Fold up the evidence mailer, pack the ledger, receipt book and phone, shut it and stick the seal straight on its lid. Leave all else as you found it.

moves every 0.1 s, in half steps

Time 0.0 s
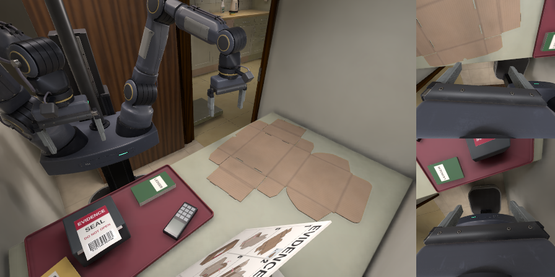C537 R413590362500600500412500452110e340515387 L517592414500600500412500452110e460519466

R497500500500500500460 L497498500500500500460
R502518494498500499460 L484514495498498499460
R510548485497500498460 L462540487498494499460
R515568478 L448558482497492498500
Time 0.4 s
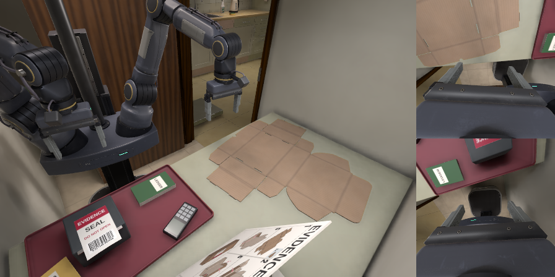C537 R414597360500600499412500452093e342516386 L512598412500600499413500450097e460518466

R517570478497500498460 L447560481497490498460
R511548486497502498460 L462540487496492499460
R502522494498502499460 L481518495497496500460
R498502499498500499460 L494502501500500500460
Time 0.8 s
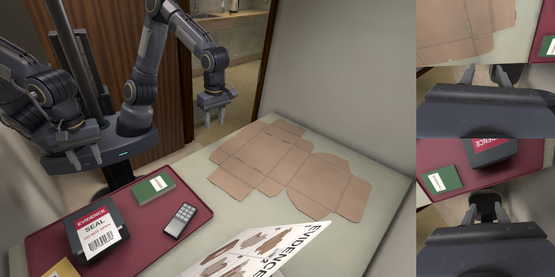C537 R416605357501600498412500453036e347517383 L506605409501600497416500446041e459518467

R497498500500500500460 L499498502500500500460
R499498502500500500472 L497498500500500500467
hold
hold
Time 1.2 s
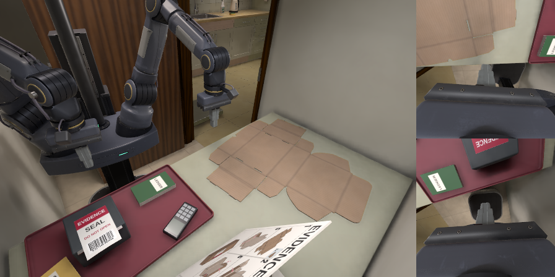C537 R417605357501600498412500453000e347517383 L506605409501600498416500446000e459518467

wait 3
R496498502 L498496503
hold
R496498502
L497498500
hold
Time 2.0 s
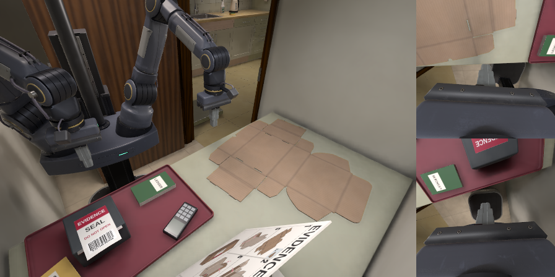C537 R416605357501600498412500453000e347517383 L506605410501600498416500446000e458518467

B500501501
B503507505
B506518513
B511531522
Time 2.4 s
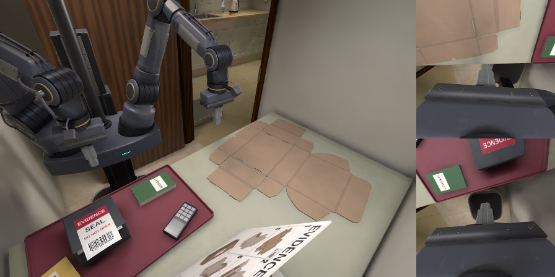C537 R422605358502600498413500451000e351517383 L511605413502600498417500444000e461518469

B514543530
B517552537
B519559542
B520562544
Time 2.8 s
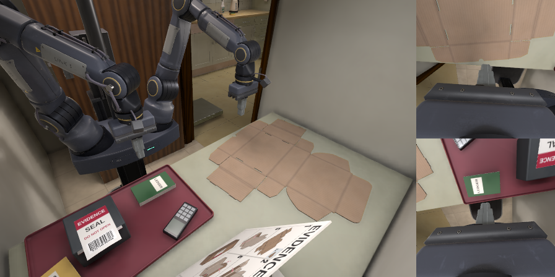C537 R455605369501600498419500442000e379517385 L537605433502600498423500436000e480518481

B520563545
B520563545
B519559542
B517551536
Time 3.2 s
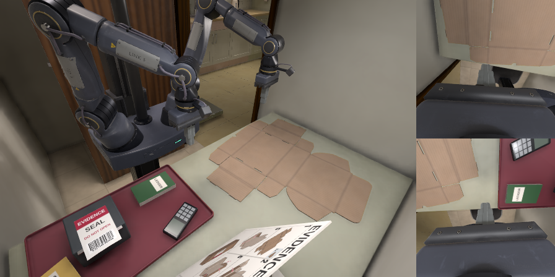C537 R490605385501600498427500432000e413517391 L564605458502600498432500427000e501518500

B514542531
B510530522
B506519514
hold
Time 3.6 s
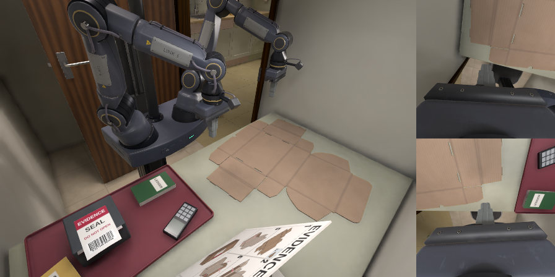C537 R505605394501600498431500428000e430517397 L575605471502600498436500423000e511518511

hold
hold
hold
hold
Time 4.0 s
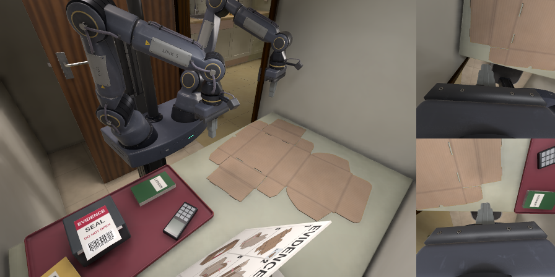C537 R505605393502600498430500428000e431517397 L574605471502600498436500423000e511518511

hold
hold
hold
E488507
E469518
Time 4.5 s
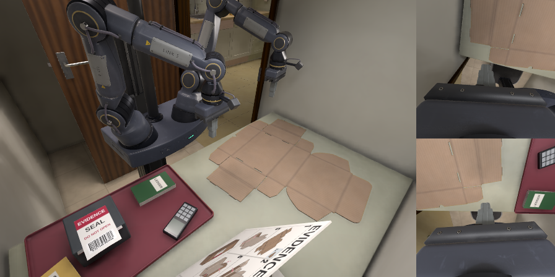C537 R505605393502600498430500428000e431517397 L574605471502600498436500423000e511518511

E454527
E458525
hold
hold
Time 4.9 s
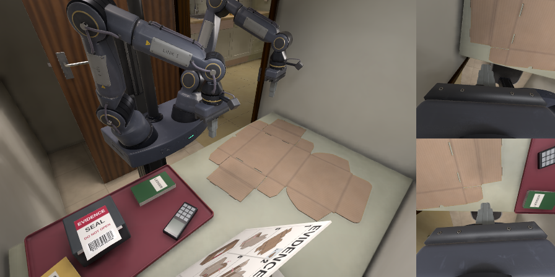C537 R505605393502600498430500428000e431517397 L574605471502600498436500423000e511518511

hold
hold
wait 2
R503502500 L499500496
R528512497 L503512469
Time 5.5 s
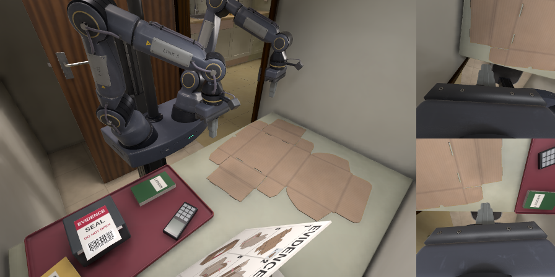C537 R505605393502600498430500428000e431517397 L574605470502600498436500423000e511518511

R558524494501498501500 L508524439501502501500
R576540492 L511540422
R572552494500496503500 L511550425503504500500
R559564495 L508564436
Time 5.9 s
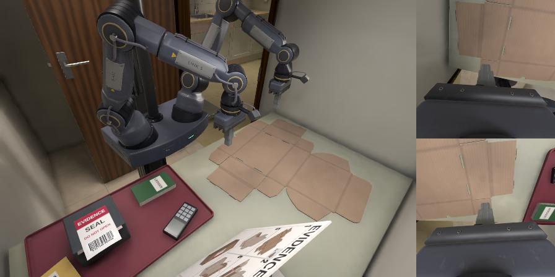C537 R520614392500600499432499427000e447522396 L577614455501600500435501424000e521521503

R544572496500496500500 L505572451503504500500
R525574497500498500500 L502574470
R510562499500498500500 L499562487500502500500
R500536500 L497536497
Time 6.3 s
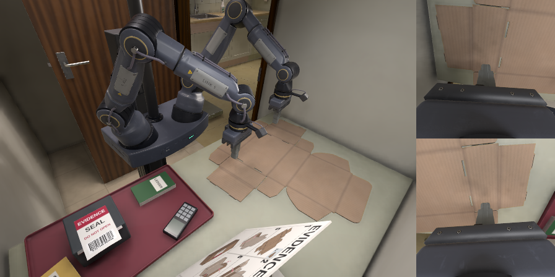C537 R525629391499600499433498426000e458529394 L578629450500600501433501425000e530525495

R497512500 L497512500
hold
hold
R500528500 L500528500
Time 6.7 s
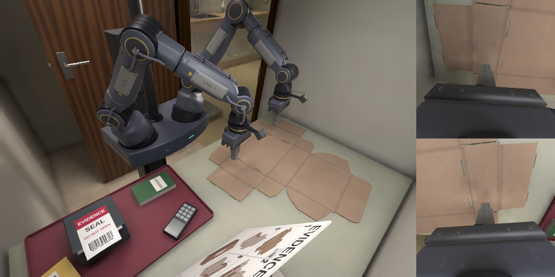C537 R525629391499600499433499426000e459530394 L578629449501600501433501425000e531526494

R501554499 L500554500501500499500
R500556497 L500556500
R499534499 L499534499
R489514500501502499500 L494512494500504500500
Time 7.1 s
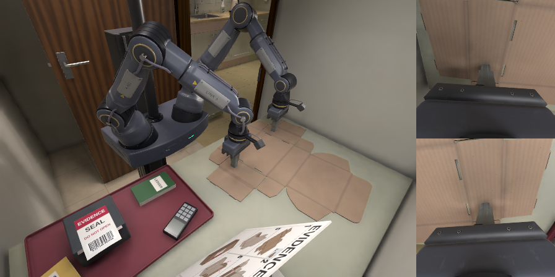C537 R526638391500600499433499426000e463533393 L578638449501600501433502425000e535529491

R479506498500506500500 L489506486500506500500
R463508494500510503500 L482508473500510500500
R449508488500512503500 L475508457499514501500
R441508485500514503500 L471508447499516501500
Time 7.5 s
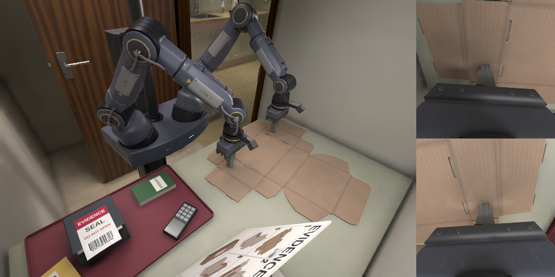C537 R521638390501600499428500431000e460531393 L577638446502600502429503430000e535529489

R442508484500514503500 L470508446499516501500
R452508485500510503500 L475508457499512501500
R463506488500506503500 L479506467497510503500
R473494493500504503500 L485494479
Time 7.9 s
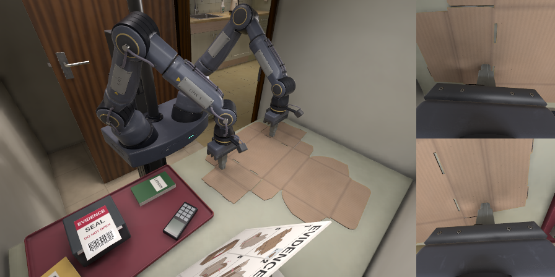C537 R514638388500600499424500435000e455528392 L574638439502600502423502436000e535530486

R479478496 L489480489
R476458501 L494458514
R460448511499502499500 L497448540499498499500
R436468518499504499500 L495466566496496499500
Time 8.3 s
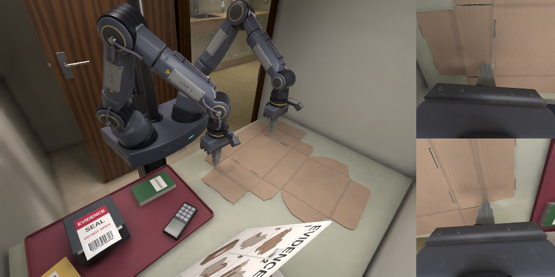C537 R507631388500600499422500437000e448524393 L572631442501600500423501436000e532527490

R421490519499504499500 L495490583496496499500
R419504518499504499500 L495502583497496500500
R431504515 L494504568
R457502508500502497500 L497502540500498500500
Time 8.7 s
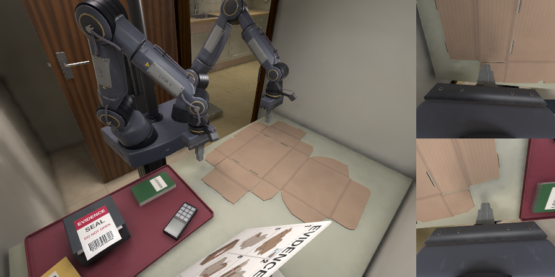C537 R492631392501600498421500439000e436519395 L572631458502600498425500434000e526523500

hold
R497500500500500500500
hold
hold
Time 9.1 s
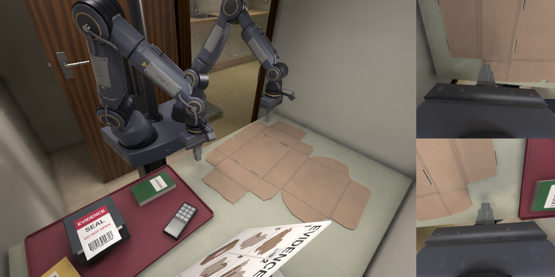C537 R492631392502600498421500439000e434518396 L572631459502600499425500433000e526523501

hold
R534508498500488500500 L503508528499488499500
R562518495499478501500 L508518554499478499500
R552526496499482501500 L507526547499480499500
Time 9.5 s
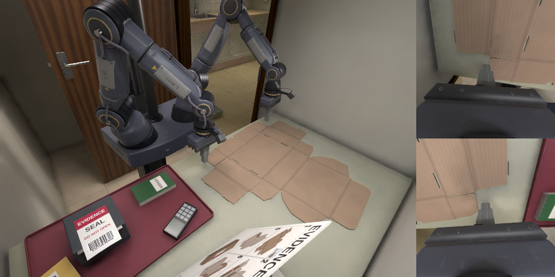C537 R500634391501600498427499431000e440520395 L573634465502600498432500427000e525523502

R518528499 L501526518
R500526500 L496524501
R497522500 L496522499
R501514504 L494514494
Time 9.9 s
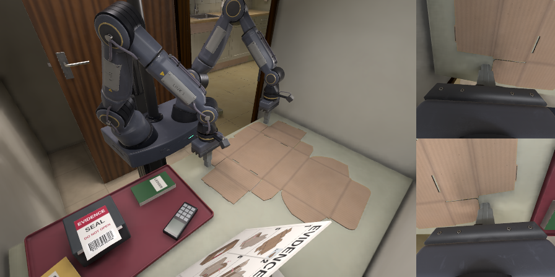C537 R501639391501600498428499431000e446523394 L573639466503600498433500426000e528524501

R506506509 L490504493501500501500
R507500510503500500500 L490500493503500503500
R504498507507500504500 L493498493504500507500
R500492503515500516500 L496492496513500516500
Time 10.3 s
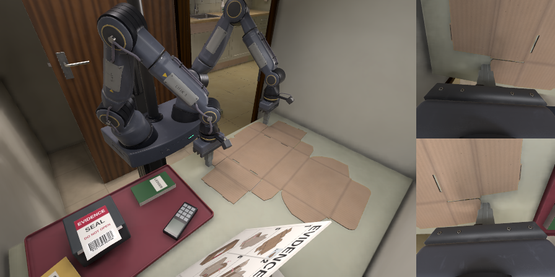C537 R502639392499600501428499431000e448524393 L572639465499600501433500425000e529525500

R500484503524500524500 L496484496522500523500
R503478503529500527500 L494478494528500529500
R504474507529498527500 L490472493527502530500
R508466511529486519500 L487466490518514530500
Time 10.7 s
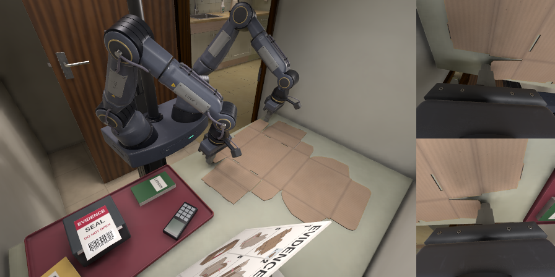C537 R502635393479596519429498430000e452529387 L572635464481596519432501427000e535528493

R511464514527476507500 L485464487507524527500
R513466516523478495500 L483468486497522523500
R513474516517488489500 L482474484488512517500
R514478517516494485500 L480478483484506515500
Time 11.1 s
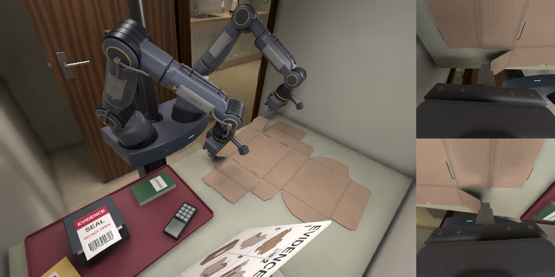C537 R505629395478593530439511422000e452531383 L570628462470593520424489436000e537530492

R515478521516494482500 L478478480481506515500
R525476531517496478500 L468478470477504517500
R538474544517498472500 L455476457472502517500
R546478550510506470500 L448478453470494510500
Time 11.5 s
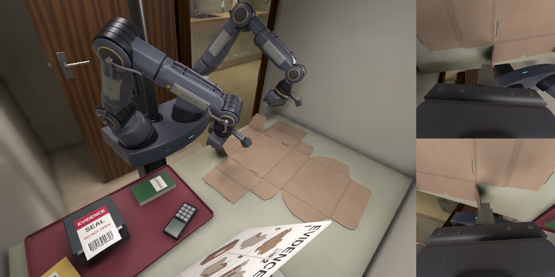C537 R511624402493592539443529423000e448530381 L563624456461592505425471441000e535529495

R549490553502512473500 L447488448472488500500
R543504547495516477500 L452504451477484494500
R538518536490518479500 L464516457480482491500
R531530529487518481500 L469528466483482488500
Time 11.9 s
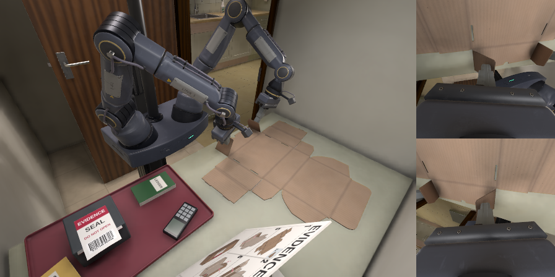C537 R520626410512593535440535428000e448528385 L555626446465593486430465437000e530526499

R524538527486518486500 L473536473486482486500
R518542524487516487500 L475540480489484486500
R514542520489516489500 L479542484490486487500
R508534514 L485534490493490493500
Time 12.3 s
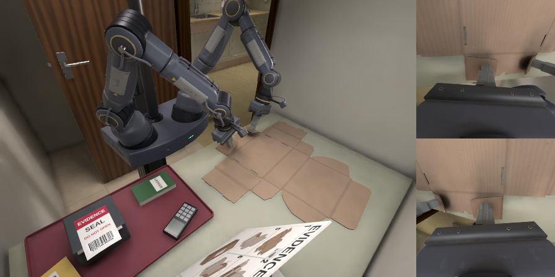C537 R524634415523594525435534432000e452527391 L550634442476594476434466433000e528524500

R503520509 L492522494497496497500
R494482497497500503500 L501482504501500499500
R486442486494500506500 L511440511506500494500
R475416469487500510500 L528416526511500489500
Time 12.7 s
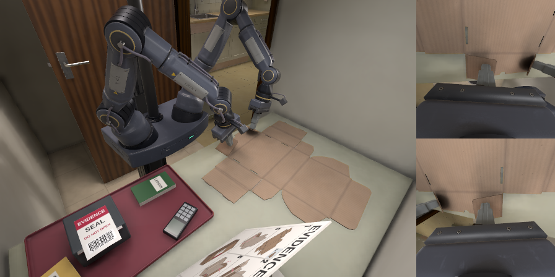C537 R523629414521595522434530432000e451525393 L552629443479595477434469431000e526523501

R468416450484500515500 L546416530517500483500
R482438428483500517500 L569438519517500483500
R502466411486500514500 L586466500514500486500
R521492401489500511500 L598494483513500490500
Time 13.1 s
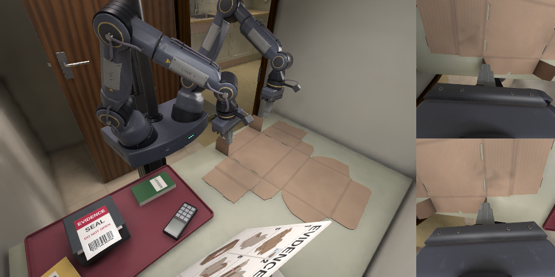C537 R521618398511599511431516429000e445522395 L567618446489599488432484429000e523521502

R531508400491500508500 L599508470509500492500
R534514400493500507500 L598514466507500493500
R535514401494500506500 L597514467507500493500
R536514400493500504500 L599514464506500492500
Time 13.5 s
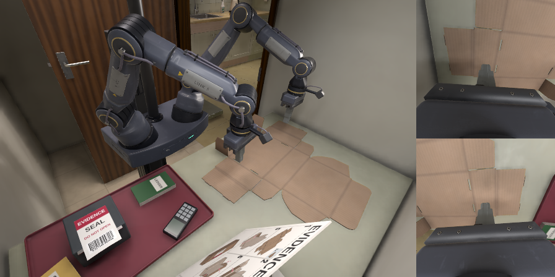C537 R529621377506600507431509428000e454529389 L588621439494600494431491428000e535529490

R538518401491500506500 L598516463506500492500
R536526408493498507500 L592526463506502494500
R536536414494498508500 L585536464506504494500
R532542430496496507500 L568542470509504494500
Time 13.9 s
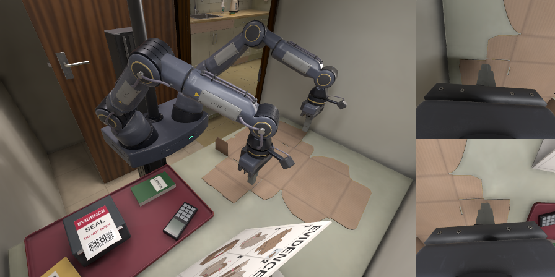C537 R537627359500600503431502427000e465540383 L607627431497600498430497429000e547542478

R523540452497494506500 L547538476507504496500
R510524476 L521524488504504499500
L506508497501502499500
hold
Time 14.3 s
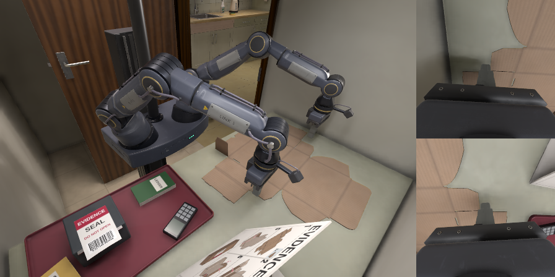C537 R539631354498600502433500426000e471548381 L612632429498600502428500430000e551550472

L497496500
R499502501 L499502499
R499520504500502500500 L501518499
R497536506 L503534500500502500500
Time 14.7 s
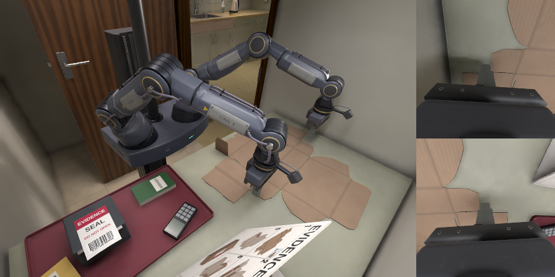C537 R539634355498600502433500426000e471548381 L612634429498600502428500431000e552550472

R499540504 L501538501
R500528503 L497528500
R503514506 L493514496
R506502509 L490502493500500497500
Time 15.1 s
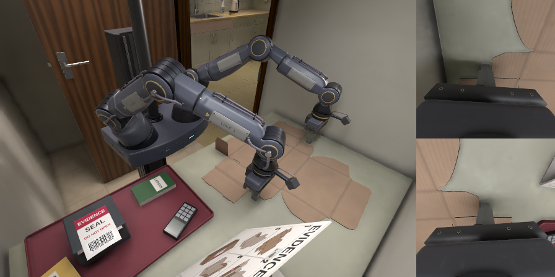C537 R540639355498600502432500426000e472550380 L612639429498600502428500431000e553553471

R506500509497500497500 L490500493499500496500
R504498507494500494500 L492498494494500494500
R501492504486500486500 L493492496485500487500e490472532
R501484504476500476500 L494484497475500477500
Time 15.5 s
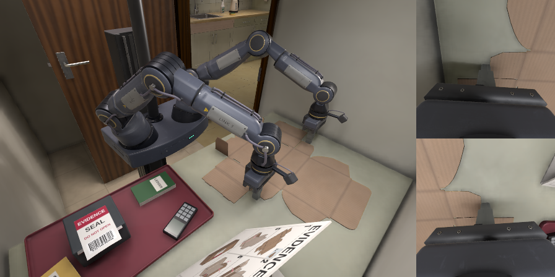C537 R541639356504600495432499427000e472548382 L611639428506600495428501431000e551549474

R501474507472500469500 L493474496472500471500
R503468509472502469500 L490468493469498471500
R507464510481512471500 L487464490472488480500
R511464514493522473500 L485464487473478493500
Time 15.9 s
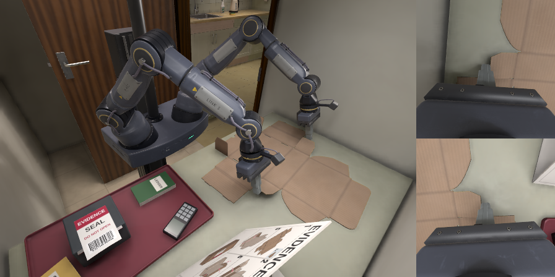C537 R541633357523595477428501431000e465536390 L610633427523595477432499427000e545539484

R513468516505520476500 L485468484477480503500
R514474517513512482500 L483474483483488511500
R514478517516506485500 L482478481484494515500
R518478519517504486500 L479478479484496518500
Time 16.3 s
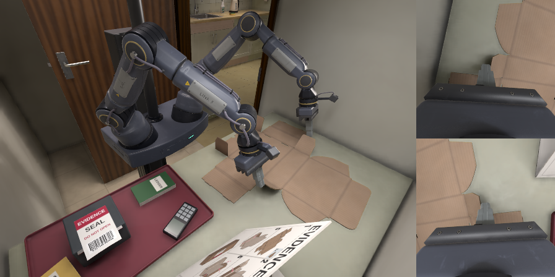C537 R544627360532593482423515438000e461533391 L608627425519593468439486422000e543536488

R528476529521502485500 L469478469483496522500
R539476540527500485500 L458476457484500527500
R545480549530496490500 L451480450491506528500
R549488553528488497500 L445488447498512527500
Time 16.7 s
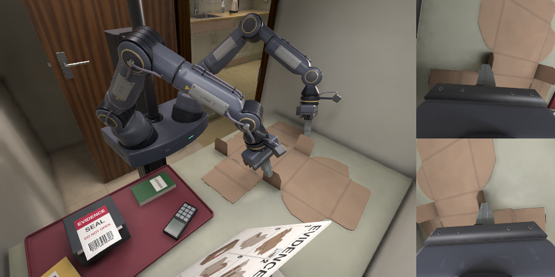C537 R552623368539592500425532441000e459534386 L599623416501592460442468425000e545538489

R543506550524484505500 L450504454505516523500
R531518540518484510500 L458518466510516518500
R526528536515482513500 L464530471513518516500
R524536527513482513500 L471538476514518514500
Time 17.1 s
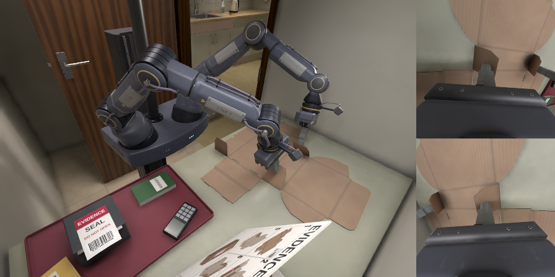C537 R559628376531594516430534437000e467543382 L591628409485593468438466429000e548543481

R521544521513482513500 L478542477513518513500
R517544517510486510500 L483542480510514510500
R510536510506492506500 L487534487506508506500
R503518506 L492520494503504500500
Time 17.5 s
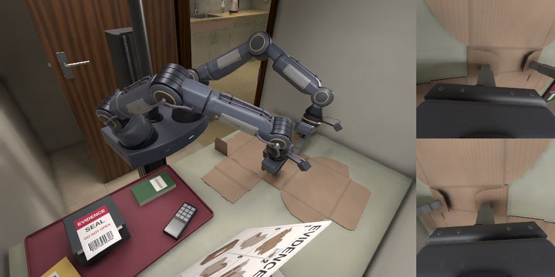C537 R563636379523594524434534433000e476554381 L589636405476594475434466433000e552551473

R493474496497500503500 L500476506503500497500
R480432486494500506500 L511432517507500493500
R459406473487500513500 L525404540513500485500
R435412465480500520540 L532412561520500480540
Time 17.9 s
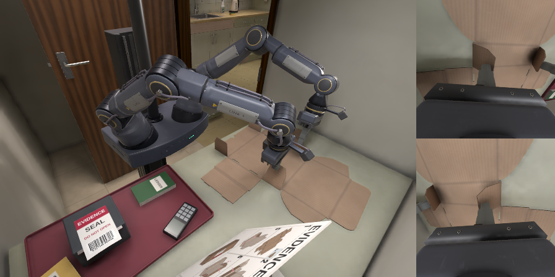C537 R558623375517597518432525431000e473550383 L592623410483597482432475431000e549546474

R410436471480500520540 L527438591519500482540
R388472483484500515540 L513472608514500486540
R377494492489500511540e419432498 L503494620511500489540
R377504497490500510540 L497504620510500490540
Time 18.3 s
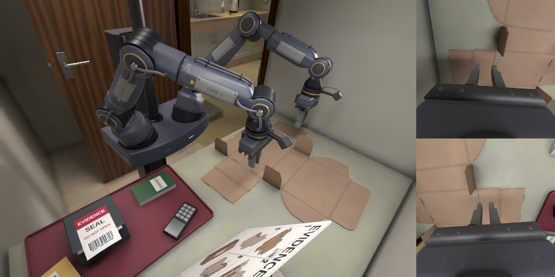C537 R536617372508599508430511429022e460535385 L595617433493599492430489429033e542536484

R385524497493498510540 L499524613511502492540
R395544496493496510540 L500542603510502493540
R429560494497496508540 L502558568509504497540
R463562494500494506540 L502562534504506501531
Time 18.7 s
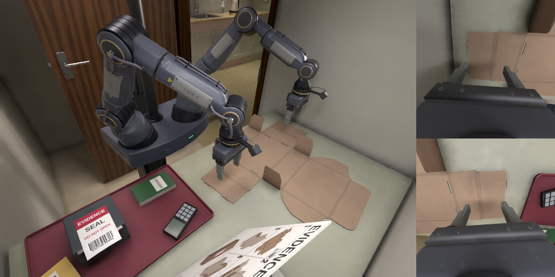C537 R518627371502600504431504427079e450529385 L596627450496600498428496430091e540533492

R486544497503496503528 L503544511
hold
hold
hold
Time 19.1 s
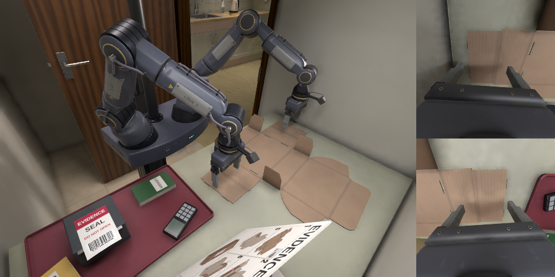C537 R517631371501600505432504426100e451530383 L596631451495600498428495431100e542535492

L497498500
hold
R497510500 L496510499
R496530499 L494530497
R494542497 L494540497501500501500
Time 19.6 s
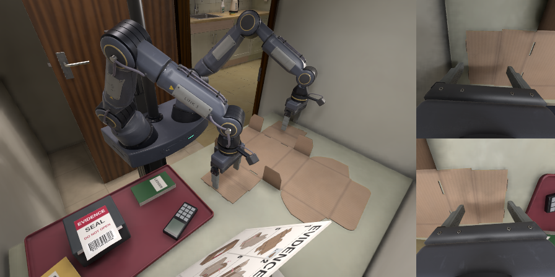C537 R517633371501600505432504426100e452531383 L596633451495600498428495431100e543535491

R494536497 L497536497
R499522501 L497520497
R503508506 L492508494
R506502509499500499500 L489502494499502499500
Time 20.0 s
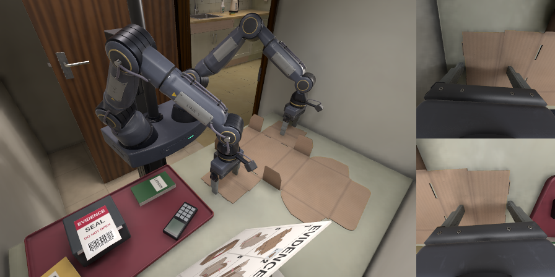C537 R517638371501600504432504427101e455533382 L596638450496600499428496431101e544537489

R506500509499500496500 L489500494497502497500
R504496507492500489500 L492496494489500491500
R503490506483500477500 L493490496479498481500
R504482507475500469500 L492482494472498474500
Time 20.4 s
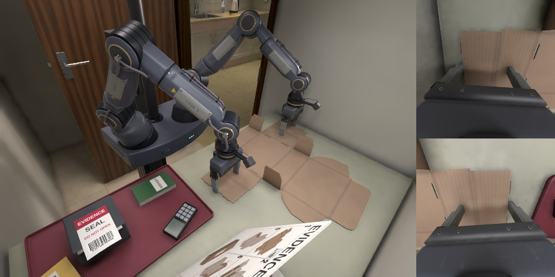C537 R517638371507600497432503427101e453530385 L595638450503600493427497431101e541534493

R504474507472502469500 L490474493469498471500
R510468507476508470500 L493468487471492476500
R517462506485520473500 L495462480473482484500
R525454509499524476500 L492456474476476498500
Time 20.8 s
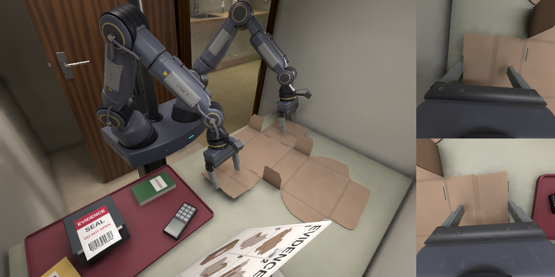C537 R518633371525595480428504431102e448523396 L595633449521595475432496427102e533528500

R530446516514520475500 L483448469477480514500
R536448529523508483500 L469450460486492522500
R545460546524494502500 L452460451503508525500
R554480561524484519500 L438482443517516526500
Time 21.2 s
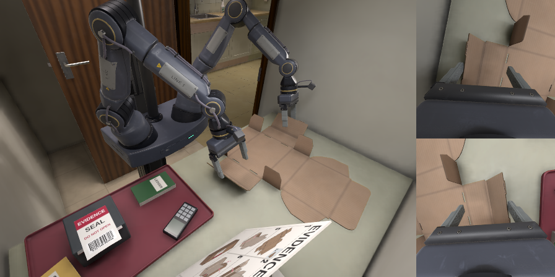C537 R524623376530595488424516437101e444522394 L590623442513595470438484423101e531526501

R554502567522482526500 L434502444528518523500
R538518553518484530500 L448518461531516517500e529518449
R508528523515486530500 L476528490530514513500
R479530487510490524500 L511530523524510507500
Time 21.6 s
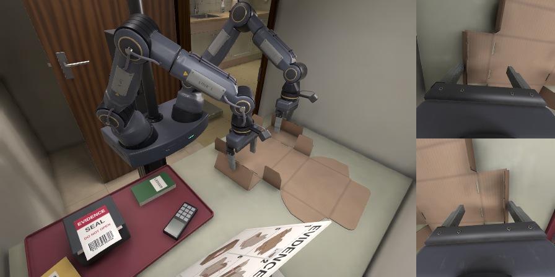C537 R532626385510599502428509431100e457530391 L581626435498599490431491428101e536529492

R452528457503494514500 L539528546516506502500
R436522440497498506500 L556522560
R429514433 L564514569
R443508444503500494500 L552488556
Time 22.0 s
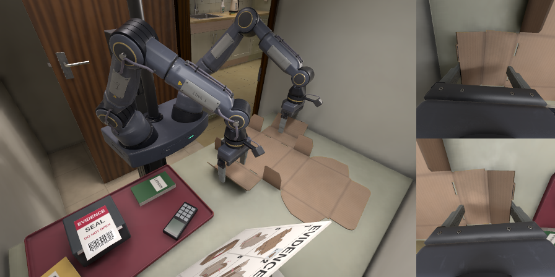C537 R521631374503600503430504429100e454530386 L592631446497600497430496429100e541533492

R472502471511500489500 L524446527
R489500491513500487500 L506432506
R496498499 L497458500
L497488500
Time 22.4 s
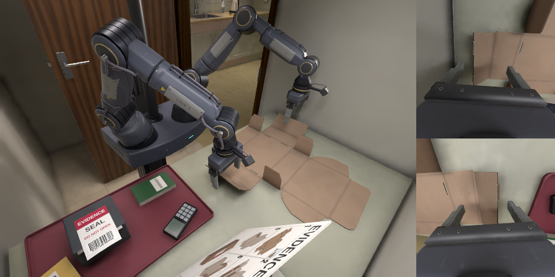C537 R517631371510599510431514429100e448530381 L595621450497600496430495429100e539531494

hold
hold
R499500501501500499500 L466494469501500499500
R499500501503500497500 L434494436503500497500
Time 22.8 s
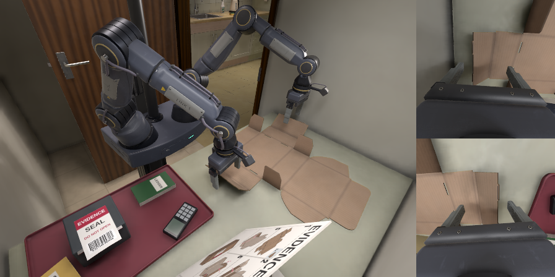C537 R518631371510599510431514429100e448530381 L593621448497600497430496429100e538531494

R499500501503500497500 L416504417504500496500
R499500501503500497500 L420520421506500494500
R500500503503500497500 L424538426506500494500
R500500503503502497500 L430550431504500496500
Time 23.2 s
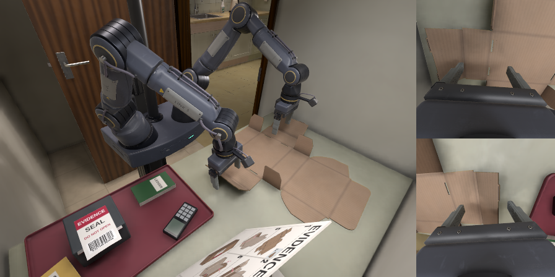C537 R518632371512599512431517430100e447530380 L577625431501600501430501429100e535529486

R500500503503502497500 L448564453503500497500
R500500506503500497500 L475568477
R506498511 L490560493
R515494519 L497538500
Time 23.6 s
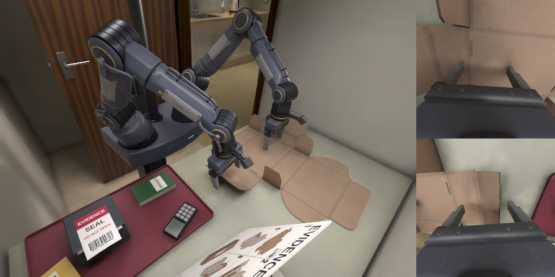C537 R518632372513598514431519430100e447530380 L571638424502600502430503429100e537532477

R527480530501500499500 L499520501
R536474537 L499520501
R539510540500500500500
R539554540497500503500
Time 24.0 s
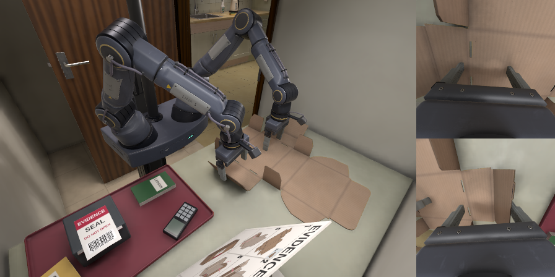C537 R525630379514598514431520430100e452531382 L571638424500600500430500429099e538533478

R532554533497500503500
R528520529
R518484519499500499500
R511470514
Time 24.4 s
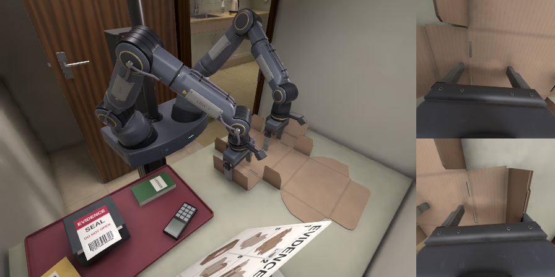C537 R530636384511599512430516430102e459534385 L571638424500600500430500429099e538533478

R518450521
R531440531
R549436550
R556444557500500497507
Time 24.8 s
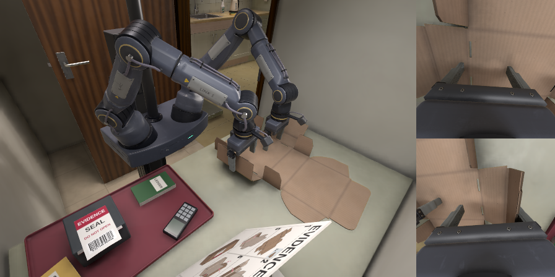C537 R534625387510599510430514430102e459532389 L570638424500600500430500429099e538533478

R520458523500498500500
R466466469497500503500 L499516501
R437452436494500506500 L500500503
R443434444493500507490 L499478504504502496500
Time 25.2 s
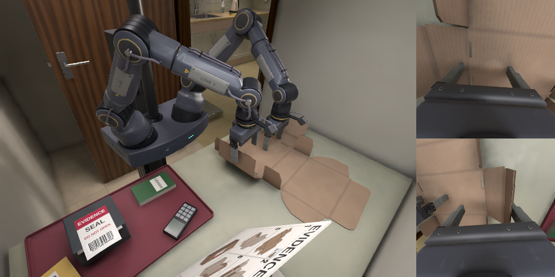C537 R532616385508599508430512429100e455529390 L571638424500600500430500429100e538533478

R472420477490496510500 L497446508503514497500
R505422517490490510500 L496420513501526499500
R539452557491480508500 L496416518499532501500
R557490576493472504500 L494422520499536501481
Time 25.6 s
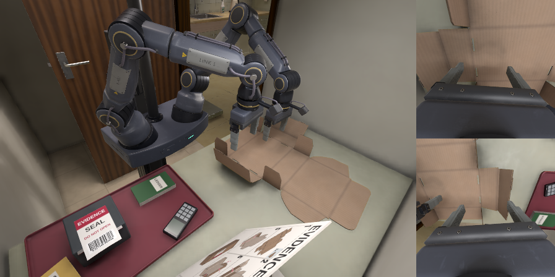C537 R532602386502600502435503424091e455527394 L570625426501600501420501440100e533528484

R558526583496470501500 L488440528499536501500
R551548581499470501500 L481458538500534500500
R540566573499474501500 L473478552500534500500
R532572564500472500500 L467490560500536500500
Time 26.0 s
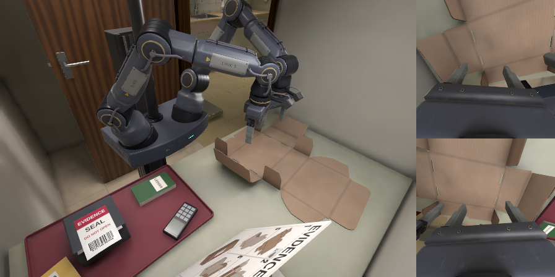C537 R543611403499600500452500412090e467533401 L567616434501600500407501463081e527524494

R517546537500444497500 L465500565501534501500
R503518514501408499500 L463502565501534501500
R497500500501388499500 L463502565500534500500
R496500499500384500500 L467504560500540500500
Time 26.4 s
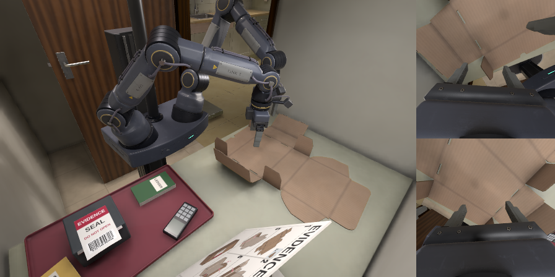C537 R545617408500600500506500400090e470537399 L560616447500600500401500487081e520520504

R497500500499384499500 L478502538500566500500
R499498501500390500500 L490500515500596500500
R499498499500428500500 L496500501500612500500
L499500499501608499500
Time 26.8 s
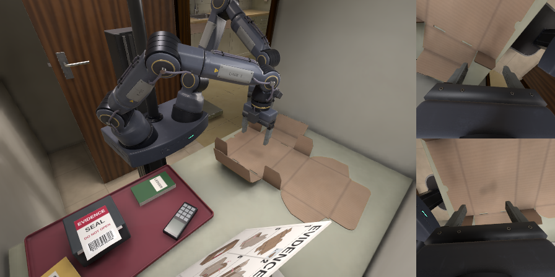C537 R545617408500600500570500428090e471539394 L557617452500600500411500545081e517519507

L499498499501570499500
L497498500500530500500
hold
hold
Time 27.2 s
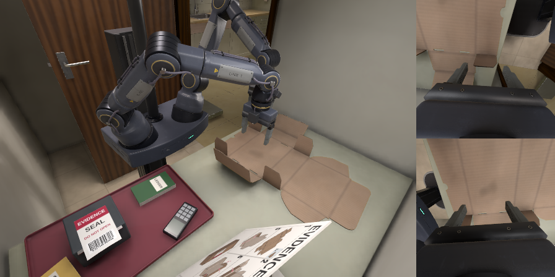C537 R545617408500600500571500429090e470539394 L557617452500600500429500571081e517519508

R510528502 L497524500
R521558502e533538496 L497550500
R527578502500498500500 L499568501
R523574500 L497564500
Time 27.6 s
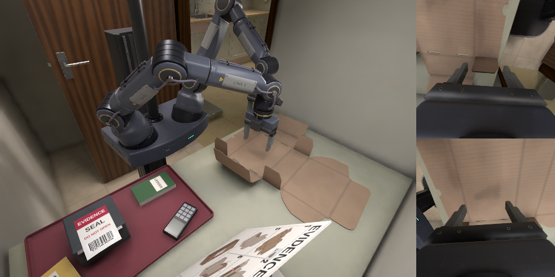C537 R549627408499600500571500430090e476545394 L558625452500600500429500570081e521521505

R511564500 L496554501
R503554500 L497542500501500499492
R499540499 L497522500
R497532500 L497506500501500501500
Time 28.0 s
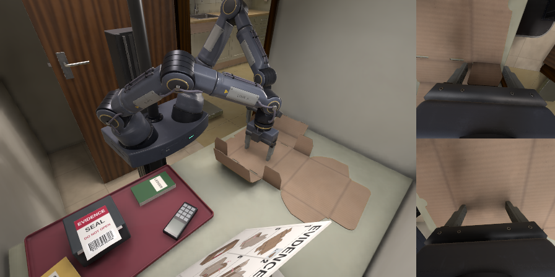C537 R551638408500600500571500430090e480550394 L557635452500600501429500570079e526524502

R497522500 L499492499511500511500
L503488494522500523492e541524474
L506488492528500529500
L507488490528500529492
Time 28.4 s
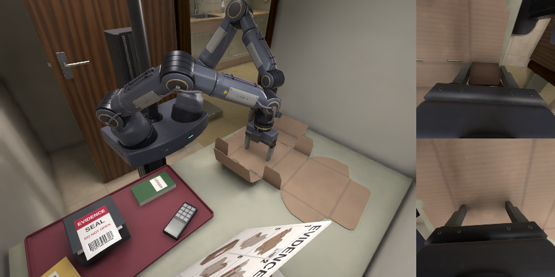C537 R551638408500600500571500430090e480550393 L557633452487598513430481569066e533527497

L507490490528500529500
L509490489528500529492
L509490489528500529500
L509492489527500527516
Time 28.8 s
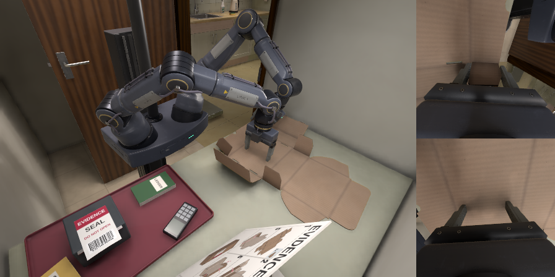C537 R551638408500600500571500430090e480550393 L559631451467589533437454562065e543536486

L506496492517500517500
L503498494
hold
hold
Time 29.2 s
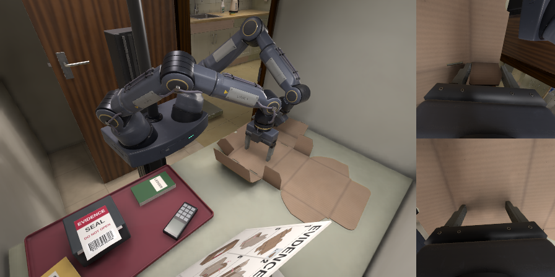C537 R551638408500600500571500430090e480551393 L560630450460583539441444558075e546540482

hold
L504496496499500499500
L521482479489500489500
L540466461478500477500
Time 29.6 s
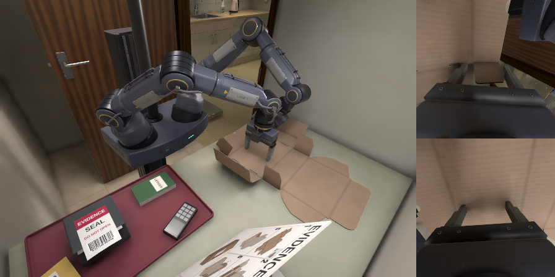C537 R551638408500600500571500430090e480550393 L561629448462585537440447560082e546539482

L551458450471500470500
L553462445469500469500
L553474445468500467500
L550488451468500467500
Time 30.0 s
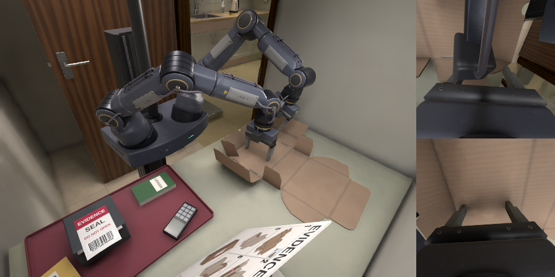C537 R551638408500600500571500430090e480551393 L571621439481596520431472567082e541534486

L543498458468500467500
L534502466469500469500
L523506478479500479500
R497520500 L513510487
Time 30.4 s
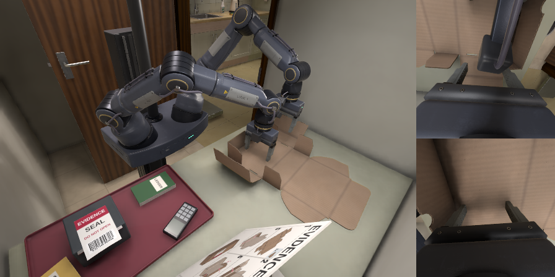C537 R551638408500600500571500430090e480551393 L578621432499600501429498570081e538531490

R497506500 L506510494
R497486500500500500492
R493452504
R489418508
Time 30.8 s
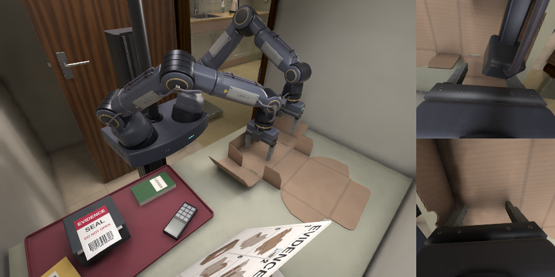C537 R551635408500600500571500430090e479549394 L579622431499600501429498570082e538532490

R484402515
R479410518
R463440536500500500492
R446468550
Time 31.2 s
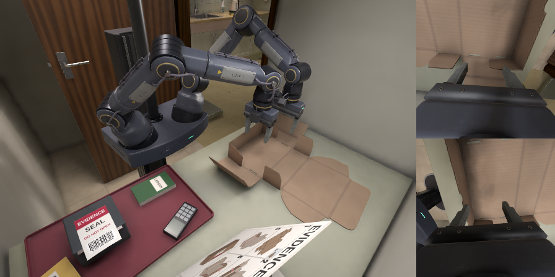C537 R546618412501600500571500430074e472540396 L579622431499600501429499570081e538531490

R447498549500500500492
R461520538
R479556521501500501492
R490582507
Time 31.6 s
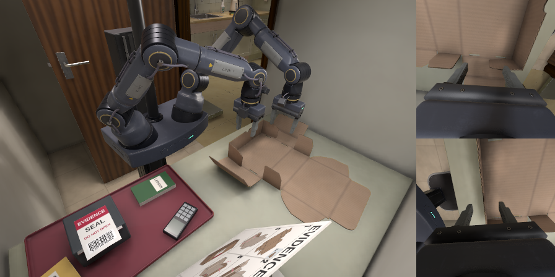C537 R539622420501600500571500430058e468536397 L579622431500600501429499570081e538531490

R497588500500500500492
R497574500
R497542500500500500492
hold
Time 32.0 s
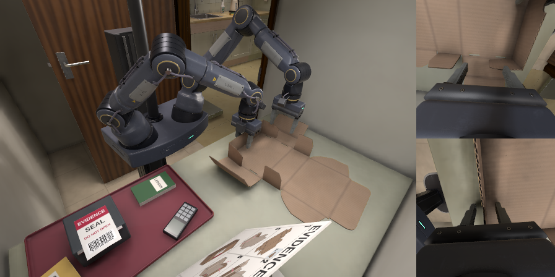C537 R538637420500600500571500430042e473541397 L579622431499600501429499570081e538531490

R500498500500500500492
hold
R497498500500500500492
R497500500
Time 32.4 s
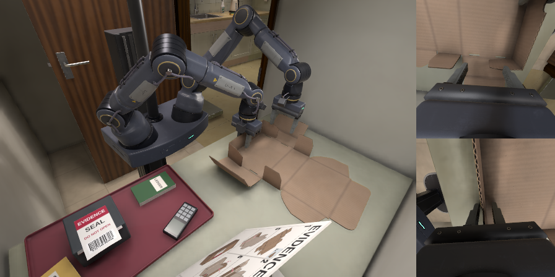C537 R538637420500600500571500430026e473541397 L579622431499600501429499570081e538531490

R499500499500500500492
hold
R497498500500500500492
hold
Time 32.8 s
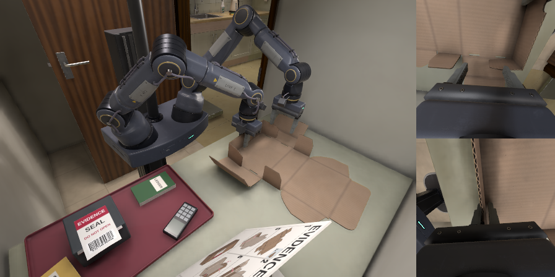C537 R538637420500600500571500430010e474541397 L579622431499600501429499570081e538531490

R499498501500500500496
hold
R500500500499500499497
hold
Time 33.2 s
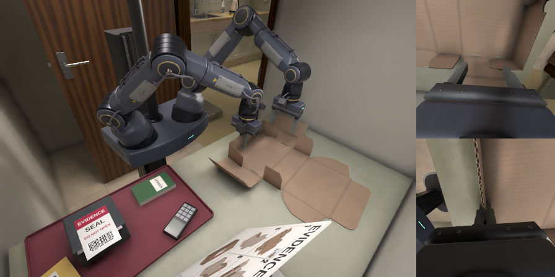C537 R538637420500600500571500430003e473541397 L579622431500600501429499570081e538531490

hold
L501500499
R500508500 L514476486
R500516500 L533454468
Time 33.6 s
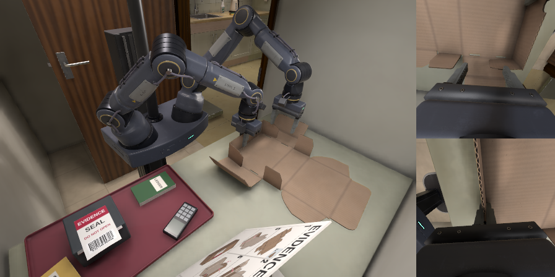C537 R538637420500600500571500430003e473541397 L580620430500600501429499570081e538532489

R499524501 L553460445
R500532500 L567488431
L574508424
R499534499 L570524431
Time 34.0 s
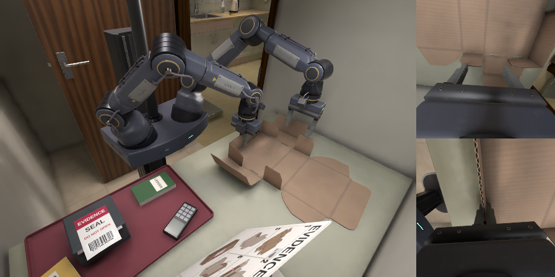C537 R538637420501600499571499430003e474541398 L592616417500600500429500570081e545540477

L546554455
L520582483
L503584500
L500564503
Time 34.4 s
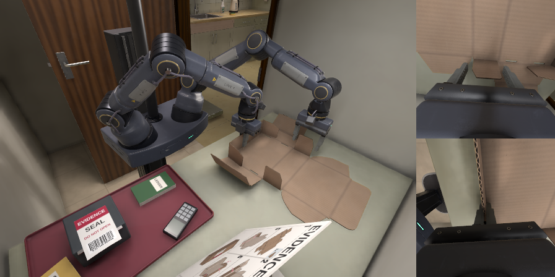C537 R538637420501600499571499430003e473541397 L598630412500600500429500570081e551550470

L499536501
hold
hold
L500498500500500500492
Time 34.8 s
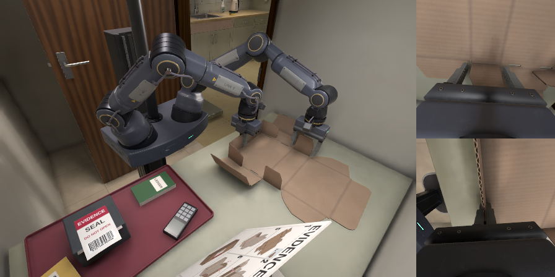C537 R538637420501600499571499430003e473541397 L598635412500600500429500570081e552552470

hold
hold
L500498500500500500492
hold
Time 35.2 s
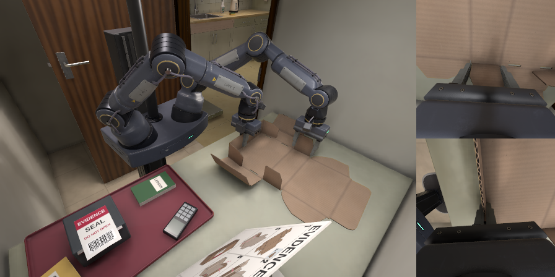C537 R538637420501600499571499430003e473541397 L598635412500600500429500570066e552552470

L500498500500500500492
hold
hold
L501500501499500499500
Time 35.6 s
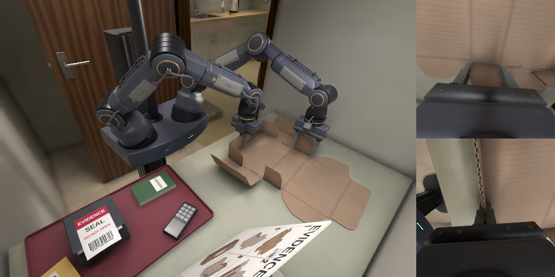C537 R538637420501600499571499430003e473541397 L598634412501600500429501570065e551551470

L500496503489500489492
L497490506479500479500
R497534500501500501500 L494488506472500471500
L494488508471500470500
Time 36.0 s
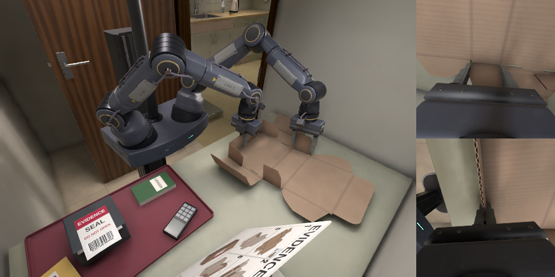C537 R538637420501600499571499430003e473541397 L598633412514598487430519569065e548543478

L494488508472500471500
L494490508472500471500
L494490508472500471500
L494492508473500473516
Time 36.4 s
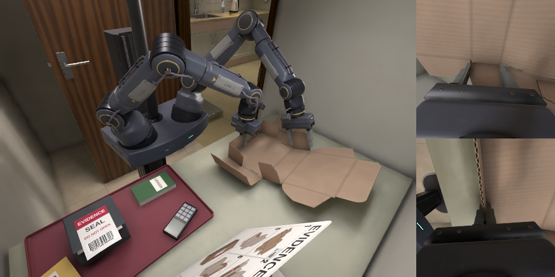C537 R538637420501600499571499430003e474541397 L596631414533589468437546562065e541534486

L494494506482500481500
hold
hold
hold
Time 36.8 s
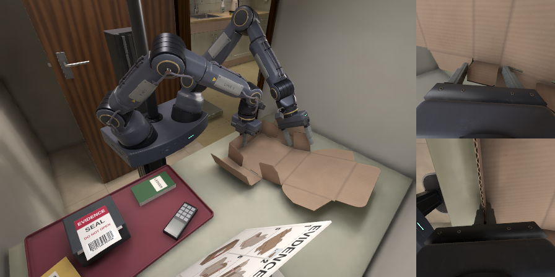C537 R538637420501600499571499430003e473541397 L595630414541583461441556558081e537531486

hold
L497498506503500503500
L481486521511500511500
L464472538522500523500
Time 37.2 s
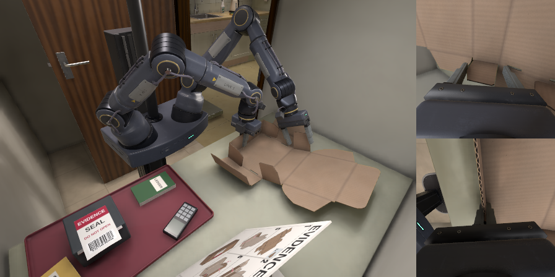C537 R538637420501600499571499430003e473541397 L594629416538585463439553560082e537531488

L451464548528500529500
L446466553531500531500
L446478553532500533500
L450490549534500534500
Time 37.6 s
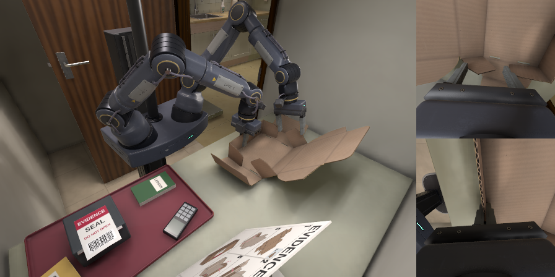C537 R538637420501600499571499430003e473541397 L585621425521596480432529567080e535528493

R499532499 L456500543534500534500
R499532499 L460506539532500533500
L473514527522500523500
L486518514508500511492
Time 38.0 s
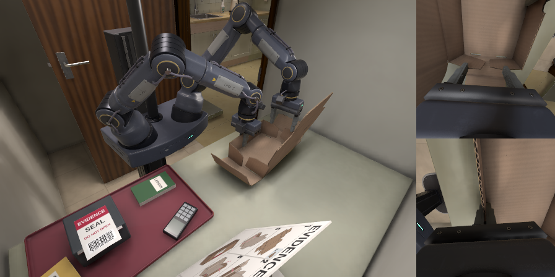C537 R538637420501600499571499430003e473541397 L578620432503600499429503570080e536530491

L493522504500500503500
L497522500497500497492
L500520497
L501520496497500500492
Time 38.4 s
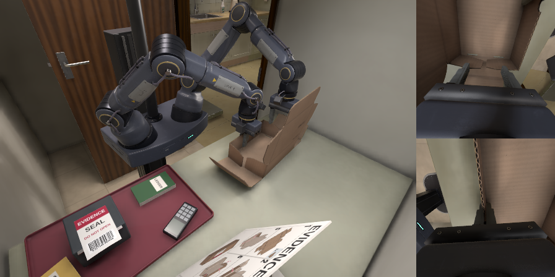C537 R538637420500600501571500430003e474541397 L577621433503600498429503570073e536529492

hold
hold
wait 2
R499520501
R500510503499500499513
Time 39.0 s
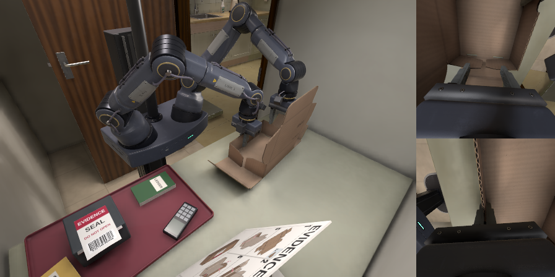C537 R538637420500600501571501430003e474542397 L577621433502600498428502570070e536530492

R500508503
hold
L506516494
R500492500
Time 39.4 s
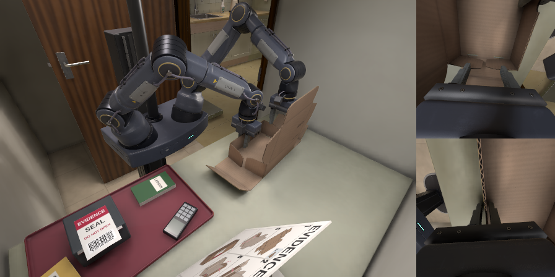C537 R538638421500600501571500430016e474542397 L577621433502600498428503570069e536529492

R500458497
R500420497
R499398493
R496394484
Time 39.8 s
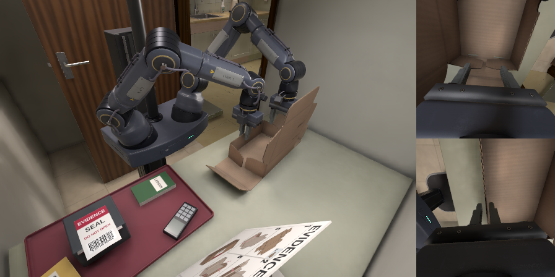C537 R538625420501600500571500430016e469537397 L577621433502600497428504570069e536529492

R489412455
R485438431500508503500
R488468442500548503500
R496488476500590500500
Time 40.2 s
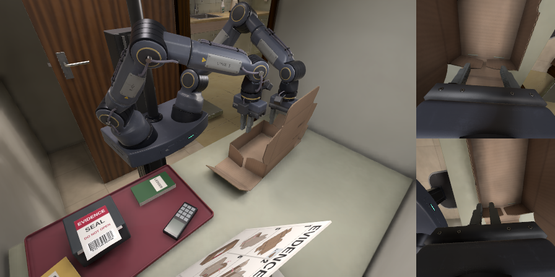C537 R536611410500600500562500422016e462532394 L577621432503600497428504570069e536529492

R499500499500612500500e497488523 L504516496499502499500
R499500496500610500484
R485500467503586497500
R470498437506558494500
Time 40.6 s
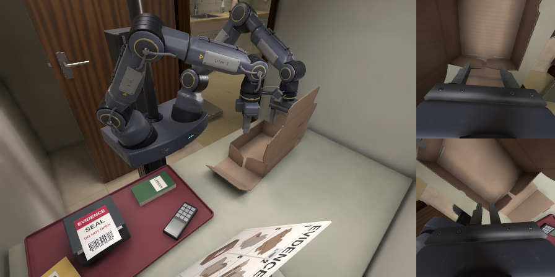C537 R535610408501600500495500400016e460529398 L577621433503600497428504570069e536529492

R461496418507540493500
R459496412507536493500
R459496415506536494500
R461498415506536494500
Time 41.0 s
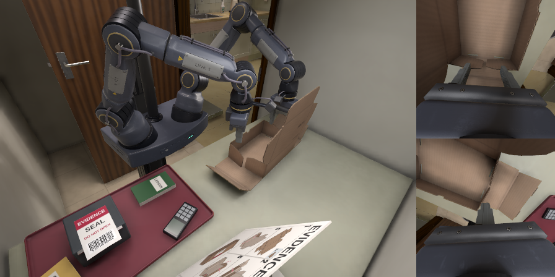C537 R527610390506600504468506406000e449526391 L577621432503600497428504570069e536529492

R461496415507536493500
R460496413507536493500
R460496413507538493500
R460502416506536494500
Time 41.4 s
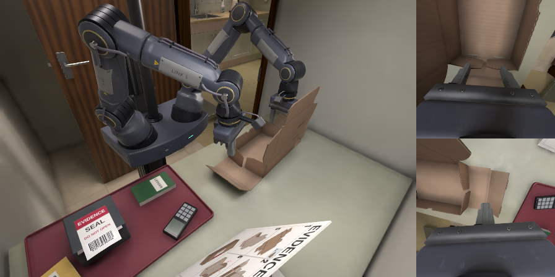C537 R519609373513599507445513418000e440524386 L577621432503600497428504570069e536529492

R465518425506532494500
R472542440504526496500
R485574464503516497500
R493594487
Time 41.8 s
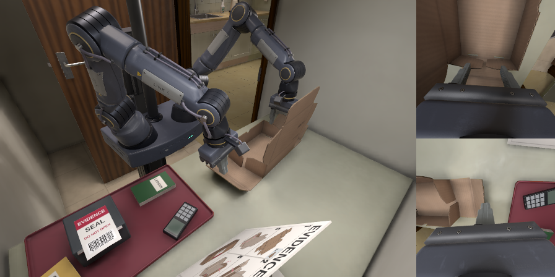C537 R513617360518598507431518430000e437525381 L577621432503600497428504570069e536529492

R497598497
R503580503
R518534519
R535496536500500503500
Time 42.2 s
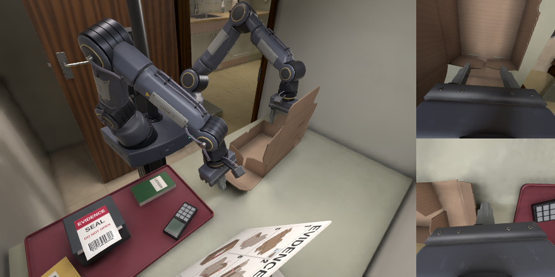C537 R514633361517598507431518430000e443530378 L577621432503600497429504570069e536529492

R542512543498498513500
R536554537497498523500
R538562539498498518500
R534526531497500506500
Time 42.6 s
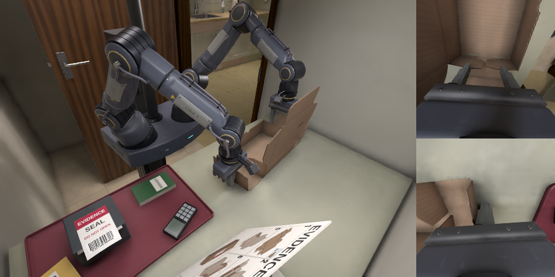C537 R521639369506600507430509429000e456535381 L577621432503600498429504570069e536529492

R521486521495502486500
R511472514493504470540
R513454516491504462540 L501518496
R513444516486506460540
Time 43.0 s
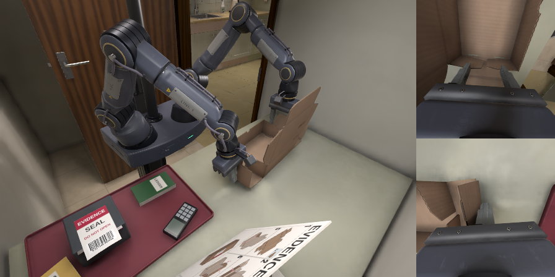C537 R523634371521598501430516430000e451529384 L577621432503600498429504570070e536529492

R517434520486506460540
R529428530486506460540
R549440536492508460540
R558452530499510459530
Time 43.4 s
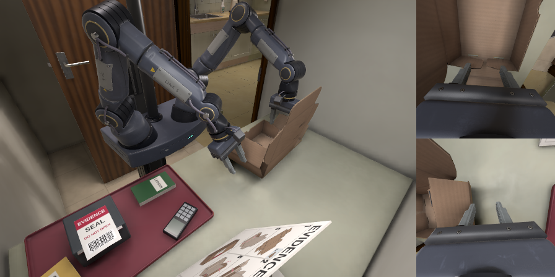C537 R528621375547588490433528432055e441521392 L577621432503600497429504570067e536529492

R556468532508510459500
R550482537509508463500
R552508550503504480500
R549530550493502501486
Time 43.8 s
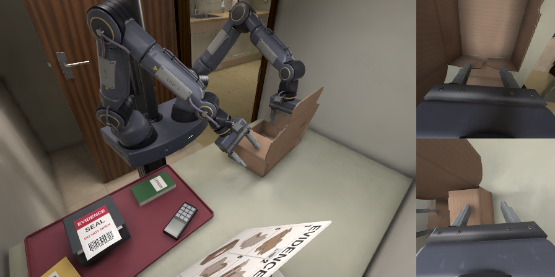C537 R539618382565575490437545437070e444521397 L577621432504600497429505570067e535529492

R536534540483500517500
R517530517474500525500
R503528503470500529500
R499532499471500531500
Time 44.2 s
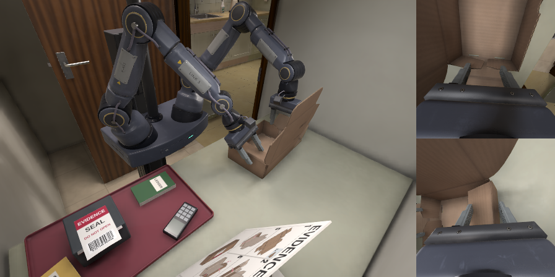C537 R544624388553582478432526431056e457523415 L577621432504600496429506570068e535529492

R499536499471500531500
R499538499471500528500
R494532494481500518500
R489526489493500507474
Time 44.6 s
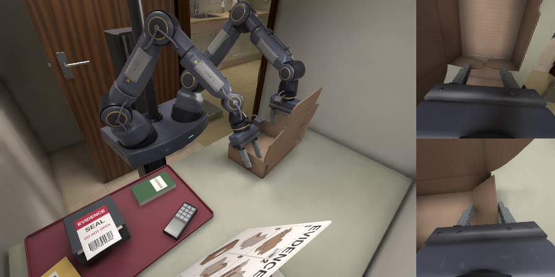C537 R544631388538585463430500429056e466530428 L577621432504600496429505570068e535529492

R485516481
R483510483
R487502487
R489500486499502501460
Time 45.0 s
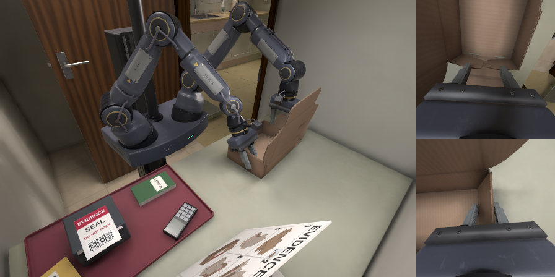C537 R542634387539585464431501428034e466530427 L578621432503600497429505570068e536529492

R490498484497502500490
R492498489497502500490
R494498491497502500490
R496498493497500500490
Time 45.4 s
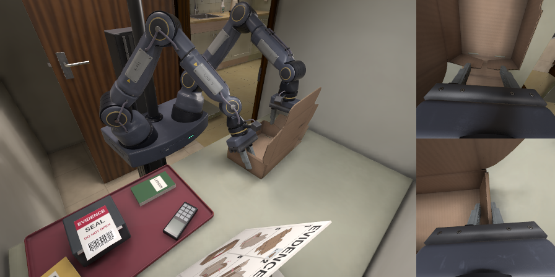C537 R542633386538585463430500429025e466530427 L578621432504600497428505570068e536529492

R496500493499500499490
R496500493500500500475
hold
hold
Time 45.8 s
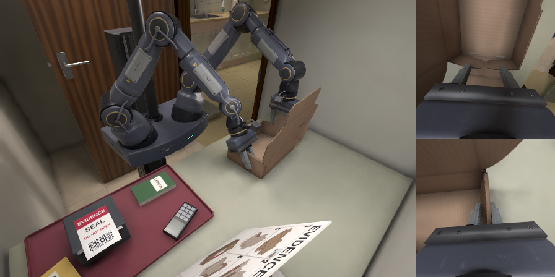C537 R541634385538585463430500429019e466530427 L578621432504600497428505570068e536529492

hold
hold
hold
hold
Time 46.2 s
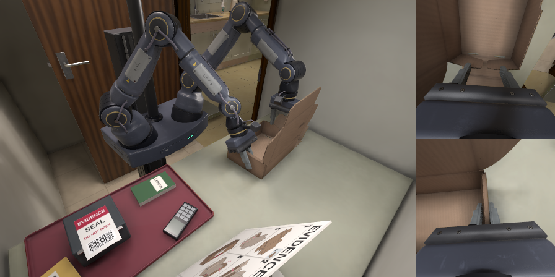C537 R541634385538585463430500429014e466530427 L578621432504600497429505570068e536529492

hold
hold
hold
hold
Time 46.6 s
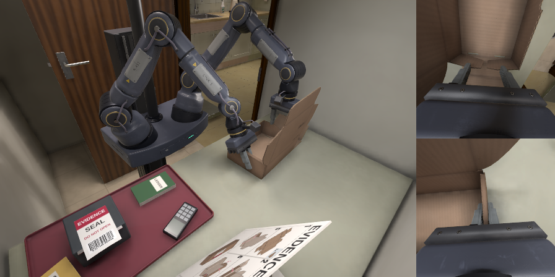C537 R541634384537585463430500429010e466530427 L578621432504600497429505570068e536529492

hold
R503498503500500500510
R504498504500500500509
hold
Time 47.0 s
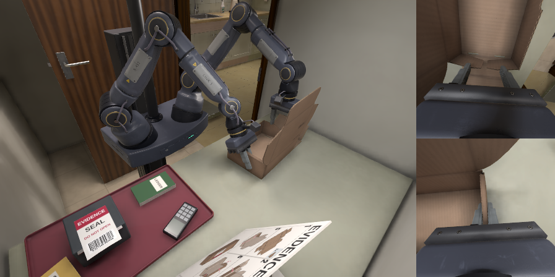C537 R540633384537585462430499429009e466530427 L578621432504600497429505570068e536529492

hold
hold
R499500499
R499500499500500500497
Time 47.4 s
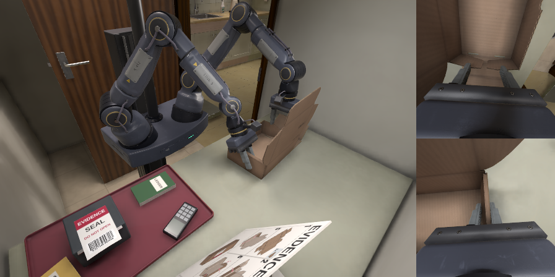C537 R541633385537585463430500429018e466530427 L578621432503600497429505570068e536529492

R499500499500500500491
R500500500500500500492
R501500501501500499494
R503500503500500500494
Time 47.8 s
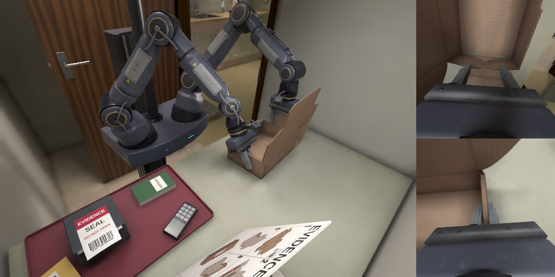C537 R541633384537585463430500429010e466530427 L578621432504600497429505570068e536529492

R503500503500500500495
R504500504500500500495
R504500504500500500495
hold
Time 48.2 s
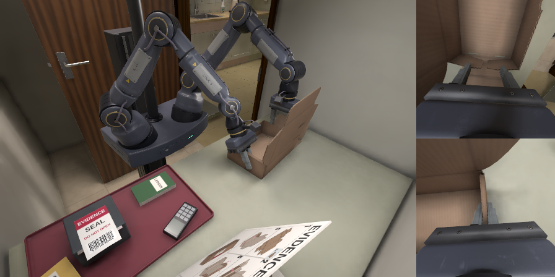C537 R540633384537585463429500429009e466530427 L578621432504600497429505570068e536529492

R504500504
hold
hold
hold
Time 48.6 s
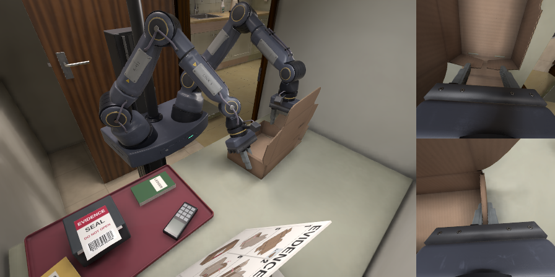C537 R540633384537585463429500429008e466530427 L578621432504600497429505570068e536529492

R501514501500500497507 L499484499
R500528500 L499458499500492500497
R499538499 L499458499499454501500
R497548497500500500500 L499480499497412503500
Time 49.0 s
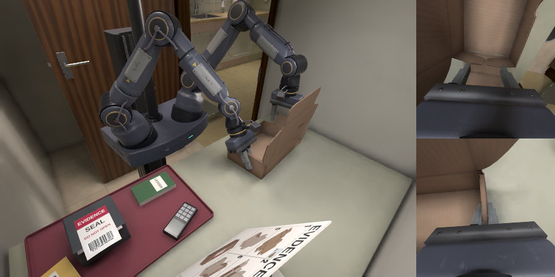C537 R540634384538585462429500429010e467530428 L577616432504600497421505561068e534528493

R497544497500500500507 L501496499496390504500
R497542497500500500500 L500498497497386503497
R500540497 L500500497497384503500
R500540497497500497510 L499500499497392503497
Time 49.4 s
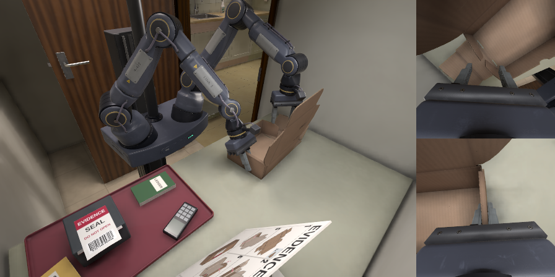C537 R540636384536586464429500429009e467530426 L577615432503600497401503486062e531526490

R500540497497500497507 L500500500497428503500
R500538494 L501498499499470501497
hold
L500500497500500500497
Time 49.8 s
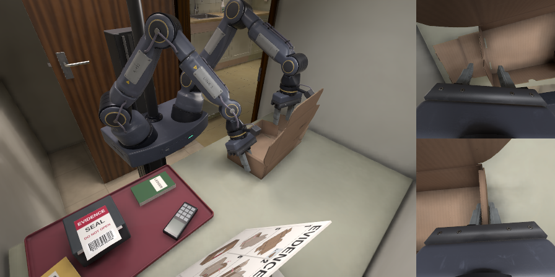C537 R540636385536587466430501429016e467530424 L578615432503600497411502455056e530525489

hold
L500500500501502501497
hold
L501500499500500500497
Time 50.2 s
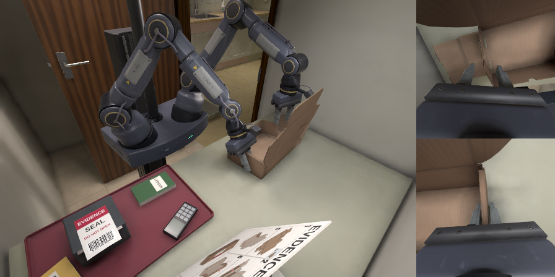C537 R540636385536587466430501429016e467530423 L577615432503600497410501455050e530526489

L500500497
L499500499500500500497
hold
L501500499500500500497
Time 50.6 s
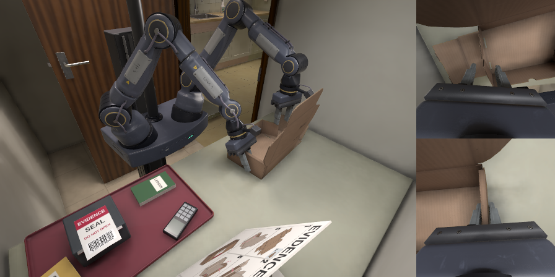C537 R540636385536587466430501429016e467530423 L577615432503600497411501455044e530525489

L501500499
L503500497500500500497
L503502497
L503502497500500500497
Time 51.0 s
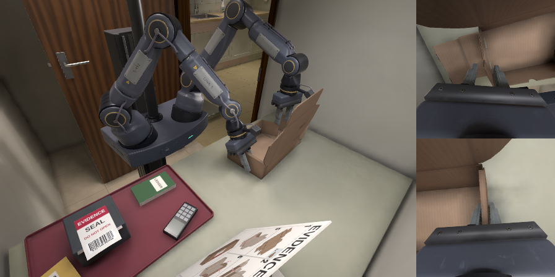C537 R540636385536587466430501429016e467530423 L578615432503600497411501455038e530526489

hold
L501500499500500500497
hold
L499500499500500500497
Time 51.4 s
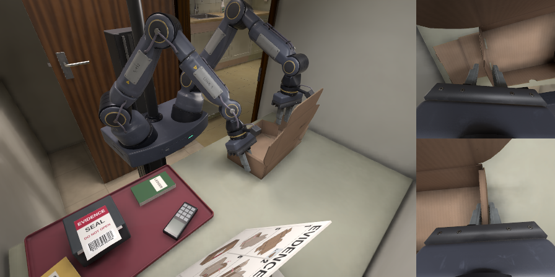C537 R540636385536587466430501429016e467530423 L578615432503600497411501455032e530526489

hold
L500500497501500499497
hold
L501500499500500500497
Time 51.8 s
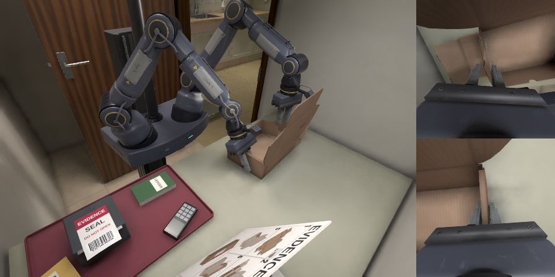C537 R540636385536587466430501429016e467530423 L578615432503600497411502455026e530526488

L500500500
L499500499500500500497
L499500499
L500500497500500500497
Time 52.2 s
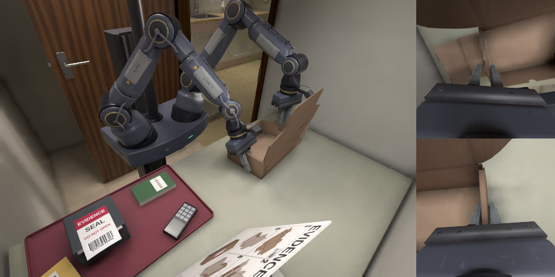C537 R540636385536587466430501428016e467530423 L578615432503600497411502455020e530526489

L501500499
L501500499500500500497
hold
L499500499501500501497
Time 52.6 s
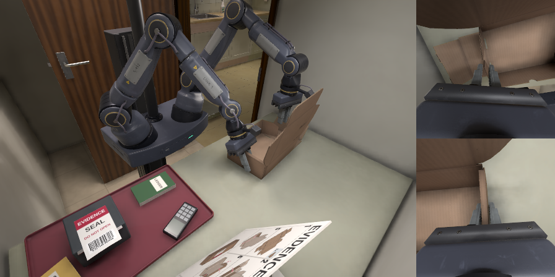C537 R540636385536587466430501428016e467530423 L578615432503600497411502455014e530526489

hold
L500500497500500500497
hold
R500534492490502496484 L503500500500500500495
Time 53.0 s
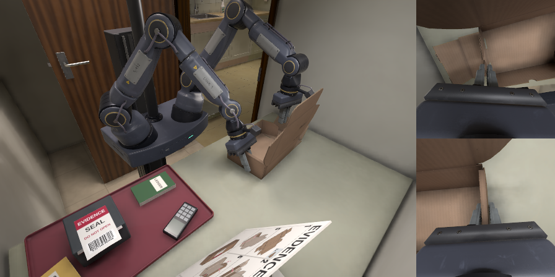C537 R540636385536587466430501428016e467530423 L578615432503600497411501455005e530526488

R500518492 L513500507500494500500
R500500492 L524498516499486501500
R501496493 L531496520497482500500
R500496494 L529494522496482501500
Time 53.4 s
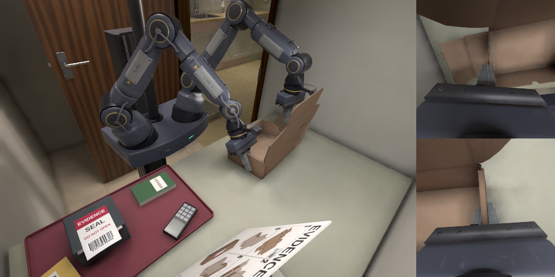C537 R540636384536587465430500429009e467530425 L582615434503600497414501448000e531526489

R486498486494500494500 L529492522496482501500
R471502470 L531494523497480500500
R458502457 L531494520497482500500
R452504451 L531496520499482501500
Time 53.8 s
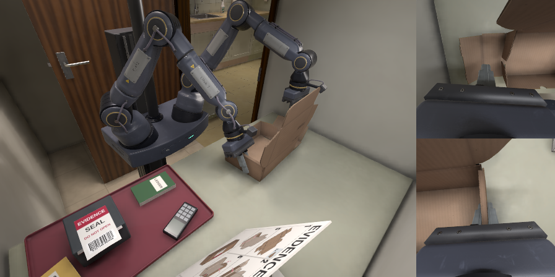C537 R536635380537585463429500429009e465528424 L589614439502600494422498438000e532527490

R458504457 L532496522499482501500
R465504467 L529498522496482501500
R478506480 L525514523493488504500e521516513
R489508491 L520536520490494510500
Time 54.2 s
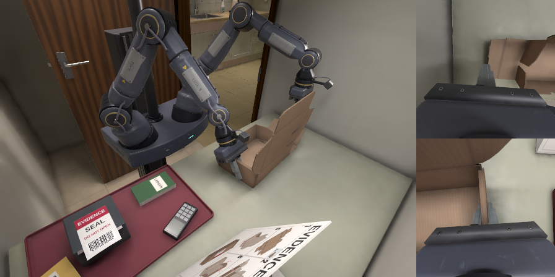C537 R530635374537585463429501430009e462527420 L596614443501600492430495429000e535529492

R494512494 L513560513491500508500
R494514494 L504576504
L499576501
L494564500
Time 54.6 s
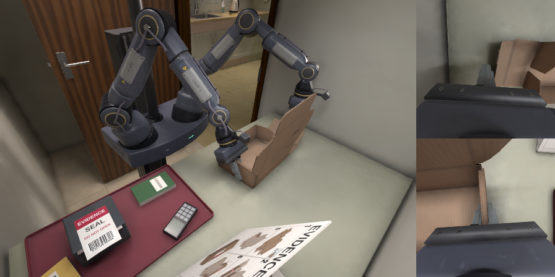C537 R530636374536586465429501430009e462527418 L598629445497599488430489429000e541534491

L475522477496500504500
L450480451491500508500
L444502446503500506500
L452556457518500502500
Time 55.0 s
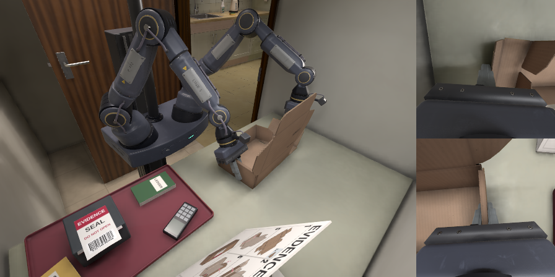C537 R530636374535587465429500430009e462527418 L591630438494599486431486429000e541534489

L459568461518502502500
R500510494 L468538464507500499500
L476490479489498494500
L482474484472498491540
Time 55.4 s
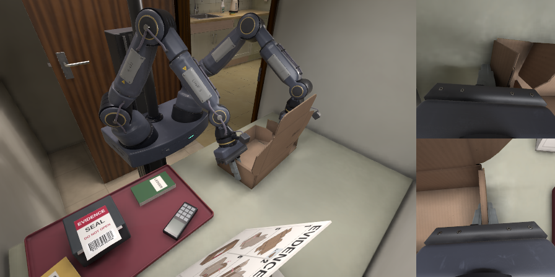C537 R530636374534587465429500430009e462527418 L586638433495600492431491429000e542536483

L482458487462496490540
L482448487461494488540
L478436483462494487540
L472428474461492485540
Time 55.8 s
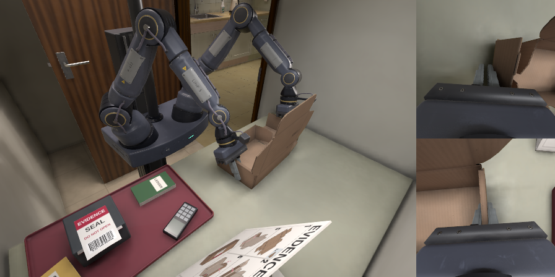C537 R530636374534587465429500430009e462527417 L585628432505594467432479430016e535529496

L467436454461492491540
L468454439459492495540
L465472439458492502500
L460480447459492507500
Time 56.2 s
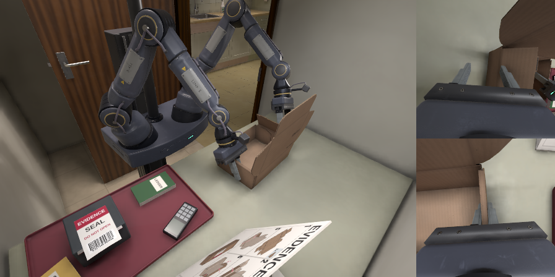C537 R529636374535587465429501430009e462527417 L578619421510582443436462433069e530526503

L451502450477496503500
L447526449499500493487
L457534459516502482500
L476530481526500475500
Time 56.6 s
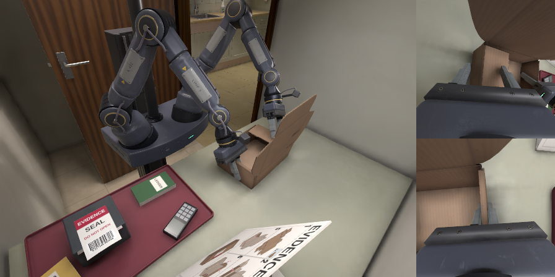C537 R529636374534587465429500430009e462527418 L569622412514578439436461434069e530526499

L493526496529500472500e458474420
L499530501531500469500e454478410
L501536501530500471500
L499536499529500472500
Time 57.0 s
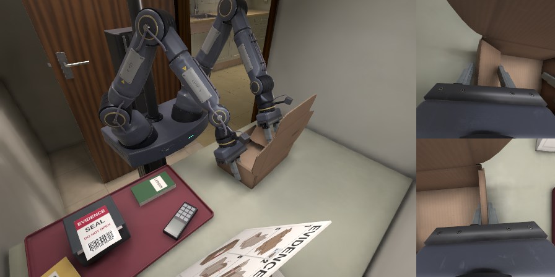C537 R530636374534587465429500429009e462527418 L569628412530584456430488429056e521521481

L503528503519498482500
L507520510509498492474
L514512517
L517508517501500499500
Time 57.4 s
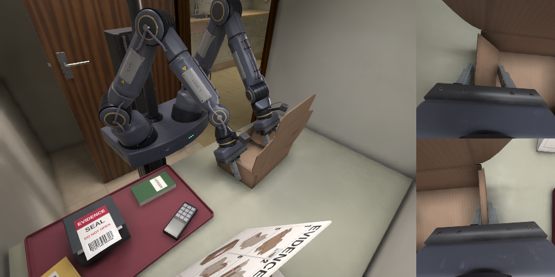C537 R530636374535587465430500429009e462526418 L570633413537585463430500429053e516521471

L514502511
L514498511499498499460
hold
hold
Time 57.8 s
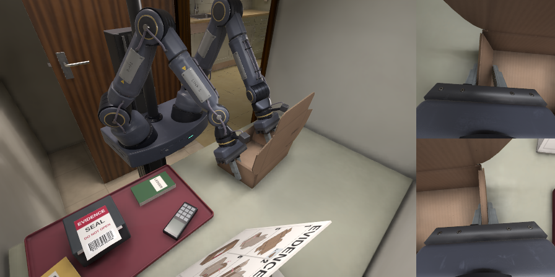C537 R530636374536586465430500429009e462527419 L570634414537585463430500429029e517522471

hold
hold
L507498504
hold
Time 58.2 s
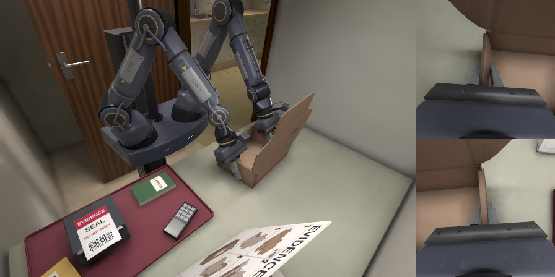C537 R530636374536586465430500429009e462526418 L571634414537586463430499429020e518522472

hold
hold
hold
L501496499500500497511
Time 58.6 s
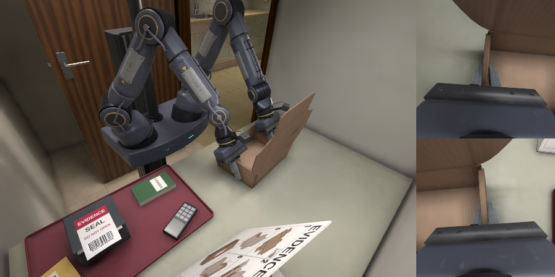C537 R530636374535587465430500429009e462526418 L571634415537585463430499429013e518522472

hold
L499498499
hold
hold
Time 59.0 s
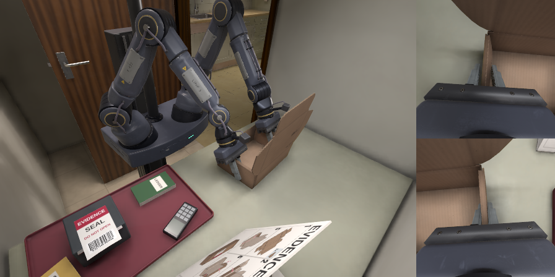C537 R530636374535587465429500429009e462527418 L572634414537585463430500429026e518522472

hold
hold
hold
L497498500500500500474
hold
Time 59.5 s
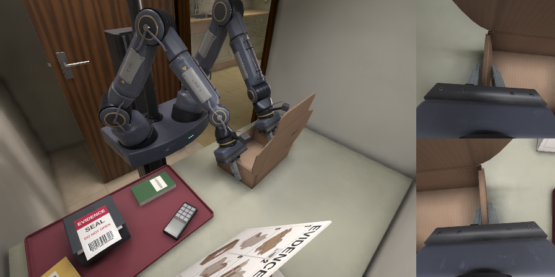C537 R530636374535587465429500429009e462527418 L571634414537585463430500429025e517522472

hold
L500500500
hold
hold
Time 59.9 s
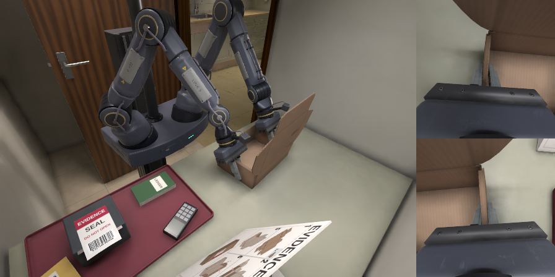C537 R530636374535587465429500429009e462526418 L572634415537585463430500429012e518522472

hold
hold
hold
hold
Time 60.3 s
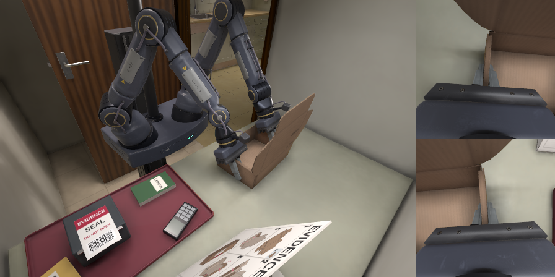C537 R530636374535587465429500429009e462526418 L572634415537585463430500429009e518522472

hold
hold
hold
R499510493493500493507 L497512500500498500507
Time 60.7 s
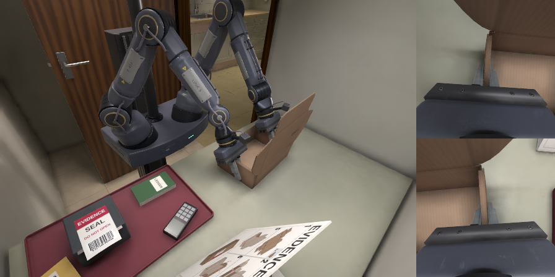C537 R530636374535587465429500429009e462526418 L572634415537585463430500429008e518522472

L499526501
R499518493 L499536501
R496528493 L500544503
R496532493 L500544503
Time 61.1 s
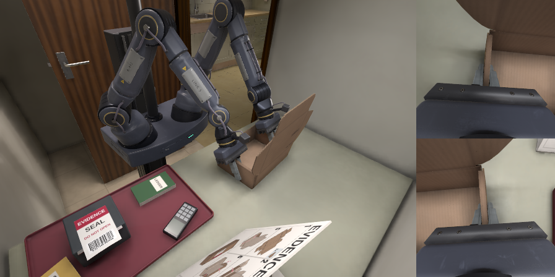C537 R530636374535587465429500429009e463527418 L572635415538585463430500429009e519522470

R496534493494498494500 L500544503
R496536493 L500542503499500499507
R496536493494498494510 L501540501497500497510
R496536493494498494507 L501538501496500496506
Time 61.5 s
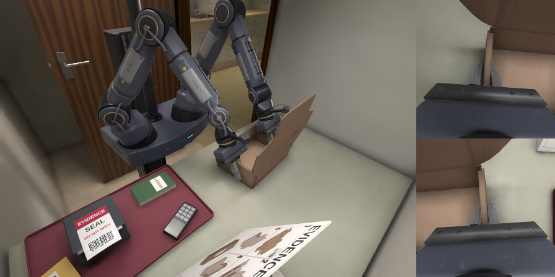C537 R530636374536586465429500429009e463527418 L572636415536587465430500429020e520523471

L503536500
hold
hold
hold
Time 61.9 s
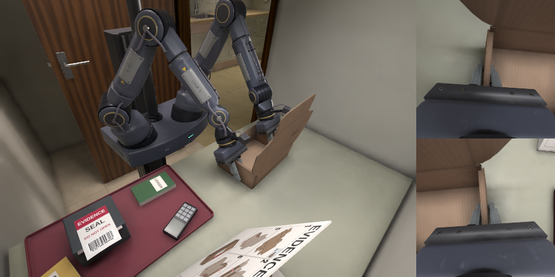C537 R530636374536587465429501429016e463527417 L572636415535587465430500429016e521523471

hold
hold
hold
hold
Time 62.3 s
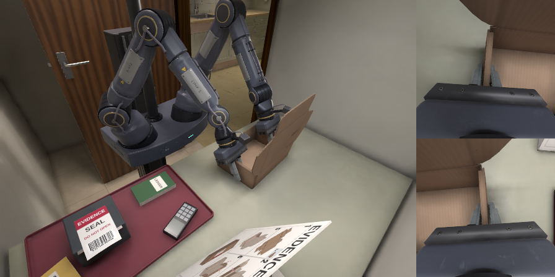C537 R530636374536587466430501429016e463527417 L572636415535587465430500429016e521523471

hold
hold
R497512494493500496508 L503512500493500493508
R500484497 L501484499
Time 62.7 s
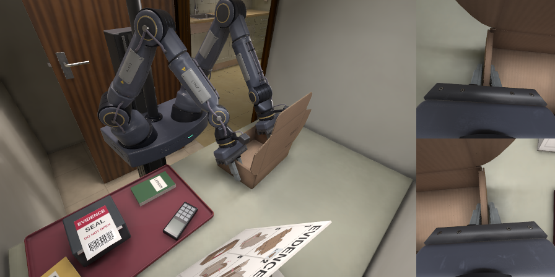C537 R530636374535587466429501429016e462527416 L572636415535587465430500429016e520523472

R503444497e464476518 L501448499
R501404499493498493540e439462504 L501412499
R487390498496500496540e425456495 L501398504499500496500
R477398497500504497540e427462491 L508402511504500501500
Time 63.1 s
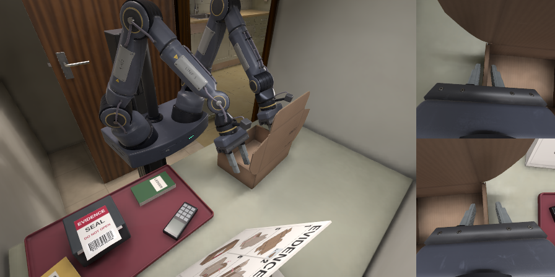C537 R529621373537585463429500429053e451521417 L572622415537585464430500429024e515519482

R466428494506518497536e442472495 L520426526513500513500
R455462491510530499500 L526454541521498521500
R442486489513536499500 L531470548525500526500
R431494487514538500500 L531472551527500527500
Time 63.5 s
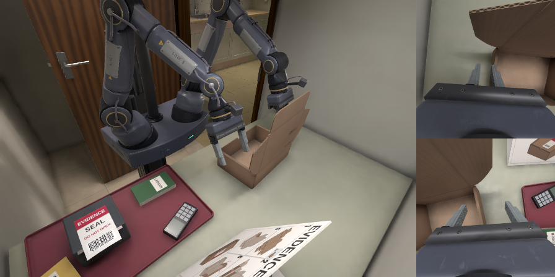C537 R521610372532587462418505442089e441516417 L577610422526593475430500429024e516518489

R424498488516540499500 L531472551527500527500
R424502488516540499500 L526476547524500524500
R427504488514540500500 L517486528515500516500
R428504489514538500500
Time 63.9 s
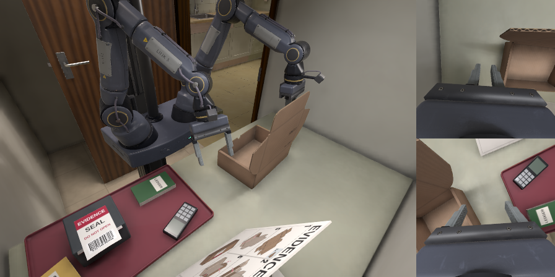C537 R506610369522591464406510468089e433514416 L583605431510599490430500429024e521521486

R428504489514538500500 L499500501
R428504489514538500500
R429504488514538500500
R429504488516538499500
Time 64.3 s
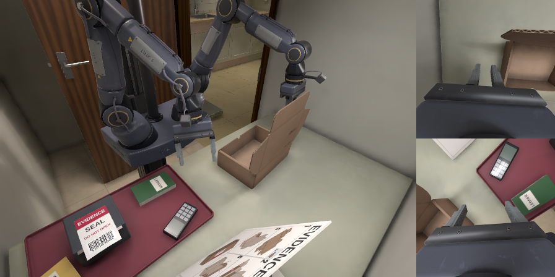C537 R492611367513594469401512496089e426513415 L583605431509599491430500429024e522521485

R428504489516538499500
R427504491514538500500
R424504491514540500500
R422506489514540500500
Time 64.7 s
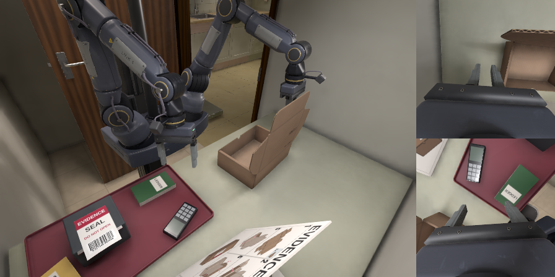C537 R477612364506597477404512525089e416512411 L583605431510599491430500429024e522521485

R428512489513538499500
R435516491514538500500
R443520494514538500500
R452524497514538500500
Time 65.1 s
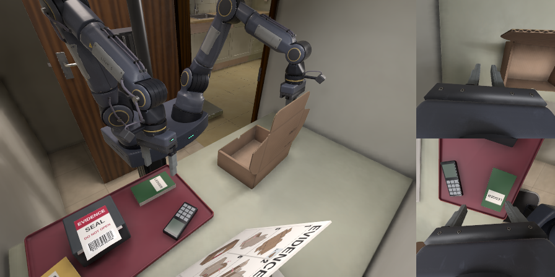C537 R464615362502599486414509551089e409513407 L583605431510599491430500429024e522521485

R462528498514538500500
R469532500516538499500
R480538500514538497500
R489538503513536499500
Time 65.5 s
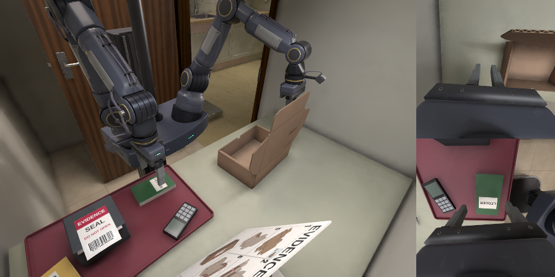C537 R458622362500600497432503573089e414513406 L583605431510599491430500429024e522521485

R494524503508522500500
R497510503
hold
hold
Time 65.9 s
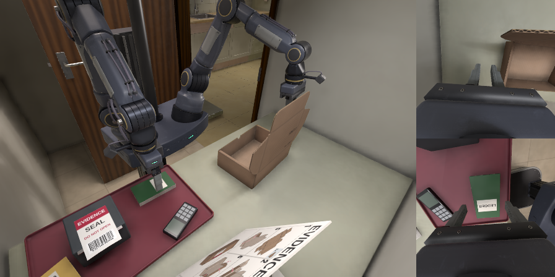C537 R457625362500600500439500579089e419513406 L583605431510599491430500429024e522521485

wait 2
L497498503
L496498504
R500498503
hold
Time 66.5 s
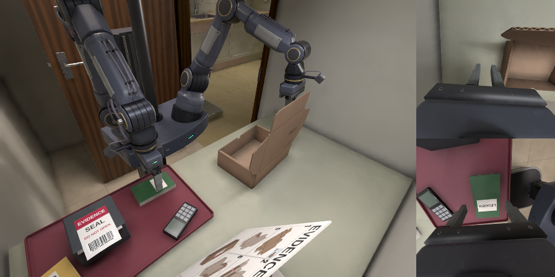C537 R457625362500600500439500579089e419513406 L583605432510599491430500429024e521521486

hold
hold
R494530500
R492560500497502500500
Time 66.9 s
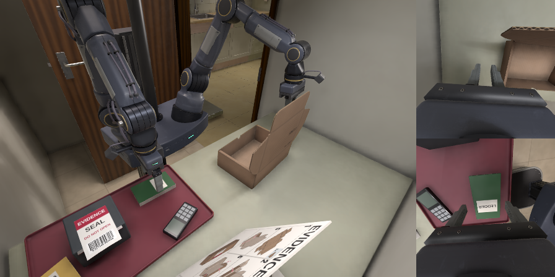C537 R457629362500600500439500579089e421513405 L583605432510599491430500429024e521521486

R493566501
R497548500
R499526501
hold
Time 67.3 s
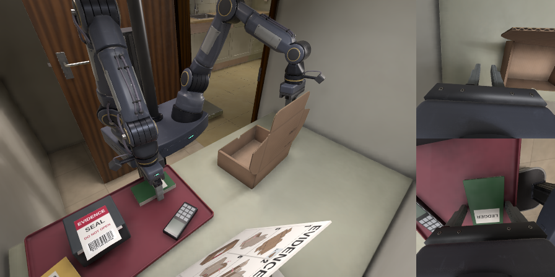C537 R457637362500600499440500580089e431516402 L583605432510599491430500429024e521521486

R499500501
R497500500501500499495
hold
R499498501500500500500
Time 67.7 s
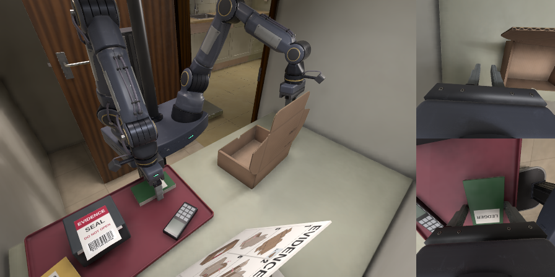C537 R456638362500600500440500580084e431516401 L583605432510599491430500429024e521521486

R499498501500500500495
hold
R499498501500500500495
hold
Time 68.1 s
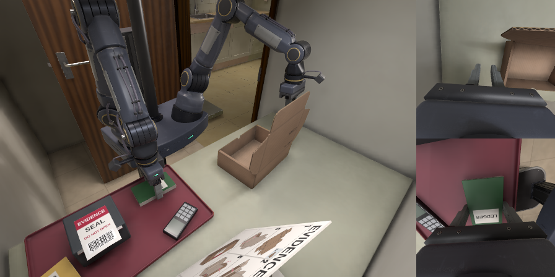C537 R456637362500600500440500580074e431516401 L583605432510599491430500429024e521521486

R499498501500500500495
hold
hold
R499494501
R499474501
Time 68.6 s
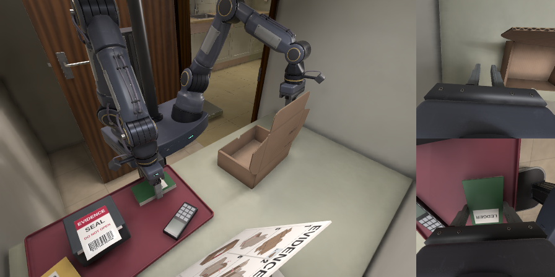C537 R456637362500600500440500580074e430516401 L583605432510599491430500429024e521521486

R500450500
R500428500
R499420501
R497424503
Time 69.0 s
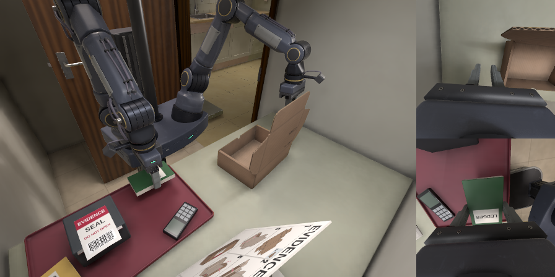C537 R457622362500600500440500580074e418513406 L583605432510599491430500429024e521521486

R499432501
R497458500
hold
hold
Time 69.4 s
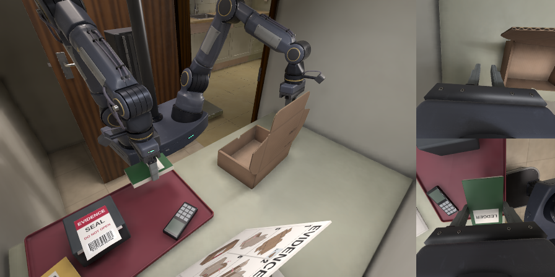C537 R456615362500600500440500580074e408513406 L583605432510599491430500429024e521521486

hold
R517490509500486500500
R537482515500472500500
R558484522500464500500
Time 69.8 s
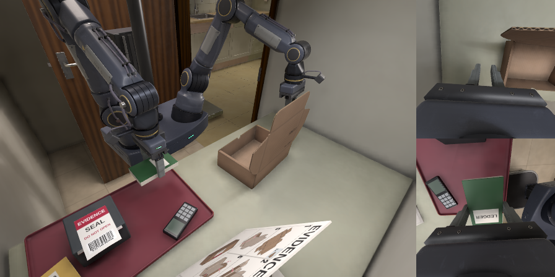C537 R461613364500600500430500572074e410513407 L583605432510599491430500429024e521521486

R570492526500462500500
R572496528499462499500
R568498526499462499500
R563498525500460497500 L499498501
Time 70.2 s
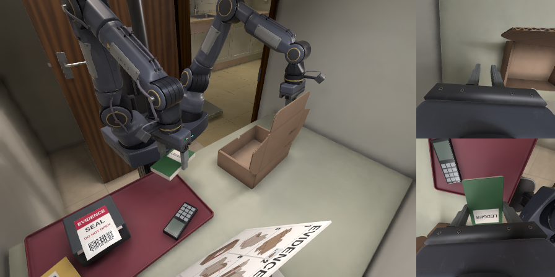C537 R476613369500600499413500550074e421513409 L583605432510599491430500429024e521521486

R562498523500460500500
R565496523500462500500
R566498525500462500500
R566498525501462499500
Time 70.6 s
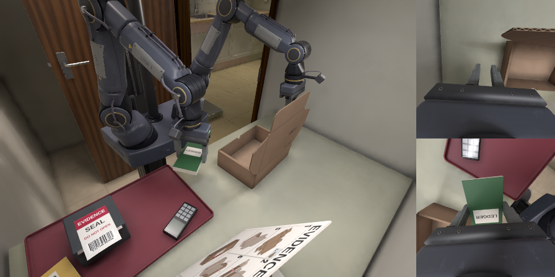C537 R490613374500600499403500524074e431514410 L583605432510599491430500429024e521521486

R563498525501460499500
R562496523501460499500
R565498523499460499500
R565498523499462499500
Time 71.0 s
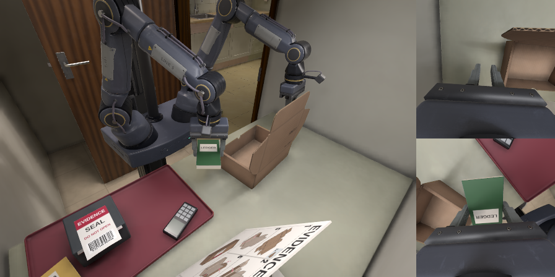C537 R503613379500600500400500496074e440516410 L583605432510599491430500429024e521521486

R565498523500462500500e549518508
R565498523500460500500
R563498525500460500500
R562498523500462497500
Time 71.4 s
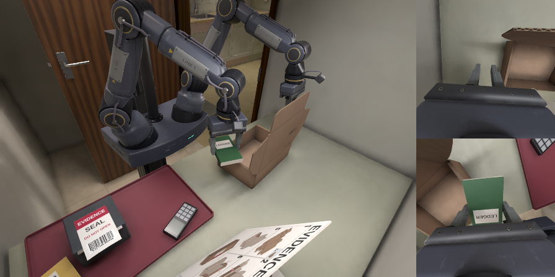C537 R517613383500600500405500468074e450520411 L583605432510599491430500429024e521521486

R562498523501462499500
R565498523500462500500
R568498523500462500500
R565504523499462499500
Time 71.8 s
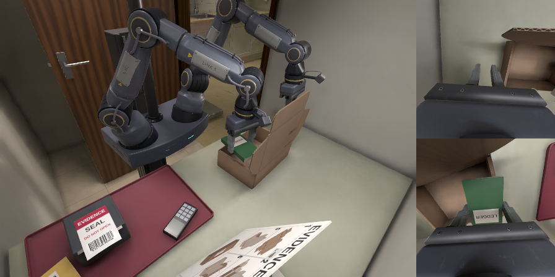C537 R531613388500600500417500444074e459525411 L583605432510599491430500429024e521521486

R558512522500462497500
R542536517501470499500
R531562512500480500500
R514586506
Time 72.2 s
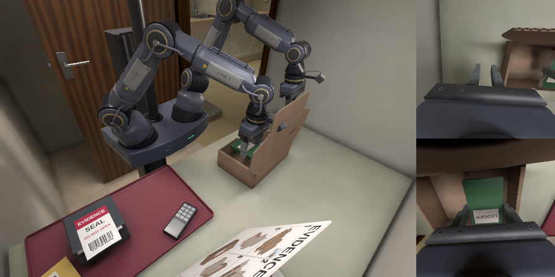C537 R540622391500600500429500429074e469532410 L583605432510599491430500429024e521521486

R503590503
R496580499
R496558499500500497513
R497528500
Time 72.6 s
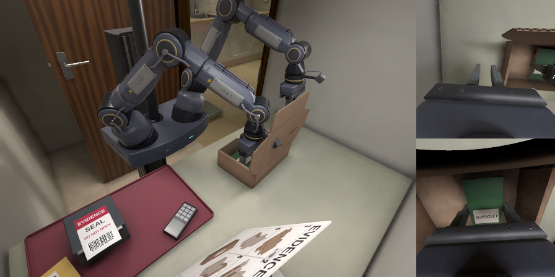C537 R539638391500600500429500429074e474538409 L583605432510599491430500429024e521521486

hold
R500498500500500500500
R497498500
R497498500
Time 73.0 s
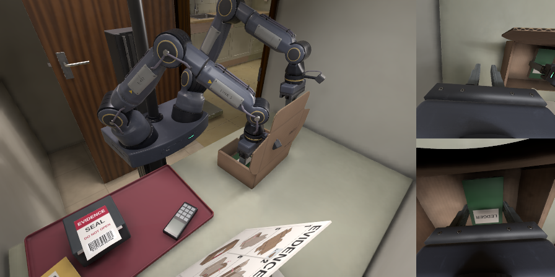C537 R540638391500600500429500429075e475538409 L583605432510599491430500429024e521521486

hold
hold
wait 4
R496498499
hold
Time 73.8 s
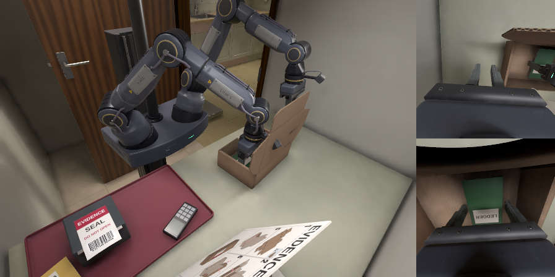C537 R539638391500600500429500429087e474538409 L583605432510599491430500429024e521521486

hold
hold
R497458500
R497414500
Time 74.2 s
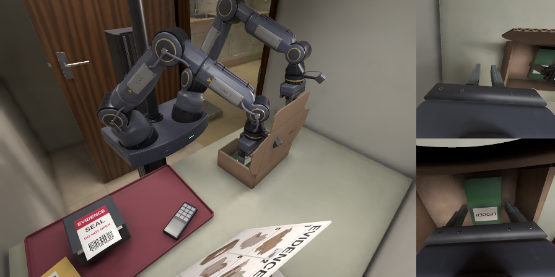C537 R539633391500600500429500429087e474537409 L583605432509599491430500429024e521521486

R496386499
R486392491500500500495
R464414468
R437442444500498500500
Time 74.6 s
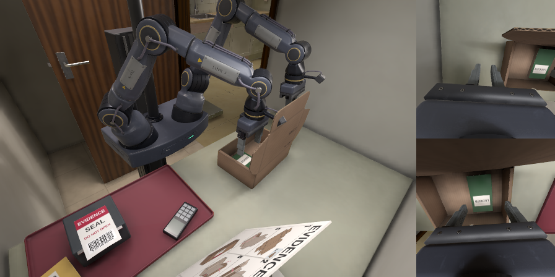C537 R535613387501600500429500429087e465529409 L583605432509599491430500429024e521521486

R419470428e442466472
R412490424500496500495e444472471
R413500425e448478470
R413500423500498500495
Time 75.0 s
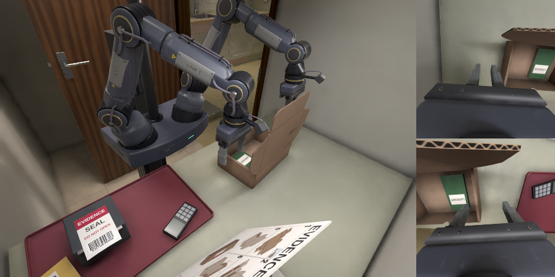C537 R518611372501600500431501428073e452523403 L583605432509599491430500429024e521521486

R412500424500498500500
R412500424
R415500427500496503500
R413500423
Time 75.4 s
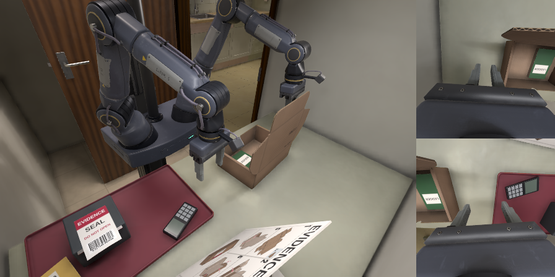C537 R500611356500600500433500426072e441520396 L583605432510599491430500429024e521521486

R412500424500498500500
R413500425499498499497
R412500424
R415500424499496501500
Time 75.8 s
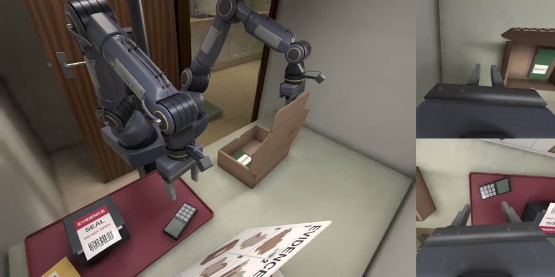C537 R483611340501600500434501425071e432519391 L583605432510599491430500429024e521521486

R415500424
R413500425500498500500
R412500424500498500500
R412500424
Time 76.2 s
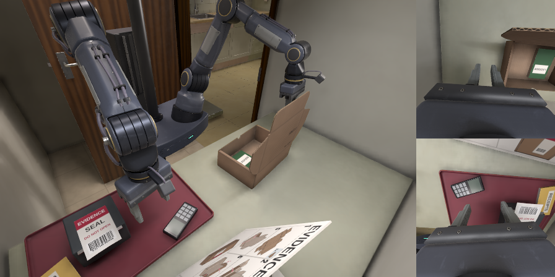C537 R465612325501600500435501424069e426521385 L583605432510599491430500429024e521521486

R413500423499498501500e495514472
R413500423499496501500
R416500426
R413500425500498500500
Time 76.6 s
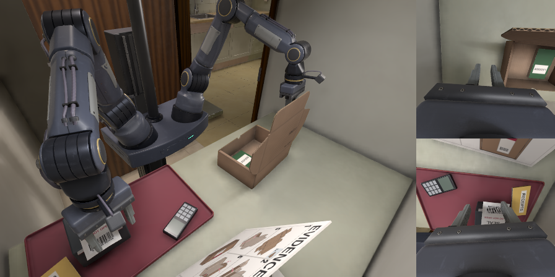C537 R448612309500600500437500423069e424524379 L583605432510599491430500429024e521521486

R413502425500498500500
R413508425
R420522430499498499500
R424536434497496500500
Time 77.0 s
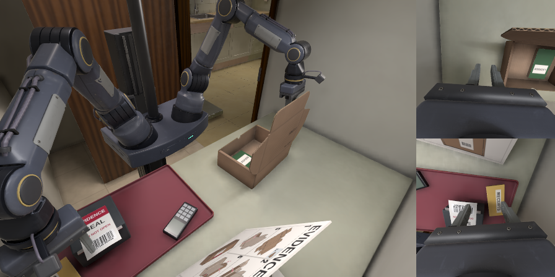C537 R431615293501600501438501421069e422530369 L583605432510599491430500429024e521521486

R443554453499496501500
R469560474
R489540491
R497514500
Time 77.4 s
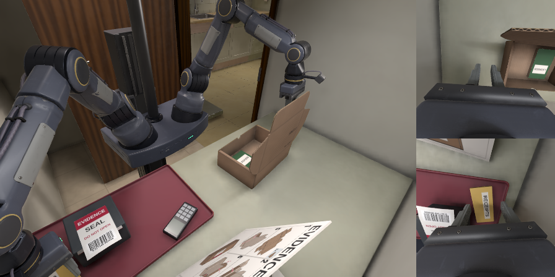C537 R425625288500600500439501421069e422538361 L583605431510599491430500429024e521521486

hold
hold
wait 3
R501498504
hold
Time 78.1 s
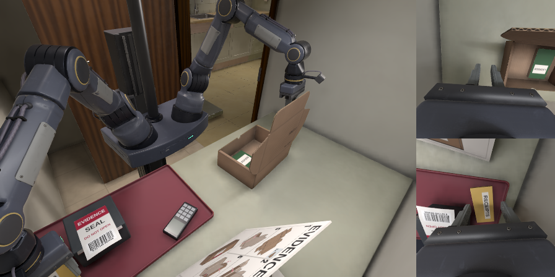C537 R425625288500600500439500421069e422537361 L583605431510599491430500429024e521521486

hold
hold
R506526506500498500505
R510554507500496500500
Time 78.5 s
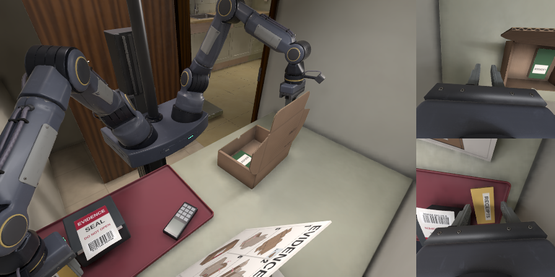C537 R426629289500600500440500420069e422538361 L583605432510599491430500429024e521521486

R507564507
R501548504
R500526503
R500508503
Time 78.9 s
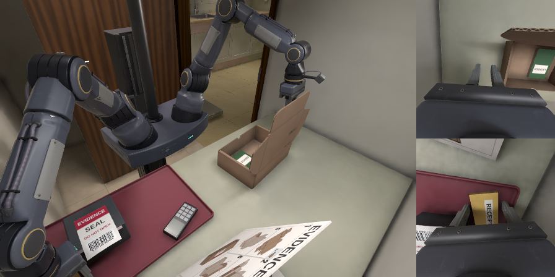C537 R426637289500600500440500420074e423541358 L583605431510599491430500429024e521521486

hold
R499496501500500500492
hold
hold
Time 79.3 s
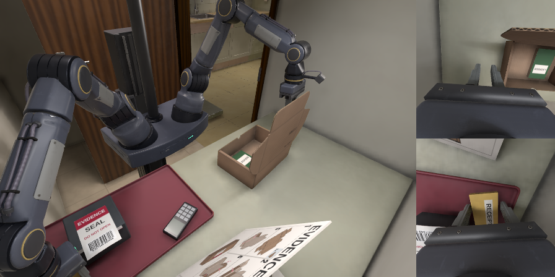C537 R426637289500600500440500420066e423541358 L583605432510599491430500429024e521521486

R500498503499500499492
hold
R500498503500500500492
hold
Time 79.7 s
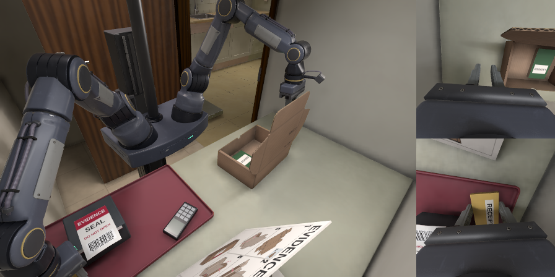C537 R426637289500600500440500420059e423541358 L583605432510599491430500429024e521521486

R499498501500500500492
R499494501
R499474501
R501448501e504484516
R501426501
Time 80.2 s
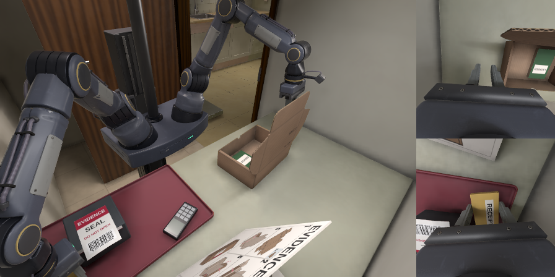C537 R426633289501600500440500420059e423539360 L583605431510599491430500429024e521521486

R500416503
R497420503
R497432503
R499458501
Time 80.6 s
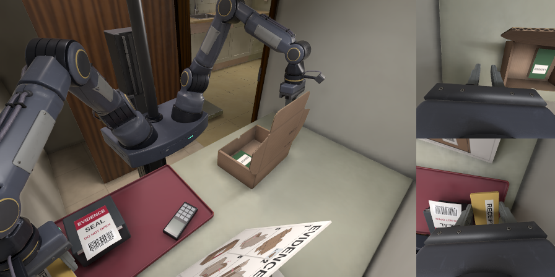C537 R426617289501600500440500420059e421534364 L583605432510599491430500429024e521521486

hold
hold
R500498503
R504496507
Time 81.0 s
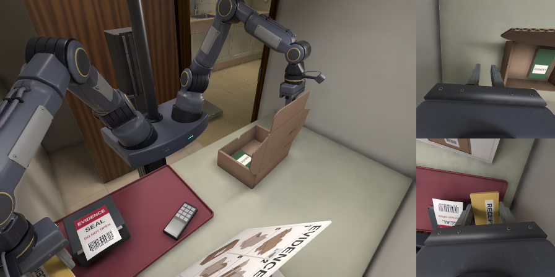C537 R426615289501600500440500420059e421534364 L583605431510599491430500429024e521521486

R531488529
R559482552500502500500
R580484570
R588492576500502500500
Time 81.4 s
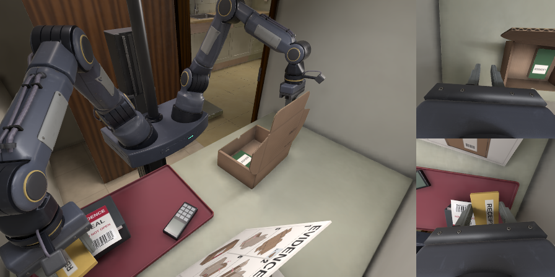C537 R436613298500600500440500420059e423529371 L583605432510599491430500429024e521521486

R588498576500504500500
R588498576
R588496576
R591496579501502499500e525484534
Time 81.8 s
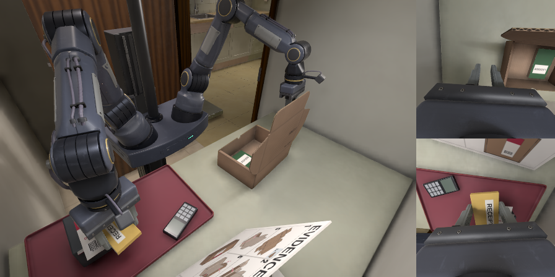C537 R455613313500600500438500421059e425524380 L583605432510599491430500429024e521521486

R587498577501504501500
R590498577501504501500
R588498576500504500500
R587498575
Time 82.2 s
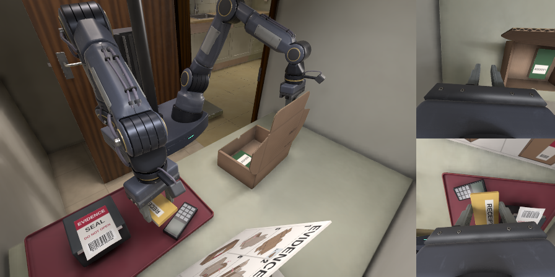C537 R473613329500600500436500423059e431521386 L583605432510599491430500429024e521521486

R588498576501502499500
R587498577501502499500
R588498579500504500500
R590498577
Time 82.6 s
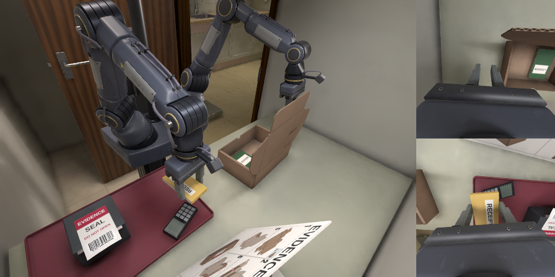C537 R492613344500600500434500425059e438521391 L583605432510599491430500429024e521521486

R587498575501502499500
R587498575501502499500
R587498575500504500500
R588498576
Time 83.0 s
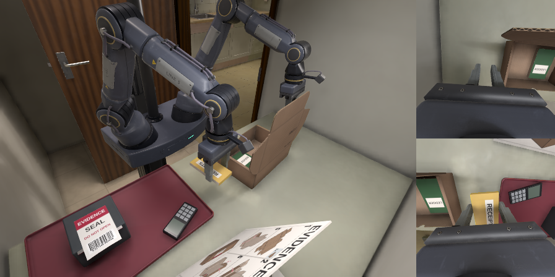C537 R510613359500600500433500426059e448523396 L583605432510599491430500429024e521521486

R590498577e560520536
R587496575500502497500e559522537
R585498576501504499500
R584500574501504499500
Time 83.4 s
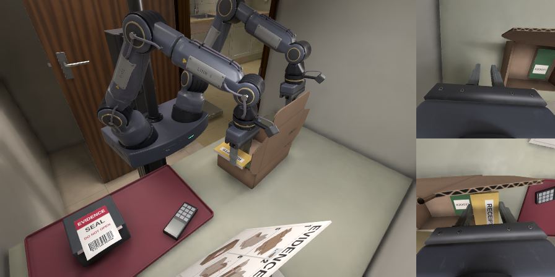C537 R529612375500600500431500427059e460527404 L583605432510599491430500429024e521521486

R583516570500504500500
R574534564
R543566539
R515588516
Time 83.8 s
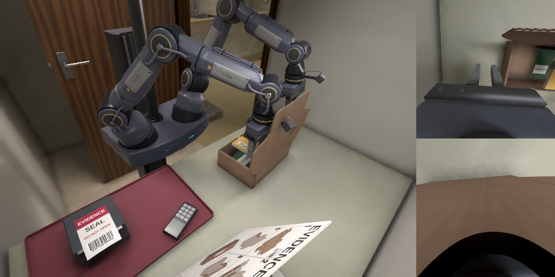C537 R543620388499600500430499429059e472536409 L583605432510599491430500429024e521521486

R497584500
R496564499500500497513
R496530499
R497510500500500500500
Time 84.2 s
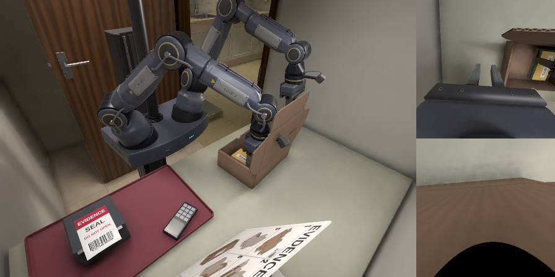C537 R544633388501600500430500429059e476539408 L583605432510599491430500429024e521521486

hold
hold
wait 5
R496498499
hold
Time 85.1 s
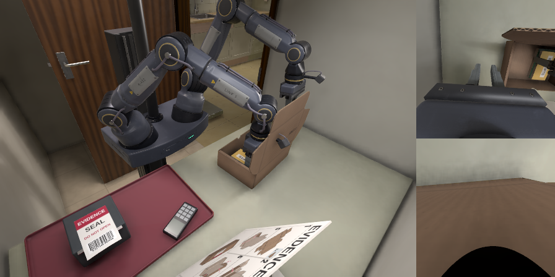C537 R543634388500600500430500429072e476540408 L583605432510599491430500429024e521521486

hold
hold
R497458500
R496416499500500500494
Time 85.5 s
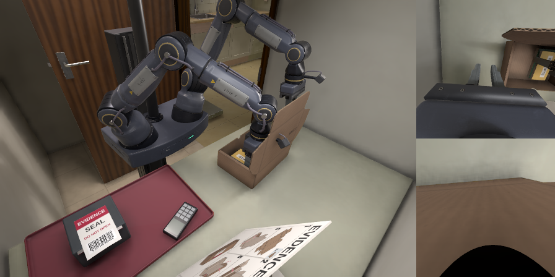C537 R543631387500600500430500429072e475539408 L583605432510599491430500429024e521521486

R487396493499504499500
R476404481500508500500
R458430466500520500500
R441460451500532500500
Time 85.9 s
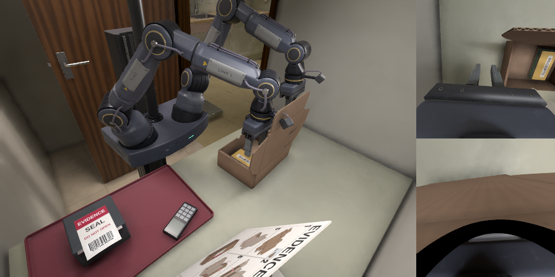C537 R539613384500600500425500433066e467532408 L583605432510599491430500429024e521521486

R426486441500540500500
R422496437500540500500
R420500433501540501500e462478487
R422500434500538500500
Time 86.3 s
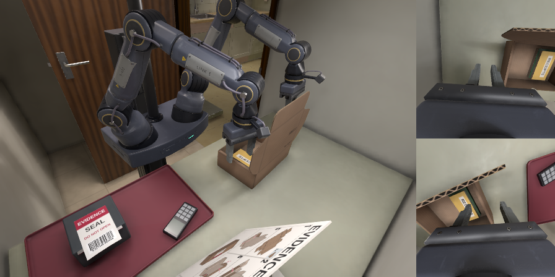C537 R524611371500600500410500457066e458526405 L583605432510599491430500429024e521521486

R420502433500540500500
R422502437500540500500
R420502435500540500500
R422500437500538500500
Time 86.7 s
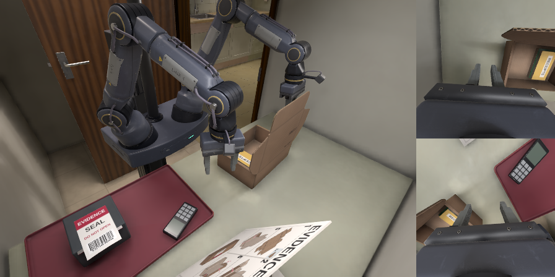C537 R508612358501600500401501484066e450522401 L583605432510599491430500429024e521521486

R422502434500538500500
R420504433499538501500
R422510434499540501500
R424518440500540500500
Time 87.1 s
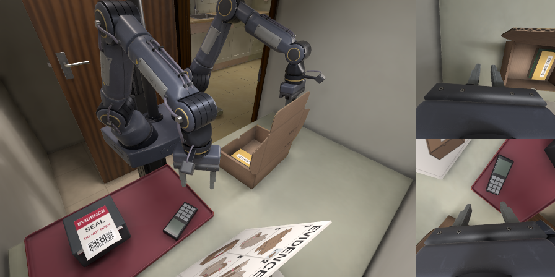C537 R492613344500600500401500512066e444521397 L583605432510599491430500429024e521521486

R437528450500540500500
R451538461500540500500
R469546474500538500500
R480550486500536500500
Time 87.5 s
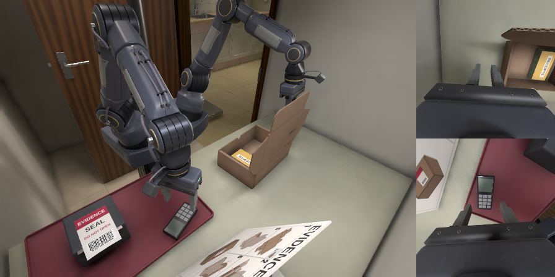C537 R482620335500600500408500539066e445523393 L583605432510599491430500429024e521521486

R490534496499522501500
hold
R499500501
R499498501500500500500
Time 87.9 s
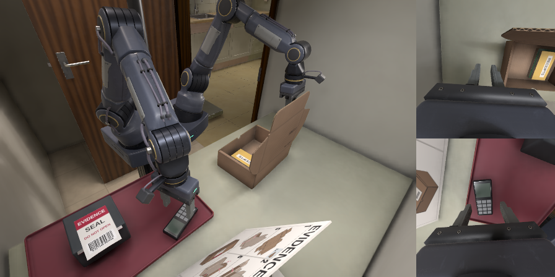C537 R481625334500600500412500548066e447524392 L583605432510599491430500429024e521521486

R500504500500500500497
R503530500501502499500
R506556500
R503562500
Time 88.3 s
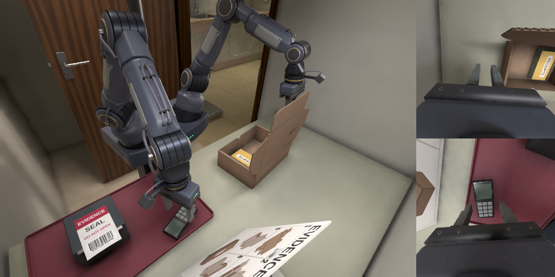C537 R482631334500600500413500549063e450526390 L583605432510599491430500429024e521521486

R500550500e530522488
R499526501e518514496
Re507506499
hold
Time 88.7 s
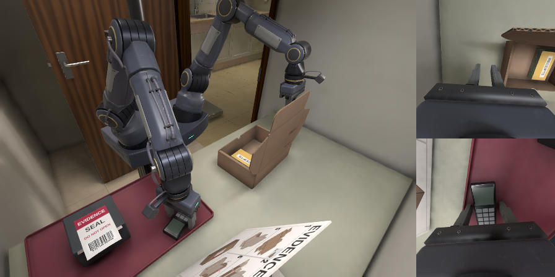C537 R482638334500600500413500549063e453529388 L583605432510599491430500429024e521521486

R497498500500500500495
hold
hold
hold
hold
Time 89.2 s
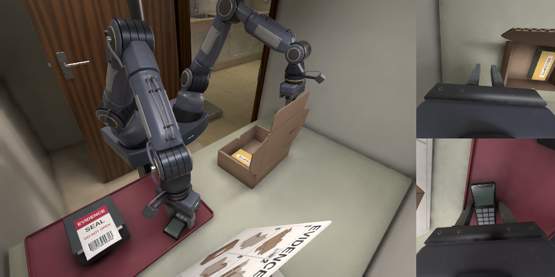C537 R482637334500600500413500549058e453529388 L583605432510599491430500429024e521521486

R499498501500500500495
hold
R499498501500500500495
hold
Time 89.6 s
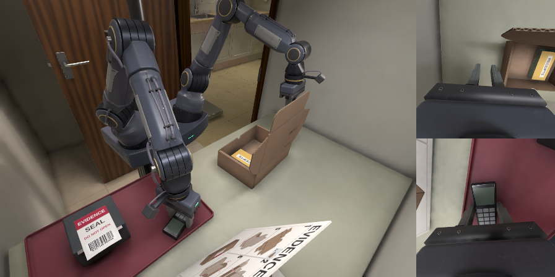C537 R482637334500600500413500549049e453529388 L583605432510599491430500429024e521521486

R500498500499500499495
hold
hold
R499496501
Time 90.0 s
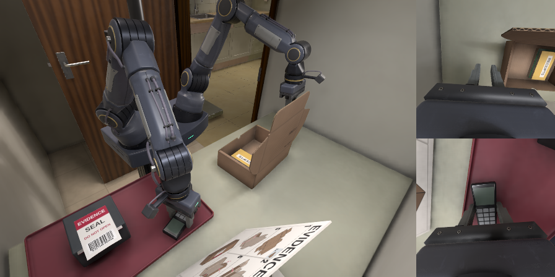C537 R482637334501600500413500549049e453529388 L583605432510599491430500429024e521521486

R499474501
R499448501
R499428501
R499418501
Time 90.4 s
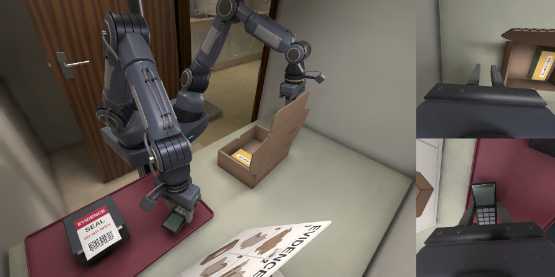C537 R482631334501600500413501549049e450526391 L583605432510599491430500429024e521521486

R497422500
R499432501
R499460501
hold
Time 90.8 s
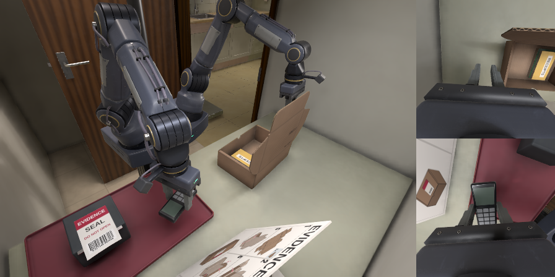C537 R482615334501600500413501549049e444522394 L583605432510599491430500429024e521521486

R497498500
hold
R501498504500498500500
R521490524500488500500
R543482547500476500500
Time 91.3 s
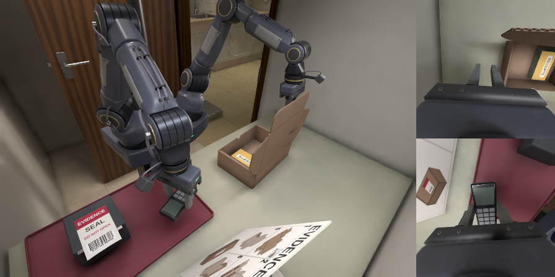C537 R483615336500600500411500546049e444522395 L583605432510599491430500429024e521521486

R564484569500466500500
R573492574500464500500
R577498579500462500500
R575498577500462500500
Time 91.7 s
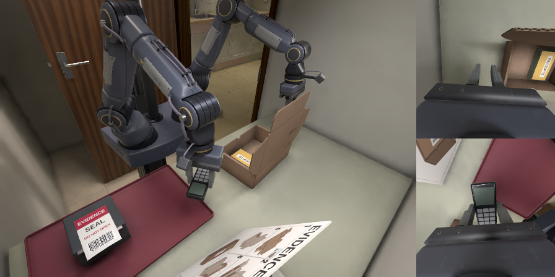C537 R498613350500600500403500523049e447521400 L583605432510599491430500429024e521521486

R574498579500460500500
R577498579500458500500
R576498577501460499500
R577498579501460499500e539516526
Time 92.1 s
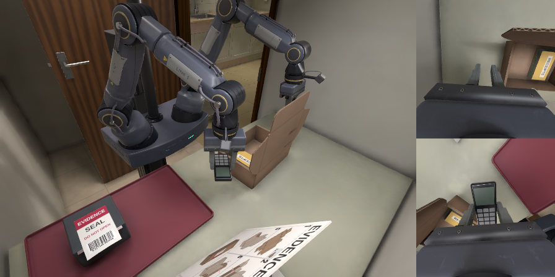C537 R514613366500600500400500494049e453523405 L583605432510599491430500429024e521521486

R575498580501460499500
R574498579500460500500
R573496577500462500500
R576496577500460500500
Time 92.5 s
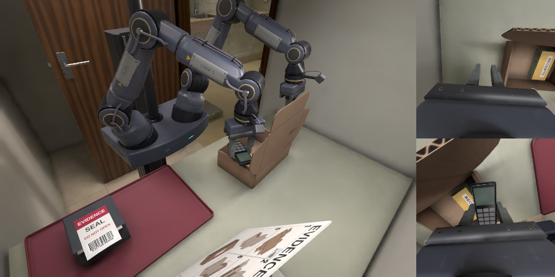C537 R530613382499600500406499466049e462527410 L583605432510599491430500429024e521521486

R576498577501460499500
R576500577500460497500
R574502576500462497500
R570508574500464500500
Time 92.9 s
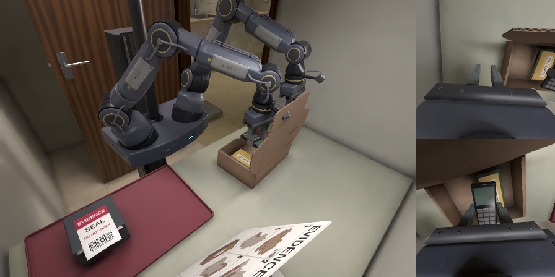C537 R546613398500600500419500442049e471534415 L583605432510599491430500429024e521521486

R554534559500470500500
R535562539501480499500
R517586517501490499500
R504594504
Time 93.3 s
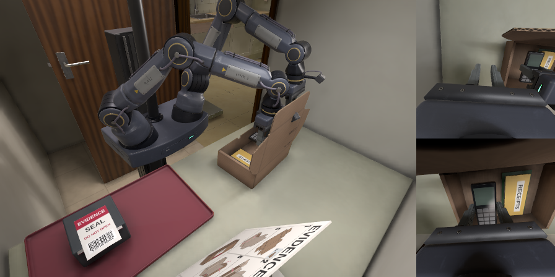C537 R555624407500600501429500429049e480543417 L583605432510599491430500429024e521521486

R496584499
R496560499499500499513
R497530500
hold
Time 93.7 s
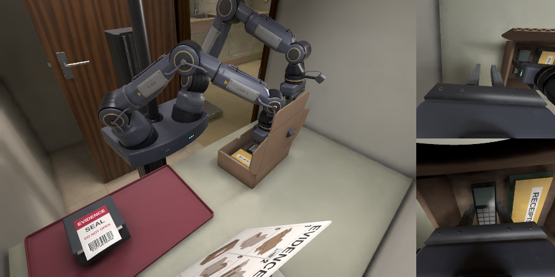C537 R554638407500600500429500429049e483547417 L583605432510599491430500429024e521521486

hold
hold
hold
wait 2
R497454500 L500468500503486503476
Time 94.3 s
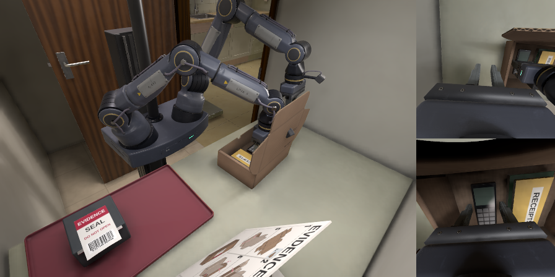C537 R554638407500600500429500429062e483547417 L583605432510599491430500429024e521521486

R497410500 L504438499504470507500
R492384497e473464504 L506420497504462507500
R486392494501502501482e473468501 L507422499506462509500
R483424491506514500500e479474493 L506424497506462509500
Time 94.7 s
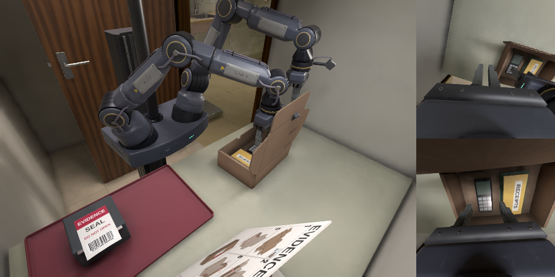C537 R553618406500600500429500430062e478540418 L585591432506600495449499414004e521521483

R480460491511526500500e482482487 L504426493506462509500
R480486491511530500500 L500430486504462507500
R482490493508526500500 L496434479503462506500
R483494494508520500500 L492442474497462503500
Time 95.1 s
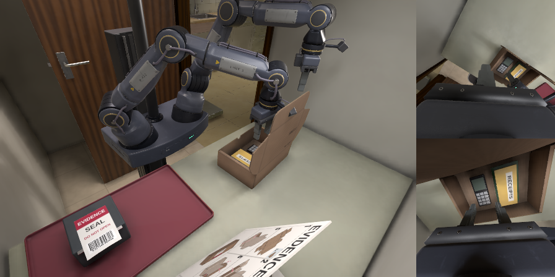C537 R550612404501600507417504444044e474537416 L585577429501600499474500403000e522523477

R484494496508518500500 L490450470494462500500
R483496494508520500500 L488454465493462499500
R483496491507520499500 L486456460493462499500
R482496490507520499500 L484456457493462499500
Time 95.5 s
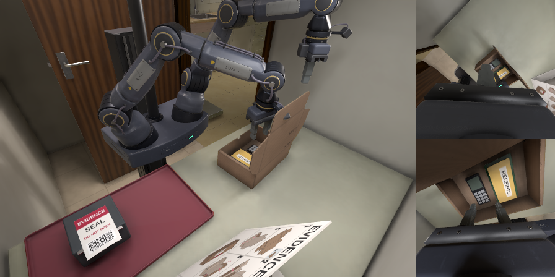C537 R547612403502599513410507456044e471534414 L584567422502600495501495400000e522524473

R482498493506518500500 L482458456493462499500
R482498493507518501500 L482462456492462497500
R479498493508518500500 L482466456492462497500
R479498490508520500500 L481472455493462499500
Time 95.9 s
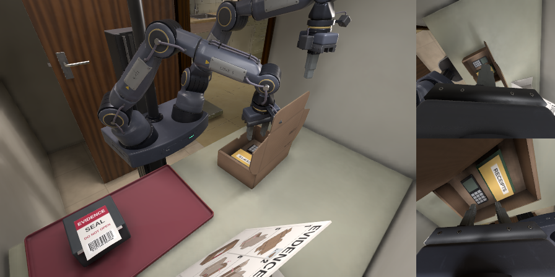C537 R544612401504598517405509469044e469532412 L581560413505599491528490405000e521525467

R479498490507520499500 L478480452493460499500
R482500490506520500500 L477490450493462499500
R482498493508520500500 L477498450492462497500
R482500493508520500500 L475506449492462497500
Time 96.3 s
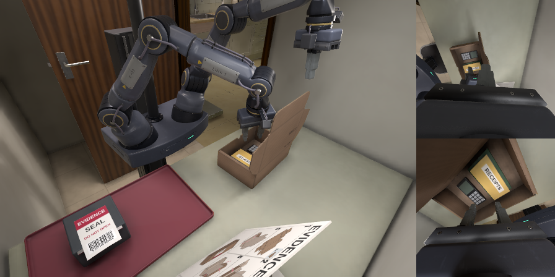C537 R540611400507597522402510484044e465530410 L577557403509599488553485417000e519526461

R482500490507518499500 L474512447493462499500
R482500493506518500500 L472514449493462499500
R482500493507520501500 L475512452493464499500
R483498494508520500500 L482506470494478500500
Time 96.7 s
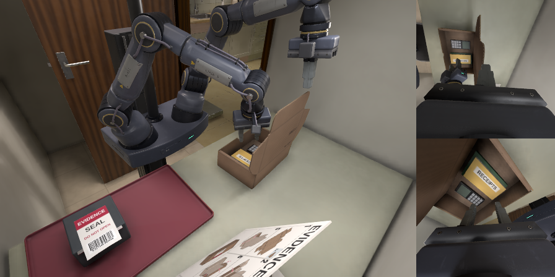C537 R537612398510596525401511498044e462528408 L572560392514598486573480434000e515527456

R483498491507520499500 L493500490497492500500
R483500491507520499500
R483500491508520500500
R485500493507518501500
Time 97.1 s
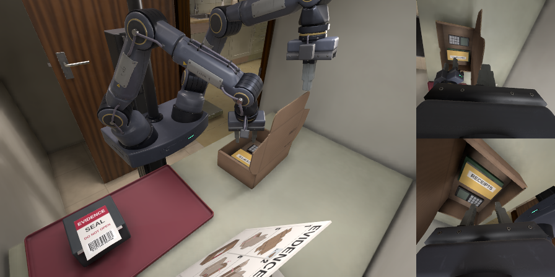C537 R534612396514595529401511512044e459526406 L571560391514598486575480437000e514527456

R483500491507518501500
R483498494507520499500
R482498493507520499500
R483498491507520499500
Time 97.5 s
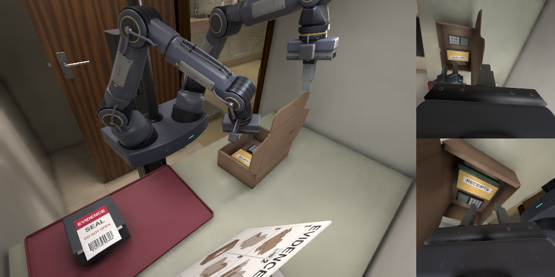C537 R531612394518593532404510527044e455524405 L571560390514598486575480437000e514527456

R483500491507518501500
R483500491507518501500
R485500493507520499500
R485500493507520499500
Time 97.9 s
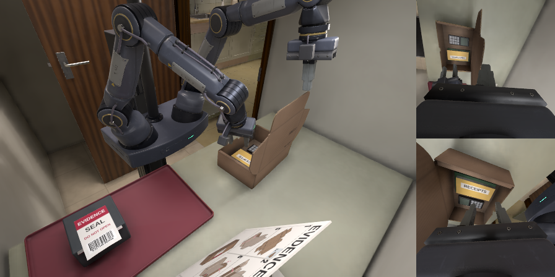C537 R528612392523591534409508540044e452522404 L571560390514598486575480437000e514527456

R483500491508520500500
R483498491507518501500
R483500491507520501500
R483498491507520499500
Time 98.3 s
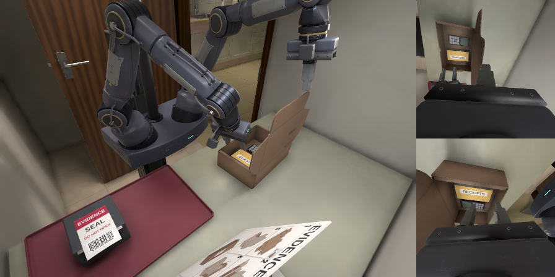C537 R525612390527590535415505552044e449521403 L571560390514598486575480437000e514527456

R483498491507520499500
R483498491506518500500
R485500493507518501500
R486500491508520500500
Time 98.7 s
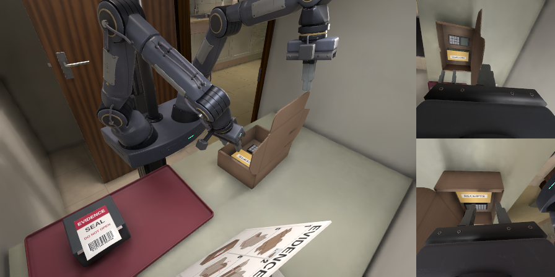C537 R522612388532588535423502564044e445520402 L571560390514598486575480437000e514527456

R486500491507518499500
R489498494504512499500
hold
hold
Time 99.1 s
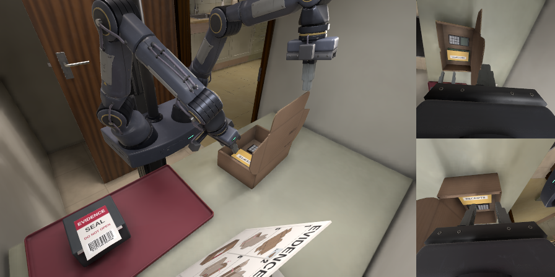C537 R520612387536586536429500571044e443519401 L571560390514598486575480437000e514527456

hold
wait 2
R500500503
L497498503
hold
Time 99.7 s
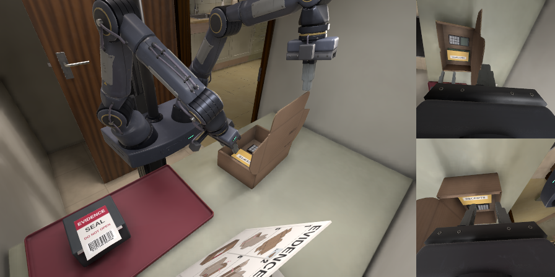C537 R520613387536586536429500571044e443519401 L571560391514598486575480437000e514527456

hold
hold
R497518503 L493516504
R496538504499502501500 L489532508499502499500
R497544503 L490530510
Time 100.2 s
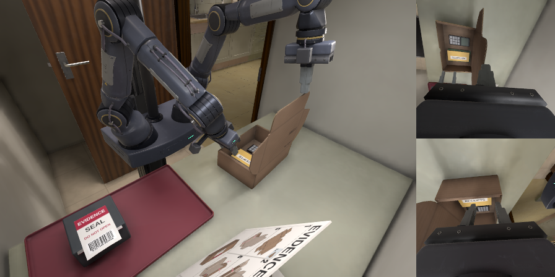C537 R520617387535587535430500571044e444520401 L570564391515598485575479437000e513525458

R499534501 L489518511
R497518500 L481510518
L471512528
R497518500 L467516535
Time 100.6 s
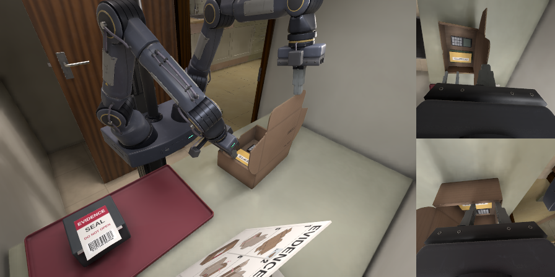C537 R520619388536586535430500571044e446521400 L566565395516598484574478437000e509521464

L464518538
L463524539
L464528538
L466534536
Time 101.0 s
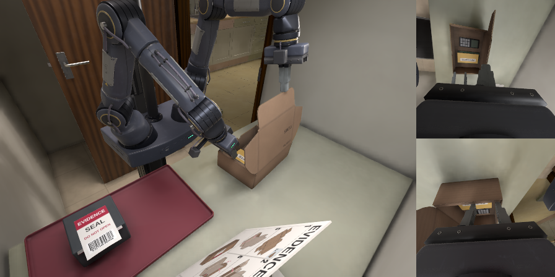C537 R520619388536586536430500571044e446521399 L559567402516597484574478437000e504516475

L469540534
L480546522
L494552508
L503556500
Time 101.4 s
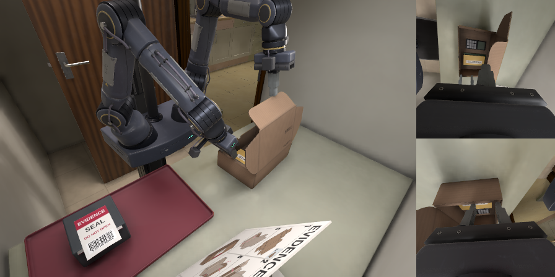C537 R520619388536586536430500571044e446521399 L554574407515598485574478437000e503515482

L504560499
L509560494e499504476
L516558487e502506467
L520556480
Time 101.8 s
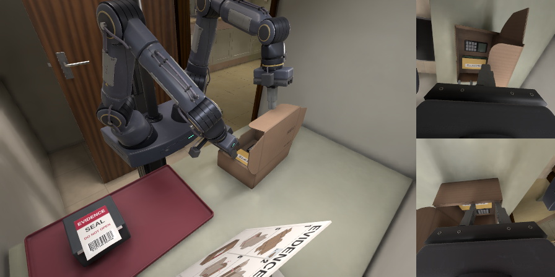C537 R520619388536586536430500571044e446521400 L556586406515598485574479437000e503516478

L519550485
L494530520
R497514500 L474506562
R497494500 L493494588
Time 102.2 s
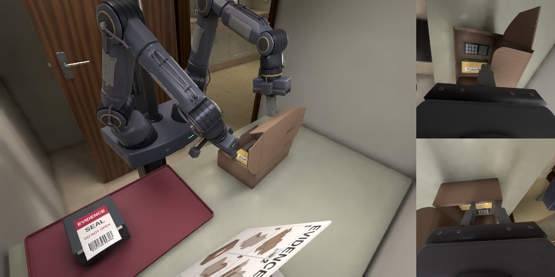C537 R520619388536586536430500571044e446521400 L555592409515598485575479437000e503515480

R496470496497500503460e490492518 L532494589
R486446466490502510460 L566496584
R474436433483504517460 L580498576
R471434411479506524500 L594500553504500504500
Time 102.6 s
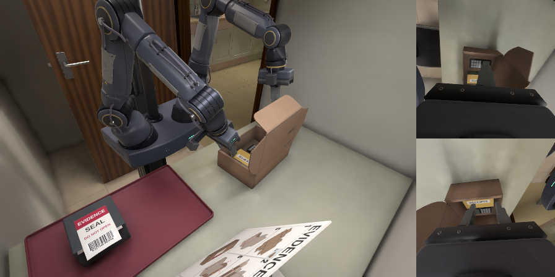C537 R517610381531590530431500572044e443519403 L566592426515598485575479437000e506515491

R483440408480506525500 L599502524507500513500
R505444405477506525468 L599506490510500518500
R525448406477506525500 L594508467511502523500
R538456418480506522500 L575508460510502521500
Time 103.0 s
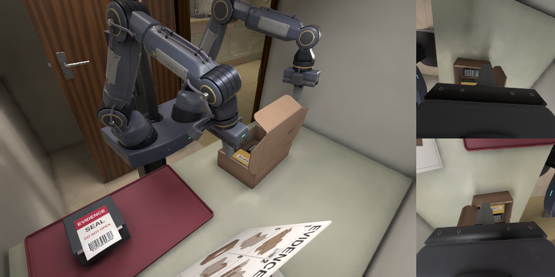C537 R518598362515598514434499575000e451522403 L586593426503600491576492436000e519522473

R540462430483506520500 L558506465505502517500
R526476458489504511500 L531500481503500509500
L510498493
R496498501500500500500 L496496501500500500500
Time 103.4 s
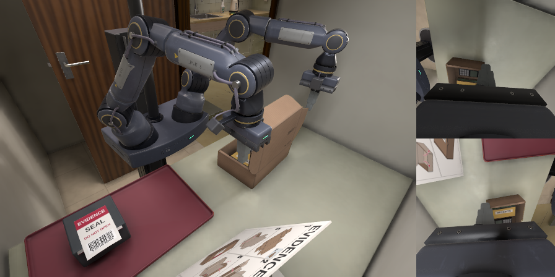C537 R524593352506600506436499577000e461529401 L595594422494600494576501435000e529532464

hold
hold
hold
hold
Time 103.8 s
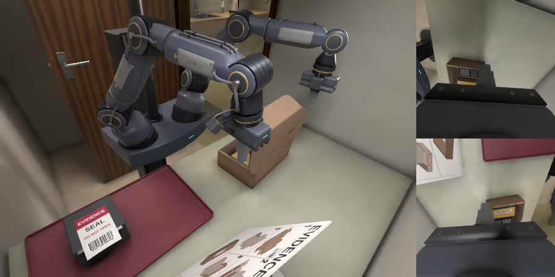C537 R524593352506600506436499577000e461529400 L594594422494600494576501435000e529532464

R514500500 L496498484499498499500
R530500499499498499500 L495498469
R531500503 L492498469500498500500
R517498509 L489498483
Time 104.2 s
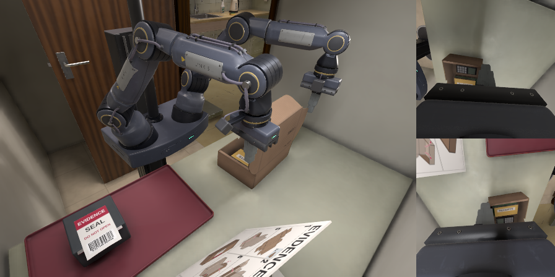C537 R529594352506600506436500577000e464532399 L594594417494600494577501436000e530533461

R501498513 L484498498
R493498518 L482498507
R490498524 L476498510
R486498531 L470498512
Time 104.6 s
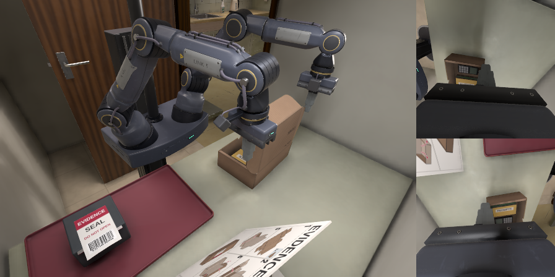C537 R527594355506600505436500577000e463530401 L591593419495600494577500436000e527531463

R484498538 L460498514
R485498545 L452498514
R489496555 L443498508
R495496561 L441496502
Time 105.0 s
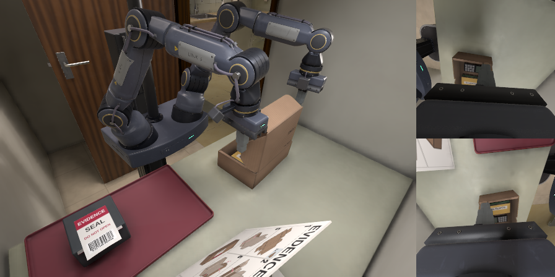C537 R524593363506600505436500577000e459526407 L582593421495600494577500436000e521525468

R506498561 L439498492
R516498557 L442498484
R523498550 L448498475
R524498538 L462498476
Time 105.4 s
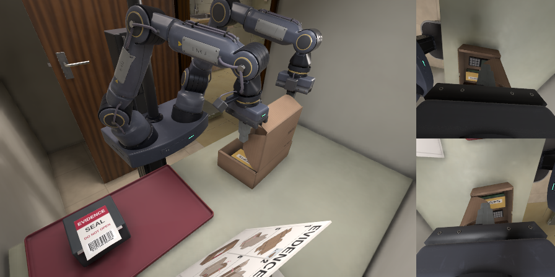C537 R528593374506600505436500577000e458524412 L571593417495600494577500436000e515521471

R499498499e508502503 L500498500
R469500460 L538498530
R455500437 L559498543
R463498436500498500540 L562498535500502500540
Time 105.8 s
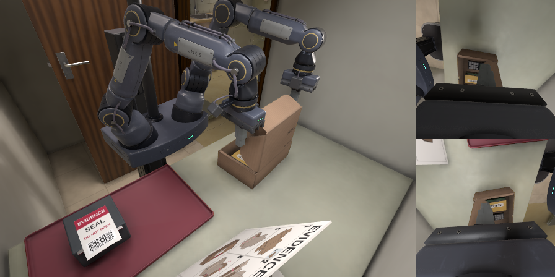C537 R523593366506600506436500576000e457524410 L579593422494600494577501436000e518522471

R492496443500490500540 L555498505499510499540
R522496451499482499540 L547496476499518499540
R540496458499478499540 L543496458499524499540
R539494459499478499540 L539494459499524499540
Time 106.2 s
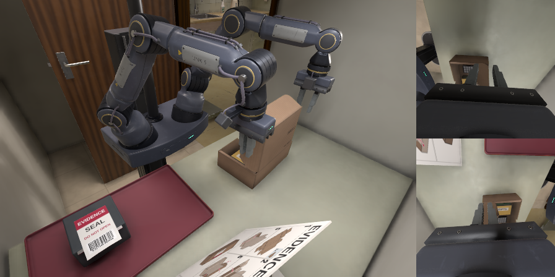C537 R528593356506600506427500568016e462528403 L589593418494600494568500426039e526529465

R523496475499484499540 L523496475499514499533
R507498490499494499540 L507496490499506499500
R499498501500500500527
R497498503500500500500
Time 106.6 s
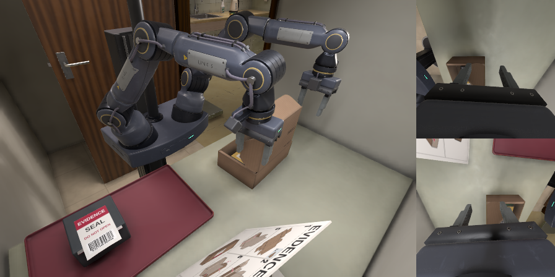C537 R530592354506600506423501564065e465532400 L592592415494600493564499423065e529532462

hold
hold
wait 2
R508498511 L485498493500498500500
R518498524 L473498484
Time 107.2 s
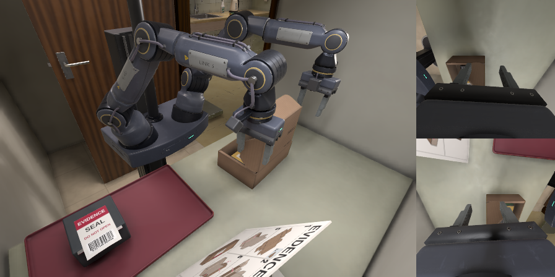C537 R532592355506600506423501564065e465532400 L590592414494600493565499424065e529532462

R517498537500496500500 L462498484500502500500
R509498541499490499500 L458498491500508500500
R508498543500484497500 L453498492500516500500
R509498544500478497500 L456498490499522499500
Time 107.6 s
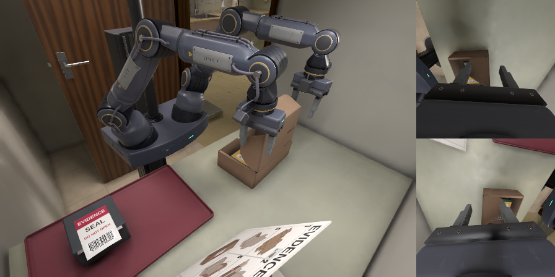C537 R534592363506600506418502558065e465531403 L582592412494600494559499419065e524528463

R516496543499472499500 L456496481499528499500
R516500545499468499500 L454500481499532499500
R497514551499466499500 L445514501497534497500
R474530556497468497500 L440530525497532497500
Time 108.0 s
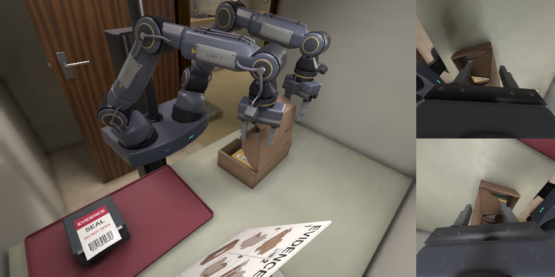C537 R536594373506600506408503538065e465530407 L573594410494600494539497408065e520525466

R464534549497476497500 L449534533499524499500
R471532536500486497500 L464532526500514500500
R479530524501494499500 L474528520500506500500
R477530522 L474528522
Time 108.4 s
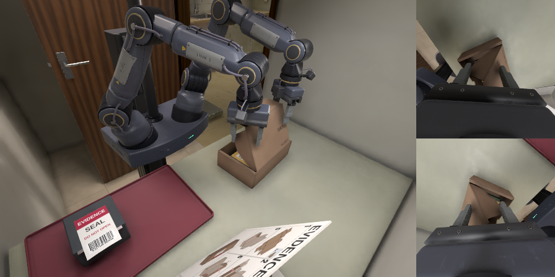C537 R530601380507600506404505529065e458524411 L566601416495600494530495405065e516521473

R474530522 L474530525
R474528522 L477532525
R473530518 L480532525501500501500
R476530515e496498513 L483532525
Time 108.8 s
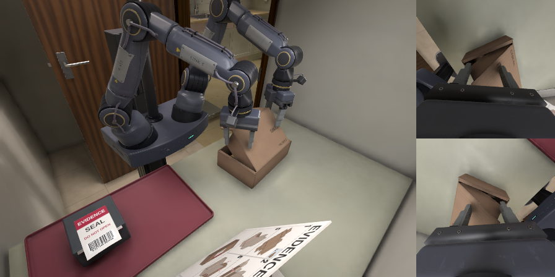C537 R525607384507600506404505529065e455522413 L562607420494600493530495405066e515519477

R482520510e500500508 L490520518
hold
hold
L499500501
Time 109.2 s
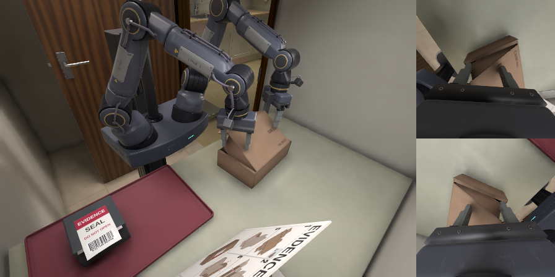C537 R524609384507600506404505529065e454522414 L561609422494600493530496405065e515519478

hold
hold
R499498496499486501500 L514484517501488499540
R499498493499470501500 L527464530501478499540
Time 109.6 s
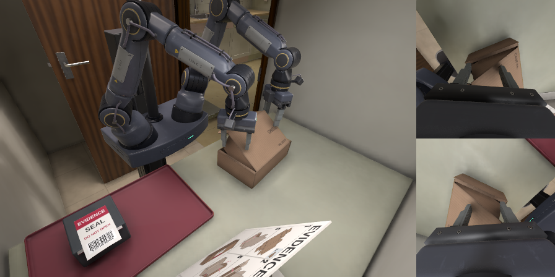C537 R524609384506600506403505522065e455522414 L563607424495600494535496406065e514519478

R500500489499460499500 L524442524501472499540
R500500489499460499500 L510434510501472499540
R500500489497460497500 L493434499501472499537
R502500490497458497500 L480444491501470499500
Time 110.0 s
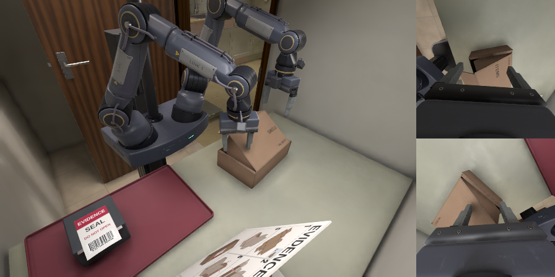C537 R525609381506600506400506494065e455523410 L564594426497600494553496415109e512517482

R503500489497458497500 L461466480501472499500e475492497
R503500492497460497500 L442486470501472499500
R501500493499474499500 L437498467501474499500
L445508473501478499500
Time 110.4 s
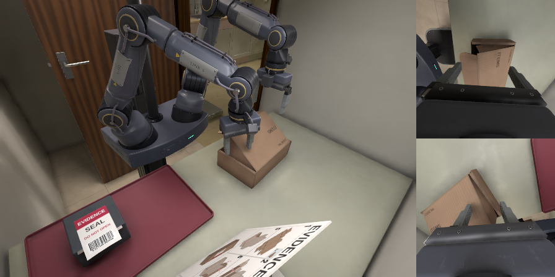C537 R526609379506600507405507471065e455523406 L554592420499600494568496427110e507516482

L469544483499486499500
R499498501 L490582490496494496500
R499488501 L503596494492500494500
R499478501 L506584494492502494500
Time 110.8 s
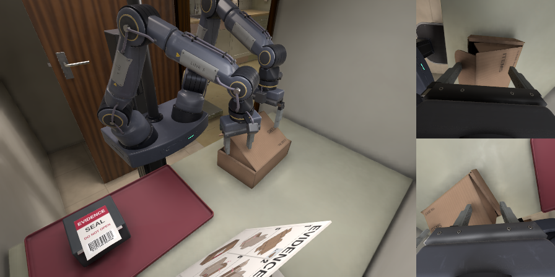C537 R526608379506600507404507471065e455523406 L552607417502600491571492430110e506516479

R497480500 L503552497494500494500
L501518499
L500500500499500499500
L500498500500500500460
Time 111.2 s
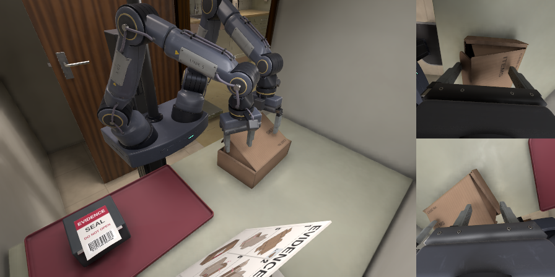C537 R525606379506600507404507472065e454523406 L553612417503599490571490430110e507517477

L500498500500500500460
L500498500500500500460
hold
L499498501499500499463
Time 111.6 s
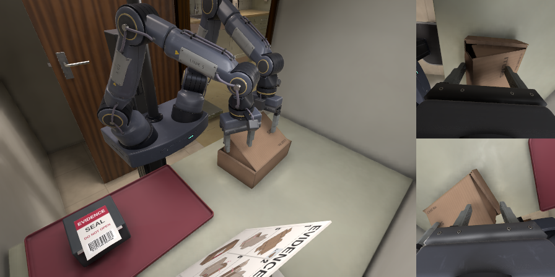C537 R525606379506600507404507472065e454523406 L553612417503599489571490430085e507517477

hold
R497498503 L496502504
R497498503
R497492500 L496504504
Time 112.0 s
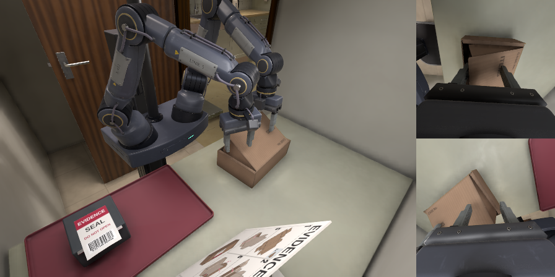C537 R525606379506600507404507472065e454523406 L553611417504599489571489430069e507517477

R496458496 L494510506499500499500
R487424487497500503500 L493518507497502497537
R469424471490502515500 L489524511500502500500
R452448454486504528500 L484526515506500506500
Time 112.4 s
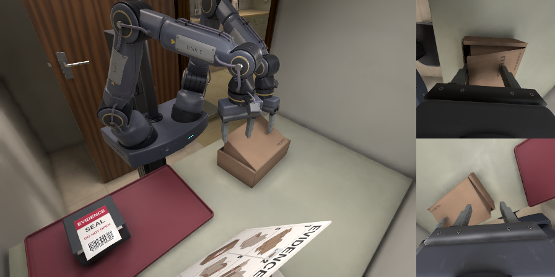C537 R521593375499600502404500472065e451522407 L552614418506599487570487430078e507516479

R443468441484504535500 L480524520513500513500
R437476436483502537469 L479520521517500517500
R431482433481502538500 L477522522514500514500
R429488436481504538500 L477524522510500510500
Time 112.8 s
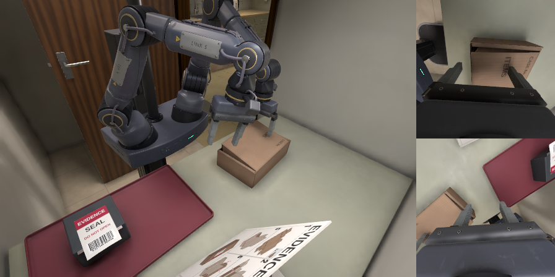C537 R511589364477597492406476475064e455524406 L549617420499600494571497430107e508517476

R426494436481504538500 L480528520
R427498437481504538500e530518502 L486526511
R437502444481502538500
R444504451481502538500 L491504506
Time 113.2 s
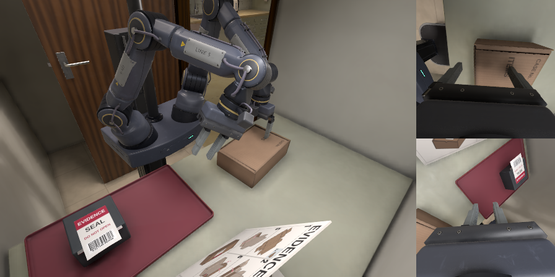C537 R495589350449584480418446483034e461527406 L548621422498600495571498430107e508517475

R447508454483504537500 L493476504
R447510454481504535500 L496446504504502504460
R444514451481502535500 L507436499501512501460
R441520448480502537500 L518448499501524499460
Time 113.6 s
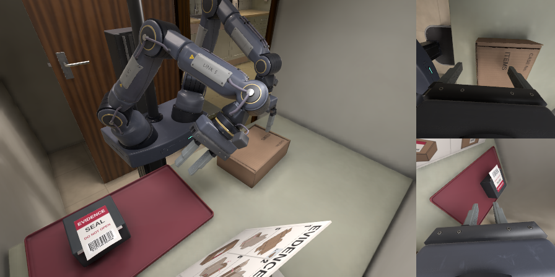C537 R484592340429565471434425494034e467532406 L548611423496600496567500426106e507516479

R441526446481504538500 L527470496501534499500
R441530446483504537500 L530482493501538499500
R438534443481502535500 L531488495501540499460
R434540441481502535500 L531488495499542499460
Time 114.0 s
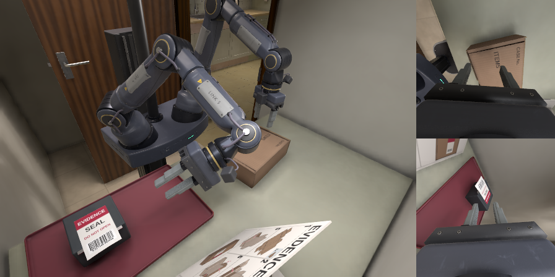C537 R472598328415540466456410506034e475541403 L555608421497600498545500411066e510517478

R434544441481502535500 L531490495499540499460
R431548438483504537500 L533490493500542497460
R441544446484502532500 L533488493500542497460
R451538456486502528500 L531486495500542497473
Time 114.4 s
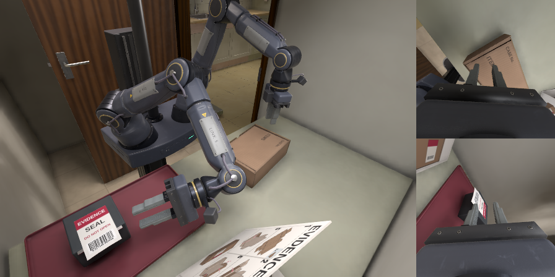C537 R460608316407514465479404518034e483555396 L562606420497600499516499401022e514519476

R473520476491500517500 L533488496500540497500
R489508491 L533488496501540499500
L533488496500540500500
L531488495499542499500
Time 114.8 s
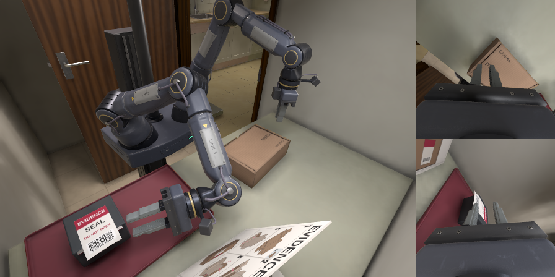C537 R457609314407508465484403520034e486560393 L569603419498600500488499401017e518521474

L531490495500540497500
L533488493500542497500
L534488495500542497500
L533488496500540497500
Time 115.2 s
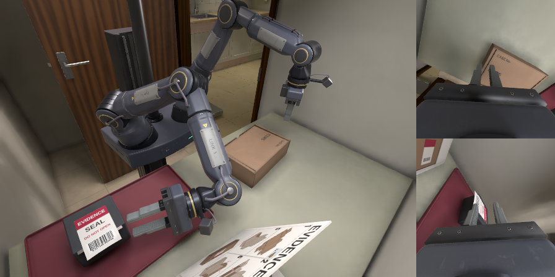C537 R457609314407508465484403520034e486560393 L576601417500600500459500409017e522524472

L531488495500540497500
L530488493500538500500
L518494496500524500500
hold
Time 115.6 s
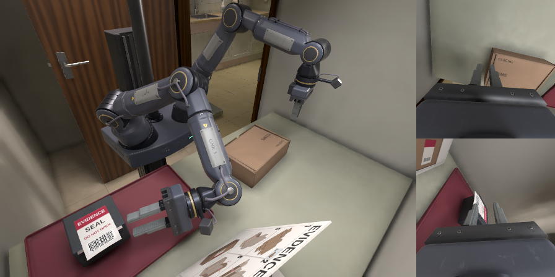C537 R458609314407508465484403520034e486560394 L581600416500600500440500420017e526527470

hold
hold
R479530493
R459556487
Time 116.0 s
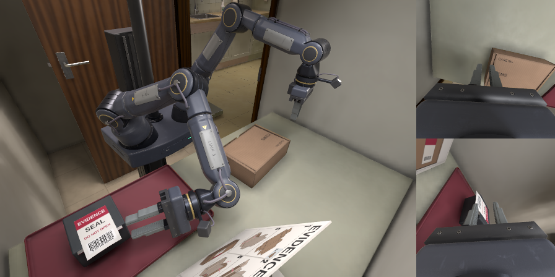C537 R455613313407508465484403520034e486561393 L581600416500600500441500420017e526527470

R446550482
R451518484499500499500
R454504484
R458502485
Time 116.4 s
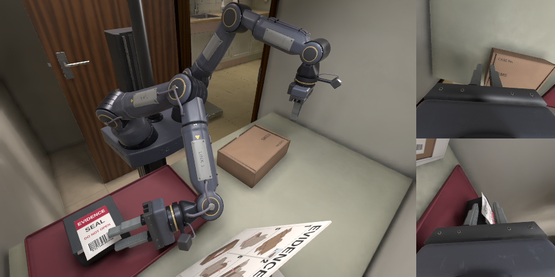C537 R445618309407508465484404521034e485563389 L581600416500600500441500420017e526527470

R472502491
hold
R499498501 L499498501
R499498501500500500466
hold
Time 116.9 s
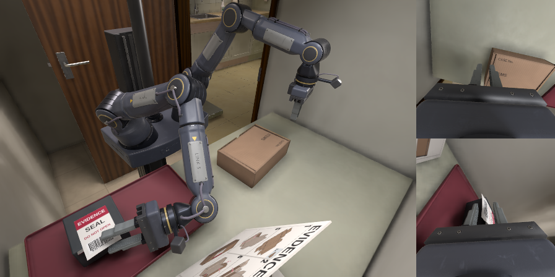C537 R443618308407509465483404520034e484563388 L581600416500600500441500420017e526527470

hold
hold
hold
hold
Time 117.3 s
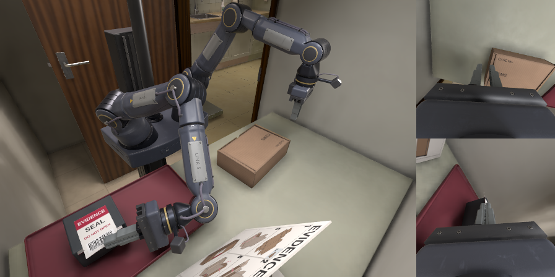C537 R443618308407509465484404520000e484563388 L581600416500600500441500420017e526527470

R499496501499500499500
R496488504490500490500
R494478506479500481500
R491472508472500477500
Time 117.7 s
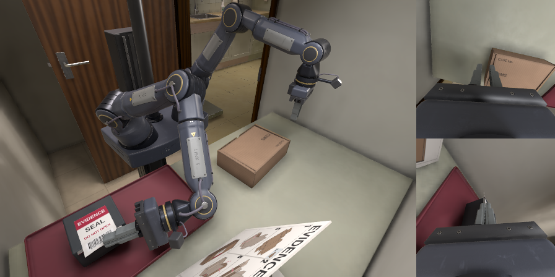C537 R443616309407512464477406527000e484559389 L581600416500600500441500420017e526527470

R490472510472500477500
R491472511471500476500
R493470510471500476500
R493462510472500477500
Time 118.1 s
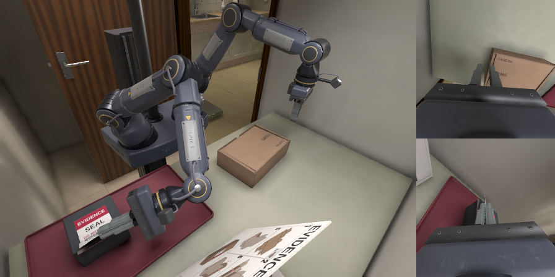C537 R441610311410520461462419545000e481551395 L581600416500600500441500420017e526527470

R489458514475502477500
R489450514479500481500
R490444513483500486500
R494442508489500491500
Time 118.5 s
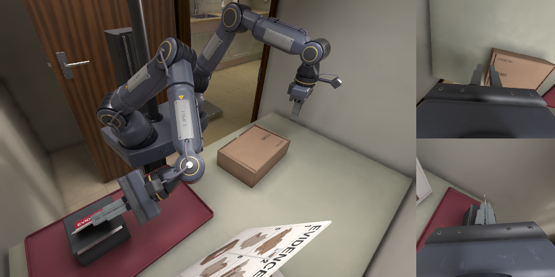C537 R439601313413525457452433557000e477542402 L581600416500600500441500420017e526527470

R496438504490502493500
R497438503493502493500
R496444501496500496500
R496464501
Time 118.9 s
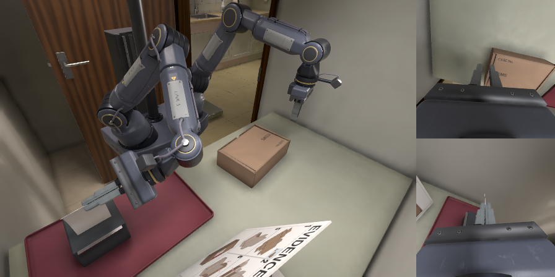C537 R439589314414527456449438560000e471536406 L581600416500600500441500420017e526527470

hold
R499496501
hold
hold
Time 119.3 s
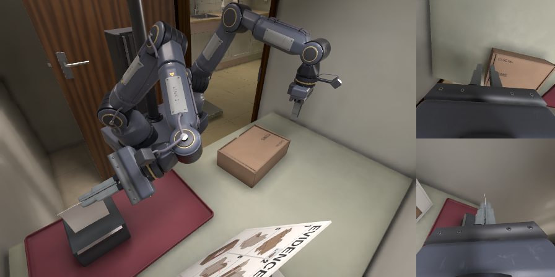C537 R439587314414527456450438560000e471535407 L581600416500600500441500420017e526527470

R499500501e485490484
Re464476468
R497500500499500499500e450470460
Re447474457
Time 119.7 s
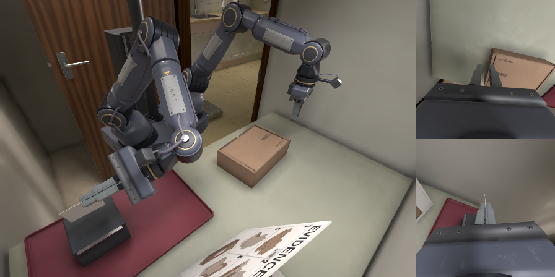C537 R439587314414527456450438560000e464531402 L581600416500600500441500420017e526527470

Re450480457
Re451484456
Re451488456
Re454492456
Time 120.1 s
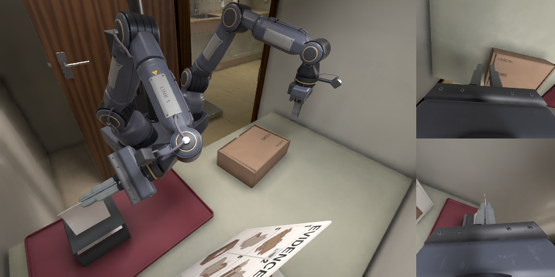C537 R439587314414527456449439561000e454527394 L581600416500600500441500420017e526527470

Re455496457
Re458498457
Re459502459
Re461504460
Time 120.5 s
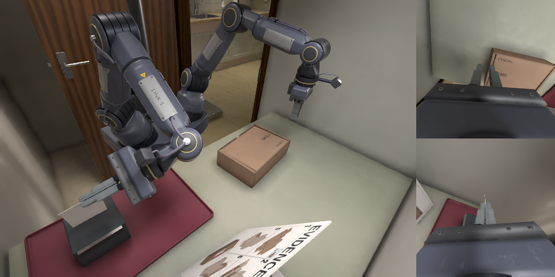C537 R439587314414527456449439561000e444526386 L581600416500600500441500420017e526527470

Re464508460
Re465510461
Re466512463
Re468514464
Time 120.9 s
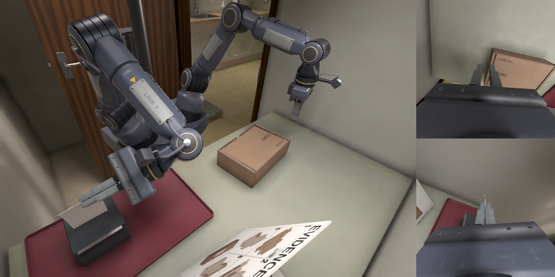C537 R439587314414527456449439561000e436527378 L581600416500600500441500420017e526527470

R500498503e471514464
R513500513499488499500e476504484
R529500524499474499500
R541500536499464496500
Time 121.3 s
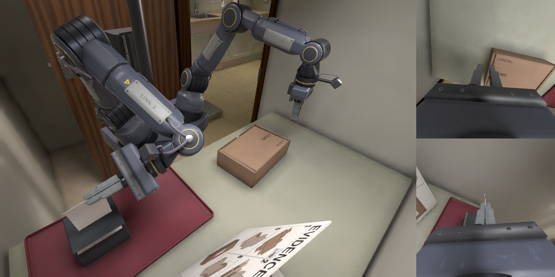C537 R441587316419527449444439557000e431527375 L581600416500600500441500420017e526527470

R546498539499460496500
R545500537499460496500
R548500537499460496500
R546502536499460496500
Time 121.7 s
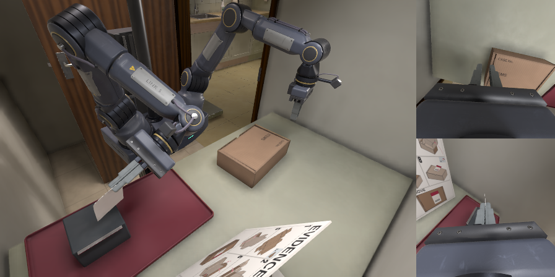C537 R451587323437529428429442539000e427523381 L581600416500600500441500420017e526527470

R545500537499460496500
R545500537500460497500
R546500536501460496500
R545500534501460496500
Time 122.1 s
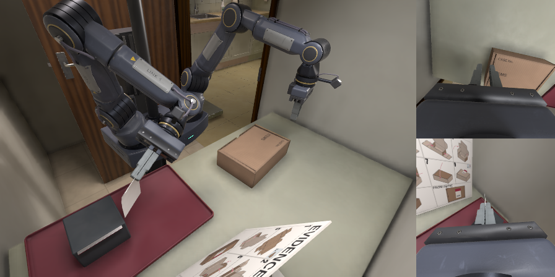C537 R461588331461530413419444517000e423520385 L581600416500600500441500420017e526527470

R545500534501460496500
R545500534501462496500
R546500536501460496500
R546500536501460496500
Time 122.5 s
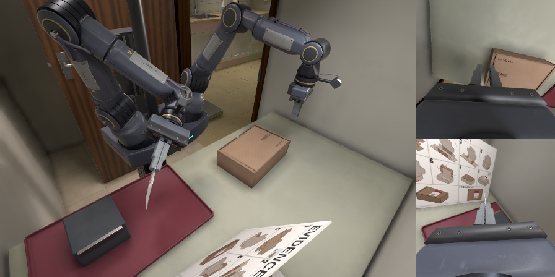C537 R469588337484531406416446496000e418518389 L581600416500600500441500420017e526527470

R546500536501460496500
R546500536501460496500
R545500534501460496500
R545502534501460496500
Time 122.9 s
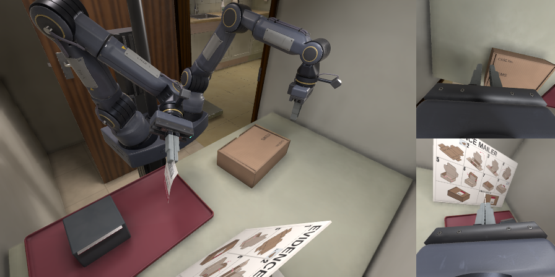C537 R480588345515532407420448469000e413517392 L581600416500600500441500420017e526527470

R545500534501460496500
R546500533501460496500
R548500534503460497500
R546502536503460497500
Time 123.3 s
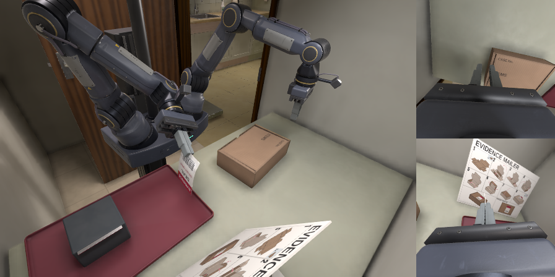C537 R490589351542533415431451447000e408517393 L581600416500600500441500420017e526527470

R545500534503460497500
R545500534503458497500
R545500534503460497500
R548500534503460497500
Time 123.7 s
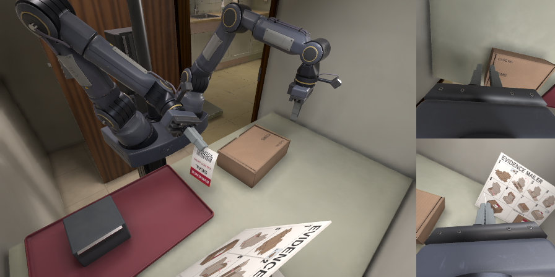C537 R500589358564533431448453429000e404517395 L581600416500600500441500420017e526527470

R548498534504458496500
R548498534504458496500
R545500534503460497500
R538500530501468499500
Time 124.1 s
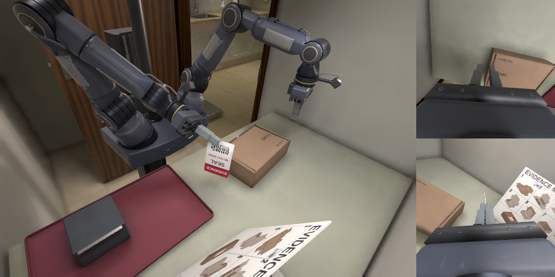C537 R510589365582533453469456416000e404517394 L581600416500600500441500420017e526527470

R528500523503476500500e503506480
R521500519503480500500e498514466
R521502516501482501500e492522449
R522500517501480499500e488534431
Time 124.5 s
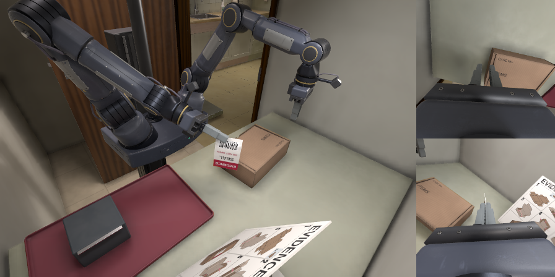C537 R515590369588534466483457411000e403520388 L581600416500600500441500420017e526527470

R532500524503472497500e485552408
R541496530503464497500e488566397
R548496534503460497500e498574398
R548496534503460497500e509570415
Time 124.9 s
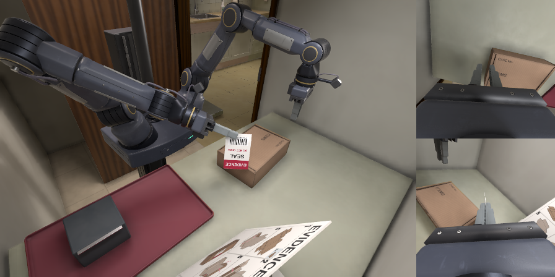C537 R523590374593534488503459409000e402531369 L581600416500600500441500420017e526527470

R549498536504460499500e519566425
R548500537506460500500e530560437
R548500537504460499500
R548500537504458499500
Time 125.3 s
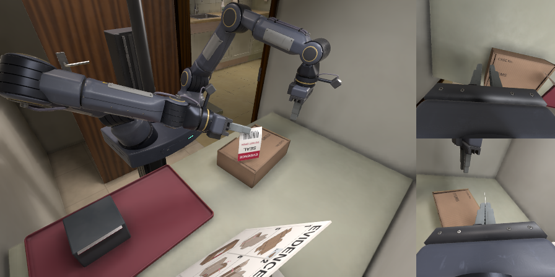C537 R534590381593533516529462412000e407543356 L581600416500600500441500420017e526527470

R546500536503460500500e558520482
R546500536504460501500e568506495
R548498537504460501500e576502501
R546500536504462501500e579502507
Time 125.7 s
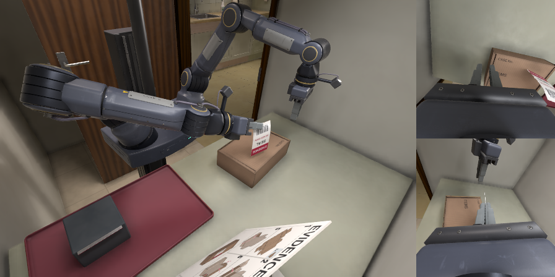C537 R544590388584533543553465423000e421546354 L581600416500600500441500420017e526527470

R541500530503466500500e575504511
R532498524503472500500e564504511
R515498516500484500500
R504498507500494500500
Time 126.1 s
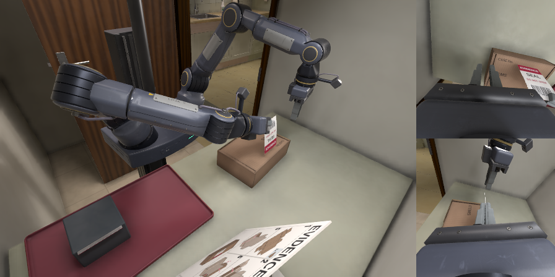C537 R551590393574532559567466434000e433546356 L581600416500600500441500420017e526527470

hold
hold
R489510511
R477520522e491494503
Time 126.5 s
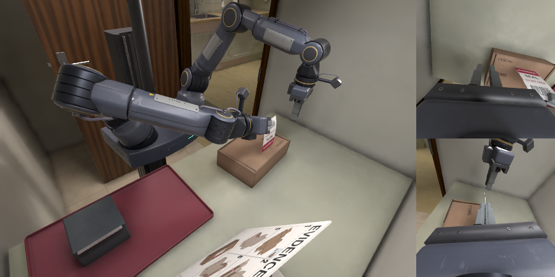C537 R550591394574532559568466434000e433547355 L581600416500600500441500420017e526527470

R470528527e490488507
R471528525e493492504
R473530527
R474532525499500499500
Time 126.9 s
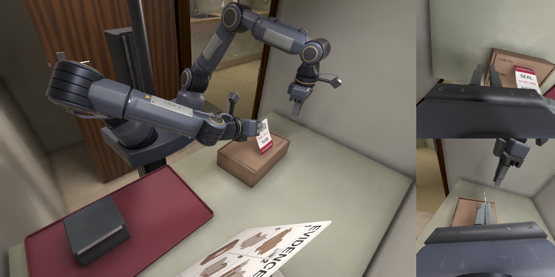C537 R545597399574532559567466434000e430545356 L581600416500600500441500420017e526527470

R476534524494500494500
R477536520490500490500
R480538520487500487500
R481538518485500484500
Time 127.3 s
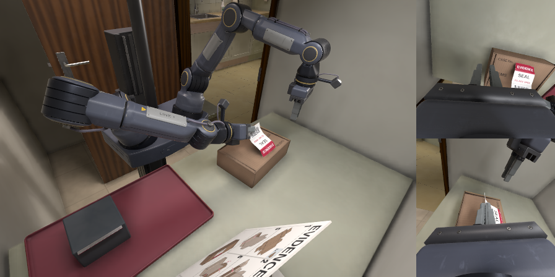C537 R541605403576531557565458436000e428553350 L581600416500600500441500420017e526527470

R481534518485500484500
R483530517487500487517
R489518511493500493500
hold
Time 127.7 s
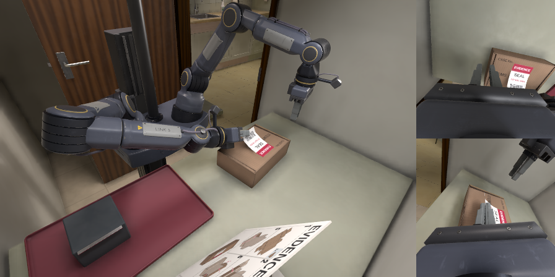C537 R538611406579529555561447440000e425564344 L581600416500600500441500420017e526527470

hold
hold
hold
hold
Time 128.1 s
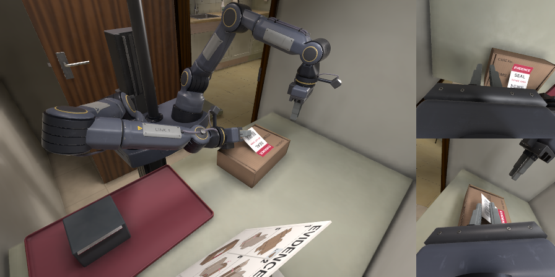C537 R538611406579529554561447440017e425564344 L581600416500600500441500420017e526527470

hold
R466478480
R435456457500500500540e422438523
R417444441499500499540e399424537
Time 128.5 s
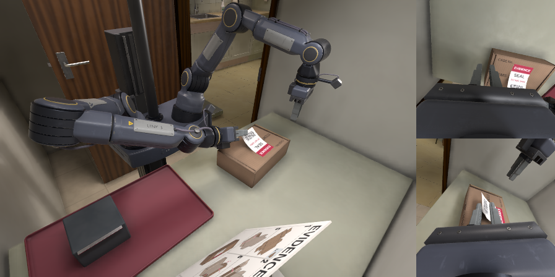C537 R532607402579529554561447440017e417558346 L581600416500600500441500420017e526527470

R417448438500498500540e405428546 L493500499500498500500
R417454430500500500540e412436553 L475508483499484499500
R420460427500500500540e422448551 L451514464499470499500
R430468434500500500530e440464545 L435518454499462499500
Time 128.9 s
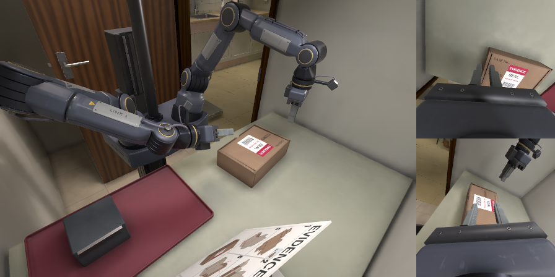C537 R515597388579529554561447440044e399545356 L576601413501600500449500414017e524526469

R445476444 L433518451499458499500
R469486469 L435520454497458500500
L435520454497458500500
R497498500 L434524453497460500500
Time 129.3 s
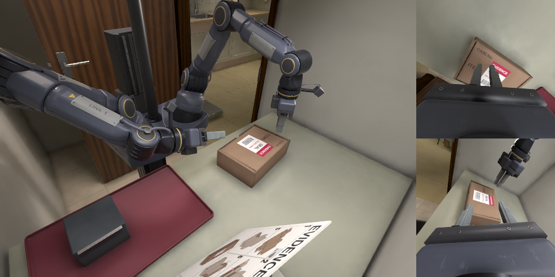C537 R508594380579529554561447440060e393541361 L563605403501600499476499403017e518525464

L433530451499460499500
L448536464499468499500
L468538478497478500500
L486526491499488501500
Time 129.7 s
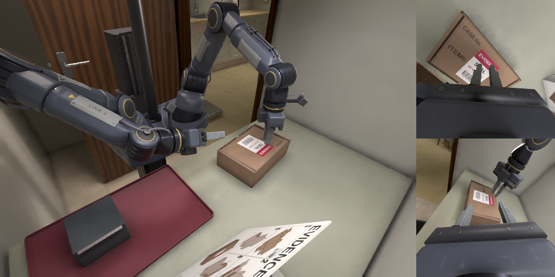C537 R507594380579529554561447440060e393541361 L553613394502600498499498400017e513525458

hold
L499500501
hold
L500502503
L503514503499498499500
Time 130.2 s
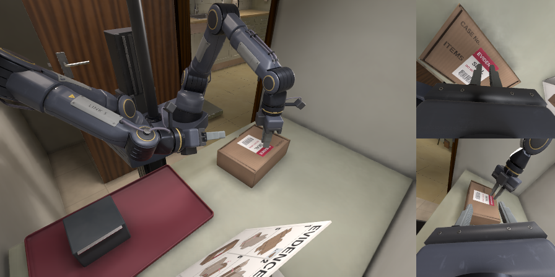C537 R508594380579529554561447440060e393541361 L552614394502600498501498400017e513526457

L503528503
L503532503500498500500
L500528503
L500516503
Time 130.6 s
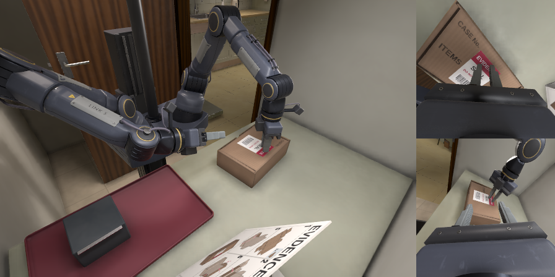C537 R508594380579529554561447440060e393541361 L552620394502600498502498400017e514527455

L500504503
L500486503
L496470507
L476472524
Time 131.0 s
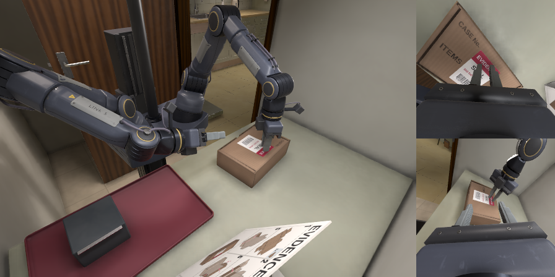C537 R508594380579529554561447440060e393541361 L552618394502600498502498400017e513527456

L457494542e473472535
L460518539
L480532522
L494526508
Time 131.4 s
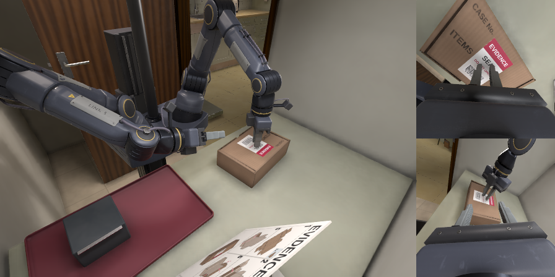C537 R507594380579529554561447441060e393541361 L546620400502600498502498400017e510523461

L499508504
L497486503
L494470506
L476472524
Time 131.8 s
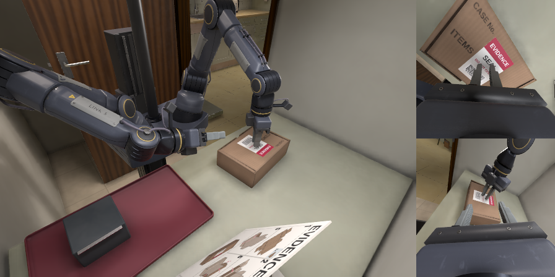C537 R508594380579529554561447440060e393541361 L545618401502600498502498400017e509522462

L460492542
L463518539
L479532521
L493528507
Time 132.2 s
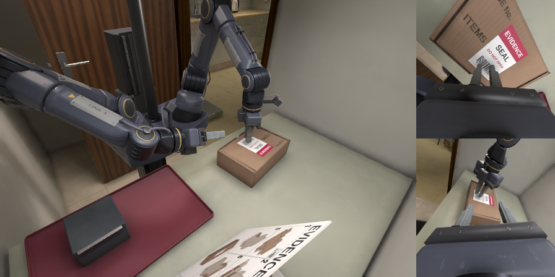C537 R507594380579529554561447441060e393541361 L539620407502600498502498400017e507520467

L499508504
L499486504
L499464504
L504434504
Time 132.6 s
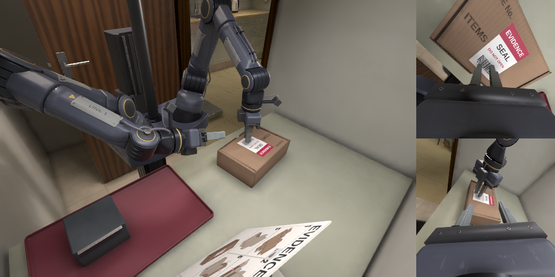C537 R508594380579529554561447440060e393541361 L539618407502600498502498400017e506519468

L510422510500502500540
L531426526500510500540
L549438542501520501540
L564452554501526501540
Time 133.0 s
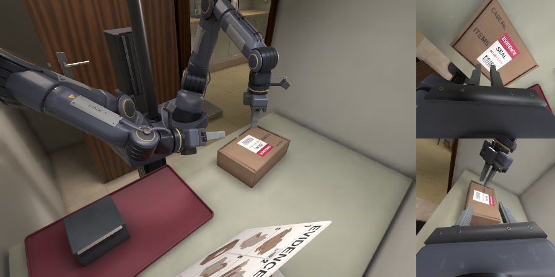C537 R507594380579529554561447440060e393541361 L544603412502600498495498400028e507517477

L569462556501528501540
R500498503 L569466556501528501528
L564468554501526501500
L555472547501522501500
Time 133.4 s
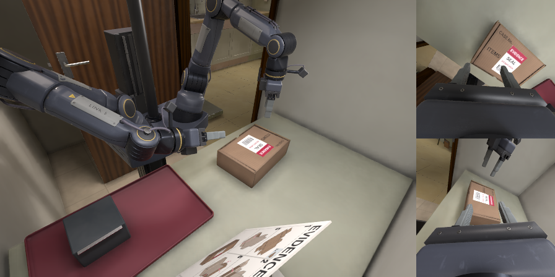C537 R508594380579529554561447440060e393541361 L558596423500600499476499403070e512517483

L542478537503516500500
L525486523501510499500
hold
hold
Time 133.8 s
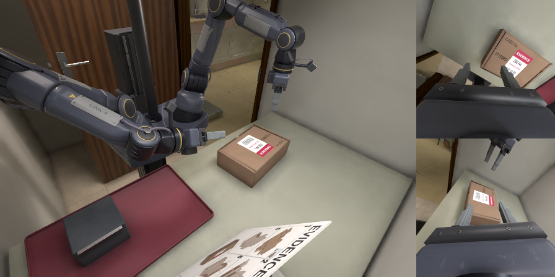C537 R508594380579529554561447440060e393541361 L564593428500600500468500405070e513517485

L499500501
hold
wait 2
L500500500
hold
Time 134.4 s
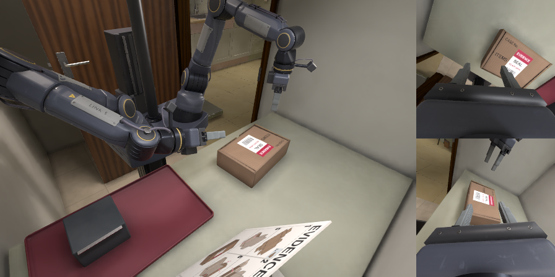C537 R508594380579529554561447440060e393541361 L564593428500600500468500405070e513517485

hold
hold
hold
hold
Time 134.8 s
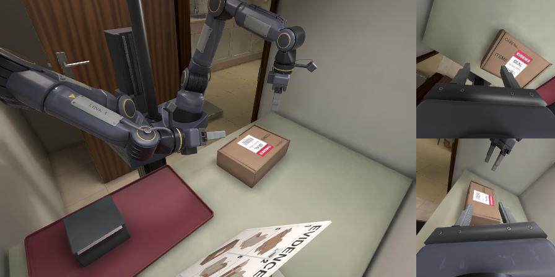C537 R508594380579529554561447440060e393541361 L565593427500600500468500405070e513517485

hold
hold
hold
hold
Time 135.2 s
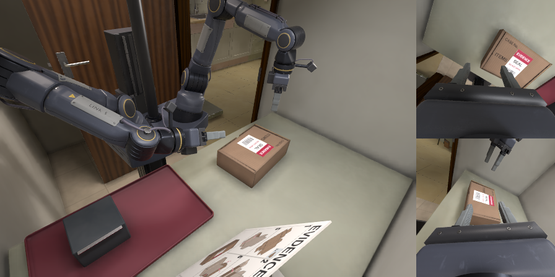C537 R508594380579529554561447440060e393541361 L565593427500600500468500405070e513517485

done
